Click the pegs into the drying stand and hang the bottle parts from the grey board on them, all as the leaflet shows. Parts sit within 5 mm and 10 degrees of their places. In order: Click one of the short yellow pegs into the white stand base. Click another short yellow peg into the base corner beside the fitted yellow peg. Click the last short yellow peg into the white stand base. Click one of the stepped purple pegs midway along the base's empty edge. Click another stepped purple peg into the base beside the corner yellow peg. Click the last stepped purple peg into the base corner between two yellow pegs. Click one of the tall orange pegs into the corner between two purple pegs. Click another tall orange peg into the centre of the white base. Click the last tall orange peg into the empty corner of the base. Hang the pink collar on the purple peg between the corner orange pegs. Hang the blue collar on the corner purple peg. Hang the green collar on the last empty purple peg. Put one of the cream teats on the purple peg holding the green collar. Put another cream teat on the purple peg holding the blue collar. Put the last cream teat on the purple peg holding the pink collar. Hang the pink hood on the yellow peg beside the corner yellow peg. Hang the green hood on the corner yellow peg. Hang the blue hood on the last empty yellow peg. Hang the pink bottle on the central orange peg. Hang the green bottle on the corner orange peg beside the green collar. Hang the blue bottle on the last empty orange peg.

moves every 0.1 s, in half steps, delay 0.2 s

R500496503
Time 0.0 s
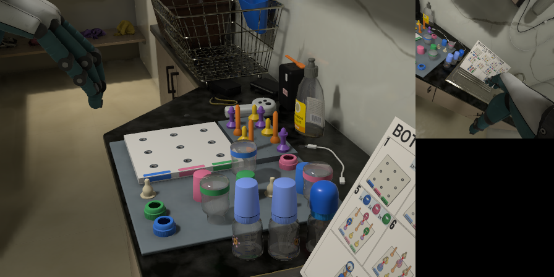C524 R455548390500600500598500521096t515488623i521606624m504606625r487607622l472604602e369548370

hold
Ri501500500r500489501l500498501
Ri502500500m501500500r500458494l502476507
Ri502500500m502500500r502437467l506446496
Rm502500500r503451448l507440468
Rl505463455
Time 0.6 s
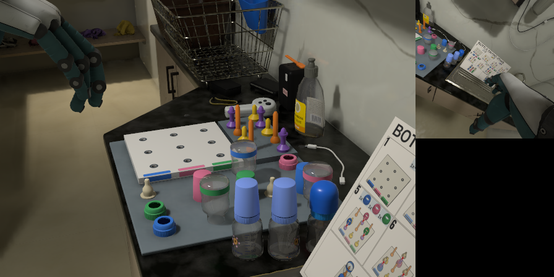C524 R455548390500600500598500521096t515488623i523605624m505606625r488560612l474575609e369548370

Rl501490466
Rl500500486
Rr500500498l500502495
R500490503r500501496l500501497
R500476503r500501496e482460497
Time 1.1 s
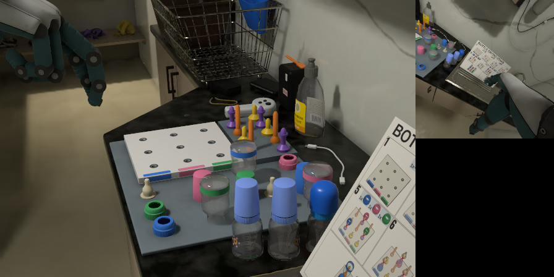C524 R455548390500600500598500521096t515488623i523606624m506606625r490539570l479538562e369548370

R498466501r500500498e475438498
R500464503r500500499e479436499
Re488464502
hold
R504498502
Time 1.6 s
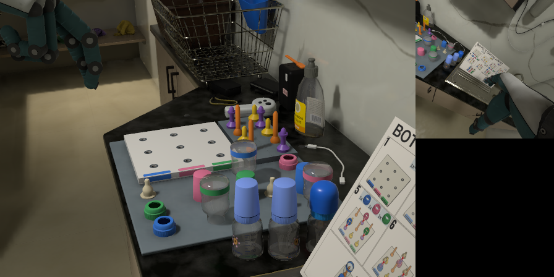C524 R455543390500600500598500521096t515488623i523606624m506606625r490540566l478539560e364536370

hold
R500494503
hold
hold
R504502505e512518498
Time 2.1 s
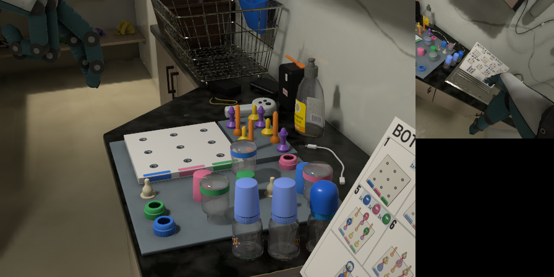C524 R455543390500600500598500521096t515488623i523606624m506606625r490540566l478539560e363535370

R509510505500498500500e517526499
R519522507500496500500e520534499
R526534510499494498500e530542501
R533546514499492498500e537556503
R537556519499490498500e540566508
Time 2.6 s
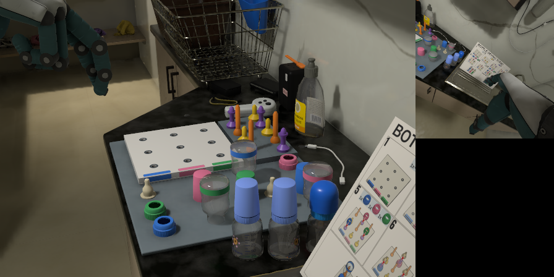C524 R458547390500600500597500523096t515488623i523606624m506606625r490540566l478539560e366538370

R540564524499490498500e543572511
R543574530499490498500e545580517
R543578537499488498500e546584524
R543582542500488497500e547586531
R542582548500488497500e543590537
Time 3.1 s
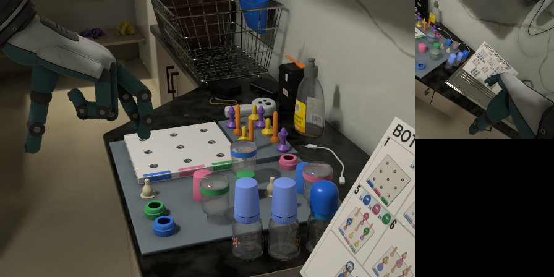C524 R467563395501600500595499531096t515488623i523606624m506606625r490540566l478539560e376554372

R538582552500490497500
R533576556500490497500
R527574558500490497500
R522566557500492497500
R516560554502492499500
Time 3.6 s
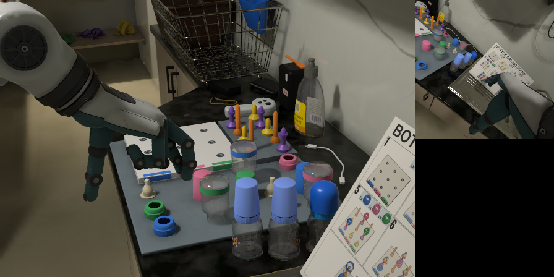C524 R477584407503600501592497540096t515488623i523606624m506606625r490540566l478539560e387577382

R512550549502494499500
R510540544502494499500
R507530536
R503520526
R500510516
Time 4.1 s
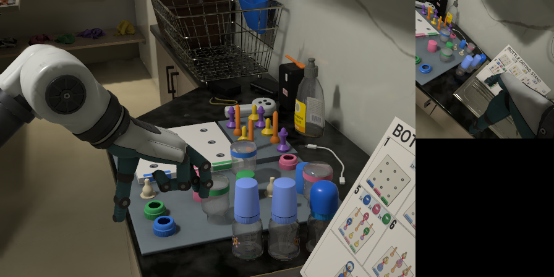C524 R482598419504600502589495546096t515488623i523606624m506606625r490540566l478539560e392592394

hold
hold
hold
hold
hold
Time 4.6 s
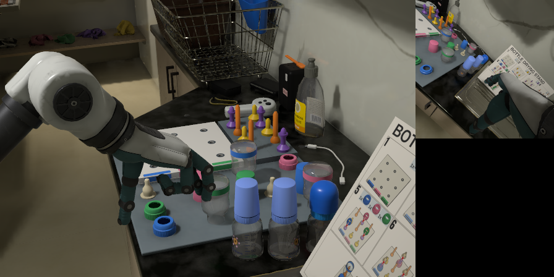C524 R482601422504600502589495546096t515488623i523606624m506606625r490540566l478539560e393596398

R495492504
hold
R497492503499498498500
hold
hold
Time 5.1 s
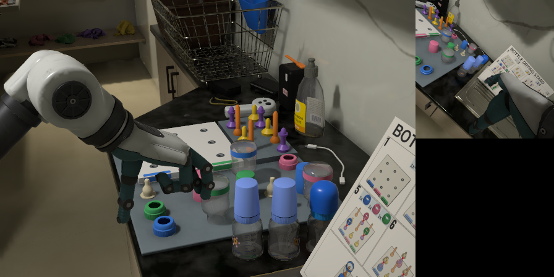C524 R482600422504600502589495546096t515488623i523606624m506606625r490540566l478539560e393596397

hold
R497496503 B501502502
B504508512
B510517526
R500496510500500500500 B515528542
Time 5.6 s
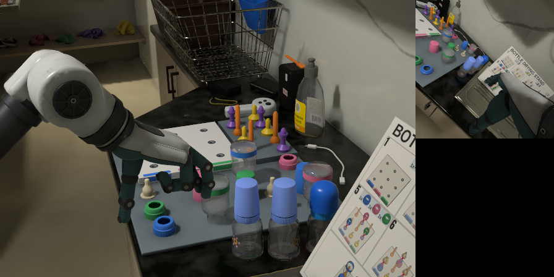C524 R482600423505600502588495547096t515488623i523606624m506606625r490540566l478539560e393596398

B520538555
R505498512 B523545565
B525549572
B525550574
B525550573
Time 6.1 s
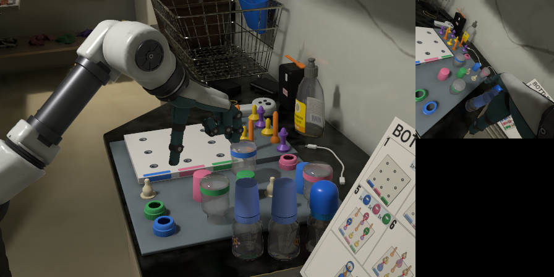C524 R497600472504600503578495562096t515488623i523606624m506606625r490540566l478539560e412596426

R495496494 B523546568
B519539558
B516531547
B511521532
B506510516
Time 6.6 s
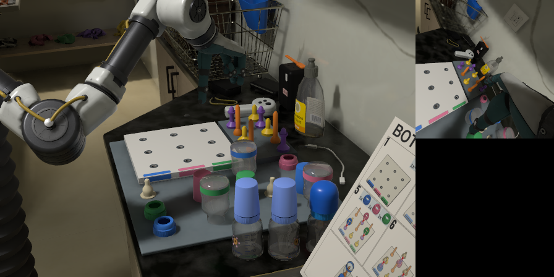C524 R503600538503600504561495579096t515488623i523606624m506606625r490540566l478539560e431595473

hold
hold
hold
hold
hold
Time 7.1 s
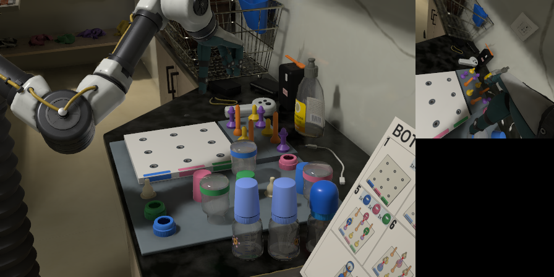C524 R502600548503600504558495582096t515488623i523606624m506606625r490540566l478539560e434595485

hold
hold
hold
R502488509500502500500t500502501i500497501m500498500
R508484525500506500500t500512501i500485501m500488500
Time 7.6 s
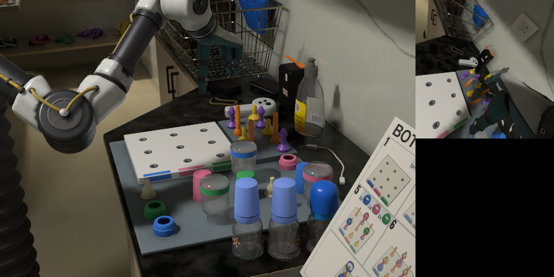C524 R502600549503600504558495582096t515488623i523606624m506606625r490540566l478539560e434595486

R520492556502514499500t500511501m500488500
R529508582503522497500t500513501i501489500m500488500
R537524602503526497500t500512500i501490500m500488500
R540534605500528497500t500512500i500489500m500488500
R541542606500528497500t500511500i500489500m500488500
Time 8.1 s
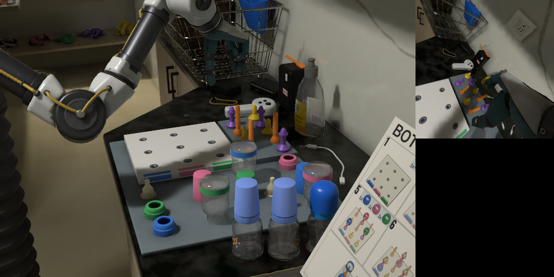C524 R508601563504600506568493573069t515504625i524587626m506590625r490540566l478539560e435602512

R539548603502528496500t500511500i500488500m500488500
R539556600502528496500t500510500i500488500m500488500
R538562596501526494500t500509500m500488500
R534570588501524494500t500510500i500494500m500495500
R529576579502522496500t500504500m500495500
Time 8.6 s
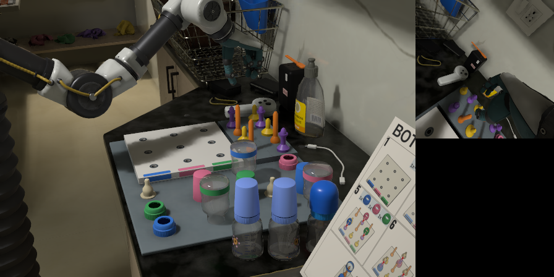C524 R519614588507600505583491555034t515521625i524569626m506570626r490540566l478539560e430599542

R519574554500516497500t500505500
R511564529500508497500t500507498i499495499m500495499r500500499l501500499
R504546507t500502500i500499500m500499500r499500500l501500500
R498528501m500501500r499500500
Rr500500501
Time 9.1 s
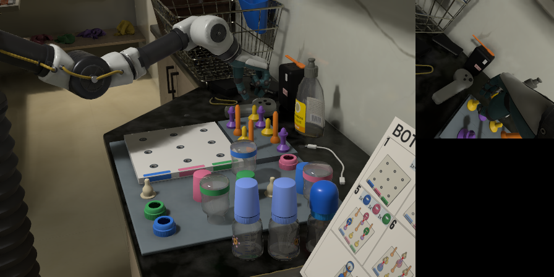C524 R524631601509600505588490546018t515530624i523563625m506564625r490540566l479539559e428595551

R496502501i500501500
hold
hold
hold
R499512498
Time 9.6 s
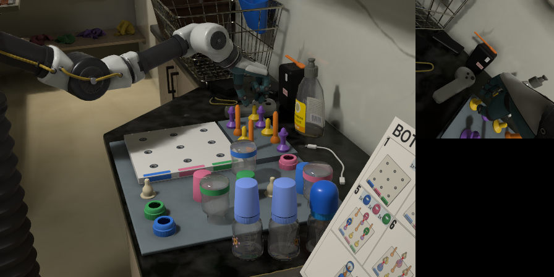C524 R524633601509599505588490546022t515528625i524565626m506565625r490540567l479539560e427596551

R502526499t500506500i500494500m500495500
R502532499
R500522500t500506500i500494500m500495500
R497512500t500505500i500495500m500495500
Rt500503499i500498499m500499499r500500499
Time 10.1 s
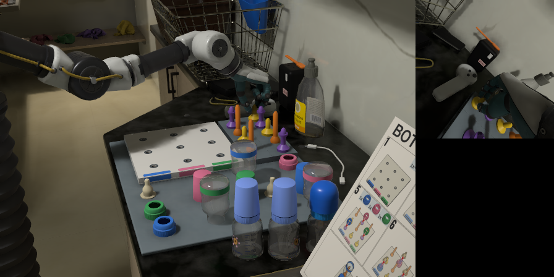C524 R525638601509599505588490546013t515533625i524560626m506561625r490540567l479539560e427595551

Rt501508497i499495498m500496498r500500498l500500498
Rt501514495i499493497m500494497r500500497l500500497
Rt501514496i499492498m500493498r500500497l501500497
R496494501t501513496r500500497l501501497
R496482501t500509497i498495498m500495498r500500497
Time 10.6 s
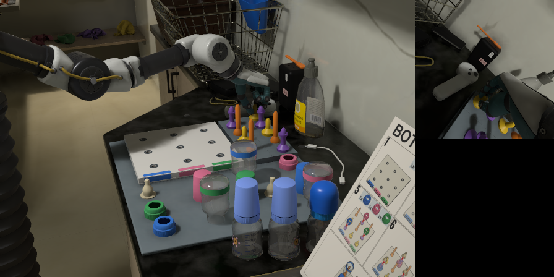C524 R525640601509599505588490546003t515539624i524556625m506557624r490540564l479539558e427596551

R497464500i498495498r500500497l500500498
R497432500t500508498i499496499r500500497l500500498
R497408500l500500498
R496398498t501508497r500501497l500501498
R490404490500502500500t501507498i499497499m500497499l500501498
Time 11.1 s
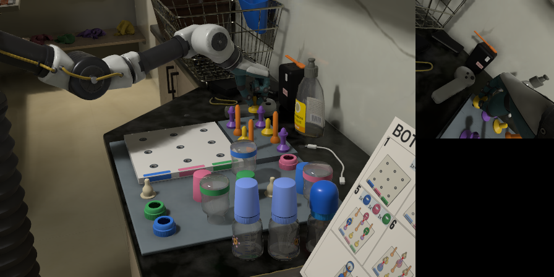C524 R524631601509599505588490546003t515538624i524555625m506557625r490540560l479540554e428595551

R473422468t500505498i499498499
R453448440500502500500t500504499m500498499r499502500
R438474416500502500500l500500501
R431490404500504500500t500506498m499497498
R427504402498504501500t500508497i499497499m499496498
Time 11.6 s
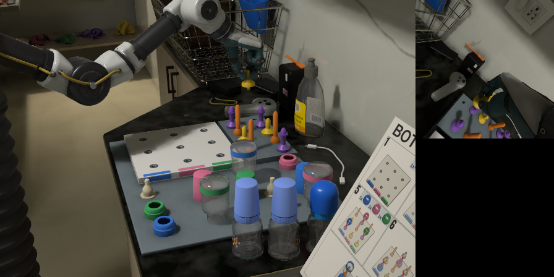C524 R517613590510599505589489544004t515537624i524555625m507557625r490542557l478541552e426601545

R427512402498504501500r500500499l500501499
R428520404498504501500t501511496i499495498m500495498
R427526402498504501500t501514495i499493497m500493497
R428532404500504503500t501514495r500501499
R431538407501504502500t501515495m500493497
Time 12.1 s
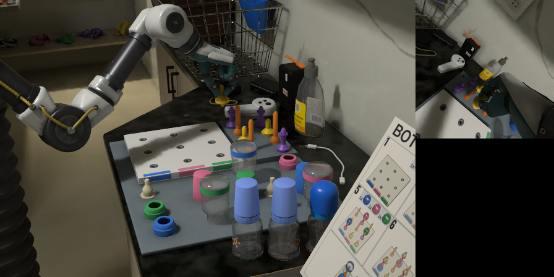C524 R501615569510599505590489541003t515539624i524555625m506557624r490542557l478542552e419615526

R433546410500504500500
R437550417498504501500t501515494i498493497r500500499l501500499
R452548439t501509497i498495499m500496499
R467544460t501508497i498496499
R482534481
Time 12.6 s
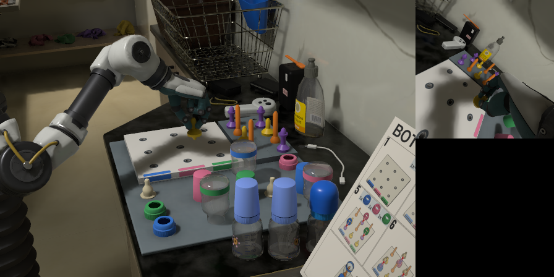C524 R485627546510599504592489538002t515539624i524555625m506557625r490543556l478542551e408619488

R492524494t500507498i499496498m500496498
Rt500506498m500497498
R498502501i500497499l500500501
R498498501r500500501
Rt501509497i499496499m500496499
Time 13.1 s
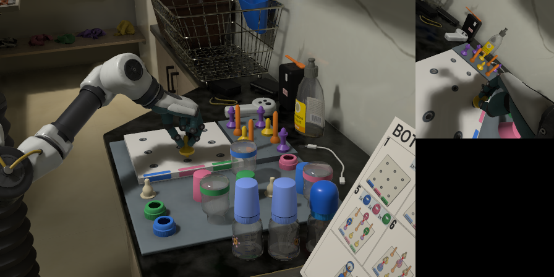C524 R482633542510599504592489538003t515538624i524556625m506557625r490543556l478542551e403617476

hold
Ri499495498m500496498r500500499
Rl500500499
R500498503
hold
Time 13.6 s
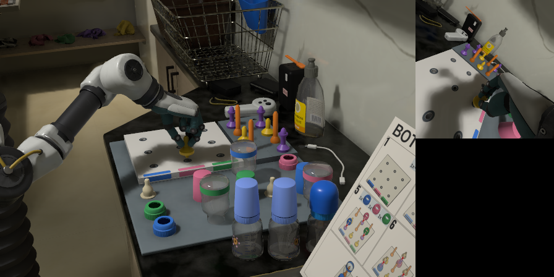C524 R482634542510599504592489538003t515539624i524555625m506557625r490543556l478542551e403617476

hold
hold
R498504501503500500500
R499510498506500501500
R497518497
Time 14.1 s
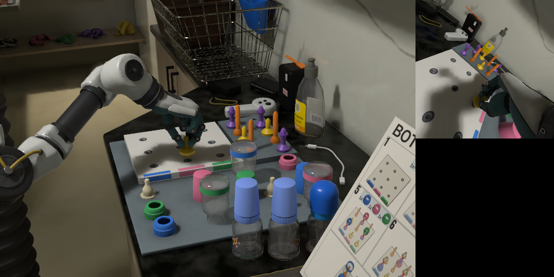C524 R482634542510599504592489538003t515539624i524555625m506557625r490543556l478542551e403617477

R497520500
R497522503t501510497
R497526500t501511496m500495498
R496534498t501512495i498494498
R496536498t501514495i498493498m500493498
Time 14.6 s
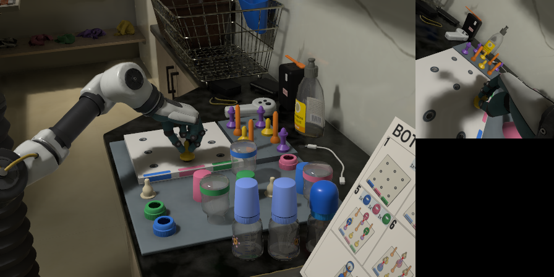C524 R482637542510599507592488538002t516539624i524555625m506557624r490543556l478542551e401617475

R496536498i498492497
Rt501511496i498492497
Rt501511496l501500501
Rt501513495
hold
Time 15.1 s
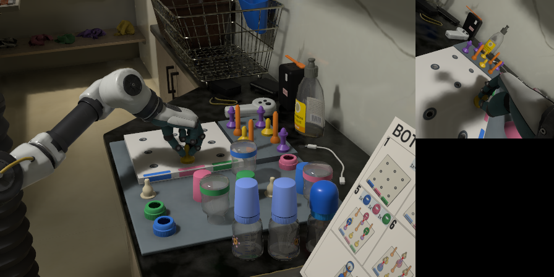C524 R482640542512599507591486538002t515540623i524555625m506558624r490543556l478542551e399618475

R497516500
R498500501
R500492503
R500492503
hold
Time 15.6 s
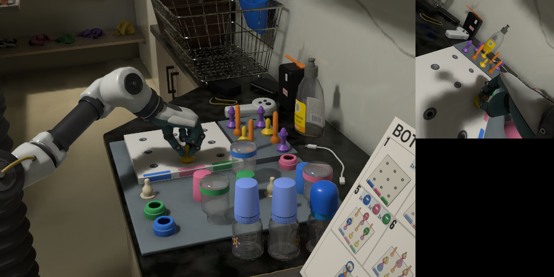C524 R482639542510599507592488538002t515540623i524555625m507558625r490543556l478542551e400618475

Rt501509497i498495498m499495498l500500499
Rt501510497
Rt501508497i499496498m500496498
R498496501t500503499i500498499m501499499l500500501
R498498501t500499500i500501500m501501500
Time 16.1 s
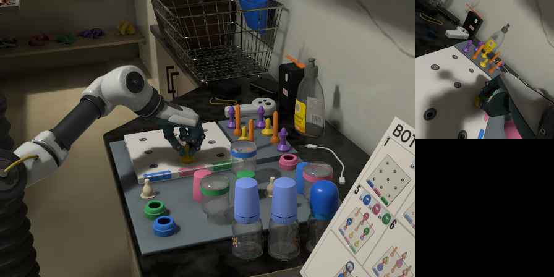C524 R482639542509599506592489538002t515539624i524556625m506557625r490543556l478542550e400618475

Rt500497500i500503500m500503500
Rt500495500i500505500m500505500
Rt500491500i500509500m500508500r500500503l501499503
R498496501i499508500m500507500r500499504l500499503
R498484501i499504500m500502500r500498507l501498505
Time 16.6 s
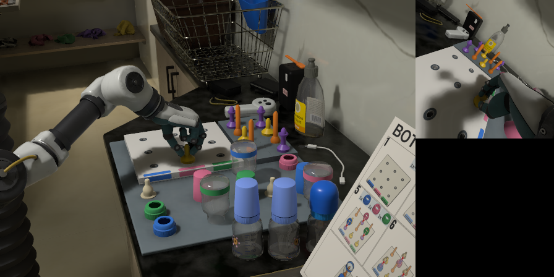C524 R482639542510599506592489538014t515533624i524562625m507563625r490543557l478541552e400618475

R498468501r500499504l500500503
R500444503r500501503l500500502
R505428506t500500501r500500502l500500502
R526428522497492500500r500500502
R552442540496484501500
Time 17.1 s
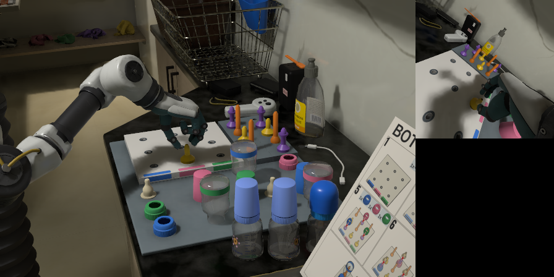C524 R482632542510599507592489538022t515529624i523566625m507565625r490542563l478540557e404615473

R576464557493476501500r500499501l501500501
R590480568492472499500r500499501
R596494571492472499500r500499501
R594502573492472499500l500499501
R591510570492472496500
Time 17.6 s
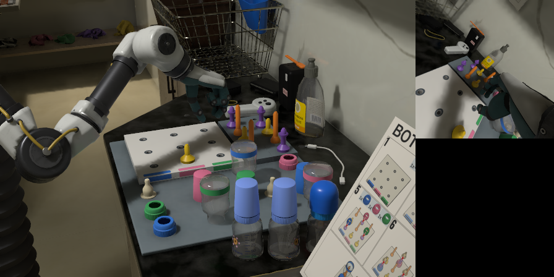C524 R501622555508600503583492555022t515529625i523566625m507565625r490540565l479540559e420615501

R591516570492470496500
R585522562492474496500
R576524557495476497500
R564528546496480495500
R551528536496486495500
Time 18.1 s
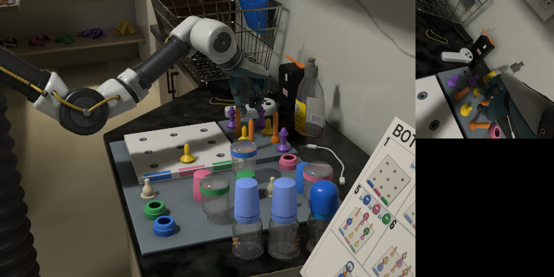C524 R521626570508600498569496572022t515529625i523566625m507565625r490540566l478539560e431605523

R532528523496490495500
R515522511
R504514502
hold
hold
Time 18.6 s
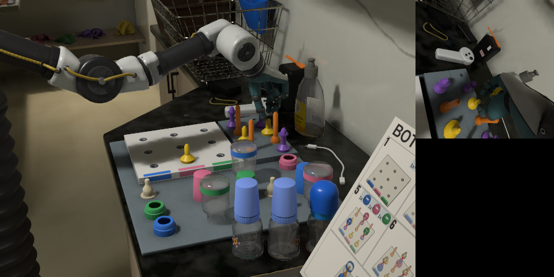C524 R531633577510599497561497579022t515529625i523566625m507565625r490540566l478539560e437592535

hold
hold
hold
R494496499
R493496498
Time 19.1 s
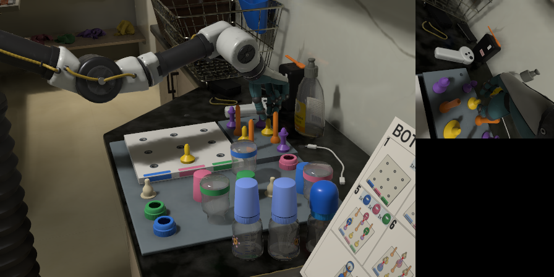C524 R532633577511599497561496579022t515529625i523566625m507565625r490540566l478539560e437592536

hold
hold
hold
R497510500
R497526500t500506500i500496501m500496501
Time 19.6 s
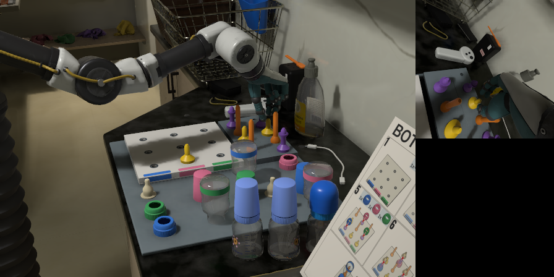C524 R531633577511599497561496579022t515529625i523566625m507565625r490540566l478539560e437593535

R496532501
R496524501t500506500i500495500m500495500
R496512501500498500500t500505500i500493500m500494500
Rt500502499i500497499m500498499
R497496500500500500500t501508497i500495498m500496498r500500499l501500499
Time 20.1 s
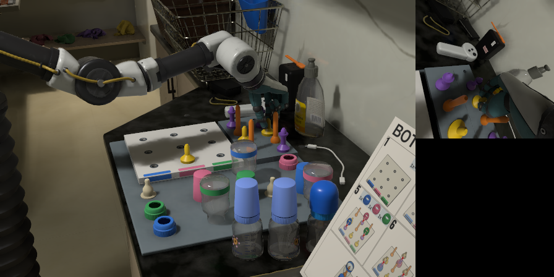C524 R531639577511599497561496579011t515535625i523561626m507560625r490540566l478539560e437593536

Rt501512496i499495498m499495498r500500497l501500497
Rt500508498i499496499
R497492500t500508498i499496499m500495498r500500497l501500497
R497482500t500509497m500494497r500500497
R497468500i499495498r500500497l501500498
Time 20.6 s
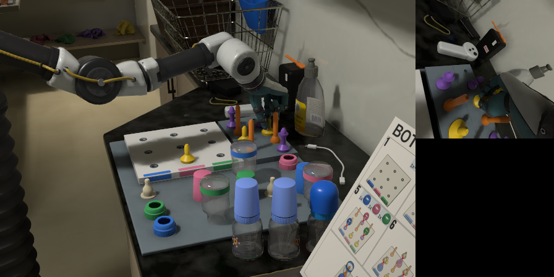C524 R531640577510599497561497579004t516539624i523556625m506558625r490540563l479539557e437593536

R497444500t500510497r500500497l500500498
R494420499r500500497l500500498
R489410493
R480414483r500501498l500501498
R461434462500504500500t499511496
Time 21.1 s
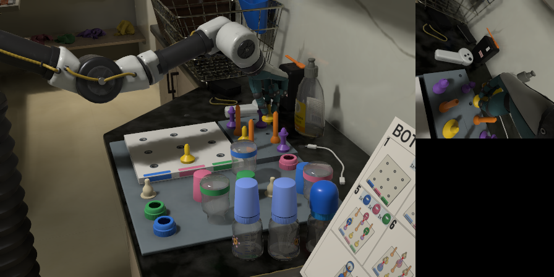C524 R531628577510599497561496579003t516539624i523556625m506558625r491540559l479539554e438592535

R441452445500506500500t499513495i499494498m500493497
R427476431498506501500t500515494i499493498m500492497r499501499l500501499
R422492425498506501500
R418512423500506503500r499501499l500501499
R420526426501506502500t499513495r500502499
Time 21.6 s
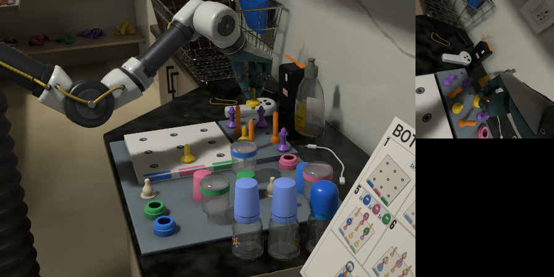C524 R517616563511599496564496577002t516540624i524555625m507558625r490541557l478541551e433604517

R429544434t499511496i499495498m499493497
R438558445500504503500
R459560464t499510496
R482552484500502500500i499496498
R493538498
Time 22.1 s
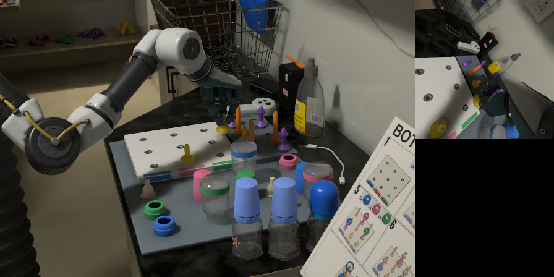C524 R501627548510599495567497574002t515539624i524555625m506558625r490543556l478541551e421611489

R497524503500500500500t499512496i499495499
R498510501t499514495i499494498m500492496
hold
hold
R497496500t499512496
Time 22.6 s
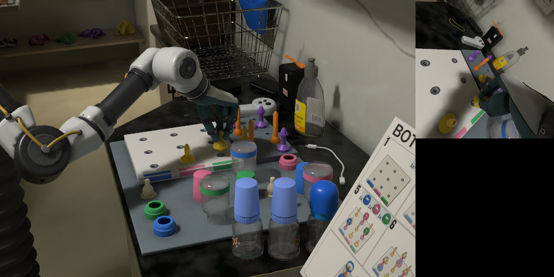C524 R501633548510599496567496574002t515539624i524554625m506558625r490543556l478541551e419613489

hold
R497498500i499497499m500492497
R496500498503500500500t499512496m500493497
R496504498504500499500t499511496m500494497
R496504498504500499500t499509497i499497499
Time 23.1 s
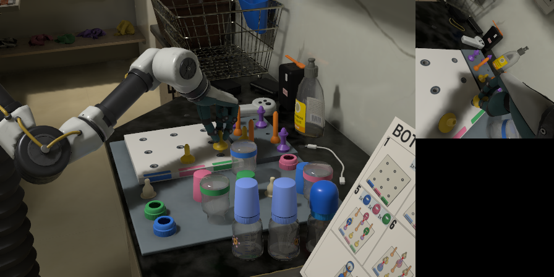C524 R501634547510599496567496574002t515539624i524554624m506558625r490543556l478541551e419613489

R494508499504500499500t499508497m500494498
R496514498i499498499m500495498
R497520500t499507498
R497524500
R494532499t500509497i499496499m499492497
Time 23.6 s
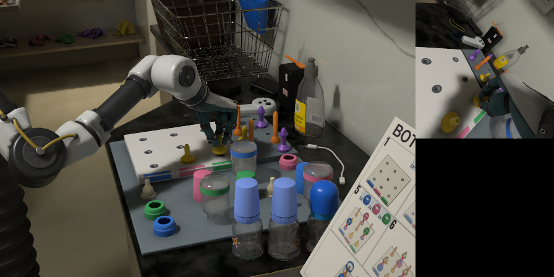C524 R501636547511599499567493574002t515539624i524555625m507559625r490543556l478541551e417613486

R493538498t501512496i499495498m499490496
R492544496t503509497i499497499m500493497
Rt503506498i499498499m500494498r500500502l500500502
Rr500499503l501499503
Rt503505499r500499503
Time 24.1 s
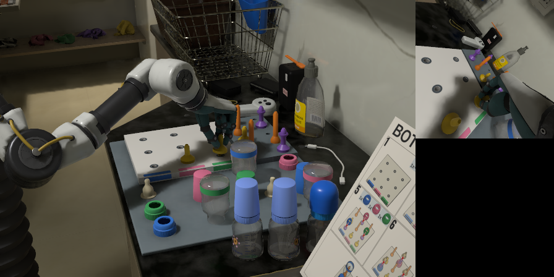C524 R500637547513599500567491574003t513540623i524556625m506561625r490543556l478541551e416613486

Rr500499503l501499502
R495540497
R496522498498500504500
R497502500500500500500
R497492500
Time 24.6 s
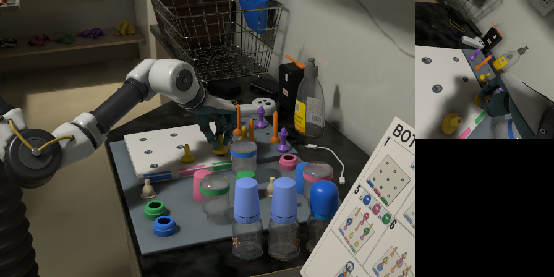C524 R500637547513599500567491574004t513540623i524556625m506561625r490541560l479540554e416613486

R496488501l500500501
R496484501t501507498
R495484504t500508497l500501500
R497488503t500509497i499496499m500494498r500500499l500501499
Rt500510497r500501497l500501498
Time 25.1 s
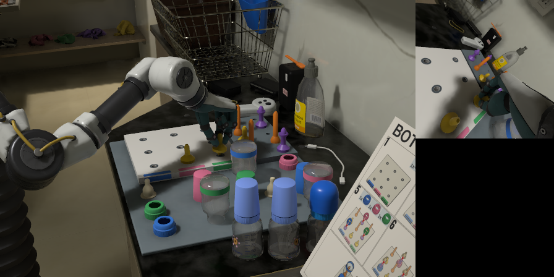C524 R500635547513599500567491574003t515539624i523556625m506559626r490541561l479540555e416613484

Rm500493497l500501498
Rt500509497r500501497l500501498
Rt499507498i500497499m500494498l500500498
R497498500500500497500t499505498i500498499m500495498
R497500500502500493500t499504498i500499499m500496498l501500500
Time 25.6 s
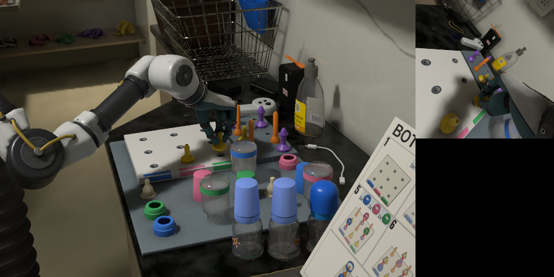C524 R500635547513599500567491574003t515540624i524556625m506559626r490543557l478542552e417612484

R496502498502500490500t499503499r500500501l501500501
R494504499503500487500t499505498r500499502l501499502
R494506499501500489500t500509497i499498500m500494498l500499501
R496512501t500512495i499496499m500493497r499500500
R497518500t500512496m500492497r499501498l500501499
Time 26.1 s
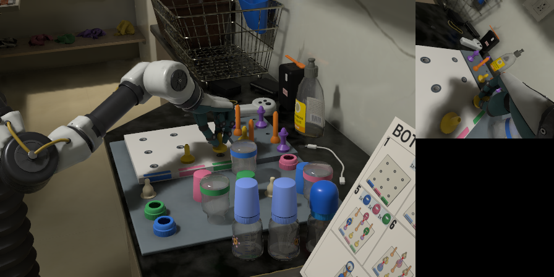C524 R500636547520598502566485574004t515539624i524555624m506559626r490542558l479541553e414613482

R497522500l500501498
R496526498t500512496i499495498m499491496r500501498
R493530498t500513495m499490496
R495532497t500512495
Rt502508497i499497499m500492497
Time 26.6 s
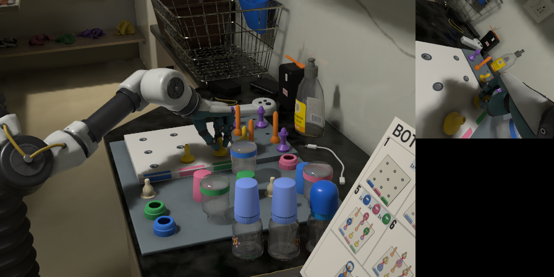C524 R500639547523597502565483574002t514540623i524555625m506560626r490543556l478542551e412615482

Rt502504499i499498499m500494498r500499502l501500501
Rr500499503l501499502
Rr500499503l501499503
R496520498i499498500r500499503
R496506498
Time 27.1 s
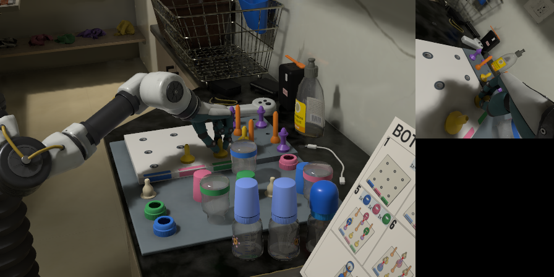C524 R500640547523597503565482574003t514540623i524555624m505560626r490542558l479541553e411615482

R499494498
R500490500l500500501
Rt501506498i499497499m500493497
Rt501508497i499496498m500493497r500500499l500500499
Rt501509497m500492497r500501498
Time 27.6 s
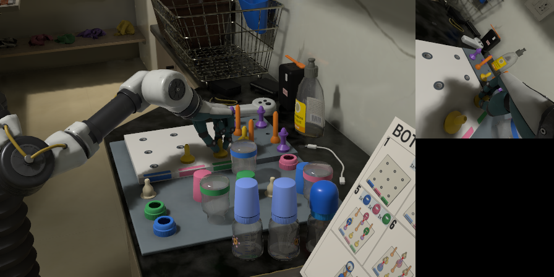C524 R500640547521598502566484574003t515540624i524555625m506560626r490541561l479540555e412615482

Rt501510497
Rt500505498i499498499m500495498
R497496500t500501500i500500501m500500499r500499501l500500501
Rt500498500i500502501m500502500
Rt500496500i500504500m500504500
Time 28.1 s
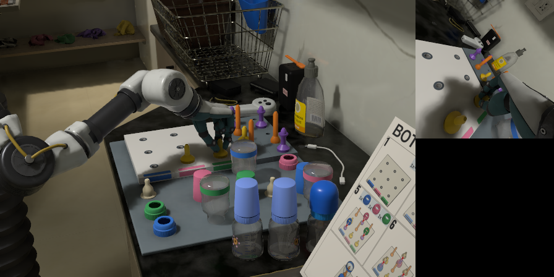C524 R500639547521598501566485574003t515540624i523555625m506560626r490542559l478540554e412615482

Rt500491500i500509500m500507500r500500502l500500501
Rt500491500i500509499m500506499l500500502
R498492501i500506500m500501499r500499504
R498478501i500502500l500500502
R498452501t501498501m500498500r500500502
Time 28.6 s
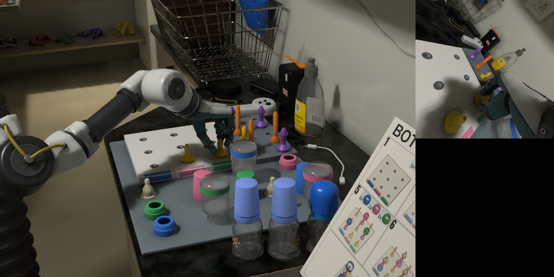C524 R500639547521598502566484574021t514530624i524565625m506568625r490541562l478540556e412615482

R500422503500498500500r500500502l501499503
R510414515501494504500
R529428535499486511500
R547462557498480517500
R558496574498474520500
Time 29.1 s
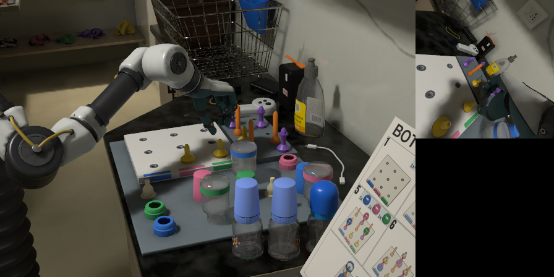C524 R502625549520598502564485575023t515528625i524566625m506566625r490540566l479539559e418610481

R558524574498472520500
R547538563500476516500
R531542544499484511500
R515536521498492504500
R504522507
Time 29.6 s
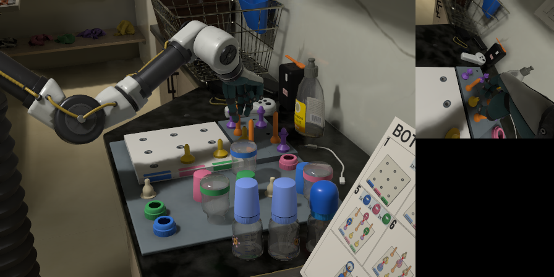C524 R515630566502600504548496588023t515528625i524566625m506566625r490540566l479539560e433604515

hold
R497500500500500500500
hold
R498498501
hold
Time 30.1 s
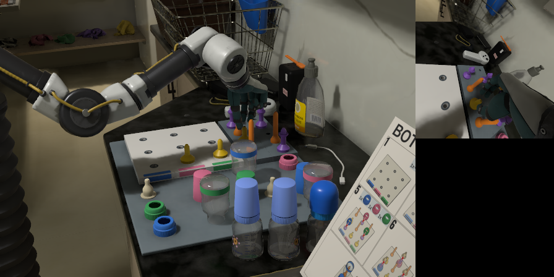C524 R516633566501600503546497588023t515528625i524566625m506566625r490540566l479539560e433603517

hold
R497504500
R497520500t500503500m500499500
R497530500t500506500i500496501m500495500
R497528500t500506500
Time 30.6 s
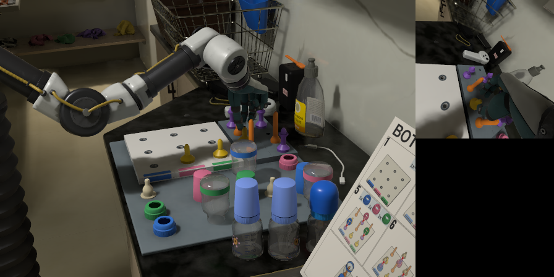C524 R516635566501600503547497588022t515529625i524566625m506566625r490540566l479539560e433604517

R497516500t500506500i500495500m500495500
R497506500t500505500i500493500m500495500
Rt500503499i500497499m500498499
Rt500509497i499494498m500496498r500500499l500500499
Rt501514495i499494497m500494497r500500497l500500497
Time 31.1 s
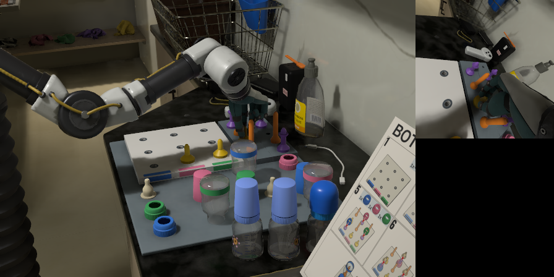C524 R516640566501600503547497588007t516537625i524558626m506559626r490540566l479539560e432605517

Rt500511497i499495499l501500497
R496488501r500500497
R496474501t500509497r500500497l501501498
R497452500i499495498l500500498
R496432498502498499500t500508497i499496498r500500497l500500498
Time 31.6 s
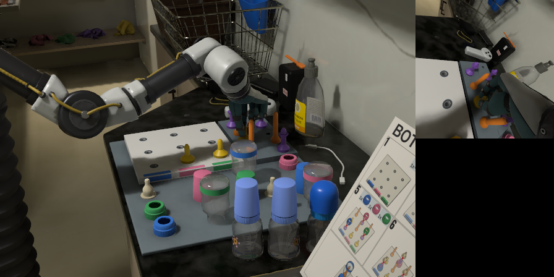C524 R516639567501600503547497588003t516539624i523556625m506558625r490540562l479539556e432605517

R479426497502490499500t500507497m500495498l500500498
R452434493500480500500i500497499r500501497l500501498
R426454486498470501500t500509497i500496499l500501498
R413472483500464500500t500512496i499495498m500494497l500501498
R408486480500460500500t501513495i499494498m500493497r499501499
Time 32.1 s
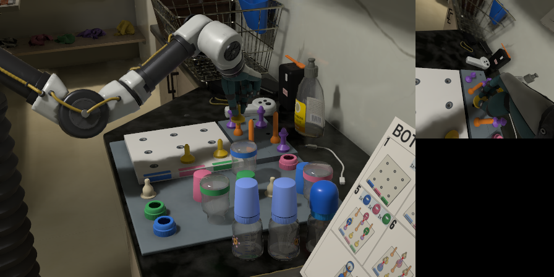C524 R511624565502600503539496592003t516539624i523556625m506558625r490540558l479540553e433603514

R407496481500458500500t501515495m499492497l500501499
R407502481500460503500r500501499
R405508483500460503500r500501499
R405512483500460503500t500512495m500491496r500501499
R407516481501458502500t499510496m500493497r500502499
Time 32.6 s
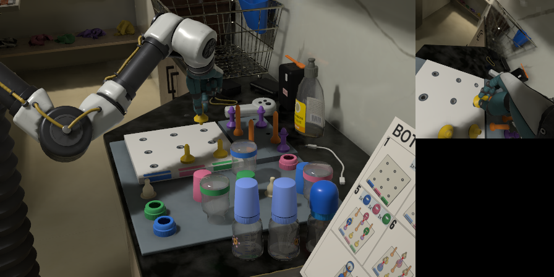C524 R486623560501600503503497600001t516541624i524555625m505558625r490542556l478542551e428606493

R407520481501460502500t499508497i498496498m500494497
R409526482500460500500m500493497
R420528485500466500500t499508497
R439528489500474503500t499510496i499495498m500492496
R461526493500484503500t500512495
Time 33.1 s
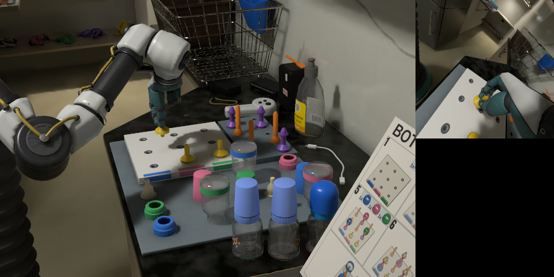C524 R466628556500600503472497596002t516540624i523555624m506558625r490543556l478542551e423605481

R479520497500490500500t499508497i500497499m500494497
R490512500500496500500
Ri499497499
hold
hold
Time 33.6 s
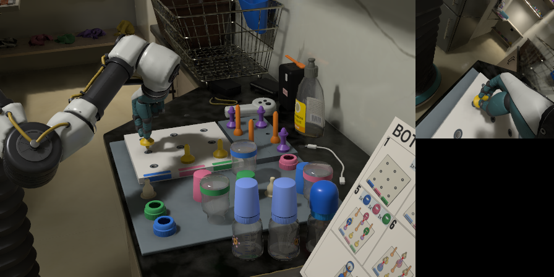C524 R459633555499600503462496592002t516540623i524555624m506558625r490543556l478542551e419607477

hold
hold
hold
R500498503
hold
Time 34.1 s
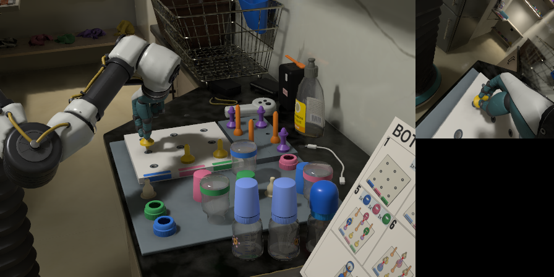C524 R459634555499600503462496592002t516540623i523555624m506558625r490543556l478542551e419607477

hold
hold
R497500497503500500500
R498504494506500501500
R499506493507500499500
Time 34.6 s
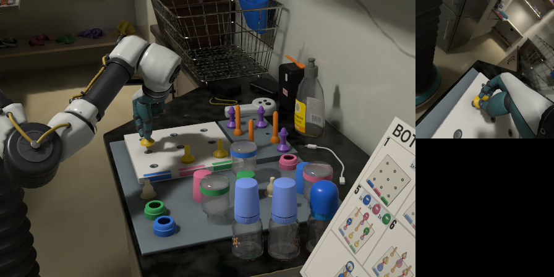C524 R459634555499600504462496592002t516540623i523555624m506558625r490543556l478542551e419607477

R498506494507500499500t498507498m500493497
R497512497
R497518500
R497522503
R497522500t499509497
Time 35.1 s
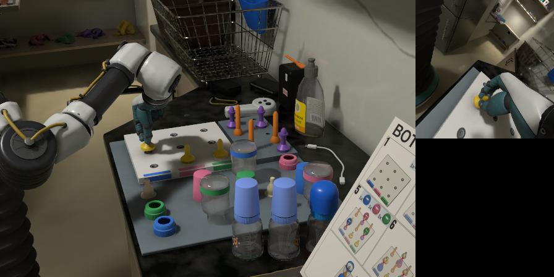C524 R459636554499600508462492592002t515539624i523555624m506558625r490543556l478542551e418604472

R499524498t499511496i499496499m500493497
R499530496t499512495
Rt499513495i499495498m500492497
R497520497t502515494m500493498
hold
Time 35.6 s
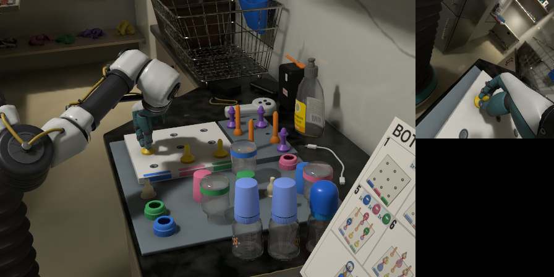C524 R459640554499600510462491592001t515540624i523554624m505558623r490543556l478542551e416607474

hold
R499506498
R500494500
R498492501
hold
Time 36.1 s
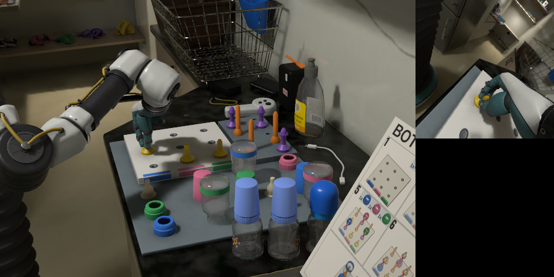C524 R459639554499600509462491592001t516541623i523554624m505559624r490543556l478542551e416606473

Rt500508497i499497499m501494498
hold
R498494501t500509497m500493498
Rt500505499i500498500m500497499
R498496501t500501500i500499500m499500500
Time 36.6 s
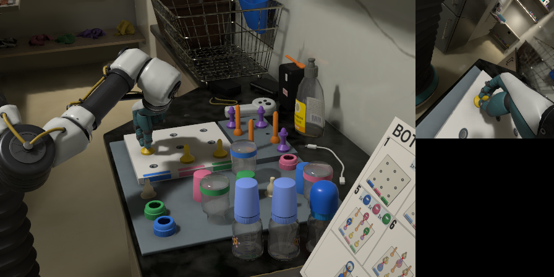C524 R459639554499600508462492592002t516540623i523555624m506559625r490543556l478542551e416606473

R498498501t500498500i500502500m500502500
Rt500496499i500504499m500504499
R498490501t500492500i500508500m500507500r500499502l500499501
R498476501t499492500i500509500m501508500r500496504l500500503
R500452500t499494501i500507501m501503501r500499505l500499504
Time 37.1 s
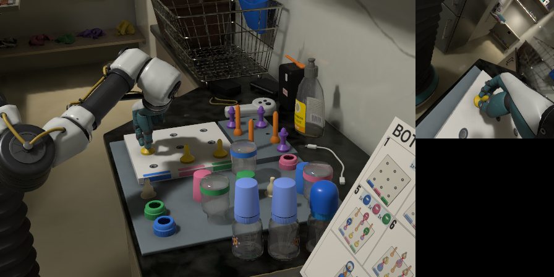C524 R459639554499600508462492592008t516537623i524558624m506562625r490543556l478542551e416606474

R501430502t499497501i500503501m500499501r500499503l501497504
R519420513500510500500t500495501i500503501m500501500r500501504l501498505
R549428527500522500500t500496500
R576442541501534502500i500502500r500500503
R589456548501540502500l500500502
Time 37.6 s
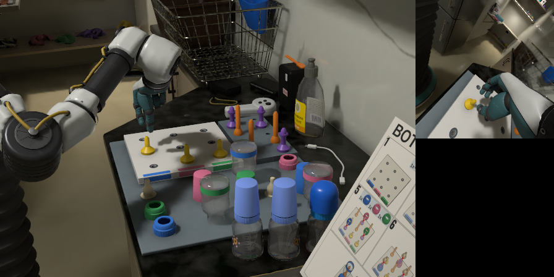C524 R462625555499600508466492594025t515527625i524567626m506567625r490541562l479539557e422600471

R595468551501542502500r500500502l500500501
R595478551500542500500r500499501
R593484550500542500500r500499501
R591488550500544497500
R593492550500544497500
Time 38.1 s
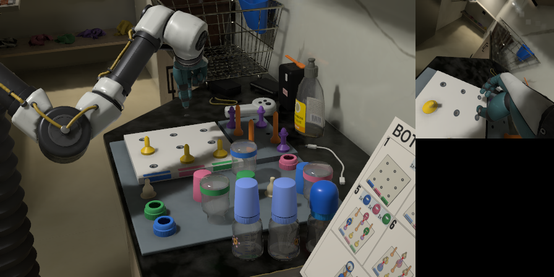C524 R485617567500600509499491600028t515526624i524568626m506568625r490541565l478539560e429606495

R593498550500542497500
R595502549500542500500
R593508550502544499500
R593516550500544497500
R592526548500542497500
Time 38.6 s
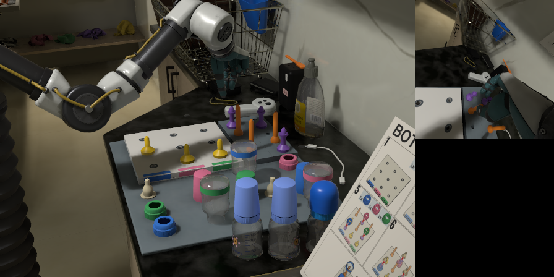C524 R511616581503599510539490592028t515526624i524568626m506568625r490540566l479539560e434600525

R574538540500534497500
R549548524500524497500
R522548511499512496500
R507536502
R500520500
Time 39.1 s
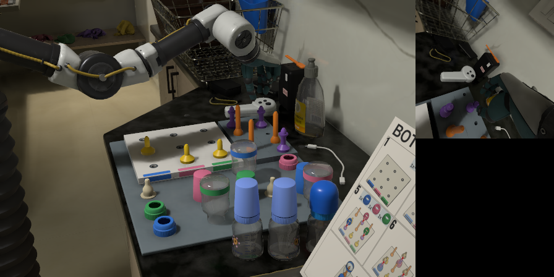C524 R527625589505599509560490580028t515526624i524568626m506568625r490540566l479539560e437591538

hold
hold
hold
hold
R494496499
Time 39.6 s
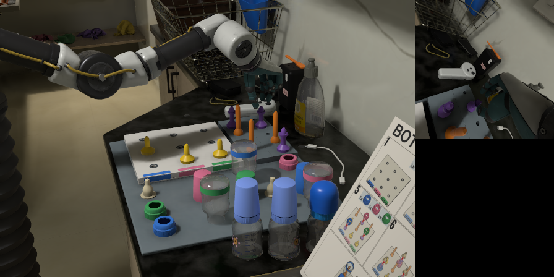C524 R528629589507599508560489579028t515526624i524568626m506568625r490540566l479539560e437591539

R493496498
hold
hold
hold
R497508500
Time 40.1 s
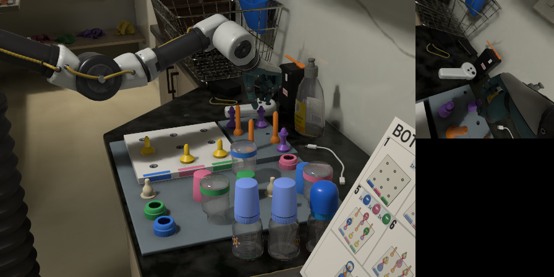C524 R528629589507599509560489579028t515526624i524568626m506568625r490540566l479539560e436592539

R497520500498502501500
R497538500
R498544501t500505500i500494500m500495500
R497536500
R496520501i500494500m500495500
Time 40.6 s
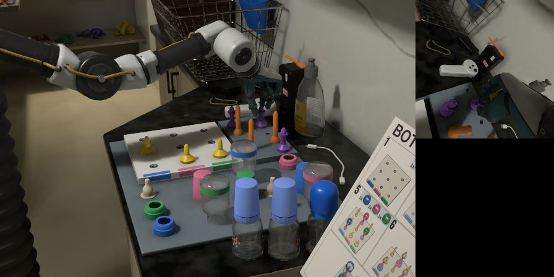C524 R528636589506600508561490579026t515527624i524567626m506567625r490540566l479539560e436591539

Rt500504500i500494500m500495500
Ri500494500m500495500
R497496500t500504500i500495500m500495500
Rt500504500m500496500
Rt500504500
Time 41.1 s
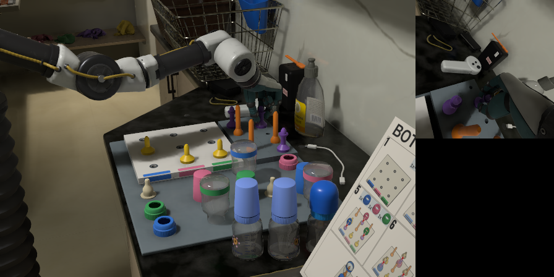C524 R528640589506600508561490579010t515533624i524557626m506559625r490540566l479539560e436592540

Rt500503499i499497499m500498499
Rt500507497i499495498m500496498r500500498l500500498
R496494498t500505498r500500497l501500497
R496482498t500506498
R497464500t500508498m499496498r500500497l501501497
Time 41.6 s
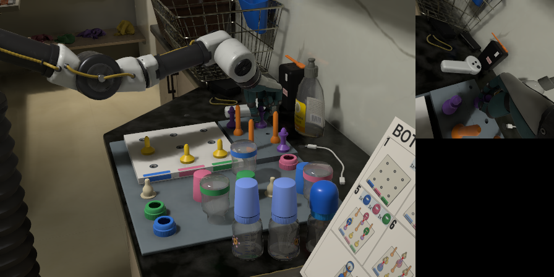C524 R528640589506600508561490579004t515536624i524554625m506557625r490540564l479539558e436592540

R497432500t501510497i499496499m499495498r500500497
R494410499l500500498
R476408496500498500500i499495499m500494498r500500497l500500498
R455422493t500510497l500500498
R426448486500496500500i499495498m500494497r500501497l500501498
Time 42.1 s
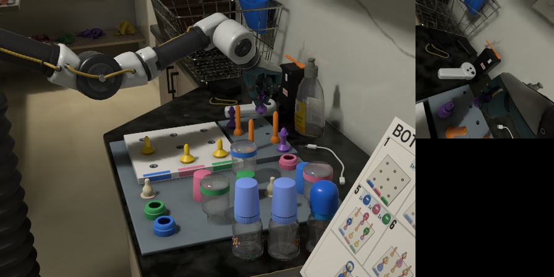C524 R528626589506599508561490579003t516537624i524553625m506556625r491540560l479540554e437591539

R405468483500496500500t500512496l500501498
R387488479501494502500
R381500479501494502500r499501499l500501499
R377512477500494503500
R378522479500494503500
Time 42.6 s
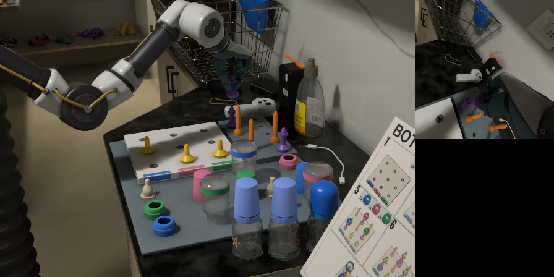C524 R507617585507599509558489580002t516537624i524552625m506556625r491541557l479541552e429605531

R381534479500494503500r500502499
R387546479498494501500
R408550486t499511496
R434552490500496500500
R462542495t499510497i499496499m500495498
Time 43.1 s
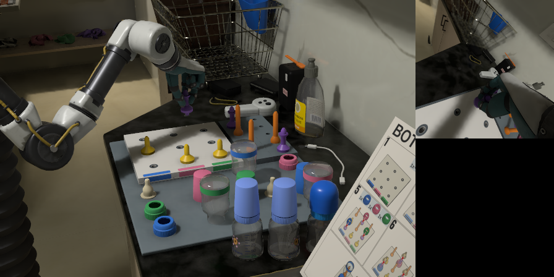C524 R479625579506599509555489583002t516537624i524552625m506556625r490543556l478542551e411622519

R482530497t499507497i499498499m500496498
R493514501500500503500t499507498
hold
Rt499509497i499497499
Rt499510497i499496499m500495498
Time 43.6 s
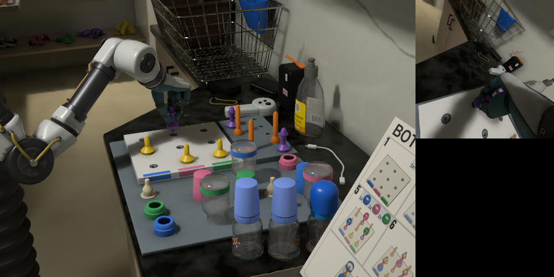C524 R472633578505599509554490584003t515536624i523553625m506556625r490543556l478542551e401627515

hold
hold
Rt499509497
R498496501t499508498i500497499m500495498
Rt499507498m500496498
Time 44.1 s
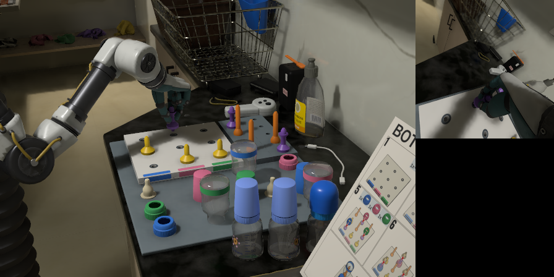C524 R472633578505599509554490584003t515537624i523553625m506556625r490543556l478542551e401627515

Rt499506498i500498499
R498498501t499505498i499499499m500497499
Rr500500501
Rr500499501l500500501
R497496500499500498500t499508497i499497499m499495497
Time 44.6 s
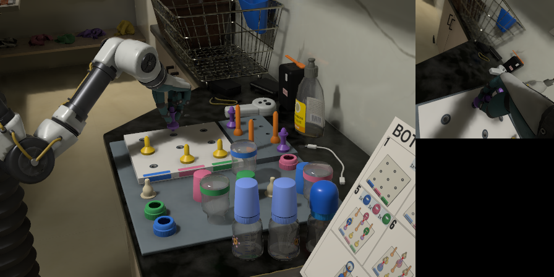C524 R472633578505599509554490584004t515536624i524553625m507557625r490543556l478542551e401627515

R497500503496500498500t499510497i499496499m499494497
R497504503492500499500r500501499l500500499
R497506503489500499500
R497508503489500499500
R497512503
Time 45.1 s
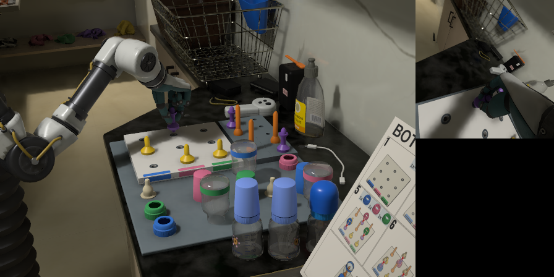C524 R472634578505600505554493584003t515537624i523553625m506556625r490543556l478542551e400627518

R498518501
R497522497t500508497
R497526497
R495532497t500510497m500494498
R496534498t500514495i499495498m500492497
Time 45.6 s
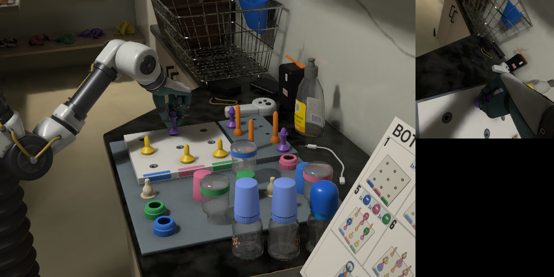C524 R472638578507600502554495584002t515537623i523552625m506556624r490543556l478542551e398628520

R495532497t502514495i499494497
Rt502511497i499494498m500492497
Rt501504499i499497499m500494498r500499501l501500501
R495528497t501503499r500499503l501499502
hold
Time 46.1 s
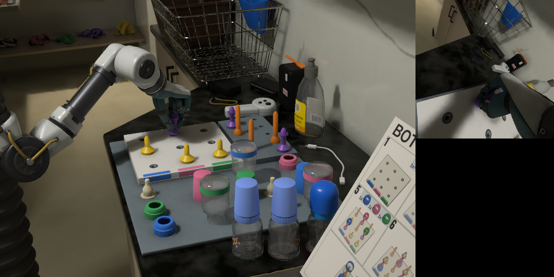C524 R472639579508600503554493584002t515539623i524553625m506559625r490543556l478542551e398628520

R495520497r500499503l501499503
R493510495
R493502495
R492496496t501505499
R493496498t501506499i499496499m500493498
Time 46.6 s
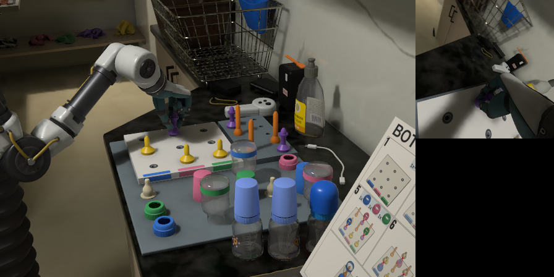C524 R472639579507600502554494584003t515538623i524553625m506559625r490541560l479540555e398628520

Rt501508498i499496498r499500499l500500499
R494506499t501509497i499495498m500492497
R493516498t501510496r500501498
R492526496t501511496i499495498m500491496r500501498l500501498
R491536495t501512496r500501498
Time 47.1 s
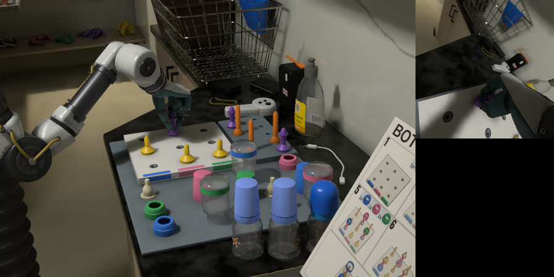C524 R472638578507600502554495584002t515538623i524552625m506559626r490541559l479540554e398628520

R492536494t501510497m500491497
R492534494
Rt501505499i499497499m500492498
Rt501503499i499499500m500494499r500500501l501500501
Rr500499502l501499502
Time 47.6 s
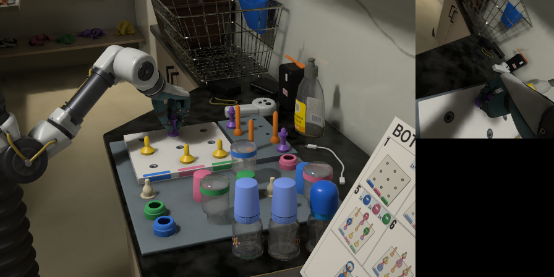C524 R472640578508600503554493584002t514538623i524552624m506559625r490542557l478541552e397628519

R495522497
R496504498
R498492501r500500502l500500501
R498490501
R498490501t501506498i499498499
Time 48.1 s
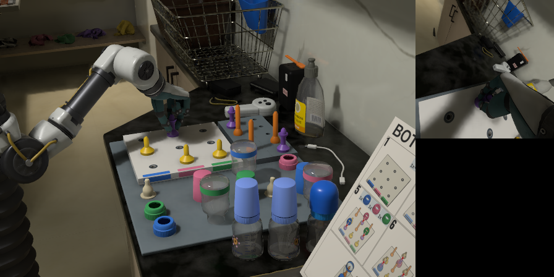C524 R472640578507600502554495584004t515537624i523552625m506559626r490541559l479540554e397628519

Rt501508498i499497499m500494498r500500499
Rt501509497m500493497r500500498l500500499
Rm500494497
R498494501t500504499i500498499m500497499r500501500
R498496501t500499500i500501500m500501500r500500501l500500501
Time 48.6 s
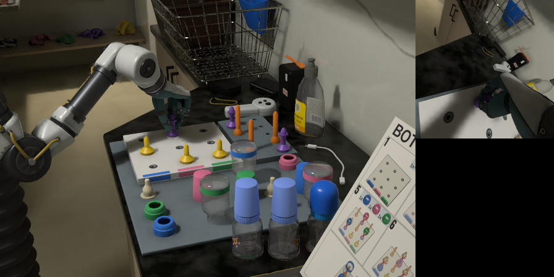C524 R472639578506600501554496584003t515537624i523552625m507558626r490541559l478540554e398628520

Rt500497500i500503500m500503500
R497496500t500496500i500505500m500505500
Rt500489500i501515500m500511499r500500502l500500502
Rt500491500i500514500m500509499
Rt500495500i500509500m500505499r500500502
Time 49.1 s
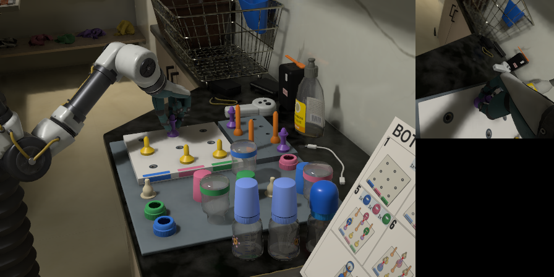C524 R472639578506600501554496584011t515533624i524556625m507562626r490541560l478540555e398628520

Rm500501500r500500502l500500502
R497490500
R497476500r500500502
R498450501l501500501
R498426501r500499502l501499502
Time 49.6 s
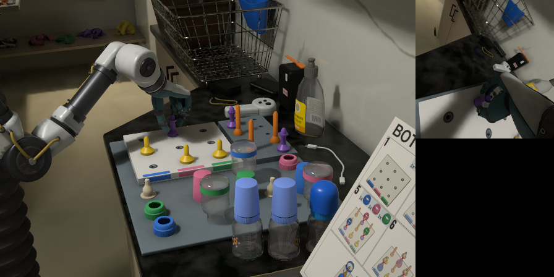C524 R472638578506600501554496584028t515525624i524568625m507569625r490541564l478540558e398628520

R505414503500498500500l501499501
R516418507
R547436516503494500500
R576458526506490501500
R597486529506486501500
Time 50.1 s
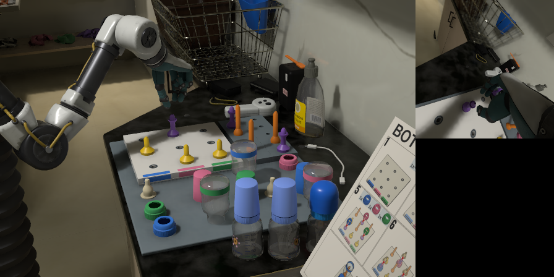C524 R474621579506600502553496585028t515526624i524568625m507569625r490540566l479539559e406624524

R604504531507484499500
R599520532507486499500
R594530531507488499500
R576536526504490499500
R554536518503492497500
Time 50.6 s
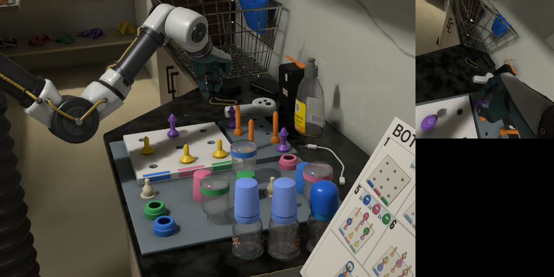C524 R501622587504600508542491590028t515526624i524568625m507569625r490540566l479539559e426608529

R529532510503496497500
R511522504
R501510502
hold
hold
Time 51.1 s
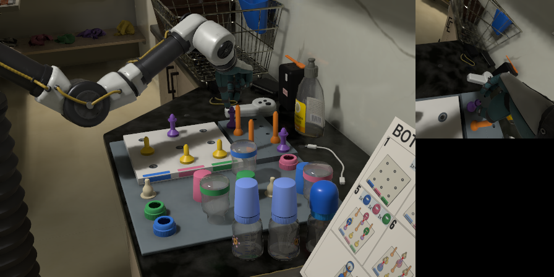C524 R509628590504599510538489592028t515526624i524568625m507569625r490540566l479539559e430604532

hold
R497510500
R497524500
R497540500
R498544501t500504500i500497500m500495500
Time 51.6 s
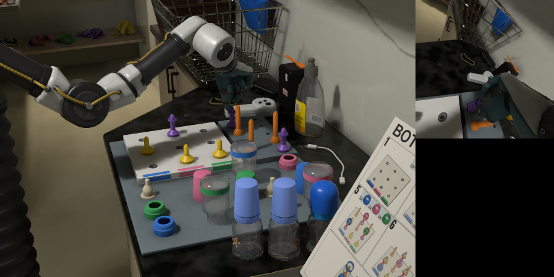C524 R509631590504599510538489592028t515526624i524568625m507569625r490540566l479539559e430604532

R497538500
R497522500t500504500i500496500m500495500
R497506500t500503500i500496500m500495500
Rt500503500m500495500
R496496501t500503500i500496500m500495500
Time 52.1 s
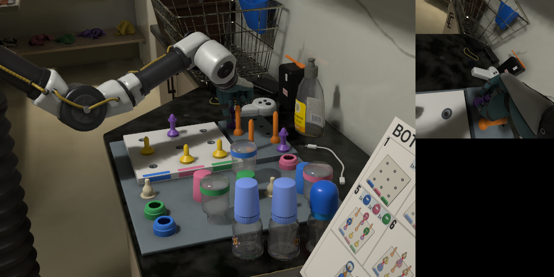C524 R510640590504599510538489592019t515530624i524564625m507563625r490540566l479539559e428606531

Rt500503500i500496500m500495500
Rt500503500i500496500
Rt500503500i500496500
Rt500502500
R497494500t500503499i499500500m499497499
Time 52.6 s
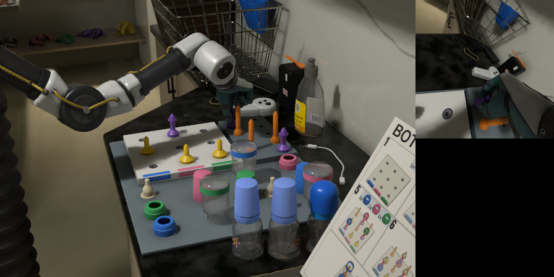C524 R509640590504599510538489592009t515534624i524558625m507557626r490540566l479539559e428606532

R497482500t500506498i499499499m499495498r500500497l500500497
R498462501
R498430501t500507498i500498499m500495498r500500497l501500497
R496408498r500500497l501501498
R489406483500506500500t500508498i500498500m500494498l501501498
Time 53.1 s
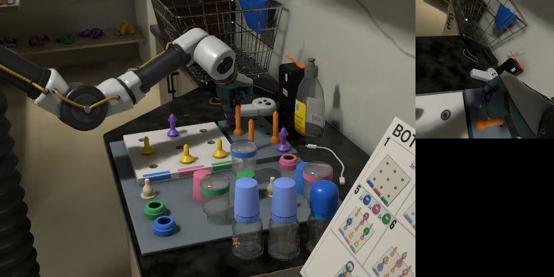C524 R510635590504599510539489592005t516536624i523556624m506556625r490540563l479539557e428606532

R479426468498516501500t500509497i500497499m500493497r500500497l500500498
R466464443498528501500t500510497i499496499m499492497l500500498
R456496428500536500500t500512496m499491496r500501497l500500498
R452528417500540500500t500514495i499495498m499491495l500501498
R452544420500540500500m500491495r499501498
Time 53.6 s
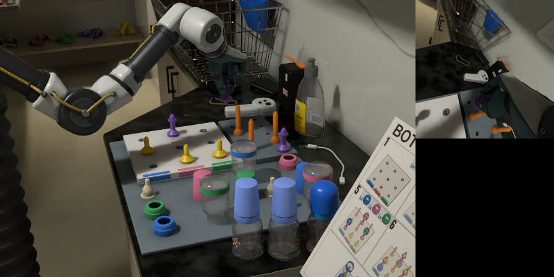C524 R505619582506599509550490586004t516536624i523555624m506555626r491540559l479540553e429606527

R462554435500534500500t500515495i499495498r499501498l500501499
R470552455500524500500l500501499
R482540476498514501500
R491524489t499510497i500498500m499493497r500501499
R497510497i500498499
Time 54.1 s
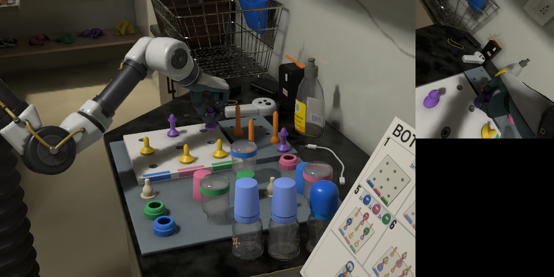C524 R496631566508599508572489568003t516537624i523554624m507555625r490542556l478542551e416619507

hold
Rt499509497
hold
hold
R497500503500500497500
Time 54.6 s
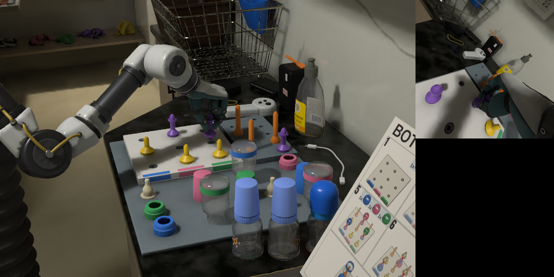C524 R496634565508599507573490567003t516537624i523554624m506555626r490543556l478542551e414620505

R496508501499500496500
R496516501
R496518501499500498500
R496522501
R494526499t498510496i499497499m500492496
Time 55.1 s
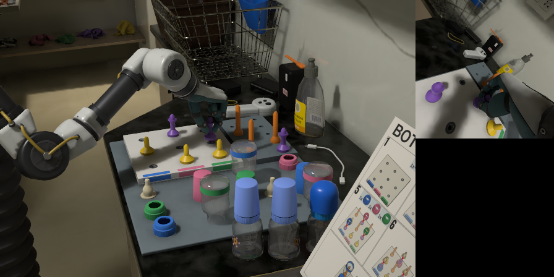C524 R496636565510599506573489567003t516537624i523554624m506555626r490543556l478542551e412621506

R495534497t499512496i499496499m500491496
R495536497t499514495i499495499
R493536498t501515495
R493534498
hold
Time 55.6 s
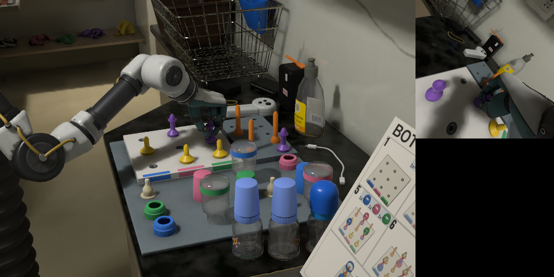C524 R496638565512599507573486567002t515537623i523554624m506556625r490543556l478542551e410622505

hold
R493534498
R493536498
R492538496
R492540496
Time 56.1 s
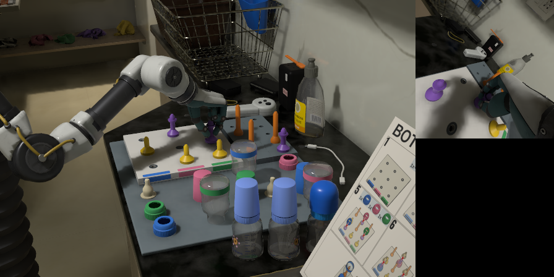C524 R496638565513599507573486567002t516538623i524554625m506556625r490543556l478542551e410622505

hold
hold
R494510499
R498494501
R500490503
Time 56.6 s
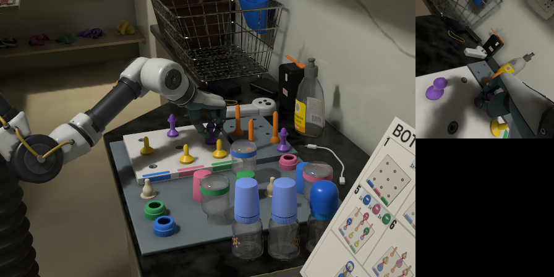C524 R495640565513599507573486567002t516539623i524554625m506558626r490543556l478542551e410622505

hold
Rt501512495i499496498m499489495
Rt500511496i499497498m499490495
R497492500t500510497i499498499m500491496
R497494500t500505498i500499499m500496498
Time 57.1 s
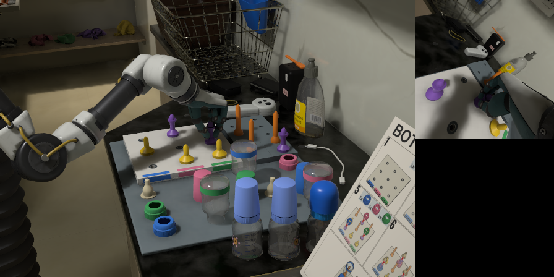C524 R496639565510599506573489567002t516538623i524554624m506557626r490543556l478542551e411622506

R497496500t501500500i500500501m500501500
Rt500498500i500502500m500503500
Rt500496500i500504500m500504500
Rt500489500i501512500m500512499r500499502l500499501
R498498501i500513500r500498506l501497503
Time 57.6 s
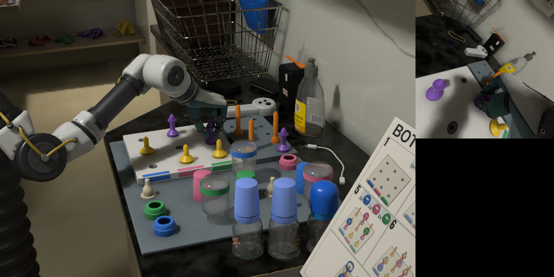C524 R495639565510599506573489567007t516536624i524555625m506559627r490543556l478542551e411622506

Rt499493500i500509500m500506499r500499504l501498505
Ri499503501l500499503
Rm500499500r500498503l500500502
Rr500498504l500500502
R497490500t500500501
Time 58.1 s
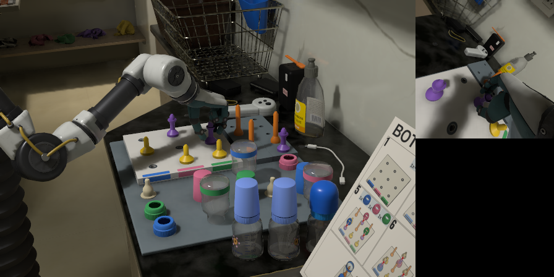C524 R496639565510599506573489567028t515526624i524569625m506569625r490541560l478539555e411622506

R497480500r500500502l501500502
R497456500
R497432500r500501501l500500502
R504414499499502498500r500501501l500500502
R516412497499506498500r500501501
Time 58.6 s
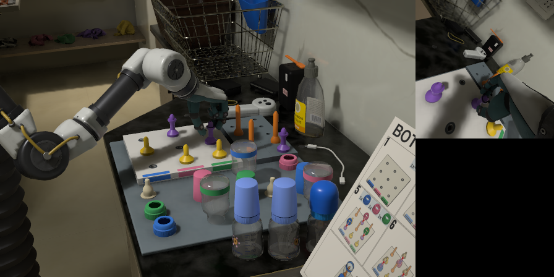C524 R496632565510599506573489567028t515525625i523568626m506569625r490539565l479539558e414620506

R539422491499514498500
R567438484497526497500
R587458477496534498500
R597474476495536497500
R600492477495538497500
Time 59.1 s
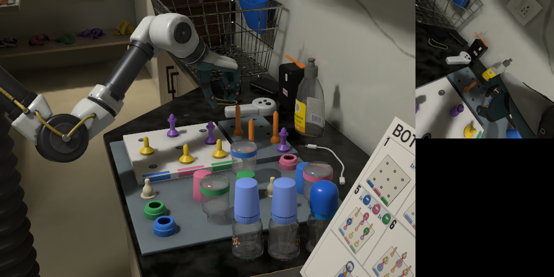C524 R508615562512599503583489555028t515526625i523568626m506569625r490540566l479539560e425612513

R602506475495538497500
R596522475495536497500
R586542478495532497500
R563554485495524497500
R532554492496514498500
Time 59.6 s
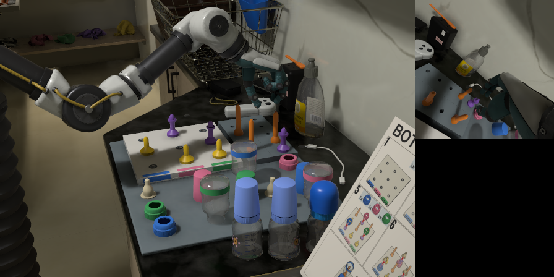C524 R531617556512599495595490531028t515526625i523568626m506569625r490540566l479539560e432603523

R510544497
R499530498
R497514500
hold
hold
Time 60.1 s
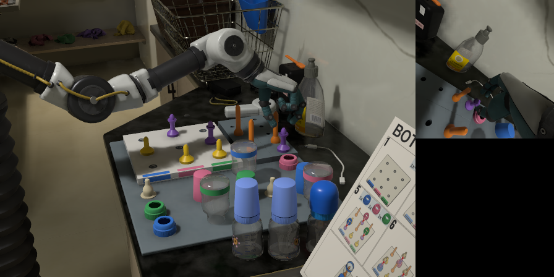C524 R538628554512599492597490522028t515526625i523568626m506569625r490540566l479539560e434600528

hold
R497508500
R497522500
R497538500
R497544500t500506500i500494500m500495500
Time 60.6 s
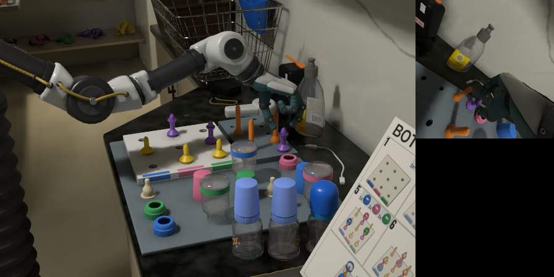C524 R538630554512599492597490523028t515526625i523568626m506569625r490540566l479539560e434600528

R497536500
R497522500t500506500i500494500m500495500
R497508500t500506500i500494500m500494500
Rt500505500i500494500m500495500
Rt500505500m500494500
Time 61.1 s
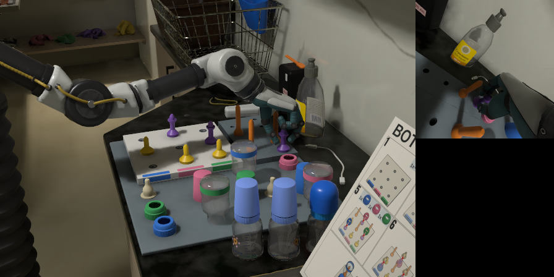C524 R538639554512599492597490523016t515532625i523562626m506563626r490540566l479539560e432602528

Rt500504499i500497499m500498499
Rt501510497i499495498m500495498r500500498l500500498
Rt501515494i499493497m500493496r500500497l501500497
Rt501513495r500500497
R496492501t501513495i499493498r500500497l501501497
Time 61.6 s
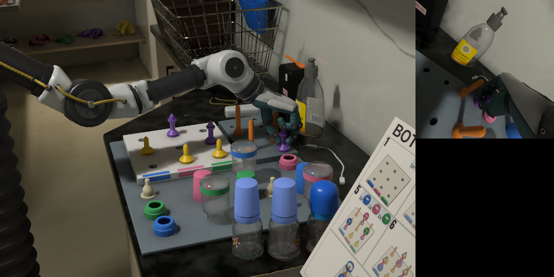C524 R538640554512599492597490523003t515538624i523555625m506558625r490540564l479539558e432602528

R496482501t501514495m499492497r500500497
R497466500t501515495i498493498r500500497l500500498
R497438500r500500497l500500498
R494416499t501513496i499494498m500493497l500500498
R482410497499502498500t501510496i499495498m500495497r500501497l500501498
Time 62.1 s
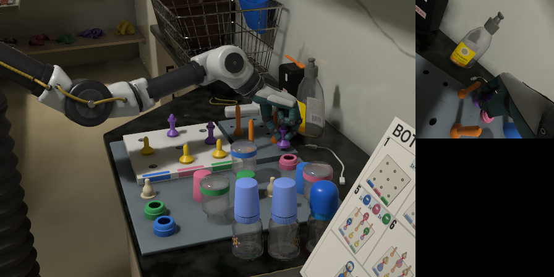C524 R538636554512599492597490523002t515539624i523554625m506557625r490540560l479540555e432602528

R464420491t500508497i499497498m500496498l500501498
R433438485500504500500t500506498i499498499m500497499
R405452480501506502500m500496498r499501499l500501499
R389468475500508500500t501510497i499496499m500494498r499502499
R385476474500508500500i499495498m500494497
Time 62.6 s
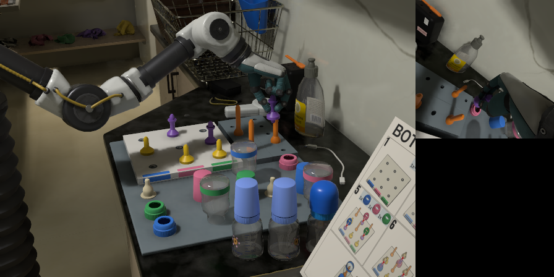C524 R526617551513599492597489520003t515538624i523555625m506558625r490541557l478541552e430606522

R383486475498508501500
R381492476500508503500t500509497m500494498
R380498475500508503500i499497499
R380502475500508503500
R380508475500508503500t500508497m500495498
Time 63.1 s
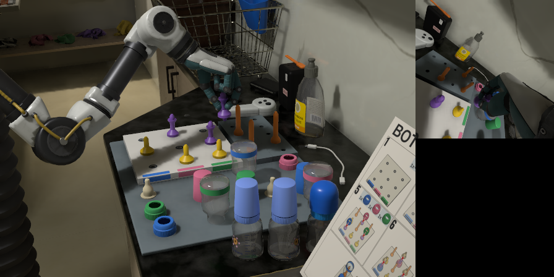C524 R501614546513599491598488514003t515538624i524554625m506558625r490543556l478542551e420616512

R384514476498508501500t500507498m500496498
R386524475498508501500t500506498
R393534477500506503500i500497499
R416546484501504502500i500498499
R445556491500504500500t500507498
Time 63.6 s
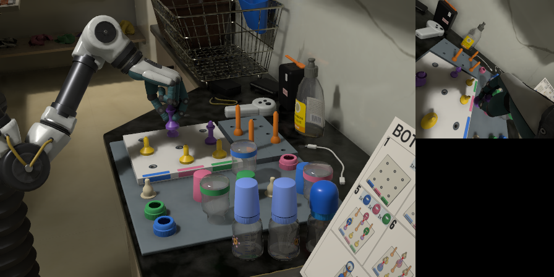C524 R470618538512599490599489507003t515538624i524554625m507558625r490543556l478542551e396629505

R473560496
R489558499t500508497i499497499m499495497
R498542501
R500526503t501509497m500494498
R500510503t501512496i499495498m500493497
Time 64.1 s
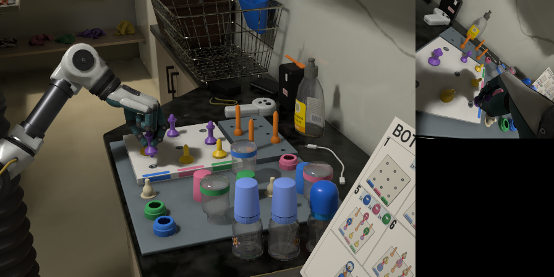C524 R463631537512599490599489505003t515538624i524554625m506558625r490543556l478542551e381632503

Rt501515495i498493498m500491497
Rt501514495
Rt501513495i498494498
Rt500511496i499496498m500494497
R497500500501500502500t500506498i500498499m500496498
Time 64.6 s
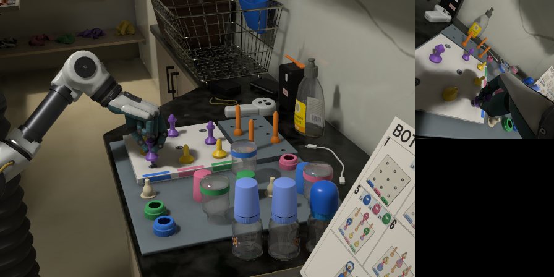C524 R463634537512599490599489505002t516539624i523554625m506557625r490543556l478542551e379632502

R497506500501500504500t500505498i500499499m500497498
R497514500501500504500t500504499r500500501l500500501
R498518501t500506499m499495498
R498520501t500510497i499496499m499493497
R496522501t501513496i499495499m499492497l501500500
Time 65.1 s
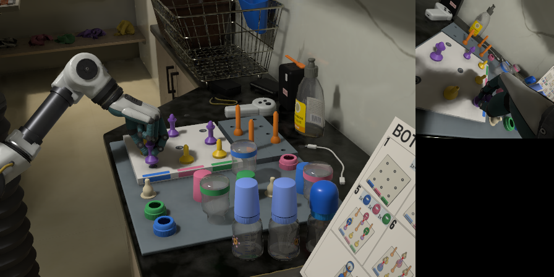C524 R463636537509599491599491505003t515538624i524554625m507558625r490543557l478542552e379632500

R496528501t501511496i499496499m500493497r500500499l501500499
R496534498t501510497i499497499m500495498
R496534498t500507497r500501499l500500499
R496532498499500506500i499497499m500496499
Rt500505498
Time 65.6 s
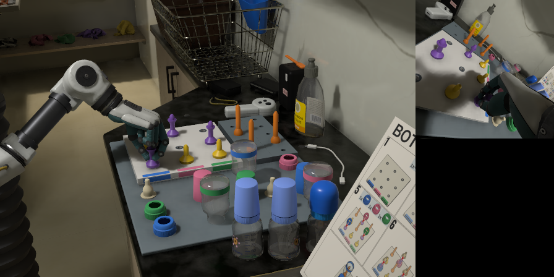C524 R463639537512599491599489505002t516540624i524555625m505558625r490542557l478542551e376632498

Ri499497499r500499501l501499501
Rr500499503l501499502
R496520498r500499503l501499503
R497508500r500499503
R498494501l500500502
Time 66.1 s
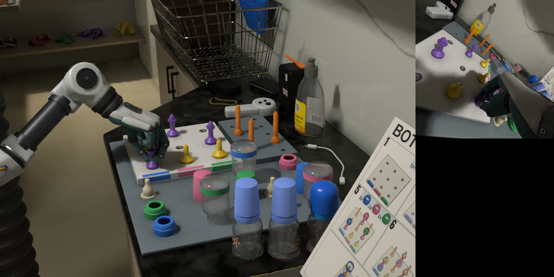C524 R463640537512599492599489505002t516539623i524555625m505558624r490542558l479541552e376632497

R498492501
hold
Rt500508497i499496498m500495498r500500499
Rt500509497l500500499
Rt500510496i498495498m500494497r500501498
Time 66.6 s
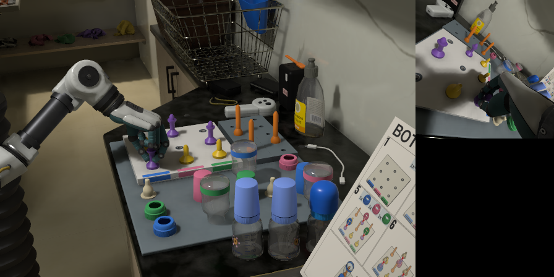C524 R463639537509599491599491505002t516539624i524555625m505558625r490541561l478541555e377632498

Rt500505499i499498500m500497499r500500499
R498496501t500499500i500500501m500499500r500500501l500500501
R498498501t500497500i500502500m500502500
Rt500496500i500504500m500504500
Rt500489500i501513499m500511499r500500502l501500501
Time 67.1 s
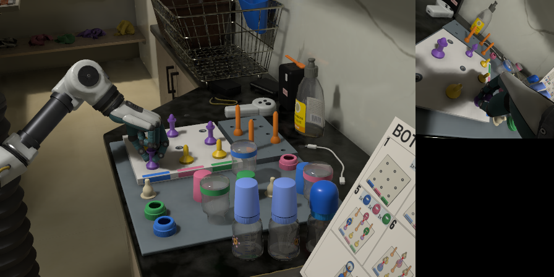C524 R463639537509599491599491505004t516538624i524555626m505559626r490541560l478541554e377632499

Rt499490501i501515500m501512500r500499503l501499503
Rt499492501i500510500m501506500r500498503
Ri499502500m501500500r500499503l500499503
R498490501m500498500
R498478501r500500502
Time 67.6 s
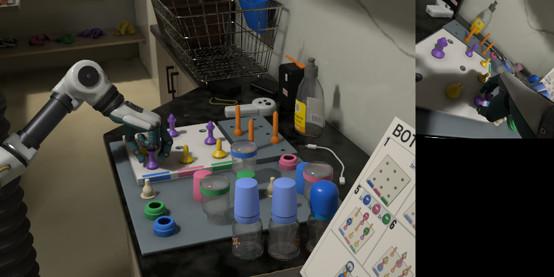C524 R462639537509599491599491505028t515526625i524570625m506570625r490540564l479539558e377632498

R498456501
R498430501
R507416505t500503499m500499500
R520418512500498500500t500509498i499497500m500497499r500501499l501500499
R543434521501496502500t500503499i499500500m500499500r500501500l501500500
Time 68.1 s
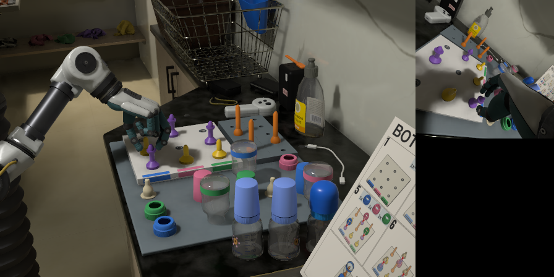C524 R462630536509599491599491505028t515526625i524568625m506568625r490540566l478539559e382631500

R572450531503492500500t500507498i500497499m500497499r500500499l500500499
R594466539503490500500t500499500i501500500m500500501r500500501l500500501
R603478542504488499500t500505499i500497499m500497499r500500499l500500499
R605486545504488499500t501510497i499494499m500495498r500500497l500500497
R604492547504488499500t500498501i500501501m500499500r500500501l500500501
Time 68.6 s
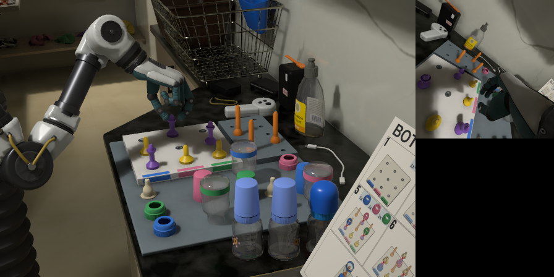C524 R479617543509599493599492511019t515533623i524566625m506566625r490540565l479539559e403626506

R604496547504490499500t500501500i500499500m500498500r499500500l501500500
R604500544506490498500t499490503i501502501m500503502r500500502l500500502
R604504544505488496500r500500501l500500501
R605508543505488496500
R604512544506488498500
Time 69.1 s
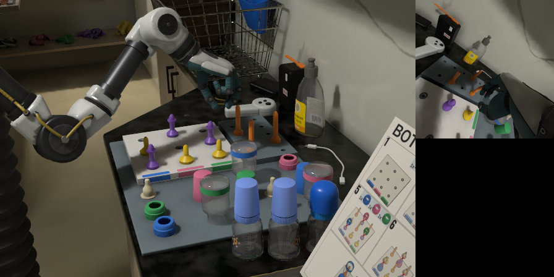C524 R508616555509600498597491521019t515531624i524565625m506565625r490540565l479539559e422614517

R597516542506490498500
R583520538503490497500
R563522529503492497500
R539520519
R522518511
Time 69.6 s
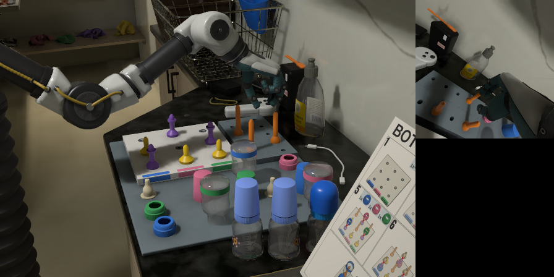C524 R530620564509600502595491528022t515528624i524565625m506565626r490540566l479539559e432603527

R507512505
R498504501
hold
hold
hold
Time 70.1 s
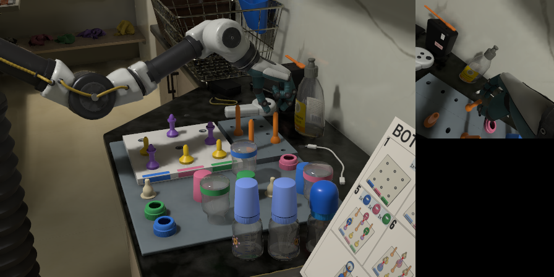C524 R534624565510599503595490529022t515528624i524565625m506565626r490540566l479539559e434599531

R498514501
R500534500
R497560500
R497570500t500506500i500495500m500495500
R497560500
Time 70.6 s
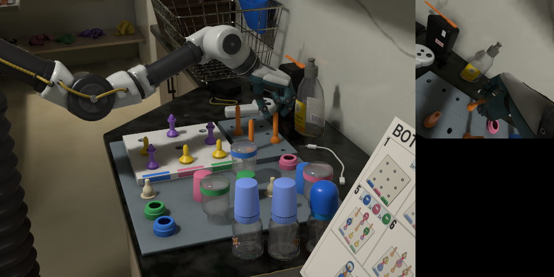C524 R535629566510599503595490529022t515528624i524565625m506565626r490540566l479539559e433600531

R497536500t500506500i500495500m500494500
Rt500505500i500495500m500494500
R496502501t500503499i499498500m500498499
Rt501509497i499496499m500496498r500500498l500500498
Rt501512496i499495498m500495497r500500497l501500497
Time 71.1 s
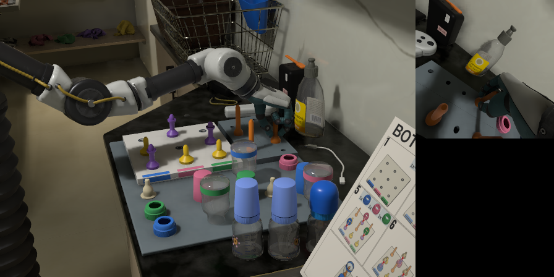C524 R535640566510599503595490529007t515536625i524558625m506558626r490540566l479539559e431602531

Rt500506498i500497499m500496498r500500497
R497492500t500506498i499497499m500495498r500500497l501501497
R497480500t500508498m499494498r500500497
R497462500t501509497i499497499r500500497l500500498
R497432500t501510497i499496499r500500497l500500498
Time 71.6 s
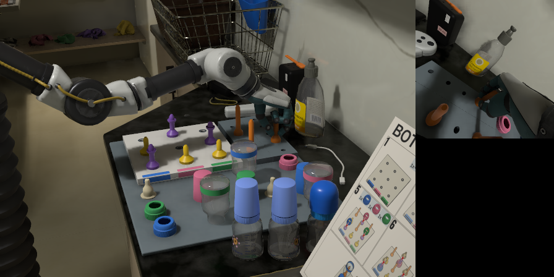C524 R535640566510599503595490529004t515538624i523556625m506558625r490540562l479540555e431602531

R493408501500498500500i499495498m500494497l500500498
R476400509500494500500t500509497r500501498l500501498
R453412515500490500500
R424434527500484500500t500511496m500494497r500501498l500501499
R401454538500478500500t500512496i499495498m500493497l500501499
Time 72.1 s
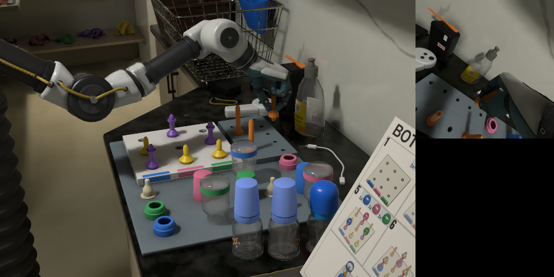C524 R532621567510599504594489532003t515538624i523556625m506557625r490541558l479540552e433600530

R386476545498474501500t500514495i499494498m500492497r499501499
R382492546498472501500t501515495
R382510546498474501500r499502499
R390526542501474502500t500514495m499491496
R407548535501478502500
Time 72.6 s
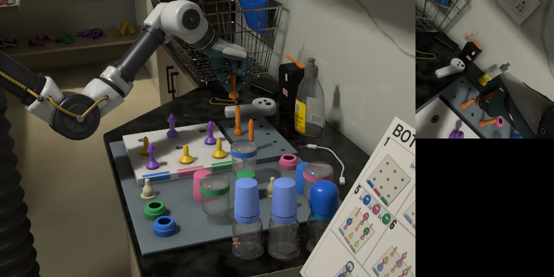C524 R504614577510599505585489551003t515539624i523556625m506558625r490542556l478542551e421613531

R431566526501484502500t500512495
R462572516t500509497i499496499m500493497
R485566507t499507497i500497499m501494497
R497546500
R497530500i500498499
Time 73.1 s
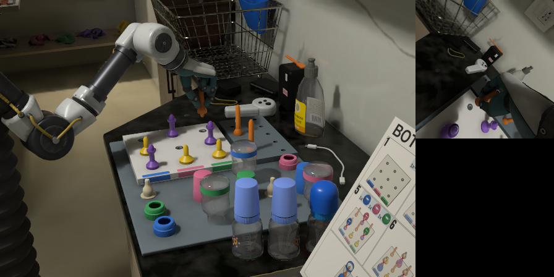C524 R490628583509599507579489560003t515539624i523555625m506557625r490543556l478542551e408621531

Rt500509497
Rt500510497i499498499
hold
Rm499493497
hold
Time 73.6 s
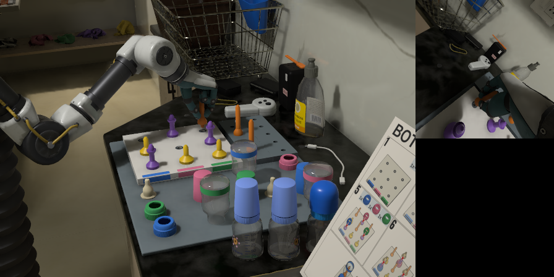C524 R490634583508599507579489560003t515538624i523555624m507558625r490543556l478542551e406623529

R497500500499500498500
R496508498497500497500
R493516498496500495500
R496518498
R497520500
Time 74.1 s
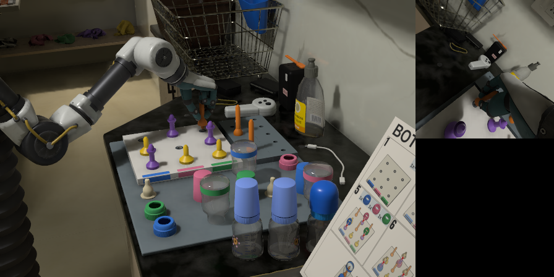C524 R490635583509599506579489560003t515538624i523555624m506558625r490543556l478542551e405623530

R496524498
R493530498t500511496i499496499m500492496
R493536498t500513495
R493538498t501514495i499495498
Rt502514495i499494498
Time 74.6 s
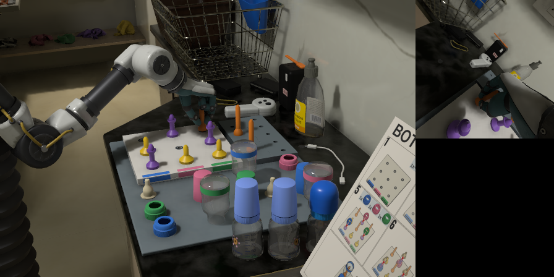C524 R490638583512599506579487560002t515539623i523555624m506558625r490543556l478542551e403625529

hold
hold
R497508500
R497494500
R498492501
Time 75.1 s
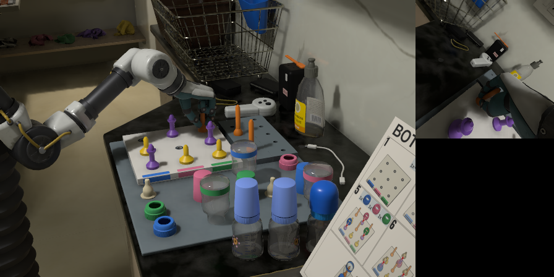C524 R490640582512599506579487560001t515542623i524555625m507561626r490543556l478542551e402625528

R498492501
Rt501508498i499497499m499491497
hold
Rt501508497
Rt501507497m500492497
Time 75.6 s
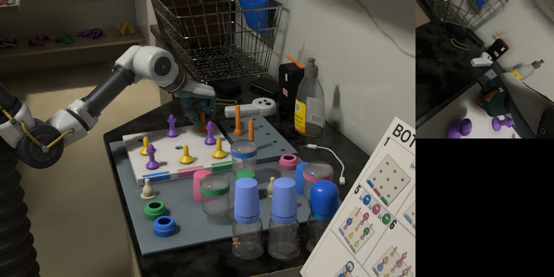C524 R490639582510599505579489561002t515541623i524555625m506560626r490543556l478542551e403625529

Rt501506498i499498499m500493497
R497494500t501505498
Rt501506498
Rt501507498i499497499
R497494500500500500500t501510496i499496498m500491496
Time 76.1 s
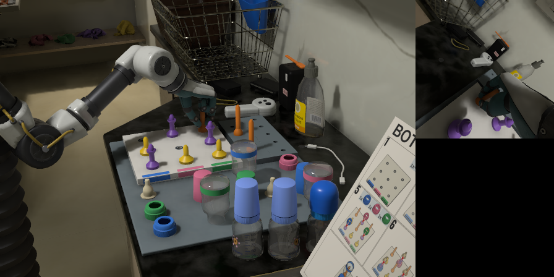C524 R490639582510599505579489561003t515540623i524555625m506560626r490543556l478542551e403625529

Rt502512495i499495498
Rm499490495
Rt501506498i499498499m499495498
R497496500t499500500i500501500m500500501
Rt500497500i500503500m501502500
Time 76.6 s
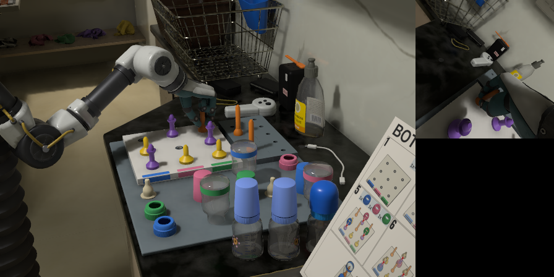C524 R490639582510599505579489561002t515541623i524555625m506560626r490543556l478542551e403625529

Rt500496500i500504500m500504499
Rt500491501i500508501m500507499r500499502l500499502
Ri500509501m500506499r501497503l500500503
R497490500t500494501i500506501m500502500r500499505l500499503
R497476500i500501500m500499500r500499503l501498505
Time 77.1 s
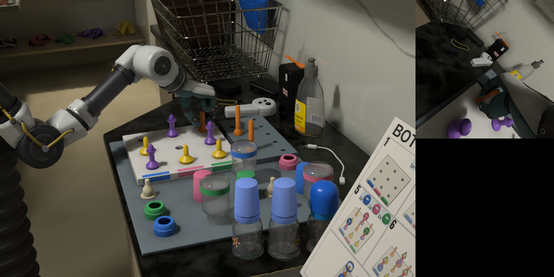C524 R490639582510599505579489561018t515532624i524564625m506567626r490541558l478541553e403625529

R498450501t500498500r500500502
R497420503r500500502l500500503
R500398500r500500502l500500502
R504388499r500500502
R525402495r500500502
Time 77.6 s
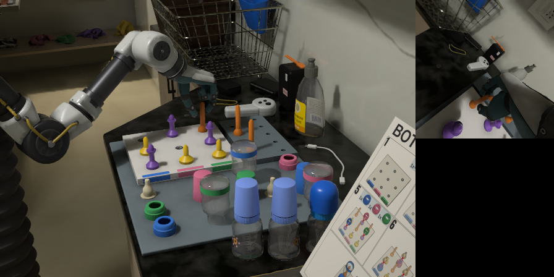C524 R490628582511599505579489560022t515529624i524565626m506566626r490541562l478539558e406623531

R555428491500500503500r500500502l501500501
R581470485m500499500r500500502
R594512482503500503500
R578542485
R551554489
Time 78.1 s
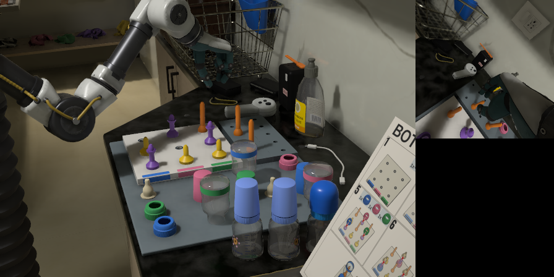C524 R502612580509600505579490561022t515529624i524565626m506565626r490541565l479539560e421612533

R523548496
R507534499
R500516500
hold
hold
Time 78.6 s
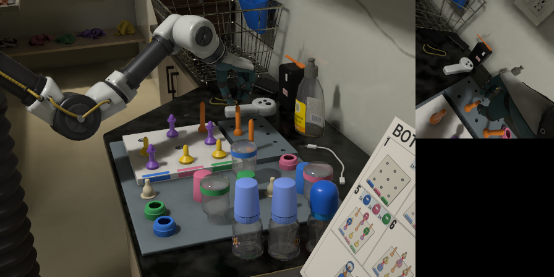C524 R513623578508599506579490561021t515529624i524565626m506565626r490541566l479539560e425610529

hold
R498514501
R498536501
R497562500
R497570500t500505500i500494500m500494500
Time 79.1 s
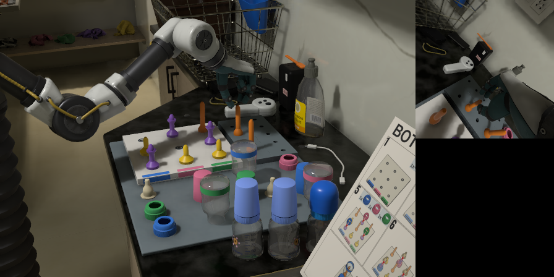C524 R513626578509599506579490561021t515529624i524565626m506565626r490541566l479539560e424610528

R497558500
R497536500i500494500m500494499
R497514500t500504500i500495500m500495499
Rt500504500
Rt500501500m500499500
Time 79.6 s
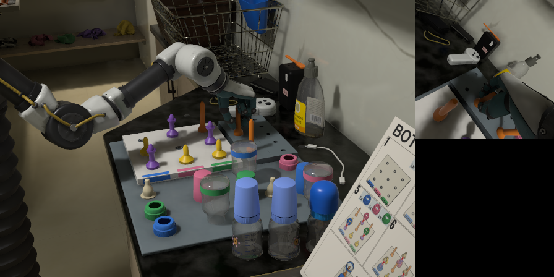C524 R513639578508599506579490561010t515534624i524559626m506558625r490541566l479539560e421614527

Rt501506498i499497499m500497499r500500499l500500499
Rt501508497i499496498m500496498r500500497l500500497
R497494500t501506498l501500497
R497480500t500506498r500500497
R498462501t500508497i499497499m499495498r500500497l501501498
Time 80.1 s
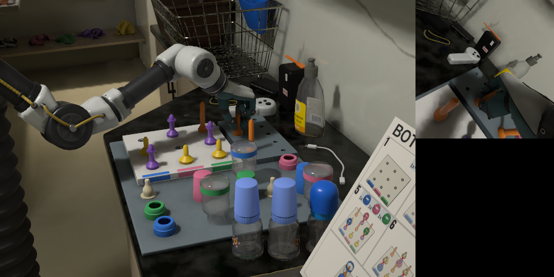C524 R513640578508599506579490561004t515537624i524555625m507557625r490541563l479539558e420614527

R498432501t500509497l500500498
R494410499t501509497i499496499m499494498r500500497l500500498
R480402491l500500498
R458416480t500509497i499495498r500501497l500501498
R427440465
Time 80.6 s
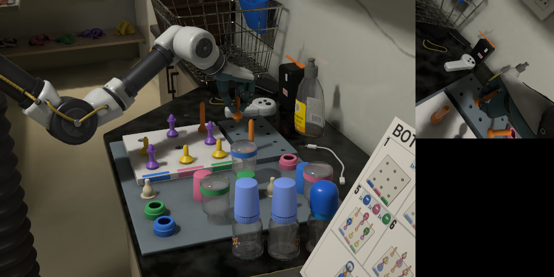C524 R512626578509599506579489560003t515537623i523555625m506556625r490540559l479540554e423612528

R405466451t500511496i499495498m500494497l500501498
R392494444t501513496i499494498m500493496r499501499
R392514444t501514495m500492496
R398538449r500501499l500501499
R409556456r500501499
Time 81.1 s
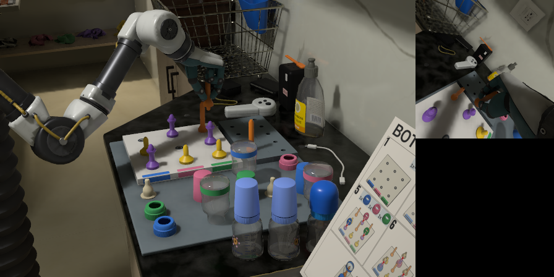C524 R492617568509599506579489560003t515537623i523554625m506555625r490542557l478541552e418617516

R437566471
R467562486t500512496i499495498m500493497
R489546496t500509498i499497499m500494498
R496528501t500509497m500494497
R498512501
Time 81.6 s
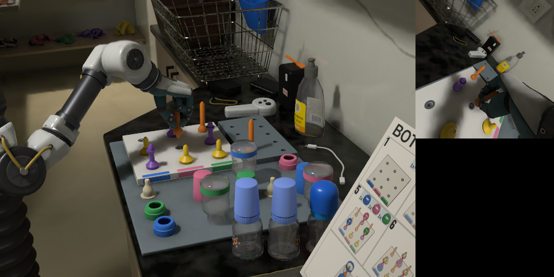C524 R477632559509599506579489560003t515537624i524554625m506556625r490543556l478542551e401626497

Rt499508497m500495497
hold
hold
Rt500510497m499494497
hold
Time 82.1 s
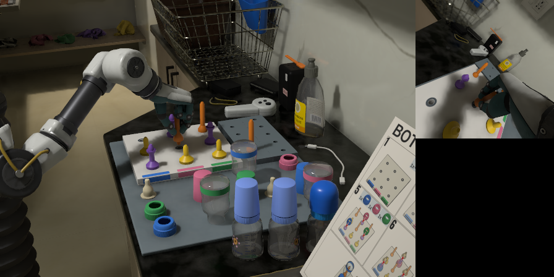C524 R477633559509599506579490560003t514537624i523554625m507556625r490543556l478542551e400626497

hold
R498498501
hold
hold
hold
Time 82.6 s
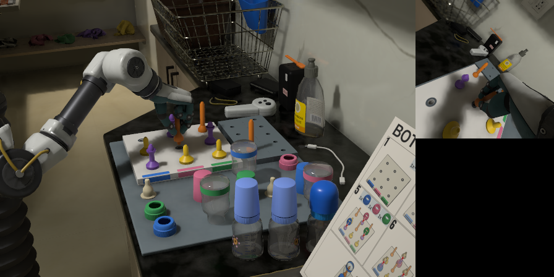C524 R477634559509599506579490560003t515537624i523554625m506556625r490543556l478542551e400626497

R497504503500500503500
R497510503
R498516501
R497518500
R497522500
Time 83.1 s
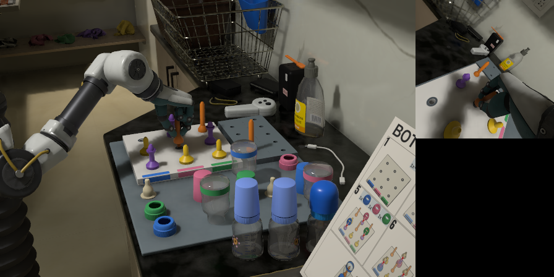C524 R477635560507600506579491560003t515537624i523554625m506556625r490543556l478542551e400626497

R494528499t500510497m500493497
R494534499t500512496i499496498
R495538497t500513495i499495498m500492497
R495536497t502515495i499494498m500493498
hold
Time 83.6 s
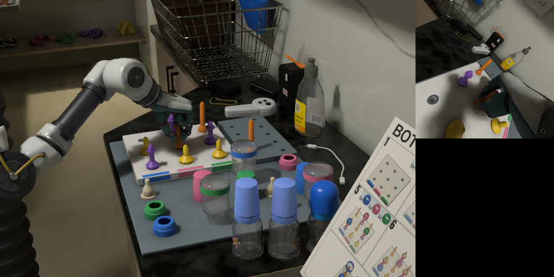C524 R477640559509599507579489560002t514538623i523553624m506556624r490543556l478542551e396627497

R494528499
hold
hold
R498510501
R498494501
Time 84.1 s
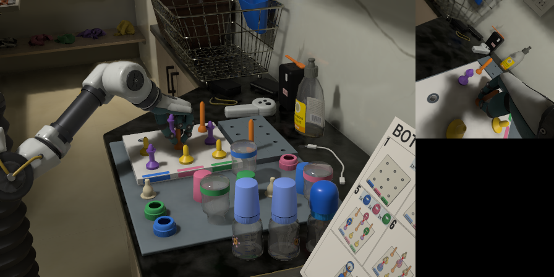C524 R476640559510599507579488560002t515539623i524553625m506557624r490543556l478542551e396627496

R500492503
hold
R497494503t501508497i499496498m500494497
Rt501507498i499497499m500495498
Rt501506498
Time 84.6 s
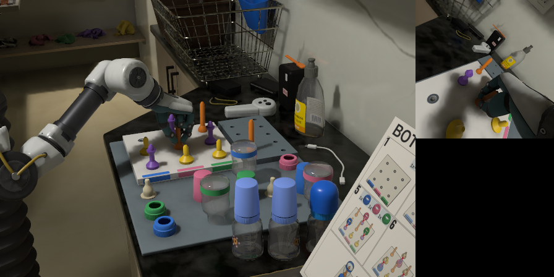C524 R476639559507600506579491561002t515538624i524553625m506557625r490543556l478542551e397627497

Rt500503499i499499499m500497499
R498496501t500501500i500499500m500499500
R498498501t500498500i500502500m500502500
Rt500497500i500504500m500504500
Rt500492500i501511500m500508500r500499502l500499501
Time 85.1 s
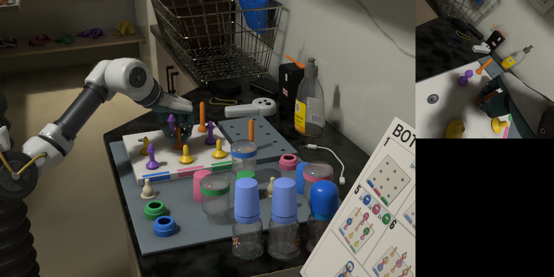C524 R477639559507600506579491560005t515536624i524554625m507557626r490543556l478542551e397627497

Rt500492500i500510500m500508500r500497503l501497503
R498492501t500495500i500506500m500504500r500498506l500499504
R497480500r500499504l500499503
R498458501r500500503l500501504
R498432501r500500502l501499504
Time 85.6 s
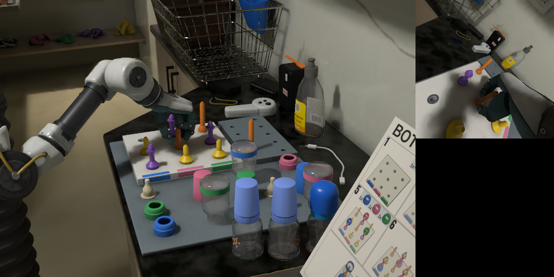C524 R477638559507600506579491560022t515528624i524565625m507566625r490540561l478540554e398627497

R498412501r500500502l501499504
R500404500r500500502
R516410500r500500502
R541428497r500500502
R570452494
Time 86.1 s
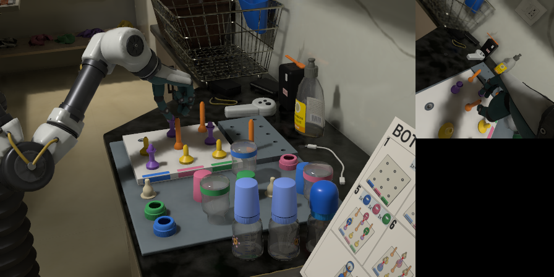C524 R478618559507600506579490560022t515528624i524565625m507566625r490540565l479539560e410621498

R592476492
R605496491
R606510490500500497500
R603520490
R596530491
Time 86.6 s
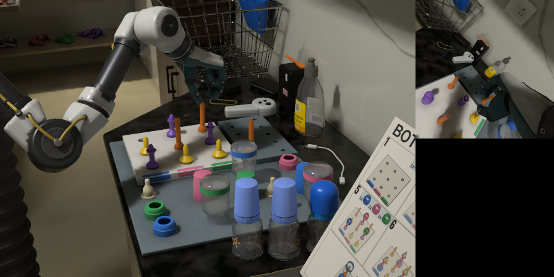C524 R500614557507600506579491561022t515528624i524565625m507566625r490540566l479539560e424611500

R580534490
R557536494
R533530496
R513522500
R503512500
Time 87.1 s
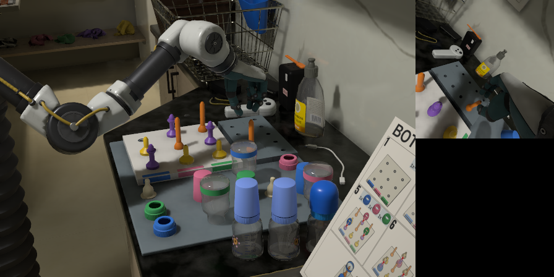C524 R519622555507600506579491561022t515528624i524565625m507566625r490540566l479539560e430607506

hold
hold
hold
R497514500502500499500
R497534500
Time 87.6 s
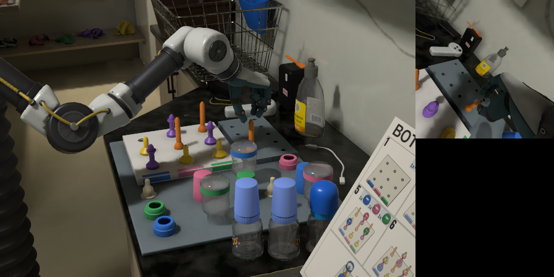C524 R519624555508600506579490561022t515528624i524565625m507566625r490540566l479539560e429607506

R497560500
R497568500t500504500i500496500m500495500
R496558501
R496536501t500504500i500496500m500494499
R497512500t500503500i500496500m500494499
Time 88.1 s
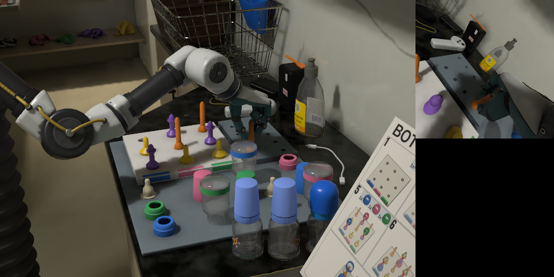C524 R519638555508599507579490561016t515531624i524562625m507562626r490540566l479539560e426611506

Rt500503500i500496500m500495500
Rt500503500i499496500
Rt500504500m500500501
Rt500502499m500498499
R497494500t501506498i500498499m499496498r500501498l500501498
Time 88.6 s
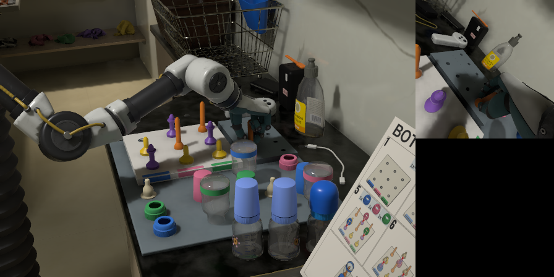C524 R519640555508599507579489561007t515535624i523557625m507557626r490540566l479539560e425612506

R498482501m499495497r500500497l501500497
R497464500i500498499m500495498r500500497l501500497
R494438502t499505499r500500497l501500497
R484420503500496500500t499506498m500495498r500500497
R458418512500484500500t499508498i499498500m499494498r500500497l500500498
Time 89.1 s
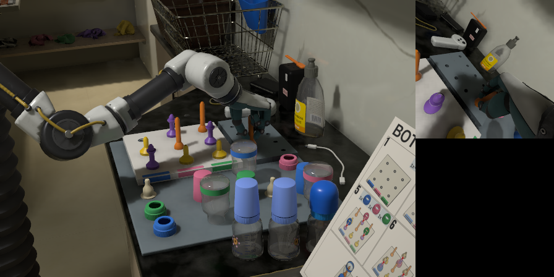C524 R519636555508599507579489560005t516536624i524555624m506556625r490540563l479539557e426611506

R427428519500470500500t500510497i499497499m499493497r500500497l500500498
R405448524500460500500i499496499l500501498
R397460526500458500500t500511496i499496498m500492496r500501498l500501498
R395474527501456502500t500513495i499495498l500501498
R395480527500456503500t500514495m499491496r500501498
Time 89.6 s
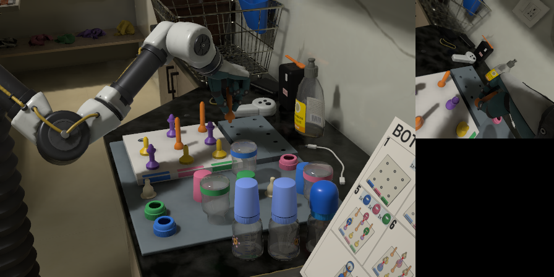C524 R502619559507599508562489578003t516537624i523554624m506556625r490540558l479540553e425609496

R395486527500456503500l500501499
R394490528500456500500t499513495r499501499
R395496527501456502500
R395502527501456502500
R396510529501458502500m500490495r500502499
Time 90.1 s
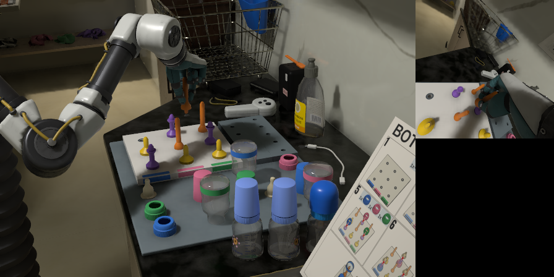C524 R477616566504599510530489595002t516538623i523553624m505555625r490542556l478541551e421610489

R399520529500458500500
R414536525498464501500
R436550520500474503500
R462562511501486502500t498510497i500497499m501491496
R485560504500494500500t497507498i500498500m501492497
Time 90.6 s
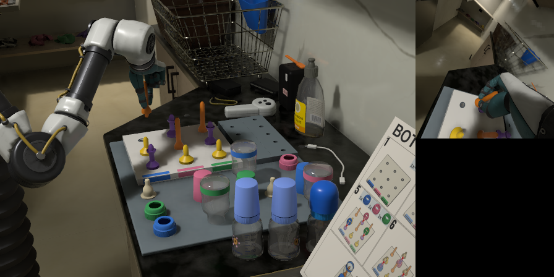C524 R456621571501599510500490599002t516538623i523553624m505555625r490543556l478541551e415616491

R497544500
R498528501t498509497m499492496
R498512501t498509497i500500499m499493496
Rt498507498i500501500m500494497
Rm500494497
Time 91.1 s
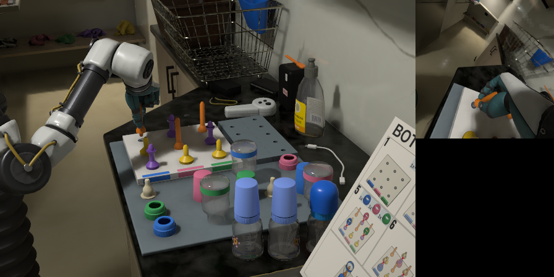C524 R453633572500599510496490599003t514536624i523552624m506556626r490543556l478541551e406622493

Rt499508497i500499500m500492496
Rt499509497
R498498501
R496502501500500497500t499510497
R496504501
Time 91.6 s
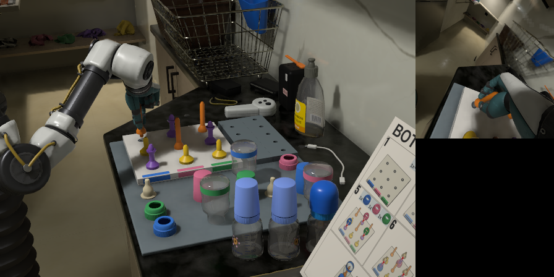C524 R453634572500599510496490599004t514536624i524553624m507556625r490543556l478541551e406622494

R494504499500500497500
R496508501500500497500
R496514501
R497520503t500509497
R497524500
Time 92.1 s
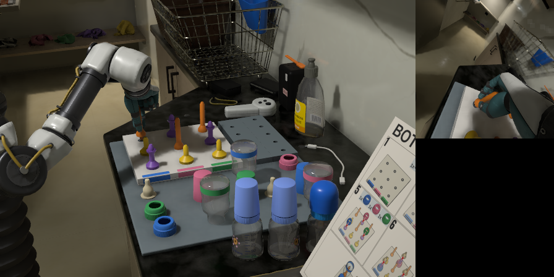C524 R453636572502599511496489599003t514536624i524553624m507556625r490543556l478541551e403624494

R497530497
R497534497t500512496i499498499m499491496
R497534497t500513495i499496498
Rt501512496m498486493
Rt503514495m498489495
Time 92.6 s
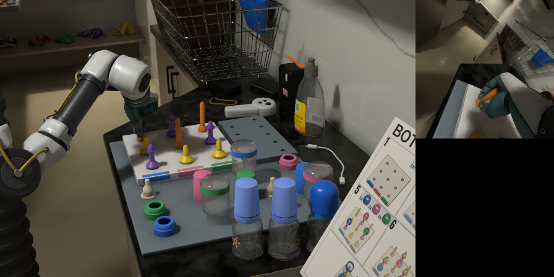C524 R452640572503599512496488599003t513537623i523552624m507558626r490543556l478541551e401625493

Ri499497499
hold
R499516498
R500504500
R500492503
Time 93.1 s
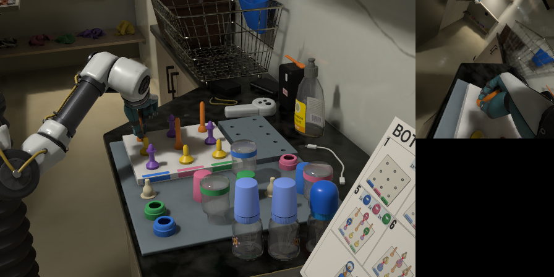C524 R452640572503599512495488599001t512538623i523550623m505559626r490543556l478541551e401625493

R500490503
hold
Rt503511496m500489495
Rt503513496m500488495
hold
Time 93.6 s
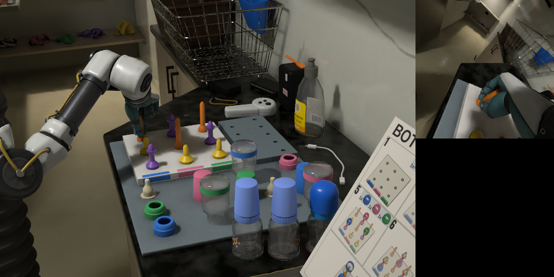C524 R453640572502599511496489599001t513538623i523551623m505559626r490543556l478541551e401625494

Rt501507498i500499500m500494498
R498496501t500500499i500499500m500500499
R498498501t500498500i500502500m500502500
Rt500496500i500505500m500505500
R498490501t501493500i501511500m500507499r500499502l500499502
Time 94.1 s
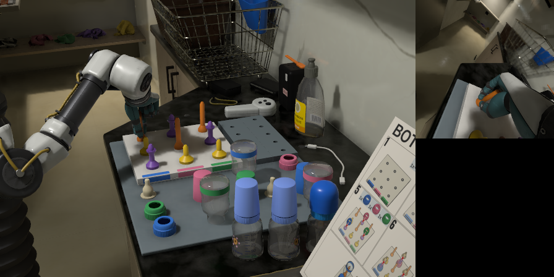C524 R453640572502599511496489599003t513537623i523551624m506559626r490543556l478541551e401625494

R498478501t501493501i501513501r500496503l500499504
R498454501t501495501m500502499r500499505l500499503
R498428501t501498501i500504502r500499503l501499505
R499410498r500501505
R500406500500502500500l501499504
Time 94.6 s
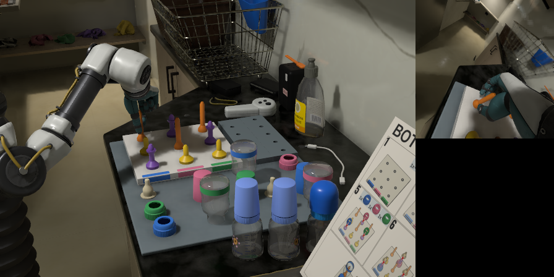C524 R453634572502599511496489599021t514529624i524565624m506566625r490541560l478540555e403624494

R516420494500508503500t500488500i500512500m501512500l500500502
R543442486500518503500t500486500i500513500m501513500r500500502l500500501
R570464475498528504500
R588482468497536505500m500504500r500499501
R594492466497538505500r500499501
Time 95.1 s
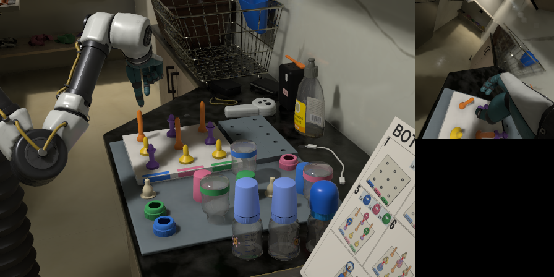C524 R458615570502599510504490599044t515518624i524576626m507577625r490541565l478539559e417614490

R597500466498540504500
R597504466498540504500
R596508465498540504500
R596510465498540504500
R596514465498540504500
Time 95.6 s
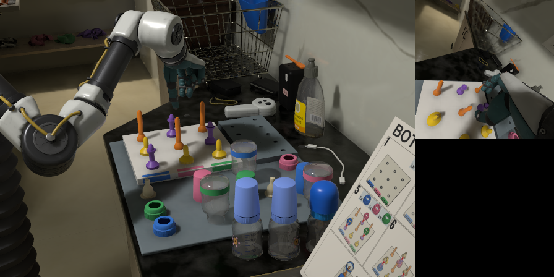C524 R482615561499600508537493593049t515515624i524578626m506579625r490540566l478539559e424606485

R597518466498540504500
R594520466498540504500
R594524466500540503500
R594526466501538504500
R596530465501538504500
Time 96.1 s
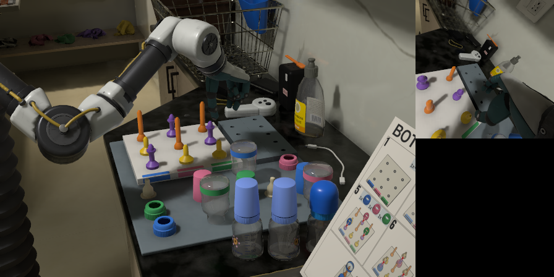C524 R507620552497600508566496575049t515515624i524578626m506579625r490540566l478539559e429604492

R596534465501540504500
R591540466500538503500
R584546469500536503500
R568550475501530502500
R543552486500520500500
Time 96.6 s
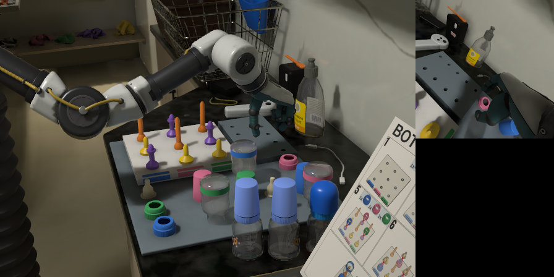C524 R533630542495599511589500546049t515515624i524578626m506579625r490540566l478539559e438597508

R518546493
R503534500
R498518501
hold
hold
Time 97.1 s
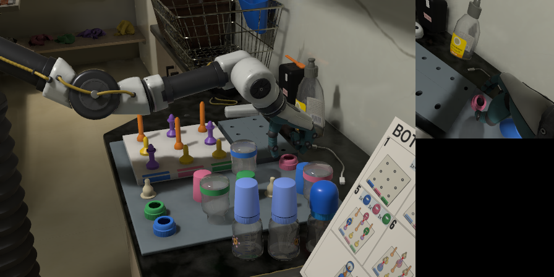C524 R540641540495599512592500538049t515515624i524578626m506579625r490540566l478539559e440593514

R496496501
R494496499500502500500
hold
hold
hold
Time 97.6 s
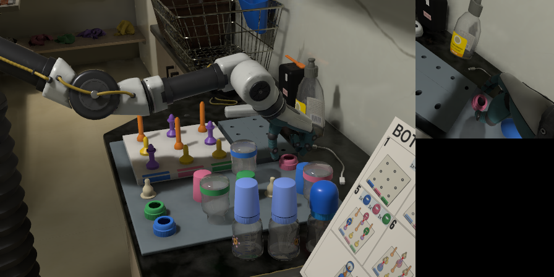C524 R540641540495599512593500538049t515515624i524578626m506579625r490540566l478539559e440594514

hold
hold
R494494499
hold
hold
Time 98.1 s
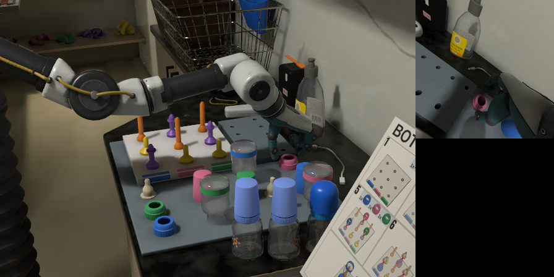C524 R540641540495599512593500538049t515515624i524578626m506579625r490540566l478539559e440594514

hold
R497510500
R498522501t500506500i500494500m500495500
R496528501500498500500
R496520501i500494500m500495500
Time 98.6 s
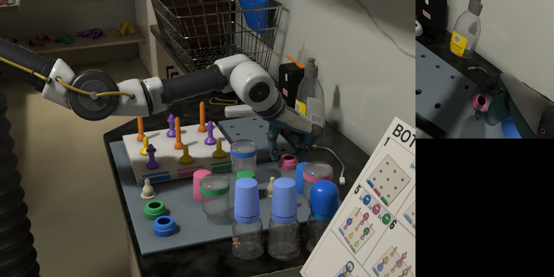C524 R539643540495599512593500538048t515515624i524578626m506579625r490540566l478539559e440594514

Rt500504500i500493500m500495500
Rt500499500i500493500m500499500
Rt501503499i499498499m500499499
Rt501508499i499498499m500497499r500500498l501500499
R497484500t501512498i499497499m500496499r500500497l501500497
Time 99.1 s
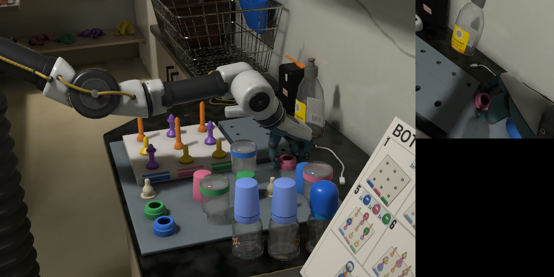C524 R540647540495599512592500538038t514518625i524569626m506573625r490540566l478539559e440593516

R496468501t501509499m500497499r500500497
R488442505r500500497l501500497
R473426512500498500500i500495499m500496499r500500497
R451422525500492500500r500500497l500500498
R427432540500488500500t500510498i499494498m500495499r500500497l500500498
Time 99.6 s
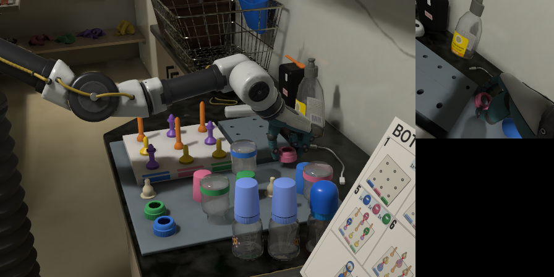C524 R538638541495599511592500539037t515520624i524571626m506573625r490540561l479539555e439596512

R409446550500486500500t500511498l500500498
R400454555500486500500r500501498l500501498
R395460558501484502500t501511498
R394466560501484502500
R395472561501484502500r499501499l500501499
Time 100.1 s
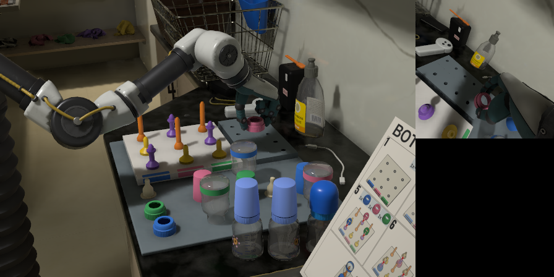C524 R517625553495599511587499549036t515520624i524570625m507573625r490541558l479540552e430606505

R395478561500484503500
R395484561500484503500
R393488562500484500500r500501499l500501499
R394496560500484500500
R398504559500484500500
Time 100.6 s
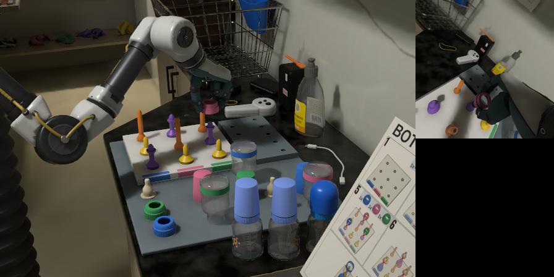C524 R493621566493599510581500559036t515520624i524570625m507573625r490542557l478541552e422614508

R417518548500486503500
R440524534501490502500
R466526518
R484518508500498500500
R494510502
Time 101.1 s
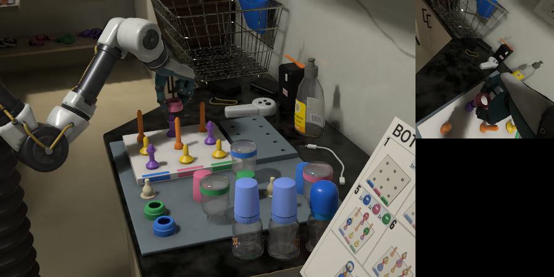C524 R473624577492599509574499567036t515520624i524570625m507573625r490542556l478542551e408624521

hold
hold
hold
R494508502497500500500
R493522504493500498500
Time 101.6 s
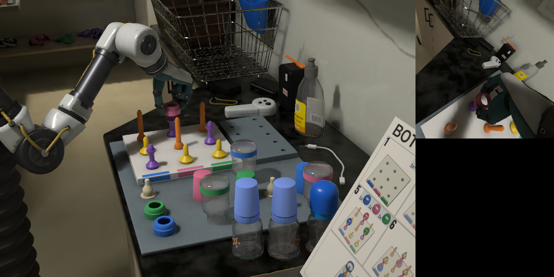C524 R472627578492599509574500567036t515520624i524570625m507573625r490542556l478542551e405625522

R494540505493500498500
R497548503
R497552500
R499546498
R497534500
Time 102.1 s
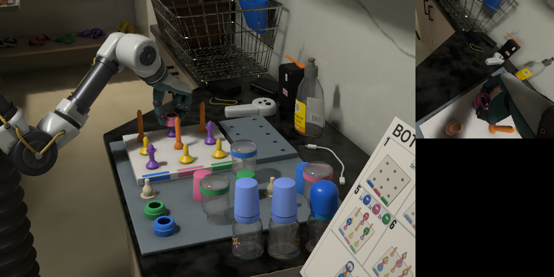C524 R472635578493600506574502567036t515520624i524570625m507573625r490542556l478542551e400627524

R497522500
R497508503500500500500
hold
hold
R497498500
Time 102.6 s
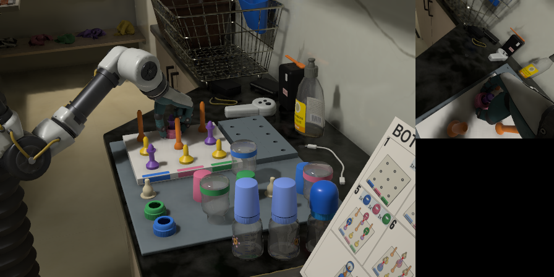C524 R472642578493600506574502567036t515520624i524570625m507573625r490542556l478542551e397628522

hold
hold
Rt500508499i500496500m499496500r500501500
R497496500t500503500i500499500m500499500
Rt500499500i500501500m500501500r500499500
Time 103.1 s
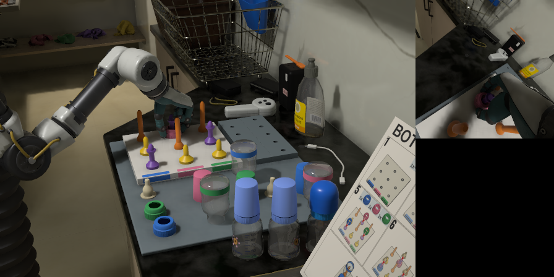C524 R472642578493600506574502567036t515520624i524570625m507573625r490542556l478542551e397628522

R497494500t500497500i500503500m500503500r500499500
R498484501t500495500i500505500m500505500
R498468501
R498442501t500498500i500504500r500498502l500499501
R498418501i500503500r500499506l501498505
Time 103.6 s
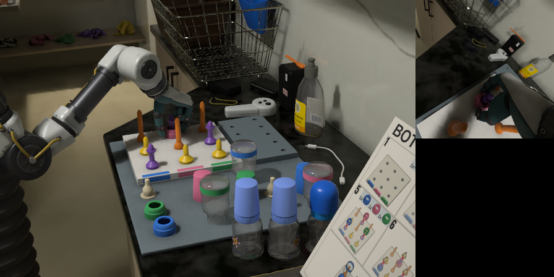C524 R472641578492600505574502567045t514516624i524575625m506577625r490542556l478542551e397628522

R498404501r500499506l500498504
R498406501l501498506
R497426500r500500502
R497452500r500500502l501500504
R496476501r500500502l500500502
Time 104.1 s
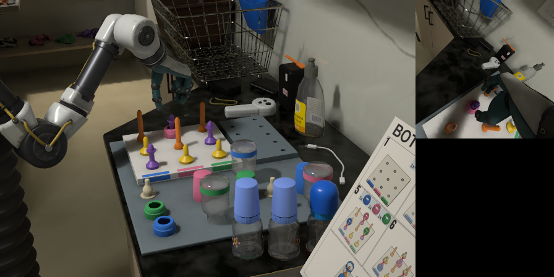C524 R472620578493600506574502567049t514515624i524578625m506578625r490540563l479539558e407623528

Rr500500502
Rt501500500r500500502
hold
hold
hold
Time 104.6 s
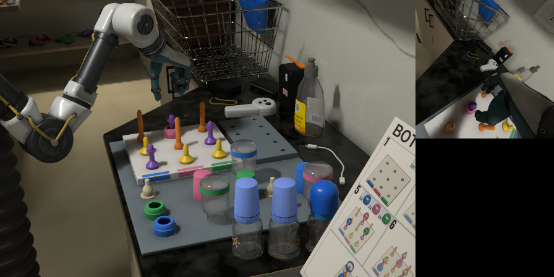C524 R472617578492600505574502567049t515515624i524578625m506578625r490540566l479539560e408622529

hold
R498498501
hold
hold
hold
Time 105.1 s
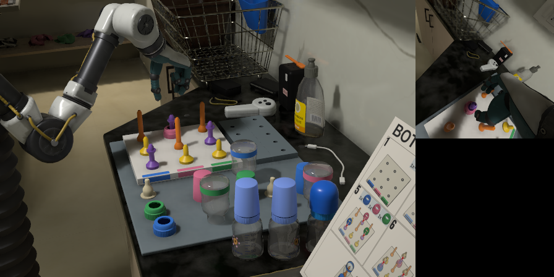C524 R472617578492600505574502567049t515515624i524578625m506578625r490540566l479539560e408622529

B499498500
B494493500
B488486501
B481479501
B477473501
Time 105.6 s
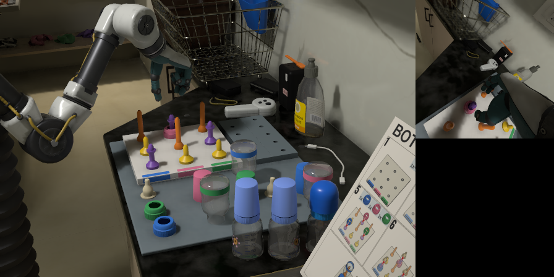C524 R472618576492600505574502568049t515515624i524578625m506578625r490540566l479539560e408622525

B473468501
B471466502
B471466502
B474468502
B476471501
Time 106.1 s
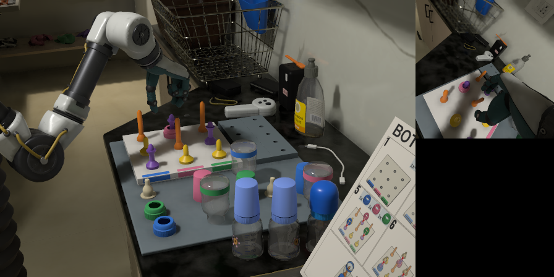C524 R471617554492600506573502568049t515515624i524578625m506578625r490540566l479539560e408622504

R498498504 B481478501
B486484500
B493492500
hold
hold
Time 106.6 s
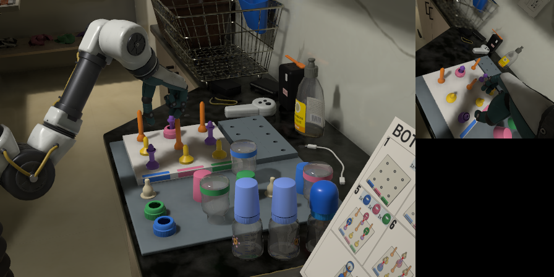C524 R471617541492600506573502568049t515515624i524578625m506578625r490540566l479539560e408622493

hold
hold
hold
hold
hold
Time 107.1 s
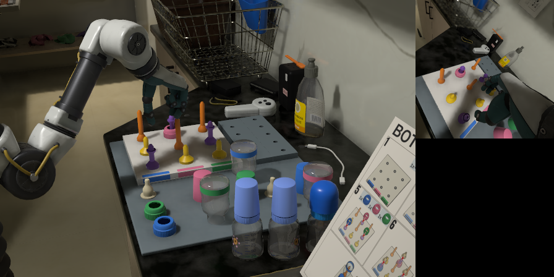C524 R471618541492600505573502568049t515515624i524578625m506578625r490540566l479539560e408622491

hold
hold
hold
hold
R496490493500504500500
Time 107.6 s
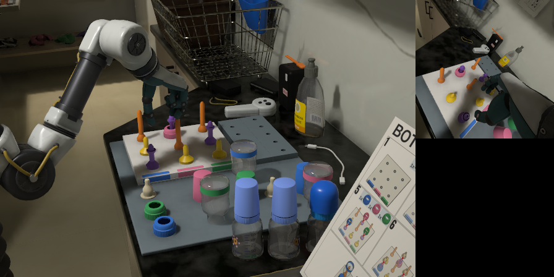C524 R471618541492600505573502568049t515515624i524578625m506578625r490540566l479539560e408622491

R497484484502510499500
R498486466502520499500
R499494449502530499500
R500504435502536499500
R499510430503540497500
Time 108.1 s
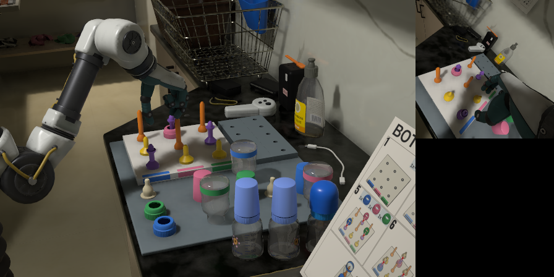C524 R471616537493600507579501561049t515515624i524578625m506578625r490540566l479539560e408622489

R498514429502542496500
R498518429502542496500
R499520430502540496500
R498522429500540497500
R498522429500542497500
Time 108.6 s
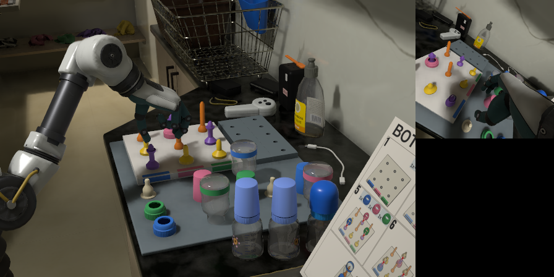C524 R472620519499599511595498530049t515515624i524578625m506578625r490540566l479539560e404625470

R499524430500542497500
R501526432502540496500
R499528430500540497500
R499532430500542497500
R501534432499542496500
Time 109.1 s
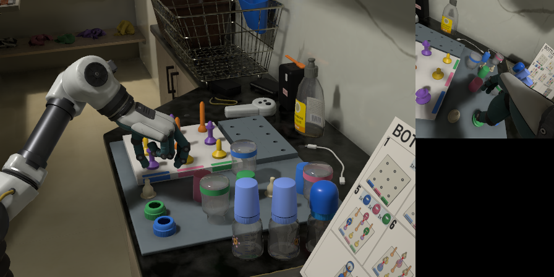C524 R473627500506599511600495492049t515515624i524578625m506578625r490540566l479539560e399622445

R500536435499540496500
R500536438499538496500
R499536446499532498500
R499532462499524498500
R499526477499516498500
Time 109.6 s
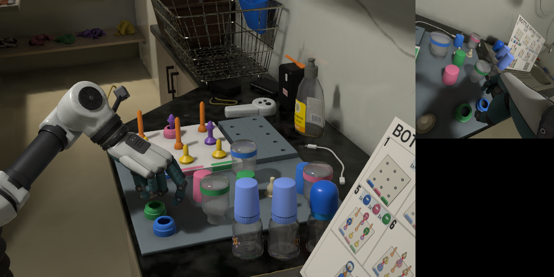C524 R473637483512599508591492460049t515515624i524578625m506578625r490540566l479539560e394616431

R500518490
R499508498
R498502501
hold
R498498501500502500500
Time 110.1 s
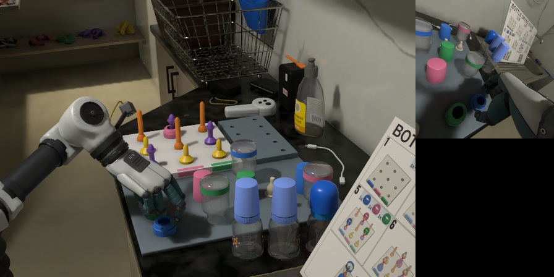C524 R473641479513599507588491453049t515515624i524578625m506578625r490540566l479539560e392617430

hold
hold
R501510504
R501524504t500505500i500495500m500495500
R501528504
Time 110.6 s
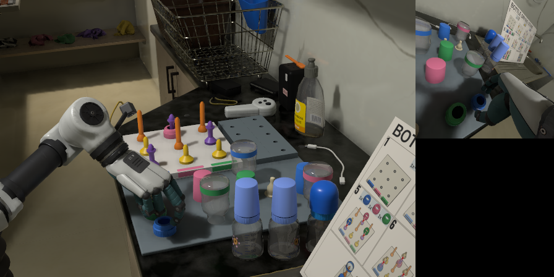C524 R473641479513599507588491453049t515515624i524578625m506578625r490540566l479539560e392617430

R500522503t500505500i500495500m500495500
Rt500504500i500495500m500495500
R498504501t500499500i500495500m500501500
Rt500502500i499499500m500499500
R498500501t500507499i499498499m500497499r500500498l500500498
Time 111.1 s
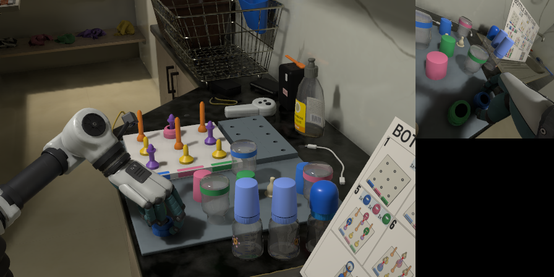C524 R473646480514599507588491453038t515519625i524572626m506573626r490540566l479539560e389620433

R498488501t501512498i499496499m500494499r500500497l501500497
R498470504500498500500r500500497
R497442513500494500500t501512498i500494499m500494498r500500497l501501497
R496426524500486500500r500500497
R493430542500474500500r500500497l500500498
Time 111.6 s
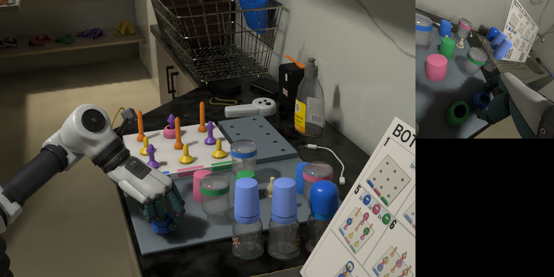C524 R473643480513599507588491453037t515521624i524572625m506573626r490540563l479539557e390618432

R489446556500464500500i499494499r500500497l500500498
R488458564500460500500
R488466564500458500500r500501497l500501498
R490474566500458500500
R490478566500458500500
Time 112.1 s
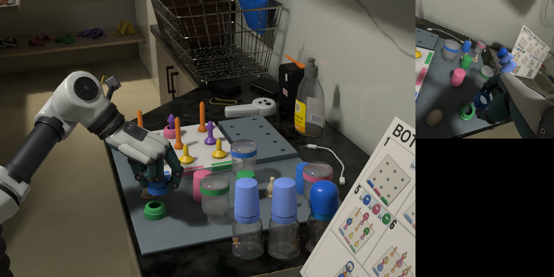C524 R472629491511599510597491478037t515520624i524571625m507572625r490540559l479540553e396617434

R488480567500458500500r499501499l500501499
R487482566500458500500
R487484566500458500500
R488488564502458499500r500502499l500501499
R488490564502458499500
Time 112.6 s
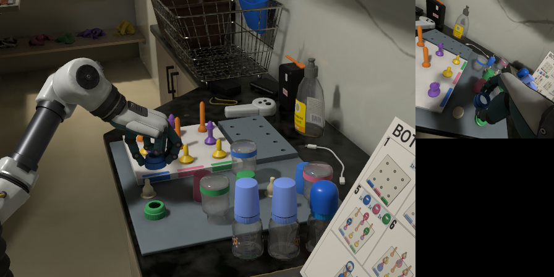C524 R469625507506599513599492514037t515520624i524571625m507572625r490542557l478541552e397623447

R488492564500458500500
R488492567500458500500
R488494564500458500500
R487498563500460500500
R487502560500462500500
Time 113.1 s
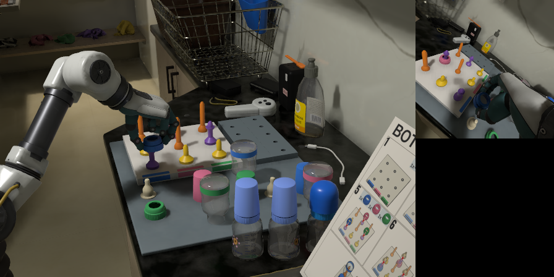C524 R466623523502599514587491548037t515520624i524571625m507572625r490543556l478542551e398627461

R490508550501468502500
R492510538501474502500
R495512525502484499500
R496512514502492499500
hold
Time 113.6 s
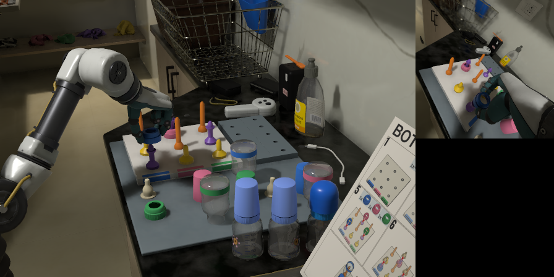C524 R464625535497599514570492571037t515520624i524571625m507572625r490543556l478542551e399628472

hold
R498498501500500500500
hold
hold
R496510498500500503500
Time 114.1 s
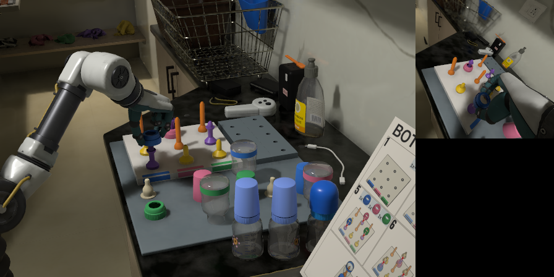C524 R464627536497599515568491572037t515520624i524571625m507572625r490543556l478542551e398628473

R495524497499500506500
R495540497499500506500
R497546500
R497550500
R498544501
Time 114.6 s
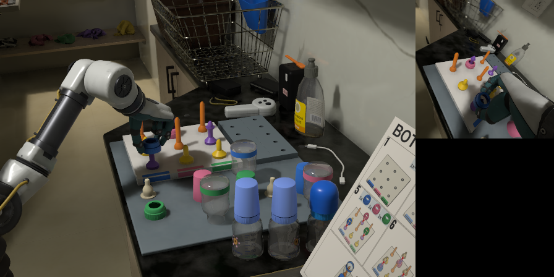C524 R464634536494599515569494572037t515520624i524571625m507572625r490543556l478542551e396629470

R497534503
R498520501
R497510500
hold
hold
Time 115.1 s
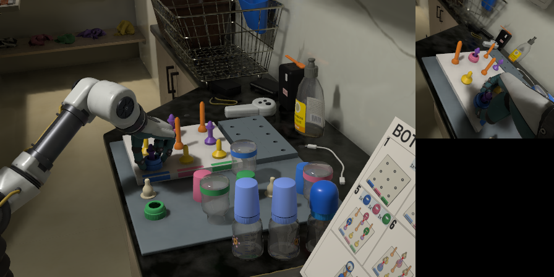C524 R464642536494599515569493572037t515520624i524571625m507572625r490543556l478542551e392630469

R498498501
hold
Rt500506499i500497499m500497499
Rt500501500i500501500m500500501
R498496501t500498500i500502500m500502500
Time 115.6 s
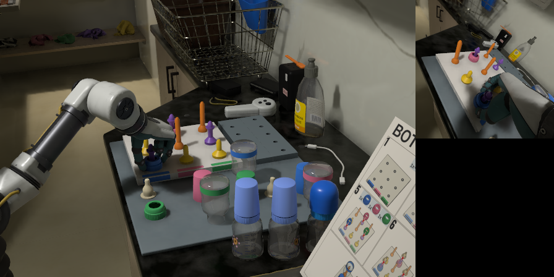C524 R463642536494599515569493572037t515520624i524571625m507572625r490543556l478542551e392630469

Rt500496500i500504500m500504500
R498490501t500495500i500506500m500506500r500499502l500499501
R498478501m500504500r500496504l501497503
R498454501t500498500r500499505l501498506
R498430501r500499503l500500504
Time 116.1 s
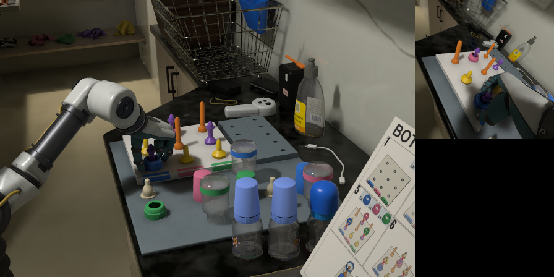C524 R464641536494599515569494572047t515515624i524577625m507578625r490542557l478541551e392630469

R499418496500504500500r500500502l500500503
R499424483497510500500r500500502
R500446466494518499500r500500502l500500502
R503470448493528501500r500500502
R505490437491534502500r500500502l500500502
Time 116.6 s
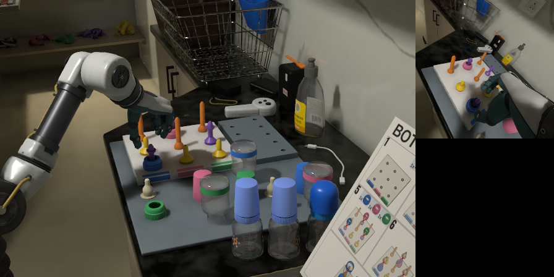C524 R464625534495599514572494569049t515514624i524579625m507578625r490541562l478540557e399627470

R505504431490538503500r500500502l501500501
R505512431488538502500r500500502
R505520431488538505500l501499501
R506524432490536503500
R506530432490536503500
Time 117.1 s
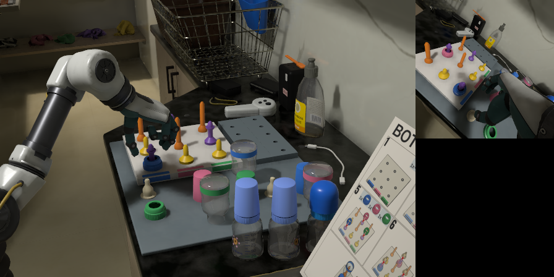C524 R466625517496600507589500545049t515514624i524579625m507578625r490541565l479540559e401625459

R506534432491536505500
R506540435489536506500
R505540444491532505500
R503540456494526505500
R503532472497516503500
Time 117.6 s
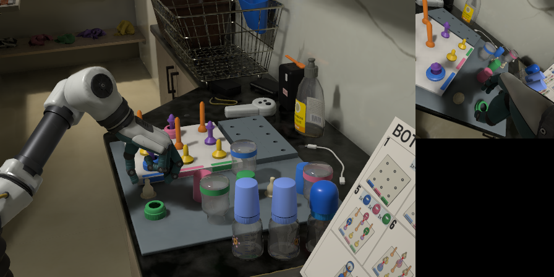C524 R467634500493600501599507515049t515514624i524579625m507578625r490541566l479539560e399621442

R501524486498508501500
R499514496
hold
hold
hold
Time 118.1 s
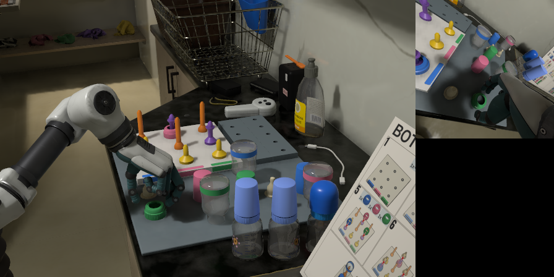C524 R468641494491600500600509505049t515514624i524579625m507578625r490541566l479539560e396619437

hold
hold
R500498503
hold
hold
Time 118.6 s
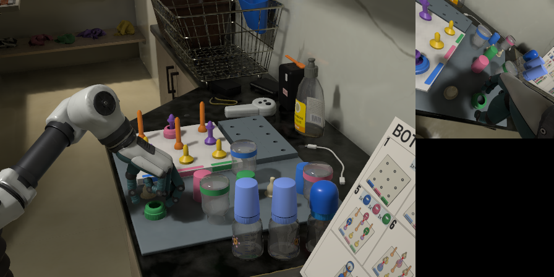C524 R468641494491600500600509505049t515514624i524579625m507578625r490541566l479539560e396619437

R500496503
hold
hold
R498512501498502501500
R498524501t500505500i500495500m500495500
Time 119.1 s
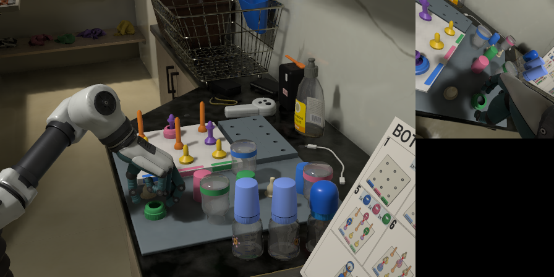C524 R468641494491600500600509505049t515514624i524579625m507578625r490541566l479539560e397619437

R497528503
R498520501499500498500t500505500i500495500m500495500
R498512501t500504500i500495500m500495500
Rt500499500i500495500m500498500
Ri500495500m500501500
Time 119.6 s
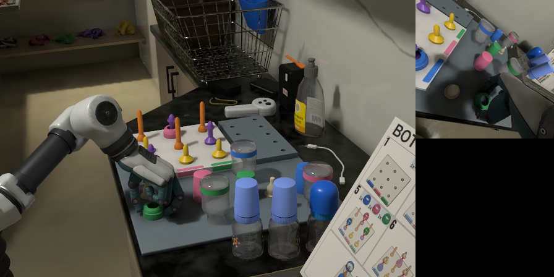C524 R468646494491600499600509504039t515519625i524573625m507573625r490541566l479539560e393622440

R497500503i499495500
R497488503i499494500
R498474504i499494500
R507452521t500505499i500499499m500498499
R516438544500502500500t501511499i500498499m500496499r500500498l500500498
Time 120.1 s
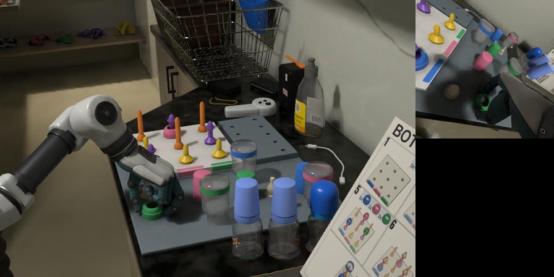C524 R468645494491600499600509504040t515516625i524568626m507574625r490541566l479539560e394622440

R527438571t501514498i500496499m499495499r500500497
R534446588500504500500t501511498r500500497l501500497
R536456600i499492498m500495499r500500497
R537462604500504500500t500508499i499493498r500500497l501501497
R539468603t500507499m500496499r500500497
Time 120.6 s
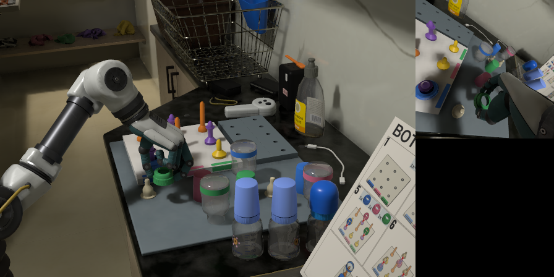C524 R475632511491600500600509501036t515520624i524570626m506572625r490540562l479539557e401627473

R539470603499504498500t500508499i499495499r500500497l500500498
R539474600t501509499r500501497l500500498
R539478603502504499500
R539482603502504499500
R537486604t501511499i499494499m500496499r499501498l500501499
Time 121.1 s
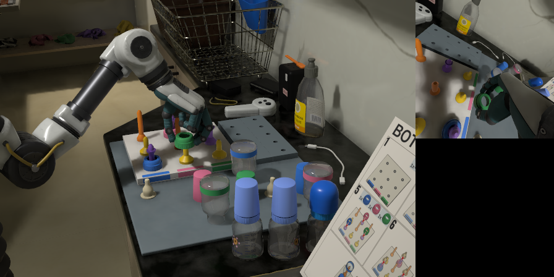C524 R484626534491600499600509499036t515519624i524569625m506572625r490541558l479540553e406620500

R537490602499504498500t501512498i499493499
R535496596m500495499l500501499
R528504578502504499500t501512498i499493498r500501499l500501499
R520510556
R510512531
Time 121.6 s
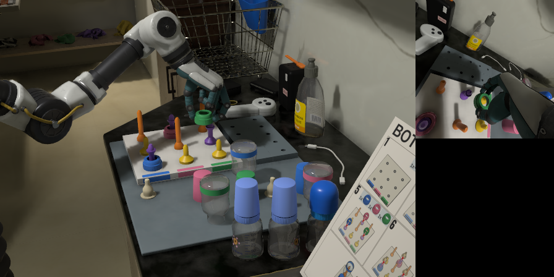C524 R494624559491600499599509496036t515520624i524569626m506572625r490542556l478541552e411606520

R504510515t501510499i499494499m500496499r500501500
Rt501508499i499495499
R498500501m500497499
hold
hold
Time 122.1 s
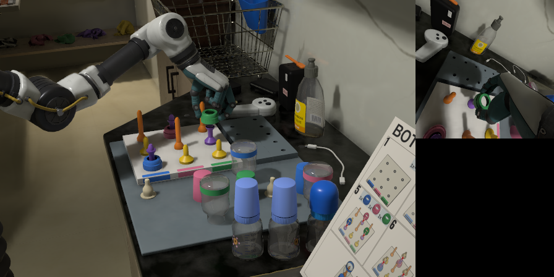C524 R497627565491600500599509495036t515519625i524569626m506572625r490543556l478542551e413601524

hold
hold
hold
R496496498
R495494497
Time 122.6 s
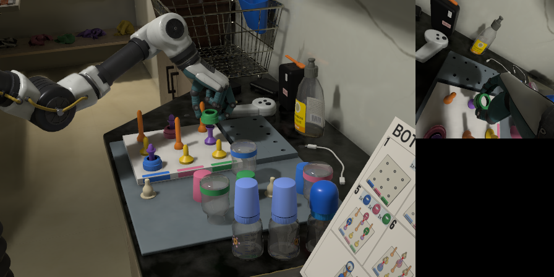C524 R497627565491600500599509495036t515519625i524569626m506572625r490543556l478542551e413601524

hold
R497496500
hold
hold
R498502501496500501500
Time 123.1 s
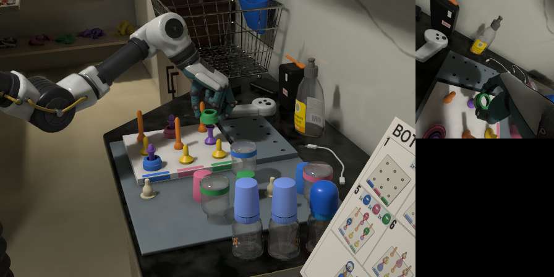C524 R497627565491600500599509495036t515519625i524569626m506572625r490543556l478542551e413601524

R498510501494500502500
R498520504491500505500
R498526504491500505500
R498534504494500505500
R497540503
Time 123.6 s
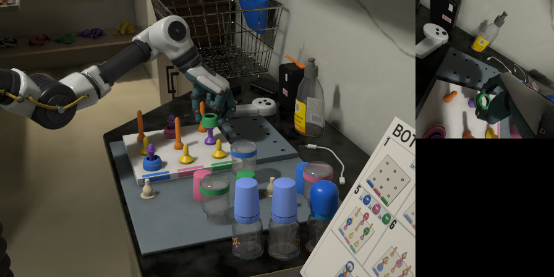C524 R497631565488599495599512495036t515519625i524569626m506572625r490543556l478542551e414599525

R497542500
R497538500
R497528500
R497516500t500509499
R497506500
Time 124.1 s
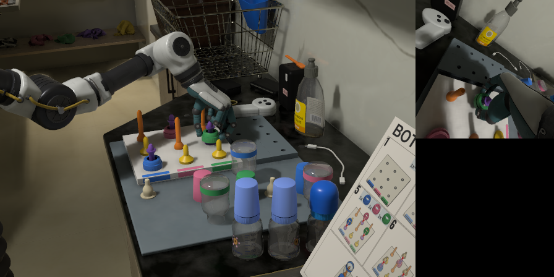C524 R497641566487599494599513495036t515519625i524569626m506572625r490543556l478542551e414600524

hold
Rt500511498m500496499
Rt501512498i500494499m500495499
Rt501513498
Rt501506499i500497499m500498499
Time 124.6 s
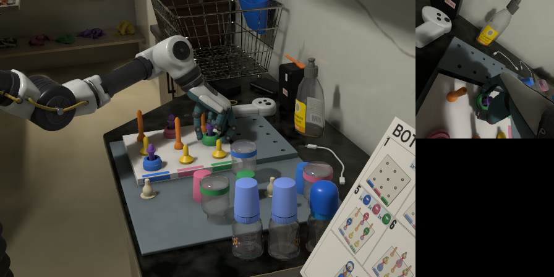C524 R497642566487599494599512495036t514519625i524568625m506571625r490543556l478542551e413600524

R497500500t500499500i499500500m500501500
Rt500498500i499503500m500502500
R497498500t500496500i500505500m500505500
R496490498t501495500i500511500m500506500r500499502l500499501
R496478498t501497499i500513500r500500504l500500503
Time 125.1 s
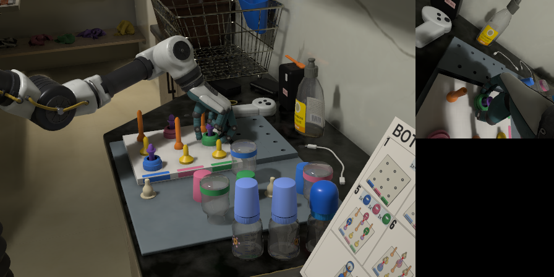C524 R497642566487599494599513495040t514516625i523568625m506573625r490543556l478542551e413600524

R497454500t501508500i500497501m500496501r500497510l501498508
R497426503t500512500m500492501l501498507
R498414488502504499500t500505500i500499500m500499500r500499505
R498422466502512499500t501509499i500497499m500495499r500500499l501500500
R503440435504522499500t500501500m500498500r500501500l500500501
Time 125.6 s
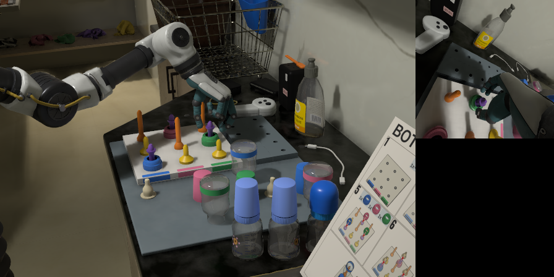C524 R497632566487599494599513494035t515522625i523572626m506572626r490540566l479539559e414599525

R508456410509532498500t500504499i500494499m500495499r500500499l500500499
R514472395509538498500t500501500i500497500m500498500r500500501l500500501
R517480392509540498500t500503499i500501500l501500500
R524488397507540496500t500500501i500500501l500500501
R529492403509540495500t500502500i500499500m500498500l500500499
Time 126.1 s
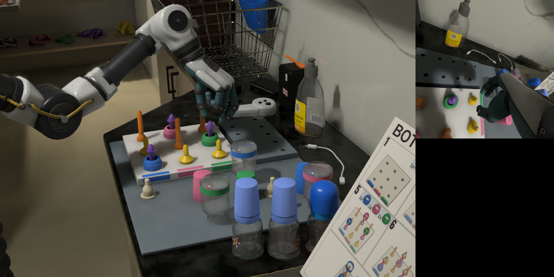C524 R499621546488599503595512472027t515526624i523568625m506568625r490540566l479539559e417602518

R536498405508540494500t500499500m500499500l500499500
R541500406508538494500t500499500i500499500l501500500
R547504409508538494500m500501500
R553506414506540492500
R559512417506540492500
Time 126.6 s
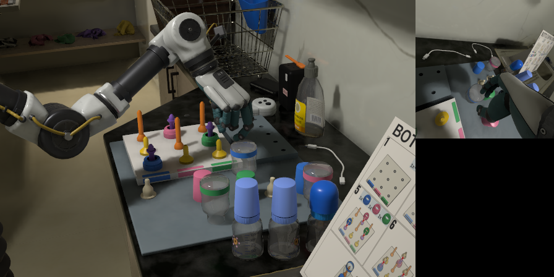C524 R510620520497599514579511440027t515526624i523568625m506567625r490540566l479539559e426606498

R566516422505540491500
R569526427505538491500
R572536433505536491500
R559546446504530492500
R537548467501520494500
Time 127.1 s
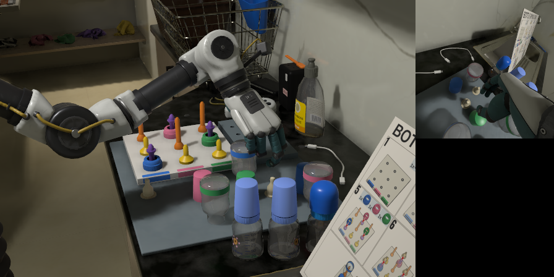C524 R528627501509598519555511417027t515526624i523568625m506568625r490540566l479539559e434599490

R514544486500510497500
R503528497
R497516500
R496504501
hold
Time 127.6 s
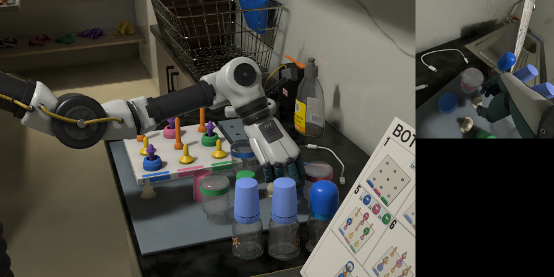C524 R534636496513597519547510412027t515526624i523568625m506568625r490540566l479539560e436596490

hold
hold
hold
hold
hold
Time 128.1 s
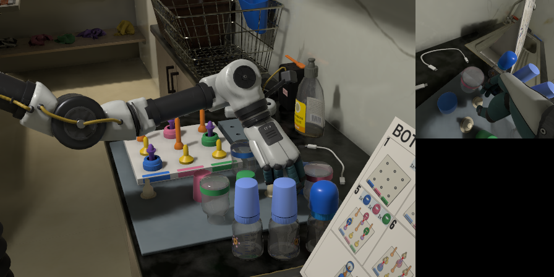C524 R534637496513597518547510412027t515526624i523568625m506568625r490540566l479539560e436597491

R497494503
hold
hold
hold
R497508500
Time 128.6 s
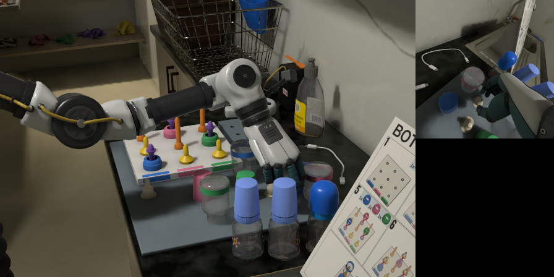C524 R534637497513597518547510412027t515526624i523568625m506568625r490540566l479539560e436596491

R500520500
R500534500
R500538500t500505500i500495500m500495500
R497532500
R496518498i500495500m500495500
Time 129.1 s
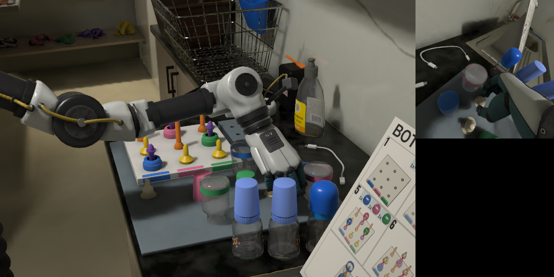C524 R534643497513597518547510413025t515527624i524566625m506567625r490540566l479539560e436596492

R496504498500500497500t500504500i500495500m500495500
R494500499t500499500i500495500m500501500
Ri500495500m500501500
R496498501t500504499i500499499m500498499
R496486501t500510498i499498499m500496499r500500497l500500498
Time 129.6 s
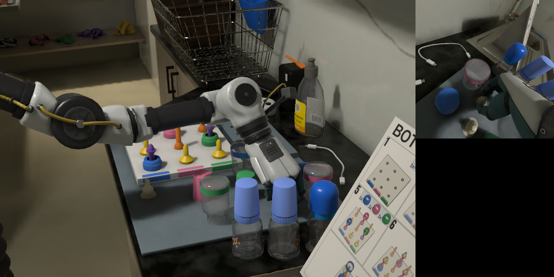C524 R534646497514597519548510413018t515529625i524560626m506563625r490540566l479539560e436597492

R496470501t501511498m500495499l500500497
R497440500t501509498i499497499r500500497
R497414500i499495498r500500497l501500497
R494404505500496500500t500506498r500500497
R490408513500492500500t500504499i500497499m499497499r500500497l500500498
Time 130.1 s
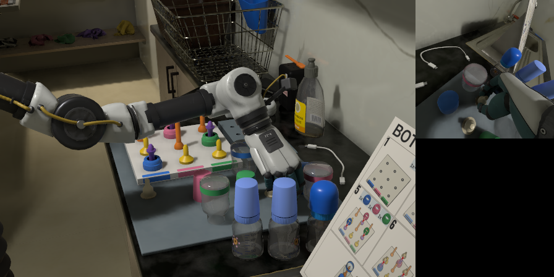C524 R534639497514597519547510413014t515532624i523560625m507562625r490540563l479539557e436597491

R478428533500482500500l500501498
R468444552500470500500t501505499m500497499r500501498
R458460569498462501500t501506499l500501499
R458468571498460501500
R458476571500460500500r499501499
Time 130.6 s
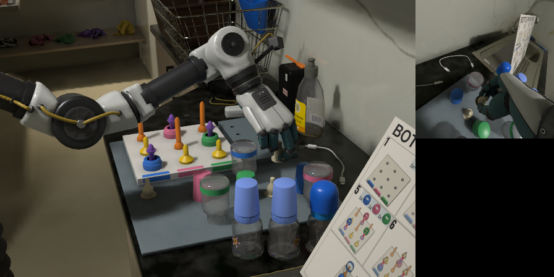C524 R530621504511597520560510421014t515531624i524559625m506561625r491541559l479540553e436597491

R458482571501460502500
R458486571501460502500
R458488571500462500500
R458492571500460500500
R458492571500460500500
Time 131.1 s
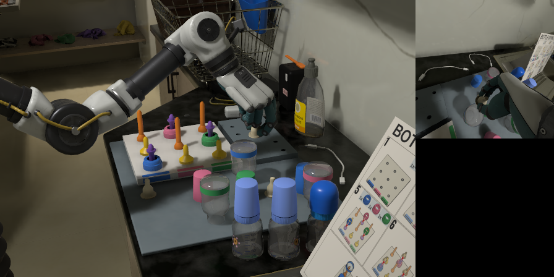C524 R519616524502597522585510448014t515532624i524559625m507561625r490541558l479541553e429603498

R459494573502460499500
R458496571502462499500
R459500570500462500500
R458502571500460500500
R459506573501460502500
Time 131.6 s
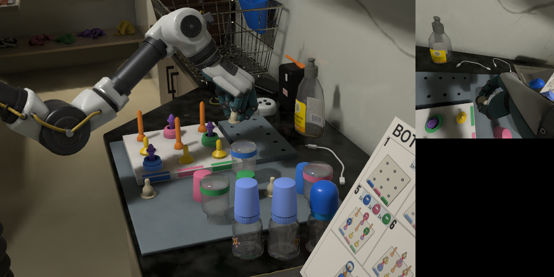C524 R510616540496597522597509476014t515532624i524559625m507561625r490541558l479541553e424605503

R458510571501460502500
R459516570500462500500
R461522566500464500500
R468528552500470500500
R477528538502478499500
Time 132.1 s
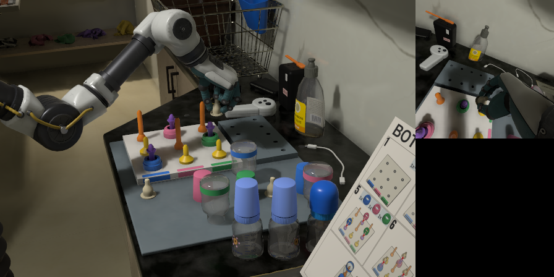C524 R500619558488597519599510510014t515532624i524559625m507561625r490541558l479541553e419606511

R485524520
R492516509500496500500
R497506503
hold
hold
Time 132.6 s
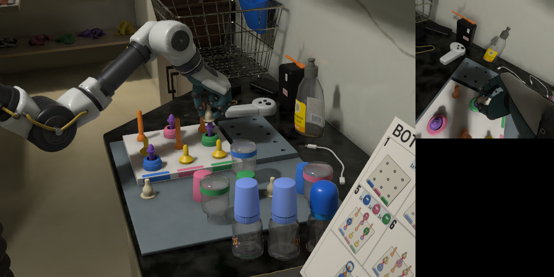C524 R496626565486597517597510523014t515532624i524559625m507561625r490541558l479541553e415607514

hold
R497506503499500496500
R497516503498500494500
R497522503498500494500
R498516501
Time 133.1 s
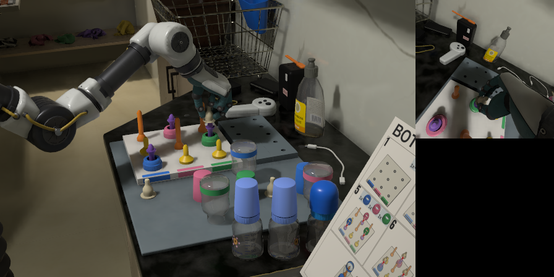C524 R496627565487598517597509523014t515532624i524559625m507561625r490541558l479541553e414608514

R497510500
R497502500
hold
hold
hold
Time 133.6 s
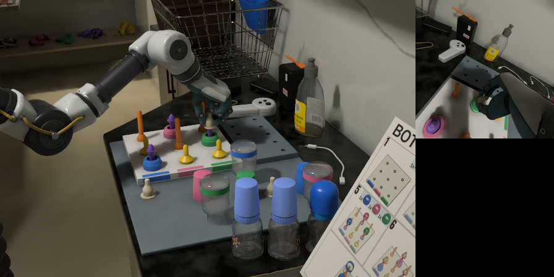C524 R496631565489598516597507523013t515532624i524559625m507561625r490541558l479541553e413609514

hold
R497500500
hold
hold
Rt501503499i500499499m500498499
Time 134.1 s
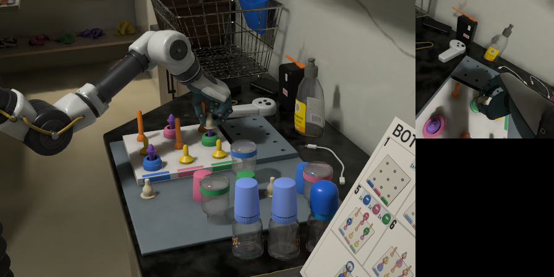C524 R496631565489598516597507523013t515532624i524559625m507561625r490541558l479541553e413609514

R497498500t499500500i500499500m500500501
Rt500498500i500502500m500502500
R497494500t500496500i500504500m500505500
R497484500t500494500i500507500m500507500r500500502l500500502
R497466500t500496500m500506500
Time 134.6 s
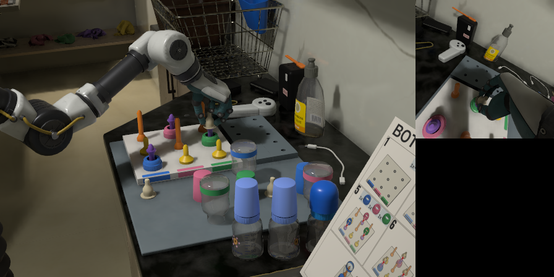C524 R496631565489598516597507523018t515529624i524562625m507563625r490541558l479541553e413609514

R497438500m500503500
R500416497500498500500r500500502l500500502
R511418478499488496500i500501500m500499500
R524434454496478493500r500500502
R538458430497470490500r500500502l500500502
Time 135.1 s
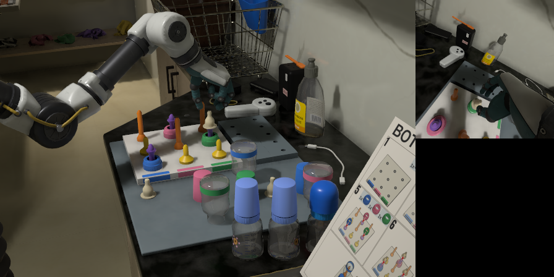C524 R496618565489598516597507524028t515525624i524567625m507569625r490541561l478540556e415606515

R546472418497464487500r500500502
R548490411497462487500r500500502
R547498412499462486500r500500502l501500501
R545506410500462484500
R545512410501460486500r500499501l501499501
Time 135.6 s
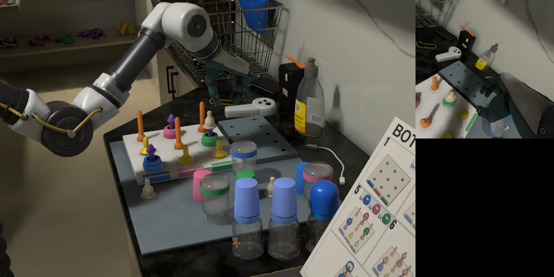C524 R507611546495599511587499550028t515525624i524568625m507568625r490541564l478540558e427604500

R547518409501460486500r500499501
R547522412504462486500
R547532412504462486500
R546540415504462486500
R537556428504468489500
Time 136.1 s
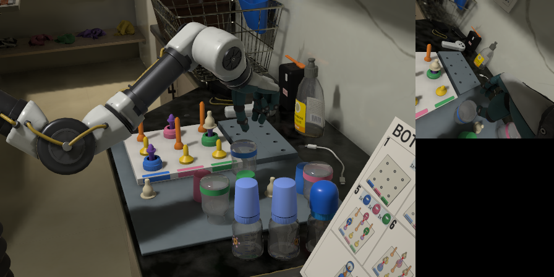C524 R520617523503599512564489576028t515525624i524568625m507568625r490540566l479539559e435601474

R526566447505476491500
R513568471
R502558490500496497500
R496542501
R494526502
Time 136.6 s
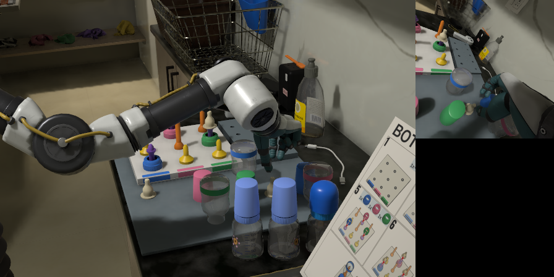C524 R528632509508598516546482587028t515525624i524568625m507568625r490540566l479539559e438596463

R497510500
hold
hold
hold
hold
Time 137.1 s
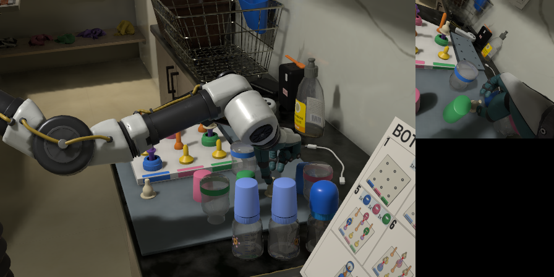C524 R528637510508598515546483587028t515525624i524568625m507568625r490540566l479539559e437597465

hold
R496494501
hold
R496494501
hold
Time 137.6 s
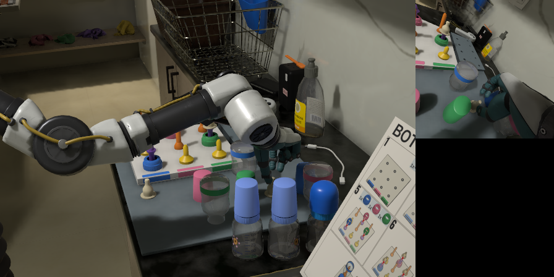C524 R528637510508598515546483587028t515525624i524568625m507568625r490540566l479539559e437597465

hold
hold
R494506499
R494518499
R494534499
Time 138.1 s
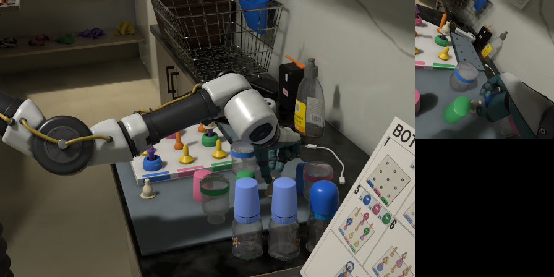C524 R528637510508599515546483587028t515525624i524568625m507568625r490540566l479539559e437597465

R496538498t500505500i500496500m500496500
R496532501
R497518500t500505500i500495500m500495500
R497504500t500505500i500495500m500495500
Rt500499500i500495500m499500500
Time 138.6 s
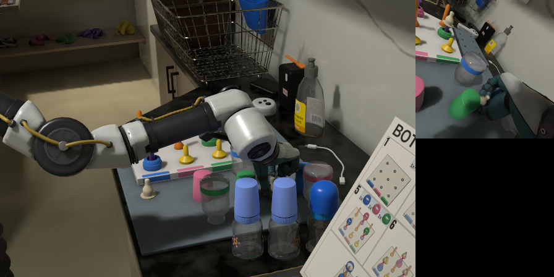C524 R528646510508598516546483587020t515529624i524564625m507564625r490540566l479539559e436598466

Rt500499500i500495500m500501500
Rt500504499i499499500m500497499
R497484500t501510498i499498499m500495499r500500498l500500499
R497468500t501511497i499497498m500495498r500500497l500500497
R497436500t500507498i499498499m500497499r500500497
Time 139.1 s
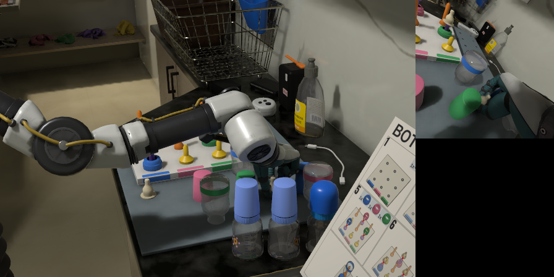C524 R528646510508599515546483587016t515531624i524561626m506563625r490540566l479539559e436598467

R494412499r500500497l501501498
R488402505t500505499i499497499m500496499r500500497l501501498
R478406508r500500497l500501498
R453420518500498500500
R423432530500496500500t500507498r500501498l500500498
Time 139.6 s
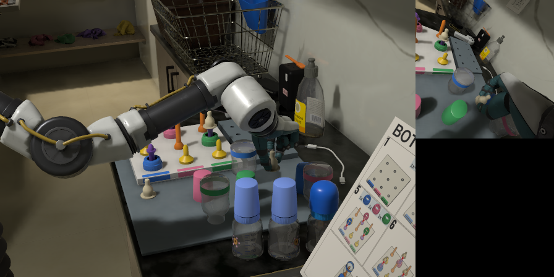C524 R527629510508599515546483587015t515532624i523561625m507562625r490540561l479540555e437597463

R400450539500494500500t500508498
R392462542i500497499r500501498l500501498
R391472544501496502500r500501498
R391480544501496502500m499496498
R391486544501494502500r500501498l500500499
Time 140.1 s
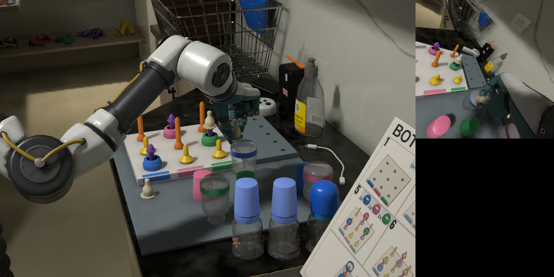C524 R504615519508598515543483589014t515533624i524560625m507562625r490541558l478541552e429602449

R389492545
R388498546500494500500
R391506547
R395520543500496500500
R407532538500496503500
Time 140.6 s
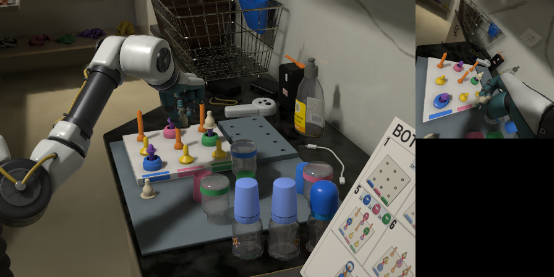C524 R476614530508598516539482590013t515533624i524560625m506561625r490542556l478541551e419612449

R436542527
R467546514500498500500
R488538505
R496524501
R498508501
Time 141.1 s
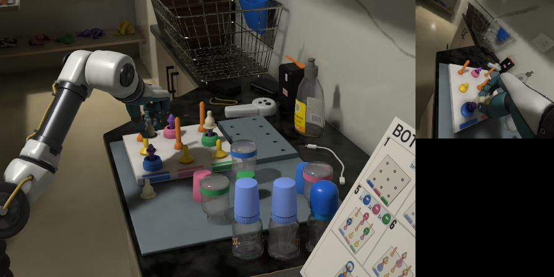C524 R463624536507598516538482591013t515533624i524560625m506561625r490542556l478541551e406623459

hold
hold
hold
hold
R498498501
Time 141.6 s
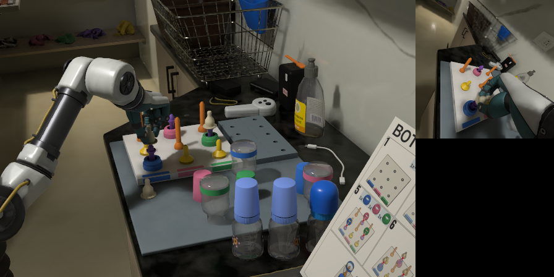C524 R463626536507598516538482591013t515533624i524560625m506561625r490542556l478541551e403624459

Rt499508498r499501500
hold
R498498501
hold
hold
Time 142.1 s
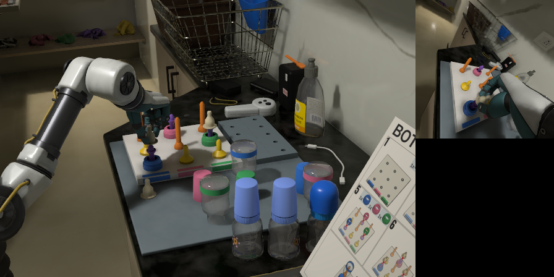C524 R463626536507598516538482591013t515533624i524560625m506561625r490543556l478541551e403624459

R497502503497500500500
R497508503493500498500
R497516505492500496500
R497518505493500495500
R497516503
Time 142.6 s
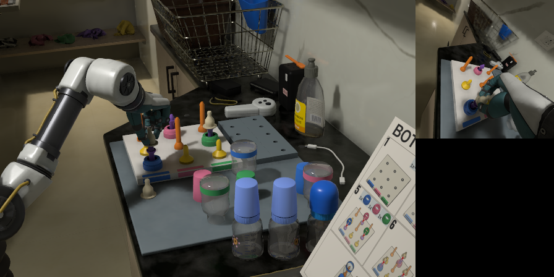C524 R463628536508599513538485591013t515533624i524560625m506561625r489543556l478541551e401626462

R497512500
hold
hold
hold
R498500501t500503499i500499500m500498500
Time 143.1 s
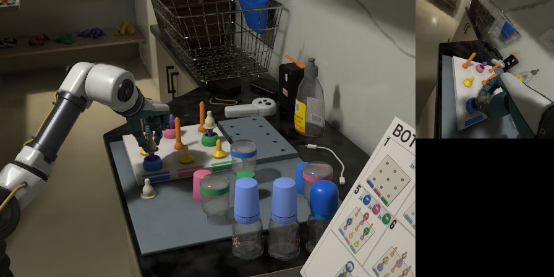C524 R463631536509599512537486592012t515533624i524560625m506562625r489543556l478541551e399627464

Rt501500500i500500501m500499500
R498500501t500498500i500502500m500502500
R498498501t500496500i500504500m500504500
R498486501t500493500i500507500m500506500r500499502l500500501
R498466501t500493500i500505500r500500504l500500503
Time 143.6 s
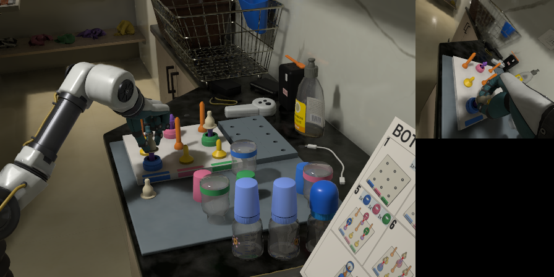C524 R463631536509599512537486592016t515532624i524561625m506563625r489543556l478541551e399627464

R498436501t500496500m500502500r500498505l501499503
R497418500498500501500t500499500i500501500r500499503l501498505
R497424487495502504500m501500500r501497504l501499503
R499450470491504505500r501498504l500500503
R499494446485506510500r500499503l500500502
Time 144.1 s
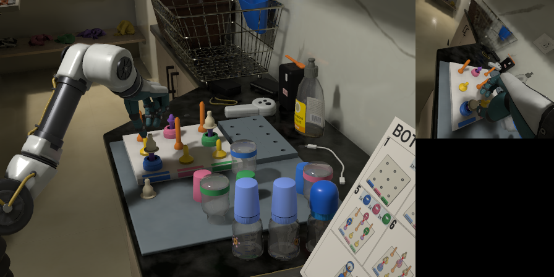C524 R463618535508599510538487592028t515525624i524567625m506568625r490541562l478540556e408623465

R499532430482508513500
R499566423479510515500r500501502l501499502
R498578429480508514500
R498574447485506510500
R499560467489504506500
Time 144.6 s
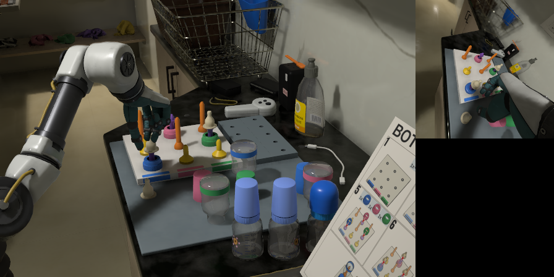C524 R463624520499600497544503590028t515525624i524567625m507568625r490540566l479539559e412616447

R499542486
R498524494
R499510498
hold
hold
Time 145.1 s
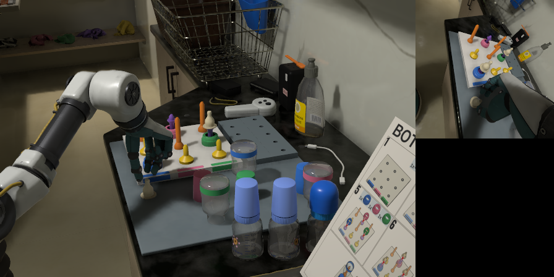C524 R463637513495599491546511588028t515525624i524567625m507568625r490540566l479539560e407615438

hold
R498508504
R498520504
R498534501
R498540501t500505500i500496500m500495500
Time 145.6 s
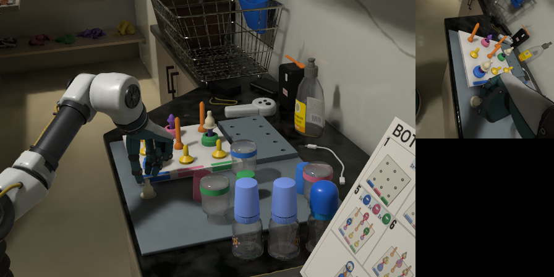C524 R463638513495599491546511588028t515525624i524567625m507568625r490540566l479539560e407615439

R498534501
R498522501t500505500i500495500m500495500
R498508501500502500500t500504500i500495500m500495500
Rt500499500i500495500m499500500
Ri500495500m500501500
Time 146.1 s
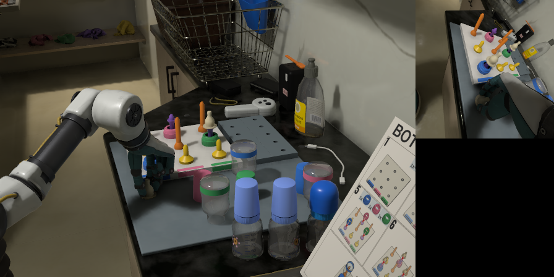C524 R463646513495599490546511588018t515530624i524563625m507563625r490540566l479539560e402619442

R498496501t500503500i500499500m500498500
R500484503t501509498i499499499m500496499r500500498l500500499
R501470504t501508498r500500497l500500497
R513448518500498500500m500496499
R524434535i500496499r500500497l500500497
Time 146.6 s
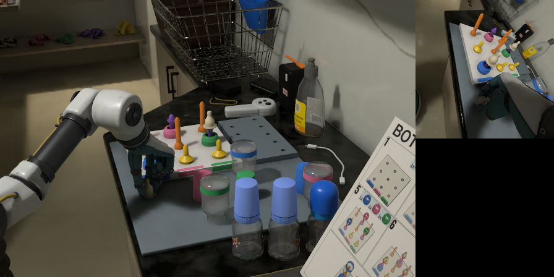C524 R463645513495599491546511588015t515531624i524560625m506562626r490540565l479539559e402619442

R539430559500496500500t500506499m500495498r500500497
R545434577500496500500l500501498
R547442591500492500500t500507498r499501498
R541446596499488498500r499501498l500501498
R529452601499484498500
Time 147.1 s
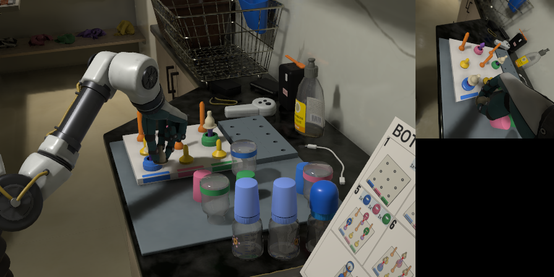C524 R472629528495599491543510590014t515531624i524559625m507561625r490540561l479540555e413620469

R520456606500482500500t501508498i499497499r500501498l500501498
R511462608500478500500t501509498i499496499m499495498r500501498
R501466608500476497500r500501498l500501498
R490474610500474497500r500501498
R480484610502472499500t501508498m500495498
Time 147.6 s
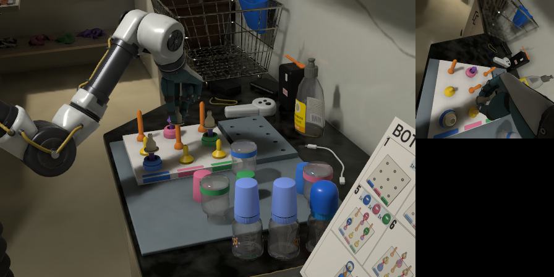C524 R478620551496599490529511595013t515532624i524559625m506561625r490542558l478541552e418613498

R473498603500472500500
R469512588502474499500
R476528559502482499500
R485538528
R494532508500498500500
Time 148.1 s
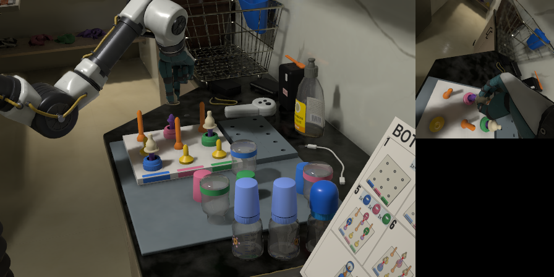C524 R473620576499599489507511599013t515532624i524559625m506561625r490542556l478542551e415603520

R496522501
hold
R497502500
hold
hold
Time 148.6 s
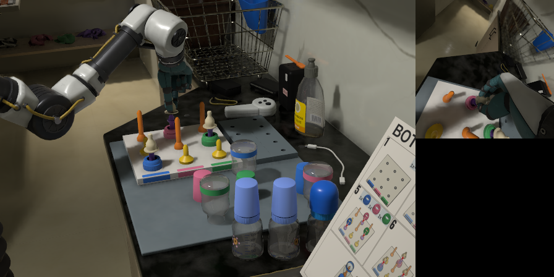C524 R472626578499599489505511599013t515532624i524559625m506560625r490542556l478542551e412604521

R497502500504500499500
R497506500509500498500
R496514498512500498500
R496516498512500498500
R496518498
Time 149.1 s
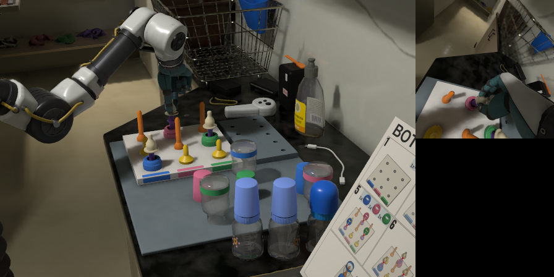C524 R472627578500600493505507600013t515532624i524559625m506560625r490542556l478542551e412605520

R497514500
R498508501
hold
hold
Rt500506499i499497499m500496499
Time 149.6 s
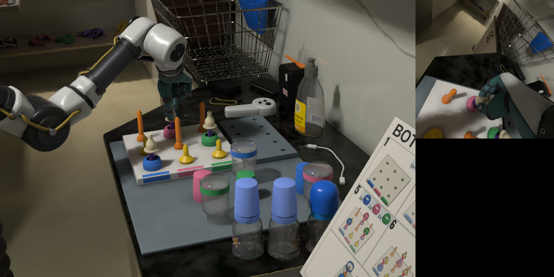C524 R472631578500600497505503600013t515532624i524559625m506561625r490542556l478542551e411608517

R497496500t500502500i500499500m500499500
Rt500499500i500501500m500501500
R497496500t500498500i500503500m500503500
R497484500t500496499i500505499m500504499
R497464500t500495500i500508500m500506500r500499502l501498502
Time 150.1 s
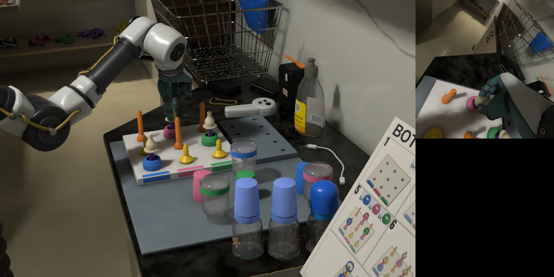C524 R472631578500600497505503600017t515530625i524560626m506562626r490542556l478542551e411608517

R498436501t500497500i500506500m500504500r500498506l500499503
R497420497500502500500t500496500i500506500m500505500r500500505l501498506
R505424478502510499500t500490500i500510500m500510500r500500503
R510442453502520499500t500491500r500500502l500500503
R518468425503530500500r500500502l500500502
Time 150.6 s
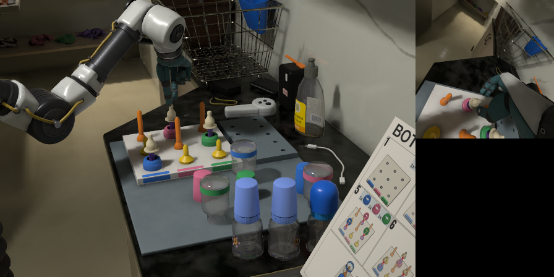C524 R473617577500600497507503600035t515522624i524572625m506572626r490541562l479539557e414605519

R523486411503538500500r500500502
R525502404503542500500r500500502
R525508404504542499500l501500501
R525514404504542499500r500499501
R525516404503542497500r500499501
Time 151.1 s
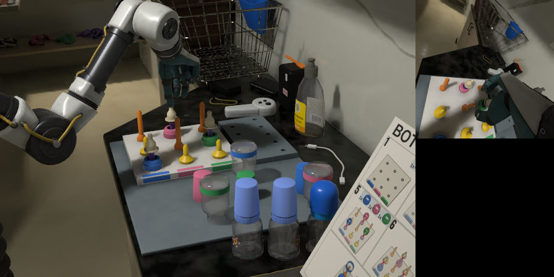C524 R478614558500600500535500594046t515516624i524577625m506578626r490541565l478539559e416611507

R526520403503542497500
R526524403503542497500
R525528404503542497500
R523530406503542497500
R523534406500540497500
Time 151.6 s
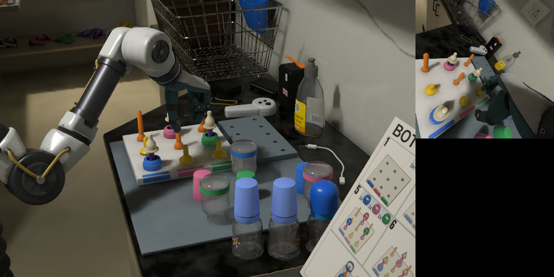C524 R486621531503600503569496573047t515516624i524577625m506578626r490540566l479539559e416619474

R524538410500538497500
R518538425500532497500
R514534444500526497500
R507526468500516497500
R503518485502508499500
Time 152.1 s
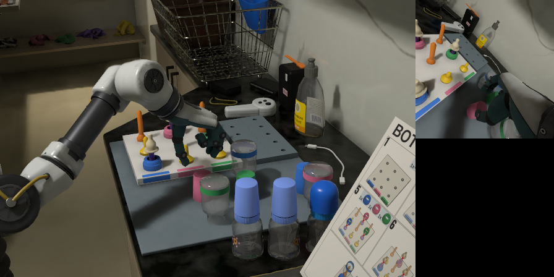C524 R491629512505600503586494551047t515516624i524577625m506578626r490540566l479539560e413617452

R499508496
hold
hold
hold
R497510503
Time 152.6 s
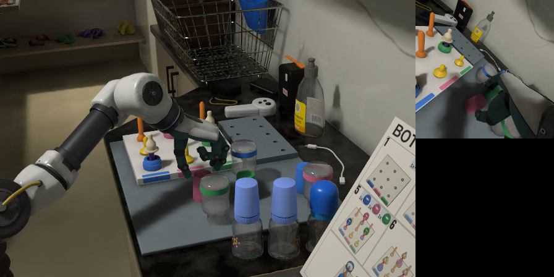C524 R492633509506600504589493546047t515516624i524577625m506578626r490540566l479539560e411616447

R497522503497500500500t500505500i500495500m500494500
R496528501
R497520500t500505500i500495500m500494500
R497512500t500504500i500495500m500494500
Rt500504500i500495500m500494500
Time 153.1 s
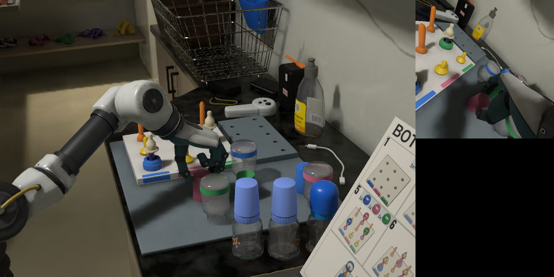C524 R492637509506600503589493546038t515520624i524573625m506572626r490540566l479539560e409618449

Rt500499500i500495500m500500499
R498496501t500501500i500499500m500498499
R498484501t500506499i499499500m500495499r500500499l500500499
R497470505t501509498i499498499m500494499r500500497l500500497
R492448525502496499500
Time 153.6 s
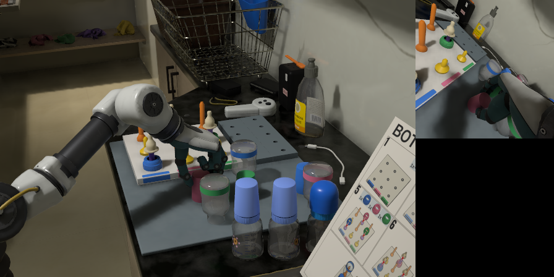C524 R492638509506600503588493546034t515520625i524569626m506570626r490540566l479539559e408619449

R484434550500492500500t500509498i500497499r500500497l501500497
R477430576500488500500t500508499r500500497
R471438594500486500500l500500498
R471452602500486500500r500500497l500500498
R471464602500486500500
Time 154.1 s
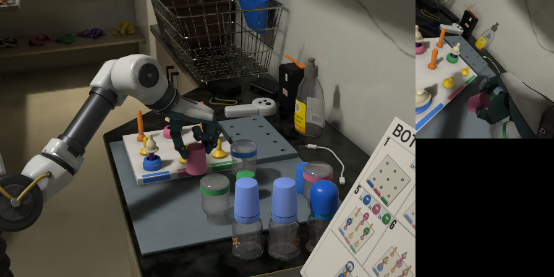C524 R488624522506600504585493552033t515521624i524569625m506569626r490540561l479539555e412621467

R473482587500486500500
R478498565500488500500r500501499l500501499
R487508537
R493510516
R497506505r499501499l500501499
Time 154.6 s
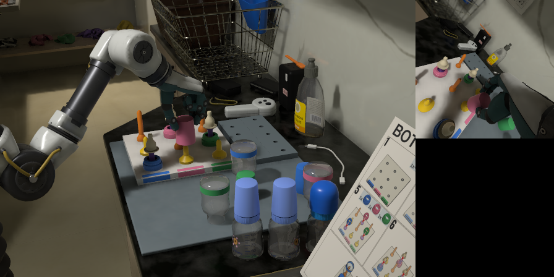C524 R483621541505600504579493560033t515521624i524569625m506569626r490540559l479540553e408622491

hold
R497498500
hold
hold
hold
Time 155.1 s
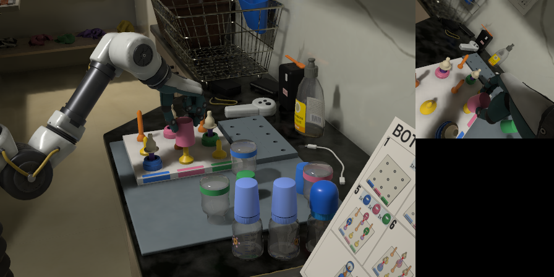C524 R482622542505600504579493560033t515521624i524569625m506569626r490541558l478541552e406622493

R497506500499500498500
R497516500
R496530501496500498500
R496536501493500498500
R496538501
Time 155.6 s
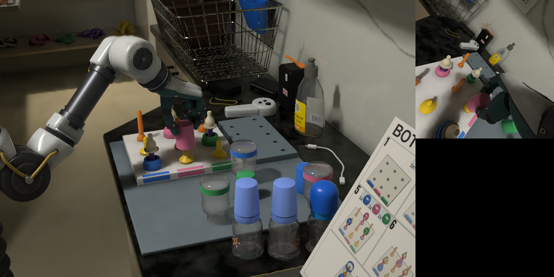C524 R482626542506600503579493560033t515521624i524569625m506569626r490541558l478541552e404623492

R497532500
R497524500
R497514500
hold
hold
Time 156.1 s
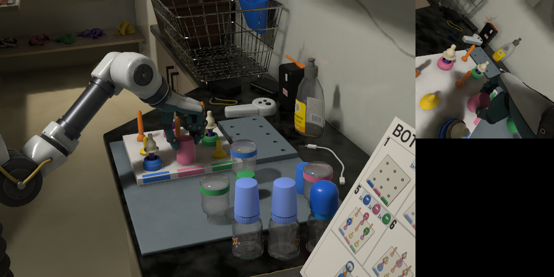C524 R482633542507600501579494561033t515521624i524569625m506569626r490541558l478541552e401625492

hold
Rt499504499i500498500m500497499
R498496501t500501500i500499500m500499500
Rt500498500i500502500m500502500
R497494500t500496500i500505500m500505500
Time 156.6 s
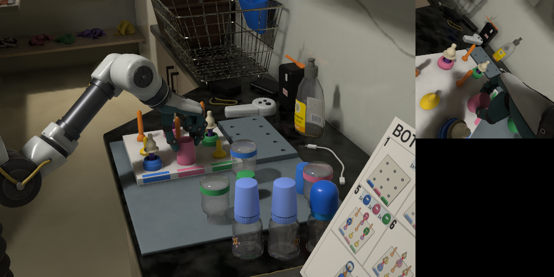C524 R482634542507600501579494561033t515521624i524568625m506569626r490541558l478541552e401625492

R497482500t500493500i500509500m500510500r500500502l500500502
R497468500t500496500i500507500m500507499r500498503l500500503
R500444497t500499500r500499506l500500503
R505426493l500500503
R522420474500502500500m500499500l501498503
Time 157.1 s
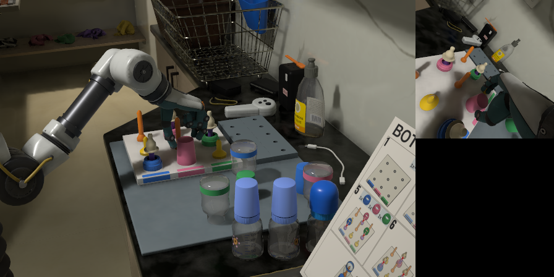C524 R482629541507600501579494561048t515515624i524577625m506578625r490540561l478541555e403624493

R542428450500504500500r500500502l501498503
R561448429503506500500r500500502
R570466418503506500500
R573484416503506500500l500500501
R573494416503506500500
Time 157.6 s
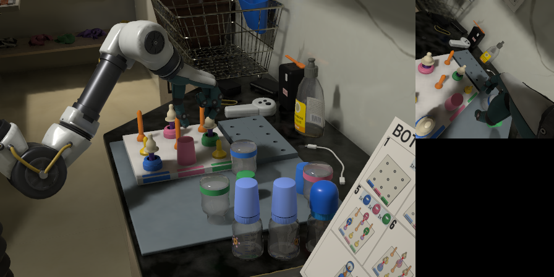C524 R494614529507600501581494558047t515516624i524578625m506577625r490540566l479539559e420616479

R570512418503506500500
R566526422503506500500
R550548441
R532562460
R514566483502502499500
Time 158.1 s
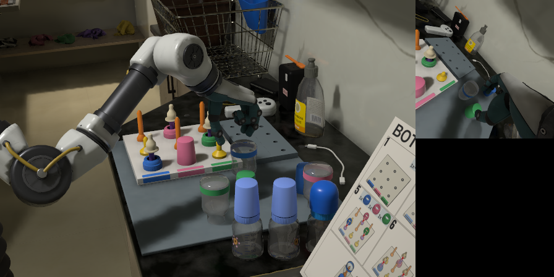C524 R510618510506600503584494554047t515516624i524578625m506577625r490540566l478539559e427608459

R503556495
R497540500
R496522501
R497506500
R497500500
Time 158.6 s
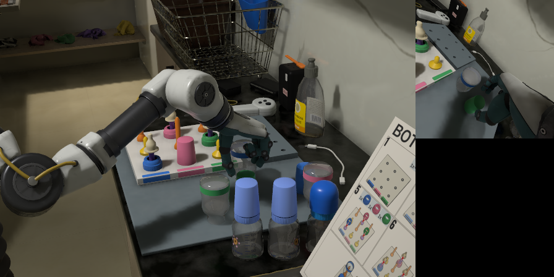C524 R514632507506600504584493553047t515516624i524578625m506577625r490540566l478539559e424610455

hold
hold
hold
R497510503
R497522503t500505500i500495500m500495500
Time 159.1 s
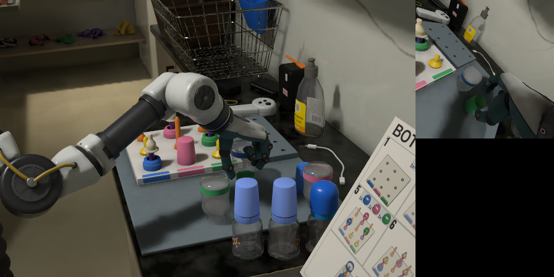C524 R514633507506600504584493553047t515516624i524578625m506577625r490540566l478539559e423610455

R497528500
R497520500t500505500i500495500m500495500
R497510500t500504500i500495500m500495500
Rt500504500i500495500m500495500
Rt500499500i500495500m500501500
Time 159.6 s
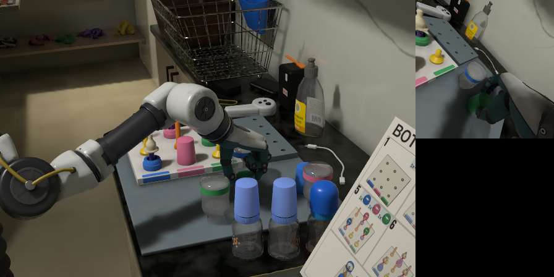C524 R513638507506600504584493553037t515521624i524572625m506572625r490540566l478539559e422612456

R498494501i500495500m500501500
R498484501t500505499i499499500m500497499
R498466501t501512498i499499499m500494499r500501498l501500498
R497436500t501509499i499500499m500496499r500500497
R496410501i500497499r500500497l501500497
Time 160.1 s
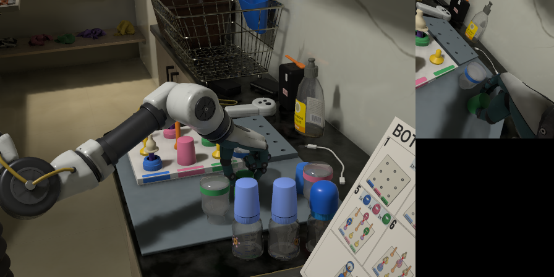C524 R514636507506600504584493553033t515521624i524569626m506570625r490540565l478539559e422611456

R496390501m500496499r500500497
R495386504t500507499r500500497l501500498
R493400516r500500497l500500498
R487426537t500508499r500500497l500500498
R477458569l500501498
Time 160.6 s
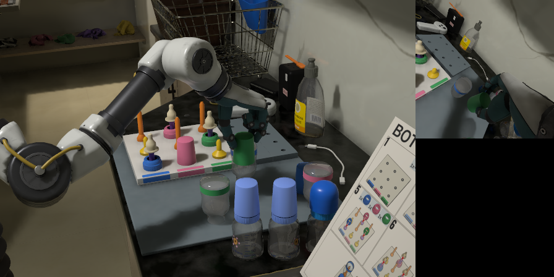C524 R513614507506600504584493553033t515522625i524569625m506570625r490540561l479539555e428605455

R468484596t500508498r500501498
R463508609t500509498i499496499m500495498r500501498l500501498
R461524610
R463538603r500501498l500501499
R469544594l500501499
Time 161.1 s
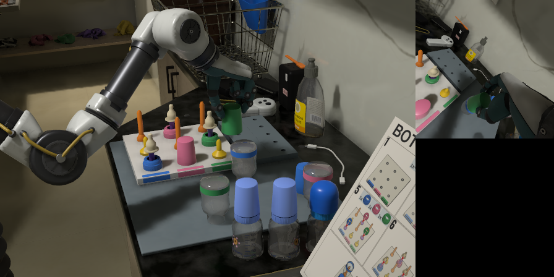C524 R507609527506600504584493553032t515522624i524569625m506570625r490541558l478540552e429608477

R475544573t500510498r500501499
R481542552r499502499
R489532527
R495520512
hold
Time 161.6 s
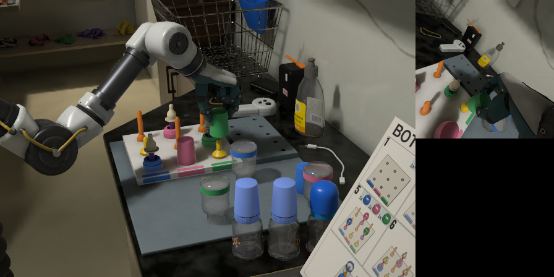C524 R501620546506600504584493553032t515522624i524569625m506570625r490543556l478542551e418613498

R497500500
hold
hold
hold
hold
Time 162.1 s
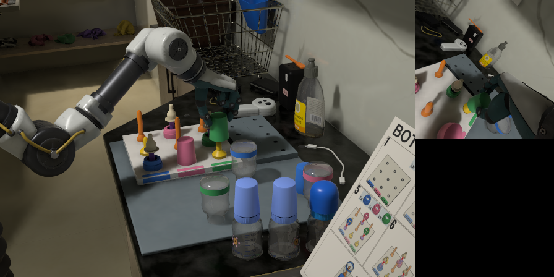C524 R501622547506600504584493553032t515522624i524569625m506570625r489543556l478542551e417614499

hold
hold
R494506499
R494516499497500500500
R494530499496500498500
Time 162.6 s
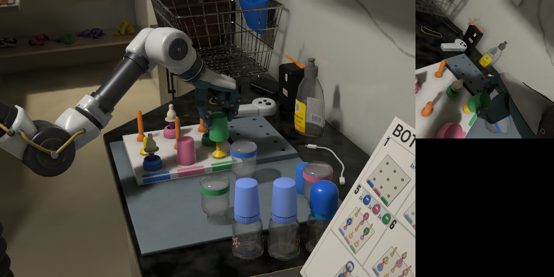C524 R501623547506600504584493553032t515522624i524569625m506570625r489543556l478542551e417614499

R496536501495500497500
R496538501
R497532500
R497524500
R497514500
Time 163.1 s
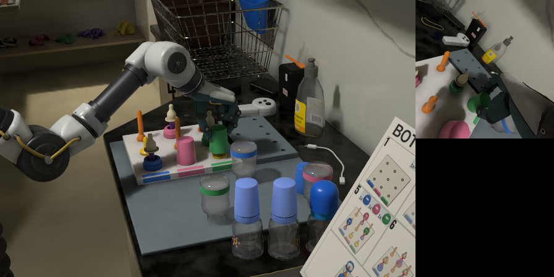C524 R501631547507600501584493553032t515522624i524569625m506570625r489543556l478542551e414616498

hold
hold
hold
Rt500505499i500498499m500497499
Rt500501500i500499500m500499500
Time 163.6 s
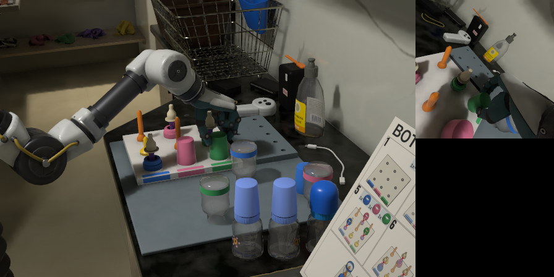C524 R501634547507600501584493553032t515522624i524569625m506570625r489543556l478542551e413617498

R497494500t500498500i500502500m500502500
R497492500t500496500i500504500m500504500
R497482500t500494500i500508500m500507500r500499502l500499501
R497470500t500496500r501496503l500499503
R500446500r500499505
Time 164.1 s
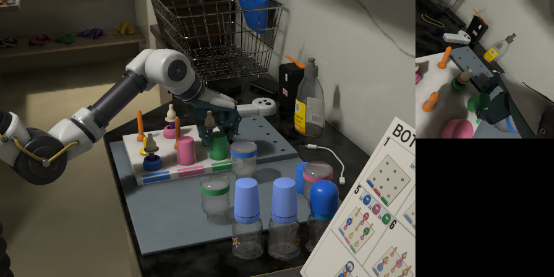C524 R501633547507600501584493553039t515519624i524572625m507573625r489543556l478542551e413617498

R505430496499500498500r500499503l501499506
R525430480496498495500r500501505
R549442462492498491500l500500503
R571462444490498488500r500501503l500500502
R581480438489498483500r500500502
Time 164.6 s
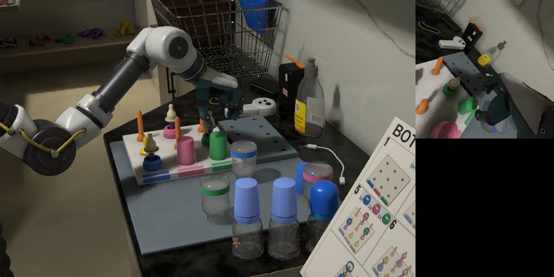C524 R504620544509600499584492554047t515516624i524577625m507578625r490541563l478540558e417613499

R584498433487498482500
R584506433489498481500r500499501l501499501
R584516435489500481500r500499501
R583524437490500482500
R577538439490498482500
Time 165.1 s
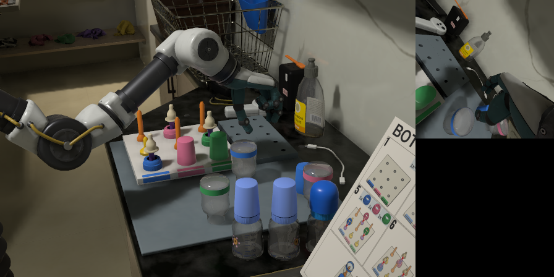C524 R526618528523597490581486557047t515516624i524577625m507578625r490541565l479539560e428607490

R569544445492498484500
R548546460493498488500
R529540476496500493500
R512530490
R503518497
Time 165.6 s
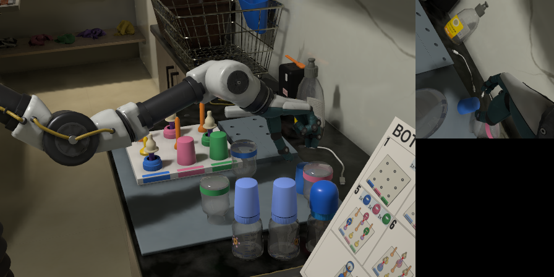C524 R543629515534593483579482559047t515516624i524577625m507578625r490540566l479539560e433602485

R497506500499500498500
R497502500499500498500
hold
hold
R496494501
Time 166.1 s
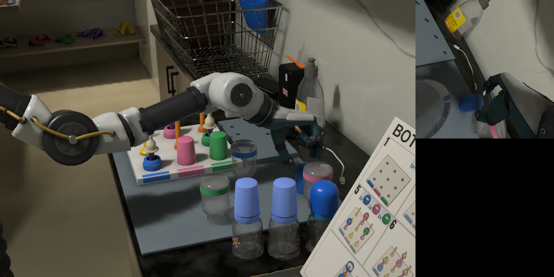C524 R545633514535592483579481559047t515516624i524577625m507578625r490540566l479539560e433602485

hold
hold
R496510501
R494522499t500505500i500496500m500495500
R494528499
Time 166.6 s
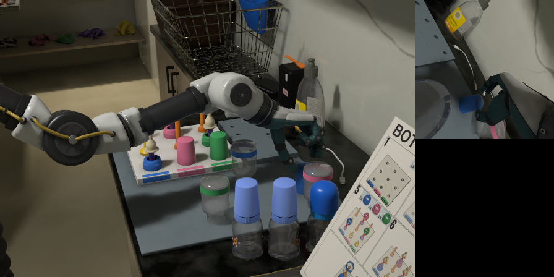C524 R545633514535592483579481559047t515516624i524577625m507578625r490540566l479539560e433602485

R496520498t500505500i500496500m500495500
R496510501t500504500i500496500m500495500
Rt500504500i500496500m500495500
Rt500499500i500496500m499500500
R497494500t500501500i499500500m500499500
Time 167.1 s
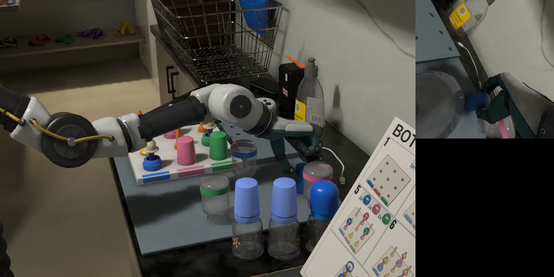C524 R544639514535592483579481559036t515521625i524571625m507572625r490540566l479539560e432603485

R497484500t501506499i499499500m500497499r500500499l500500499
R497466500t501511498i499498499m500495498r500500497l501500497
R497434500t501508499m500496499
R496408501i500496500m500496499r500500497l501500497
R490402503500496500500t500507499r500500497l500500497
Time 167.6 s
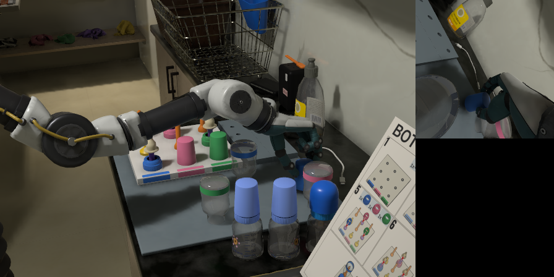C524 R544633514535592483579481559034t515522624i523571625m506571625r490540563l479539558e433603485

R476412509500492500500r500500497
R448430522500480500500t500508498r500500497l500500498
R420446535500470500500
R401464540500462500500t500509498m500495499r500501498l501501498
R396474544500460500500t500510499i499496499r500501498
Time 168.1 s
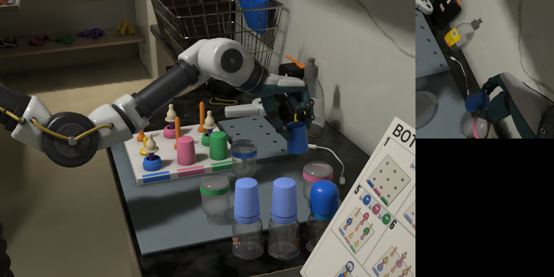C524 R538615517537592486573480565034t515522624i524570626m506571625r490540560l479539554e434602482

R395484546500458500500t500510498l500501498
R395488548501456502500r499501498
R395494546500458503500l500501499
R395496546500458503500
R396498547501458502500r500502499l500501499
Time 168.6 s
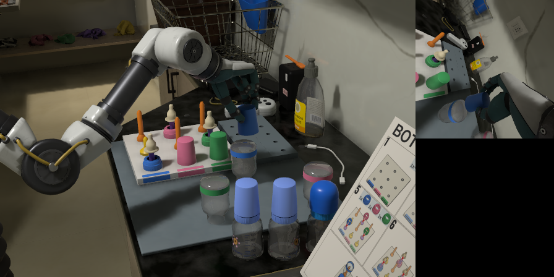C524 R513610528540592500546480587033t515522624i523570626m506571625r490541557l479540552e426610473

R396500547501458502500
R396504547501458502500
R396508547501458502500
R396512547501458502500
R397516549500458500500
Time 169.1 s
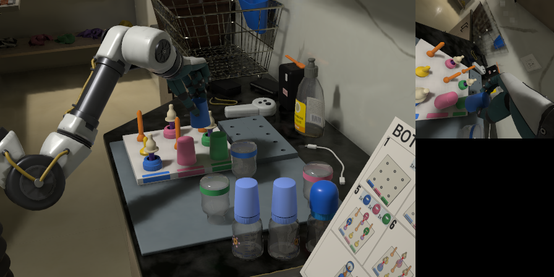C524 R485611541537592515510480598033t515522624i523570626m506571625r490543556l478541551e417618471

R399522547498458501500
R405526545500460503500
R423532535501468502500
R445532525501478502500
R469528513500488500500
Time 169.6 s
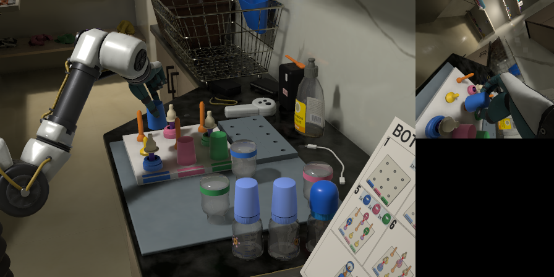C524 R463616552530592525479481596033t515522624i523570626m506571625r490543556l478541551e408623478

R485518507
R494510502
hold
hold
hold
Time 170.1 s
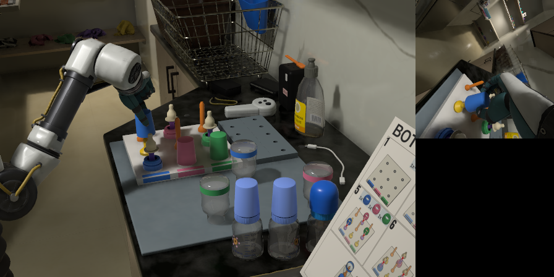C524 R458622554529592527472481594033t515522624i523570626m506571625r490543556l478541551e401627481

R497506500498500501500
R499516498497500505500
R499530498494500508500
R502534499495500509500
R500538500495500507500
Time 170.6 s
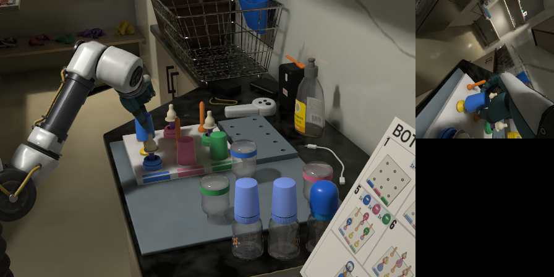C524 R458626554526593526473482594033t515522624i523570626m506571625r490543556l478541551e401627481

R499534498
R496526501
R496514501
R497506500
R497500500
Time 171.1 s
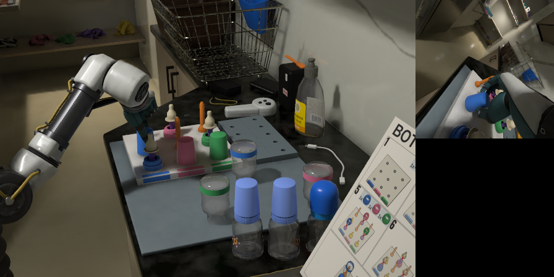C524 R458634554523594524473483595033t515522624i523570626m506571625r490543556l478541551e399628480

hold
hold
hold
R498498501
hold
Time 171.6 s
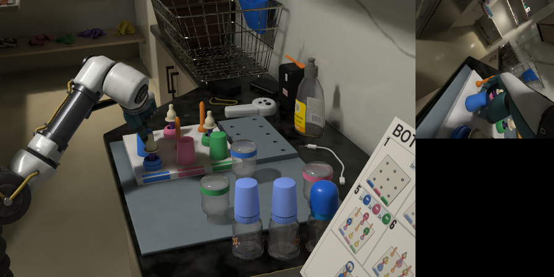C524 R458634554523594524473483595033t515523624i523570626m506571625r490543556l478541551e399628480

hold
Rt500505499i500498499m500497499
R498496501t500501500i500500501m500499500
Rt500498500i500502500m500502500
R497494503t500496500i500504500m500504500
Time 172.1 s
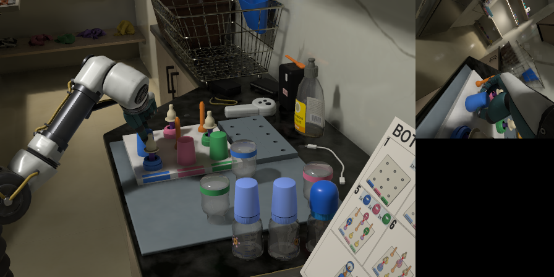C524 R458634554523594524473483595034t515522624i524571625m506571625r490543556l478541551e399628480

R496484501t500494500i500507500m500507500r500499502l500499501
R497468500i500505500r500497503l500498505
R497440500t500498500m500503500r500499505
R502422499t501496500i500504500m500504500r500499503
R514420491500506503500t501491500i500509500m500509500r500500502l501500502
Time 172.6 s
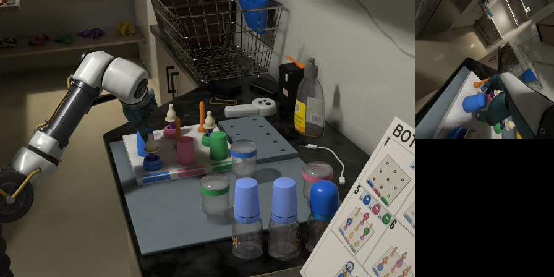C524 R458630554523594524473483595047t514516624i524577626m506578626r490541558l478540554e400627481

R530434480499514506500r500500502l501500502
R554452465499524508500t500495500r500500502
R575466453499532511500r500500502l500500502
R587478446500536513500r500500502
R589486444500538513500r500500502l500500502
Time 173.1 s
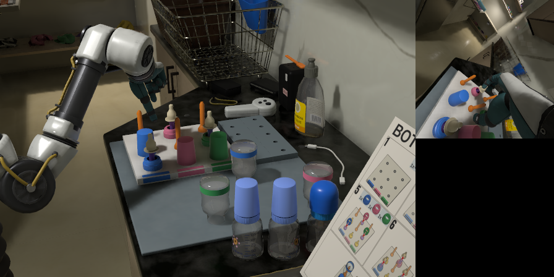C524 R466615549521596521485482597064t515507624i524586626m506587626r490541562l479539557e412621478

R589492444502538512500r500500502
R587494446502538512500
R588496443503538510500r500499501
R586498444505538512500
R588502443505538512500
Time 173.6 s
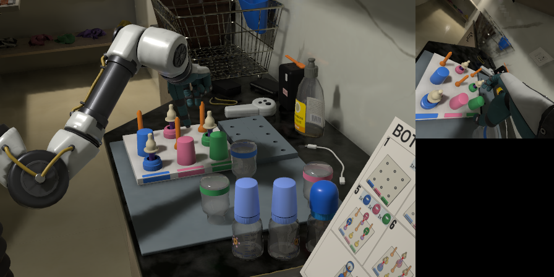C524 R489613534516598515519482596065t515507624i524586626m506587626r490541565l478539560e424611462

R588504443506538511500
R589506442506538511500
R588506443508538509500
R588506443506538508500
R586508444508538506500
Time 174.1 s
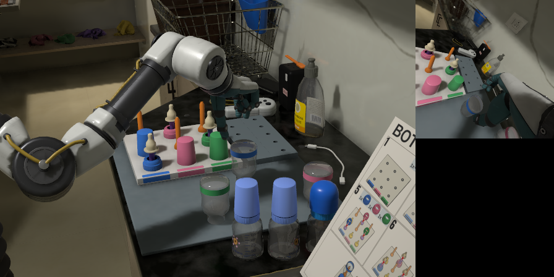C524 R511614520510598516551481584065t515507624i524586626m506587626r490540566l478539560e430603455

R586512444509538508500
R585514443509538508500
R585518443509538505500
R580520446509536505500
R567522455508530504500
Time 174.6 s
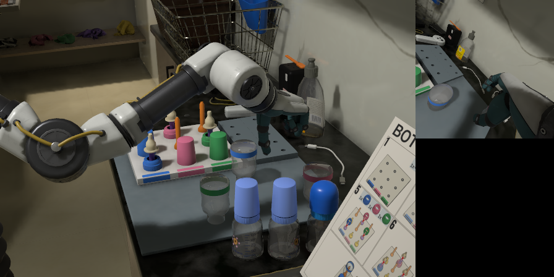C524 R536619504509597522579480558065t515507624i524586626m506587626r490540566l478539560e438595460

R551520468507524502500
R529518481503514500500
R512512493502508499500
hold
R496500501
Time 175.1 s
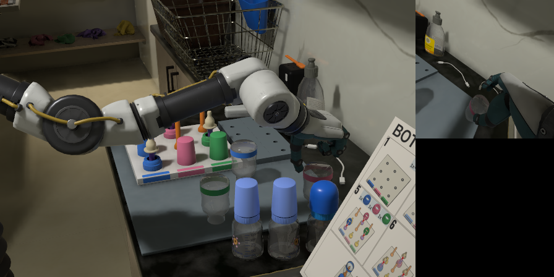C524 R548624496510596525588480543065t515507624i524586626m506587626r490540566l478539560e442589467

hold
hold
hold
hold
R494494499
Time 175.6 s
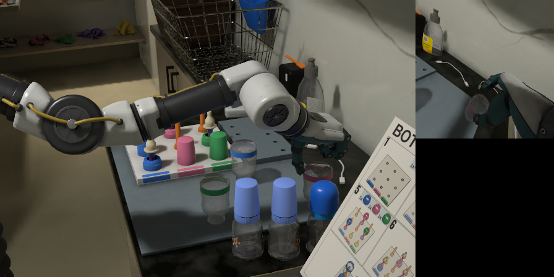C524 R548625496511596525589479542065t515507624i524586626m506587626r490540566l478539560e442589467

hold
R494494499
hold
hold
R494512499
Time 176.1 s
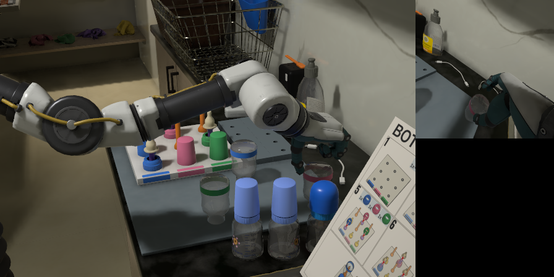C524 R548624496511596525588479542065t515507624i524586626m506587626r490540566l478539560e442589467

R494528499497500500500t500505500i500496500m500495500
R494534499
R496524501500500500500t500505500m500495500
R494512499t500504500i500496500m500495500
Rt500504500i500496500m500494500
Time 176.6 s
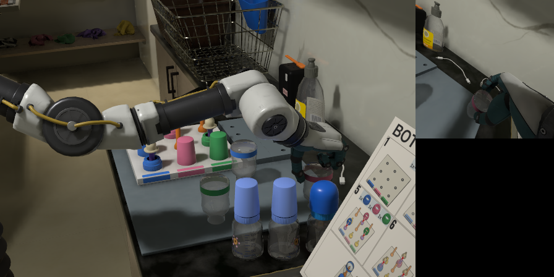C524 R548630496510597524589480542057t515511624i524583626m506583626r490540566l478539560e442590468

R496496498t500504500i500495500m500494500
Rt500499500i500495500m500500499
Ri500495500
R496494501t500504499i500499499m500497499
R496482501t500510499i500498499m500494499r500501498l501500498
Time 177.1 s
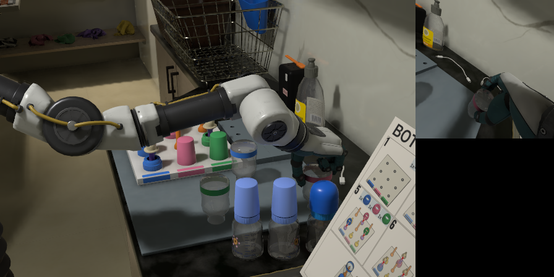C524 R548632496510596525589480542052t515512624i524577626m506579625r490540566l478539560e442590468

R496466501t500511499r500500497
R494438499i499496500r500500497l501501497
R490418503r500500497
R473414520500496500500r500500497l501500498
R452424540500492500500m500495499r500500497l500500498
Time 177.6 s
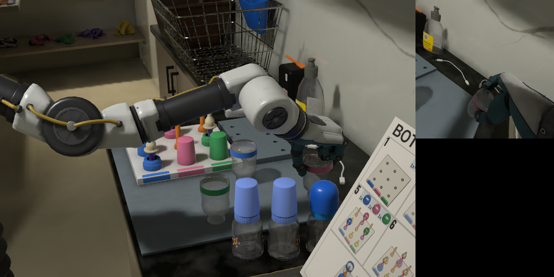C524 R548622496511596524589480542050t515513624i523577625m506578625r490540562l479540556e442589466

R434438558500488500500
R421448568500486500500r500501497l500500498
R412458576500484500500
R409464578500484500500t501509499r500501498l500501498
R410470580501484502500
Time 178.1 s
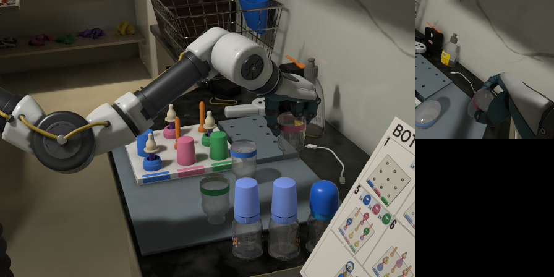C524 R534608508509596525585480549049t515513624i523577625m506578625r490541559l479540554e438594462

R410472580501484502500r499501498l500501498
R410476580501482502500
R409480581501482502500
R409482581500484500500
R407484579500484500500
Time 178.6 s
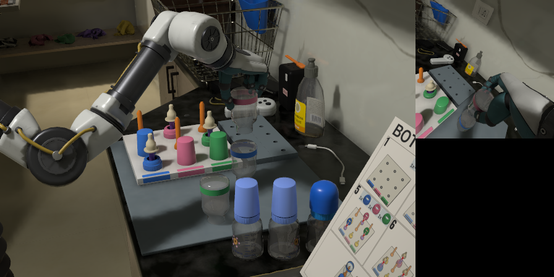C524 R512602528505596526577479560049t515513624i523577625m506578625r490542556l478541551e433602465

R407488579500484500500
R409494581501482502500
R410502580498484501500
R414508574498484501500
R432516559500488500500
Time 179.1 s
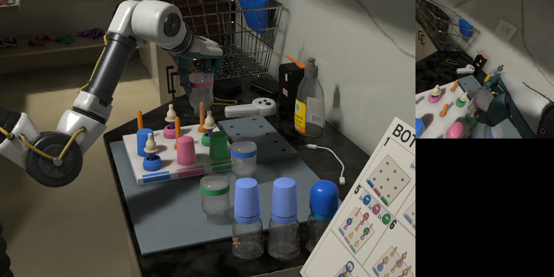C524 R490600548502596527568479570049t516513624i523577625m506578625r490542556l478541551e425611482

R451524541500490500500
R472524523
R485518510
hold
hold
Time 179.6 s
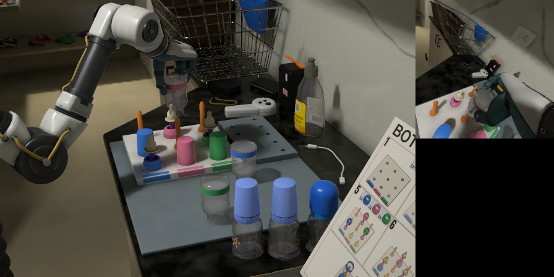C524 R477606559499596526562480575049t516513624i523577625m506578625r490542556l478541551e412617498

hold
R497508503
R498522504498500501500
R498546504497500503500
R498560504496500501500
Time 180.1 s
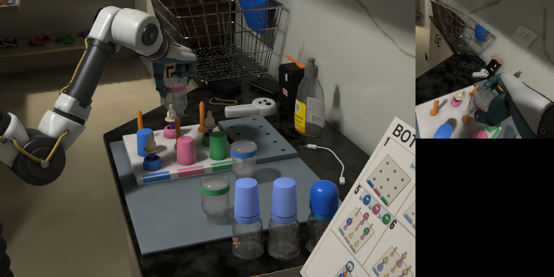C524 R477608559499597526563480576049t516513624i523577625m506578625r490542556l478541551e411618498

R497564503
R496554501
R497544500
R497538500
R497528500
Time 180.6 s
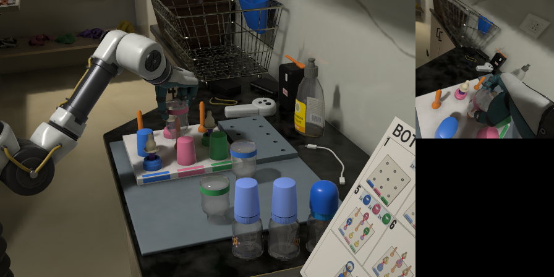C524 R477622560498597524563482576049t516513624i523577625m506578625r490542556l478541551e406622496

R497516500
Rt499509499i500496499m500494499r500501500l500501500
R496500501
hold
hold
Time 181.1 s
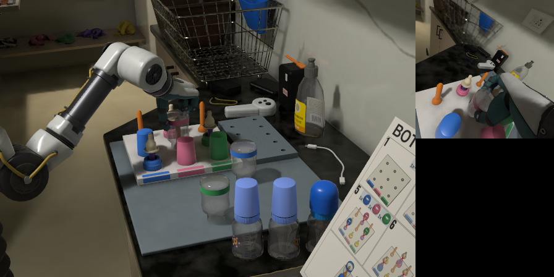C524 R477627560498597524563482576049t515513624i524577625m506578625r490542556l478542551e404623494

hold
Rt500504500i500499500m500497500
R498496501t501500500i500500501m500499500
Rt500498500i500502500m500502500
R497494500t500496500i500504500m500504500
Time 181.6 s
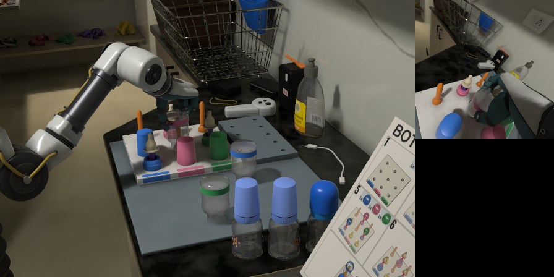C524 R477627560498597524563482576051t515512624i524578625m506578625r490543556l478542551e404623494

R497482500t500493500i500508500m500508500r500499502l500499501
R497466500t500496500i500507500r500497503l501498505
R497440500r500498506l500499503
R499424493500502500500r500499504l501499505
R506430469499514498500r500500503l501499504
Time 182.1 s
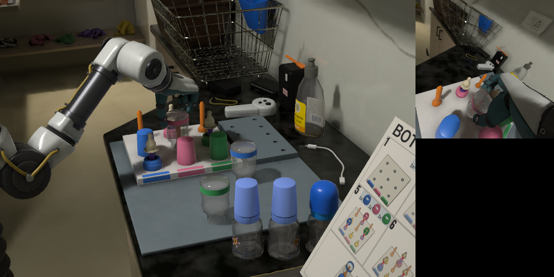C524 R477623560498597524563482576064t515507624i524585625m506586625r490540559l478540554e405623494

R514446442497524497500r500500502
R520468418496534495500r500500502l500499502
R524482407496538495500r500500502
R525494404496540495500r500500502
R525498404495542494500r500500502
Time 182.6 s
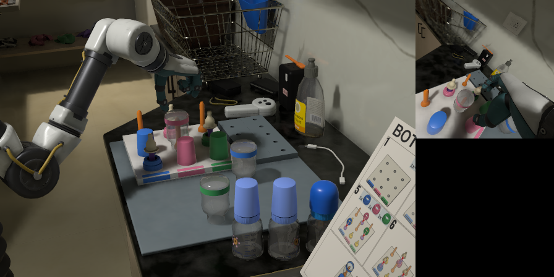C524 R480611547505597522575482564065t515507624i524586625m506586625r490540564l478539559e410621490

R523504406493542495500
R523508406493540495500
R525512404495540497500
R526514403493540498500
R527518405493542498500
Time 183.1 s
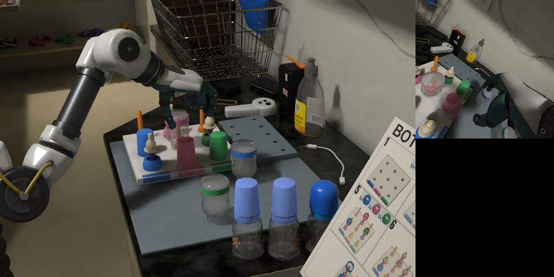C524 R487612523515598515592480535065t515507624i524586625m506586625r490540566l478539559e411622470

R526520406492542496500
R526526409493540498500
R524528413493538498500
R520530427494532499500
R515526446494524499500
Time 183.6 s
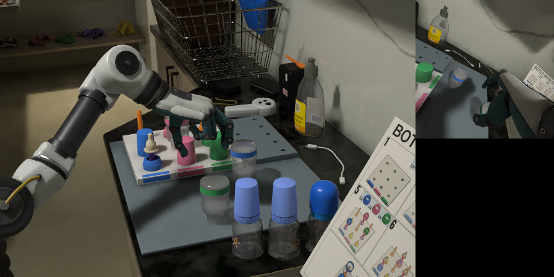C524 R495619496520598502598480499065t515507624i524586625m506586625r490540566l478539559e412615445

R509522467497514500500
R503516485497508500500
R499508496
hold
hold
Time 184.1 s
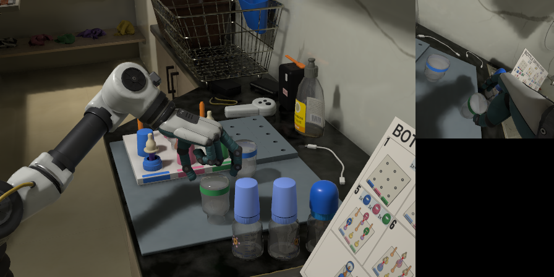C524 R498624487520598497597479487065t515507624i524586625m506586625r490540566l478539559e411613440

hold
hold
R500498503
R501498504
hold
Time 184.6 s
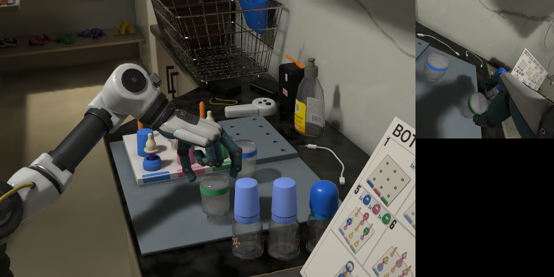C524 R498624487520598497597479487065t515507624i524586625m506586625r490540566l478539559e410614440

hold
hold
R497514500
R497530500t500506500i500495500m500495500
R496536498
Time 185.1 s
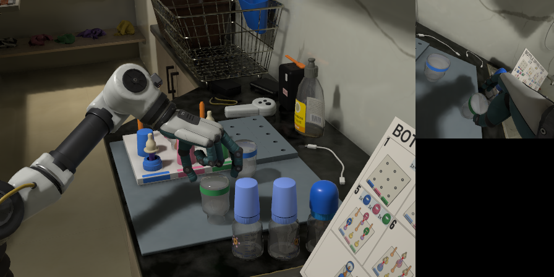C524 R498625488521598497597479487065t515507624i524586625m506586625r490540566l478539559e410614441

R496526501t500506500i500495500m500495500
R497514503t500505500i500495500m500495500
Rt500504500i500495500m500495500
Rt500499500i500495500m500499500
Rt500503500i500499500m500499500
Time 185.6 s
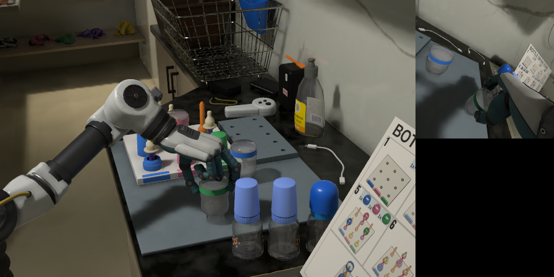C524 R498632488520598497597479487051t515513624i524579625m506580625r490540566l478539559e407617442

Rt500508500i499498500m500498500r500501498l501501499
R498494501t501510499m500496499r500500497l501501497
R498484501t501510499i499496499m500495499r500500497
R499468506502498499500i500495499m500494499r500500497l501500498
R496448527502490499500r500500497l500500498
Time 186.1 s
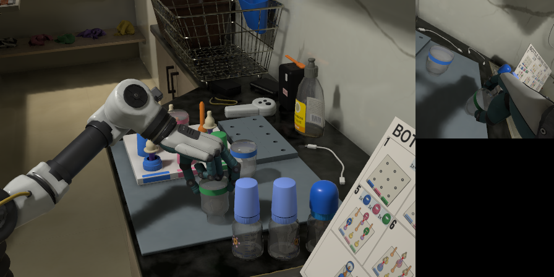C524 R498631488520598497597480487049t515515624i524579626m506579625r490540564l479540557e407617442

R495432554500478500500t500509499r500500497l500500498
R491434580498468501500
R490440597500462500500m500495499r500501497l500501498
R489450605500460500500
R490454604500458500500
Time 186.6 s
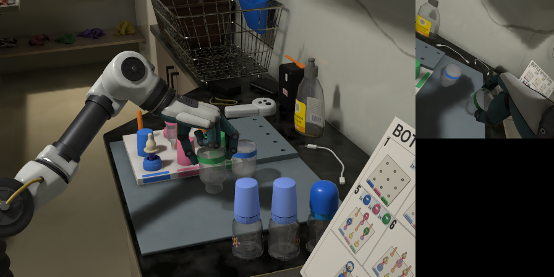C524 R497619499520598501598480503049t515515624i524578625m506579625r490540560l479540554e412617449

R492460603500458500500r500501498l500501498
R491464601502458499500
R489466603502460499500
R489468603502460499500r499501499
R490470604500460500500
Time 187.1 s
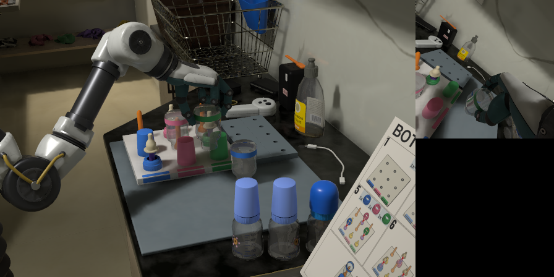C524 R495608528519598508589480540049t515515624i524578625m506579625r490541556l478542551e415619480

R489474603500458500500
R489476603500458500500
R489478603502458499500
R491482601502460499500
R491486601502460499500
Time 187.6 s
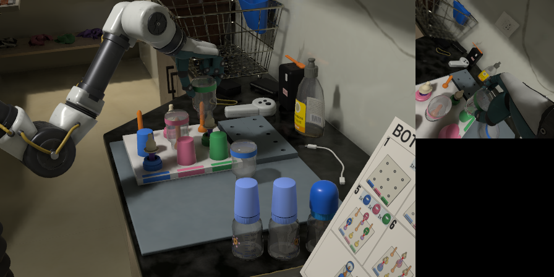C524 R493603551515598513572480566049t515515624i524578625m506579625r490542556l478542551e417614498

R489492600502460499500
R490500594500462500500
R490510579500468500500
R493516558502478499500
R495518535503486500500
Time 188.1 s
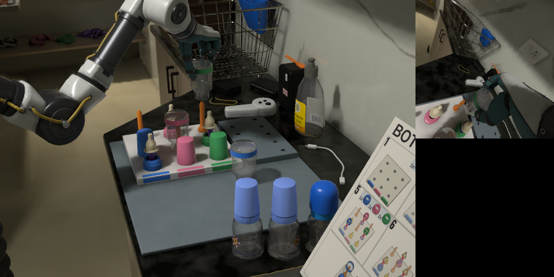C524 R491602576509598518545480587049t515515624i524578625m506579625r490542556l478542551e419604513

R497514515
R497506505
hold
hold
hold
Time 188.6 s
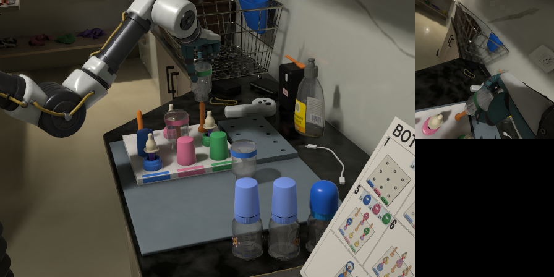C524 R491606583508598520538479590049t515515624i524578625m506579625r490542556l478542551e419601517

hold
hold
R497496497
hold
hold
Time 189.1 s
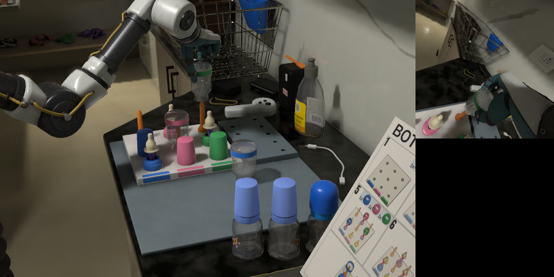C524 R491606583508598520538479590049t515515624i524578625m506579625r490542556l478542551e419601517

hold
R494508499499500498500
R494522499497500500500
R496544501496500501500
R496560501496500501500
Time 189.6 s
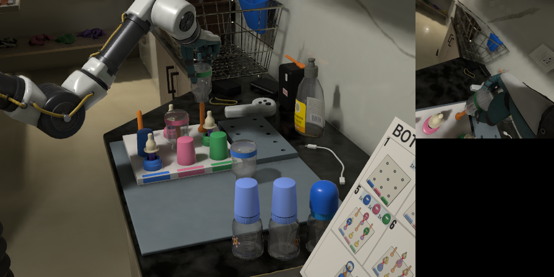C524 R491607582508598519538479590049t515515624i524578625m506579625r490542556l478542551e419602516

R496564501497500500500
R496556501
R497544500
R497538500
R497528500
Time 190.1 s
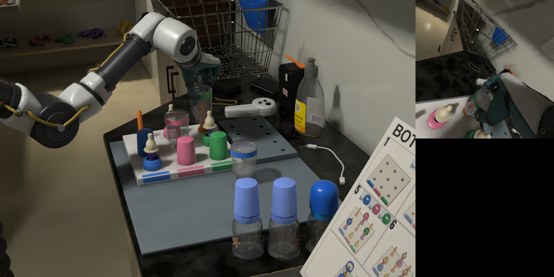C524 R490622583507598517538482591049t515515624i524578625m506579625r490542556l478542551e416606515

R497514500
R497504500
hold
hold
Rt501505500i500498500m500498500
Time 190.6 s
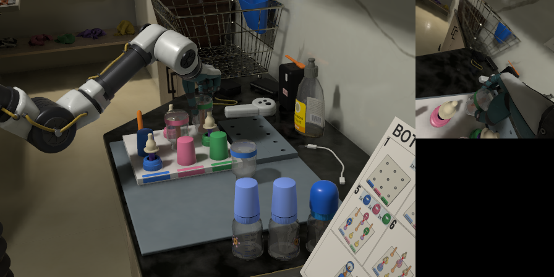C524 R490627582507598517538482591049t515515624i524578625m506579625r490542556l478542551e415608513

R497496500t500499500i500499500m500499500
Rt500498500i500502500m500502500
R497494500t500496500i500504500m500504500
R497482500t500493500i500508500m500508500r500499502l500499501
R497464500t500495500m500506500r500498506l500500503
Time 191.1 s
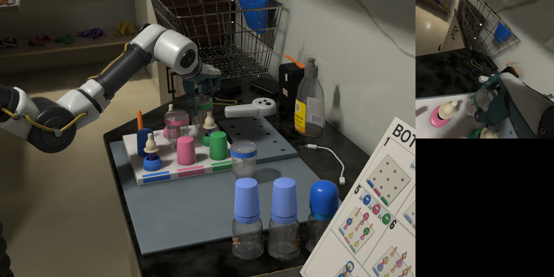C524 R490627582507598517538482591052t515512624i524579625m506580625r490542556l478542551e415608513

R497438500r500500505l500499503
R501424494r500500503l501497504
R512426467501502502500r500500502l501498504
R523444434502506506500r500500502l501499503
R536468405504508507500r500500502
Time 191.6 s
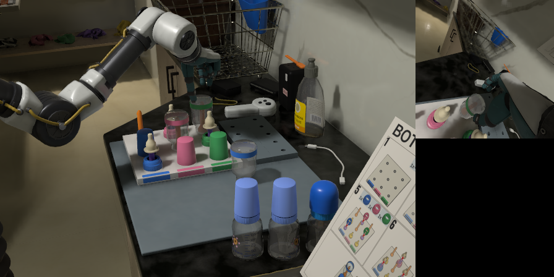C524 R491614580507598517538482591065t515507624i524586625m506587625r490541562l478539556e418604514

R543488392505510509500r500500502l500500502
R545502385506510508500r500500502
R543510386506510508500r500500502
R543516386506510508500
R542522390506510508500r500499501
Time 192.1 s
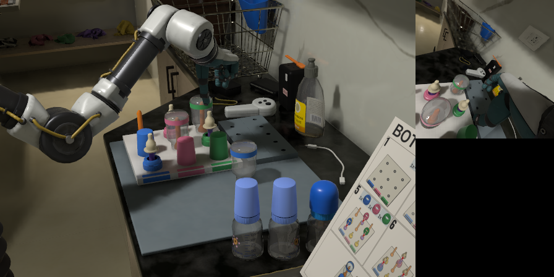C524 R501611557503598520546481587065t515507624i524586625m506587625r490541565l478539559e427606496

R542530390506508508500
R539534397504508507500
R532534416504508505500
R521534441503506503500
R510526465
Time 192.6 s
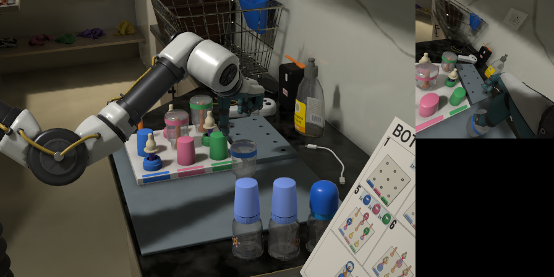C524 R511619530498597525554480582065t515507624i524586625m506587625r490540566l478539559e432604468

R504516483501502502500
R499508496
hold
hold
hold
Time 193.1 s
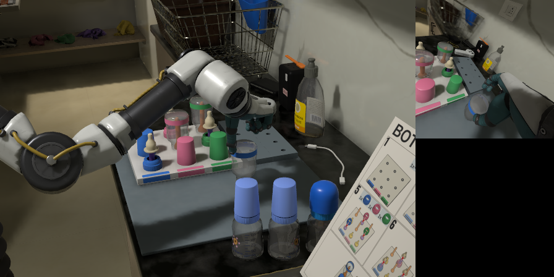C524 R514624524497596527556480580065t515507624i524586625m506587625r490540566l478539559e432603461

R496512501
R496530501t500505500i499494500m500495500
R497536500
R497526500t500505500i500494500m500495500
R497512500t500504500i500495500m500495500
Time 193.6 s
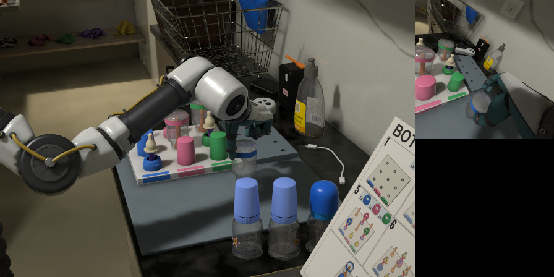C524 R514628524497596526556480580059t515509624i524583625m506584626r490540566l478539559e431604461

Rt500504500i500495500m500495500
R497498500t500499500i500499500m500495500
Rt500501500m500499500
Rt500506500i500498500m500498499r500500499l501500499
R497494500t500511499i500496500m500497499r500500497l501501497
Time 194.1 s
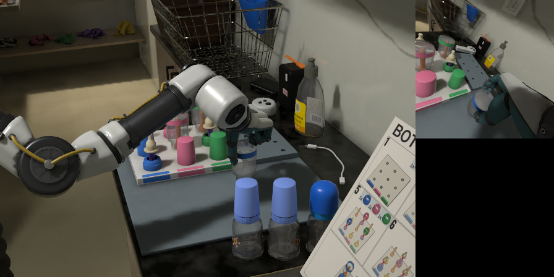C524 R514631524497596527556480580051t515512624i524578625m506578626r490540566l478539559e430605461

R497482500t500509499
R498464501t500509499i499495499m500495499r500500497l501500497
R497434503r500500497l501500498
R494408502l500500498
R489400506500498500500t501509499r500500497l500500498
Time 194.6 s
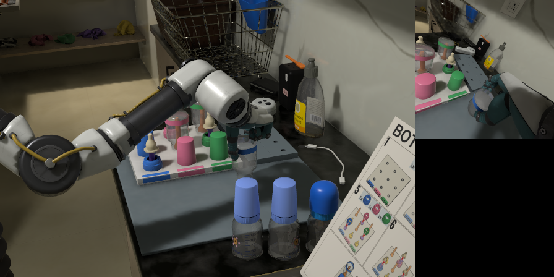C524 R514628524497596526556480580049t515514624i524577625m506578625r490540562l479539556e431604461

R479408515500494500500
R454422535500488500500r500501497l500501498
R431434555500482500500
R414450569500478500500
R409460572500478500500r500501498l500501499
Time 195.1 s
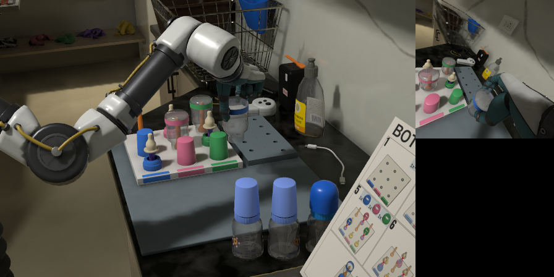C524 R506605530496596526550480584049t515514624i523577625m506578625r490541558l478540552e435600463

R405472574500478500500
R405476574501476502500
R404482575501476502500r500502499
R405486576500476500500
R405494576498476501500
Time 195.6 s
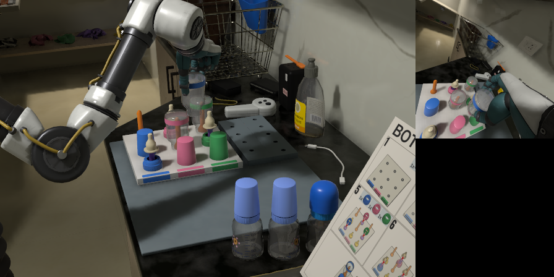C524 R485599546491596525534479592049t515514624i523577625m506578625r490541556l478541551e432605473

R405498576498476501500
R405508574500478500500
R411516568500478500500
R428524554500482500500
R451528538500488500500
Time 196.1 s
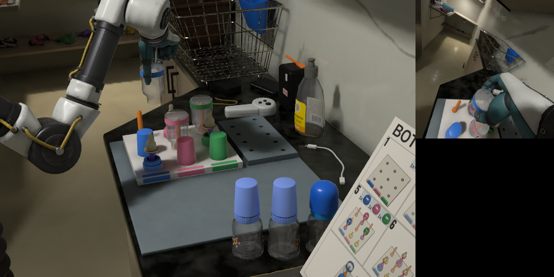C524 R460600567486596522514480597049t515514624i523577625m506578625r490543556l478541551e417613501

R473528520500494500500
R486520509
hold
R497500500
hold
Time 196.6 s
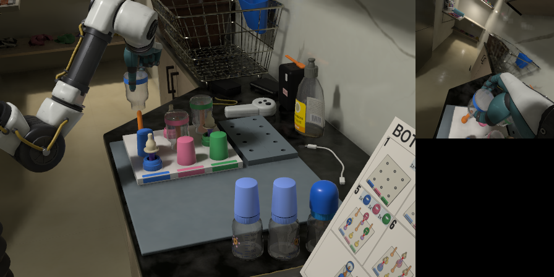C524 R453606572484596521508480598049t515514624i523577625m506578625r490543556l478541551e409615507

hold
R497508503
R497522503499500498500
R496544501496500498500
R496558501496500498500
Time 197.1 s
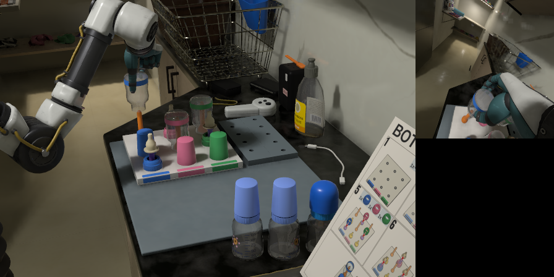C524 R453608572484596521508480598049t515514624i523577625m506578625r490543556l478541551e409615507

R496564501
R498556501
R497546500
R497538500
R497526500
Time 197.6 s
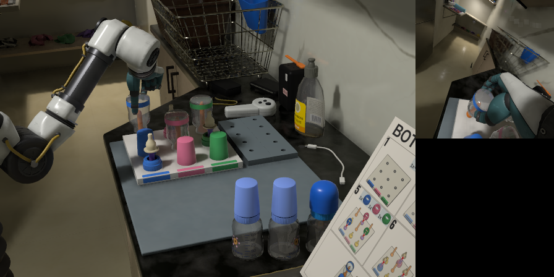C524 R453622572485597519508482598049t515514624i523577625m506578625r490543556l478541551e404620505

R497516500
R497506500
hold
hold
Rt500505500i500498500m500498500
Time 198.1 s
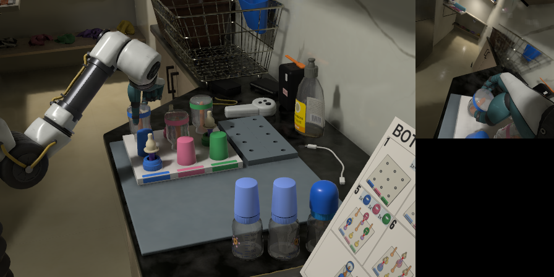C524 R453627572485597519508482598049t515514624i523577625m506578625r490543556l478541551e401622503

R498496501t500499500i500499500m500499500
Rt500498500i500502500m500502500
Rt500499500i500501500m500501500
R496486501t500498500i500503500m500503500
R496472501t500496500i500505500m500505500
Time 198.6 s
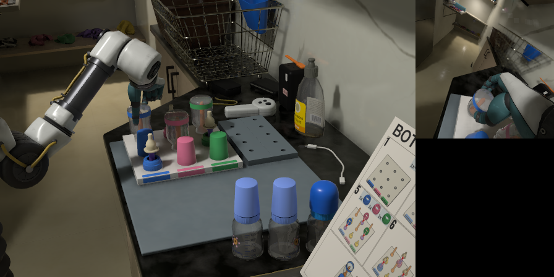C524 R453627572485597519508482598052t515512624i524579625m506579625r490543556l478541551e401621503

R497448500t500490500i500512500m500512500r500499502l500499504
R498434494r500498506l500499503
R498426473i500507500r500498504l501498506
R499432449r500497504l501499504
R501444426r500498503l501499504
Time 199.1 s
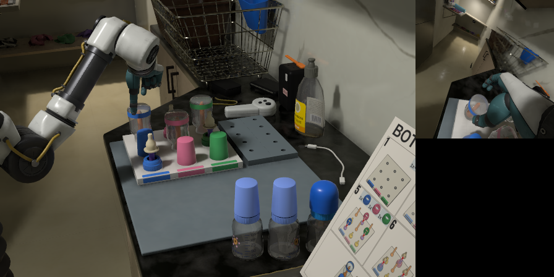C524 R453617572485597519508482598073t515503624i524590625m506591625r490541560l478540554e404619505

R502458418r500499503
R500472428
R499482446r500500502
R498488466r500501501
R497492481r500501501
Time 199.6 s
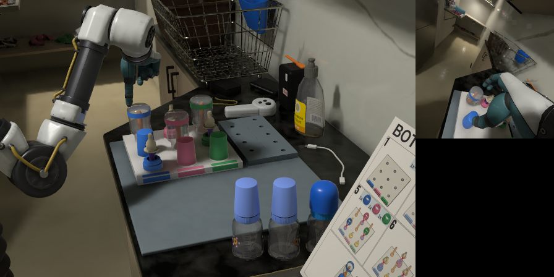C524 R454606554486597519508482598075t515501624i524592625m506591625r490539564l479539559e415618487

Rr500501501
hold
R497496500
hold
hold
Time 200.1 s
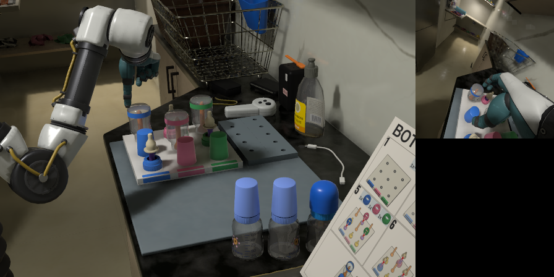C524 R454605550485597519508482598075t515501624i524592625m506591625r491540566l479539559e418617478

hold
hold
hold
hold
hold
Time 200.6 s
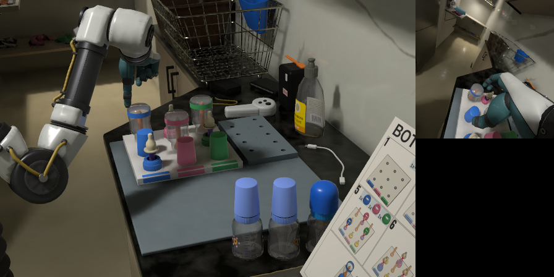C524 R454605550485597519508482598075t515501624i524592625m506591625r490540566l479539559e419617478

hold
hold
hold
hold
hold
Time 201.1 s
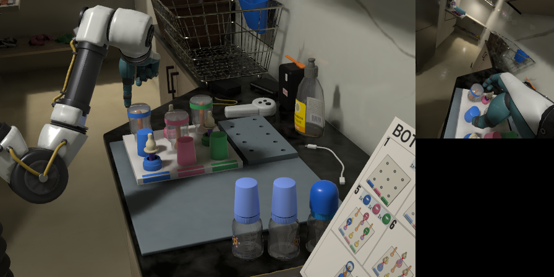C524 R454605550485597519508482598075t515501624i524592625m506591625r490540566l479539559e419617478

hold
hold
hold
hold
hold
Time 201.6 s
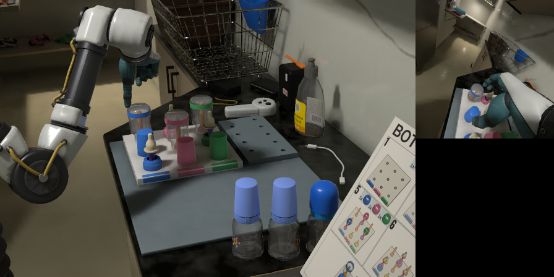C524 R454605550485597519508482598075t515501624i524592625m506591625r490540566l479539559e419617478

done
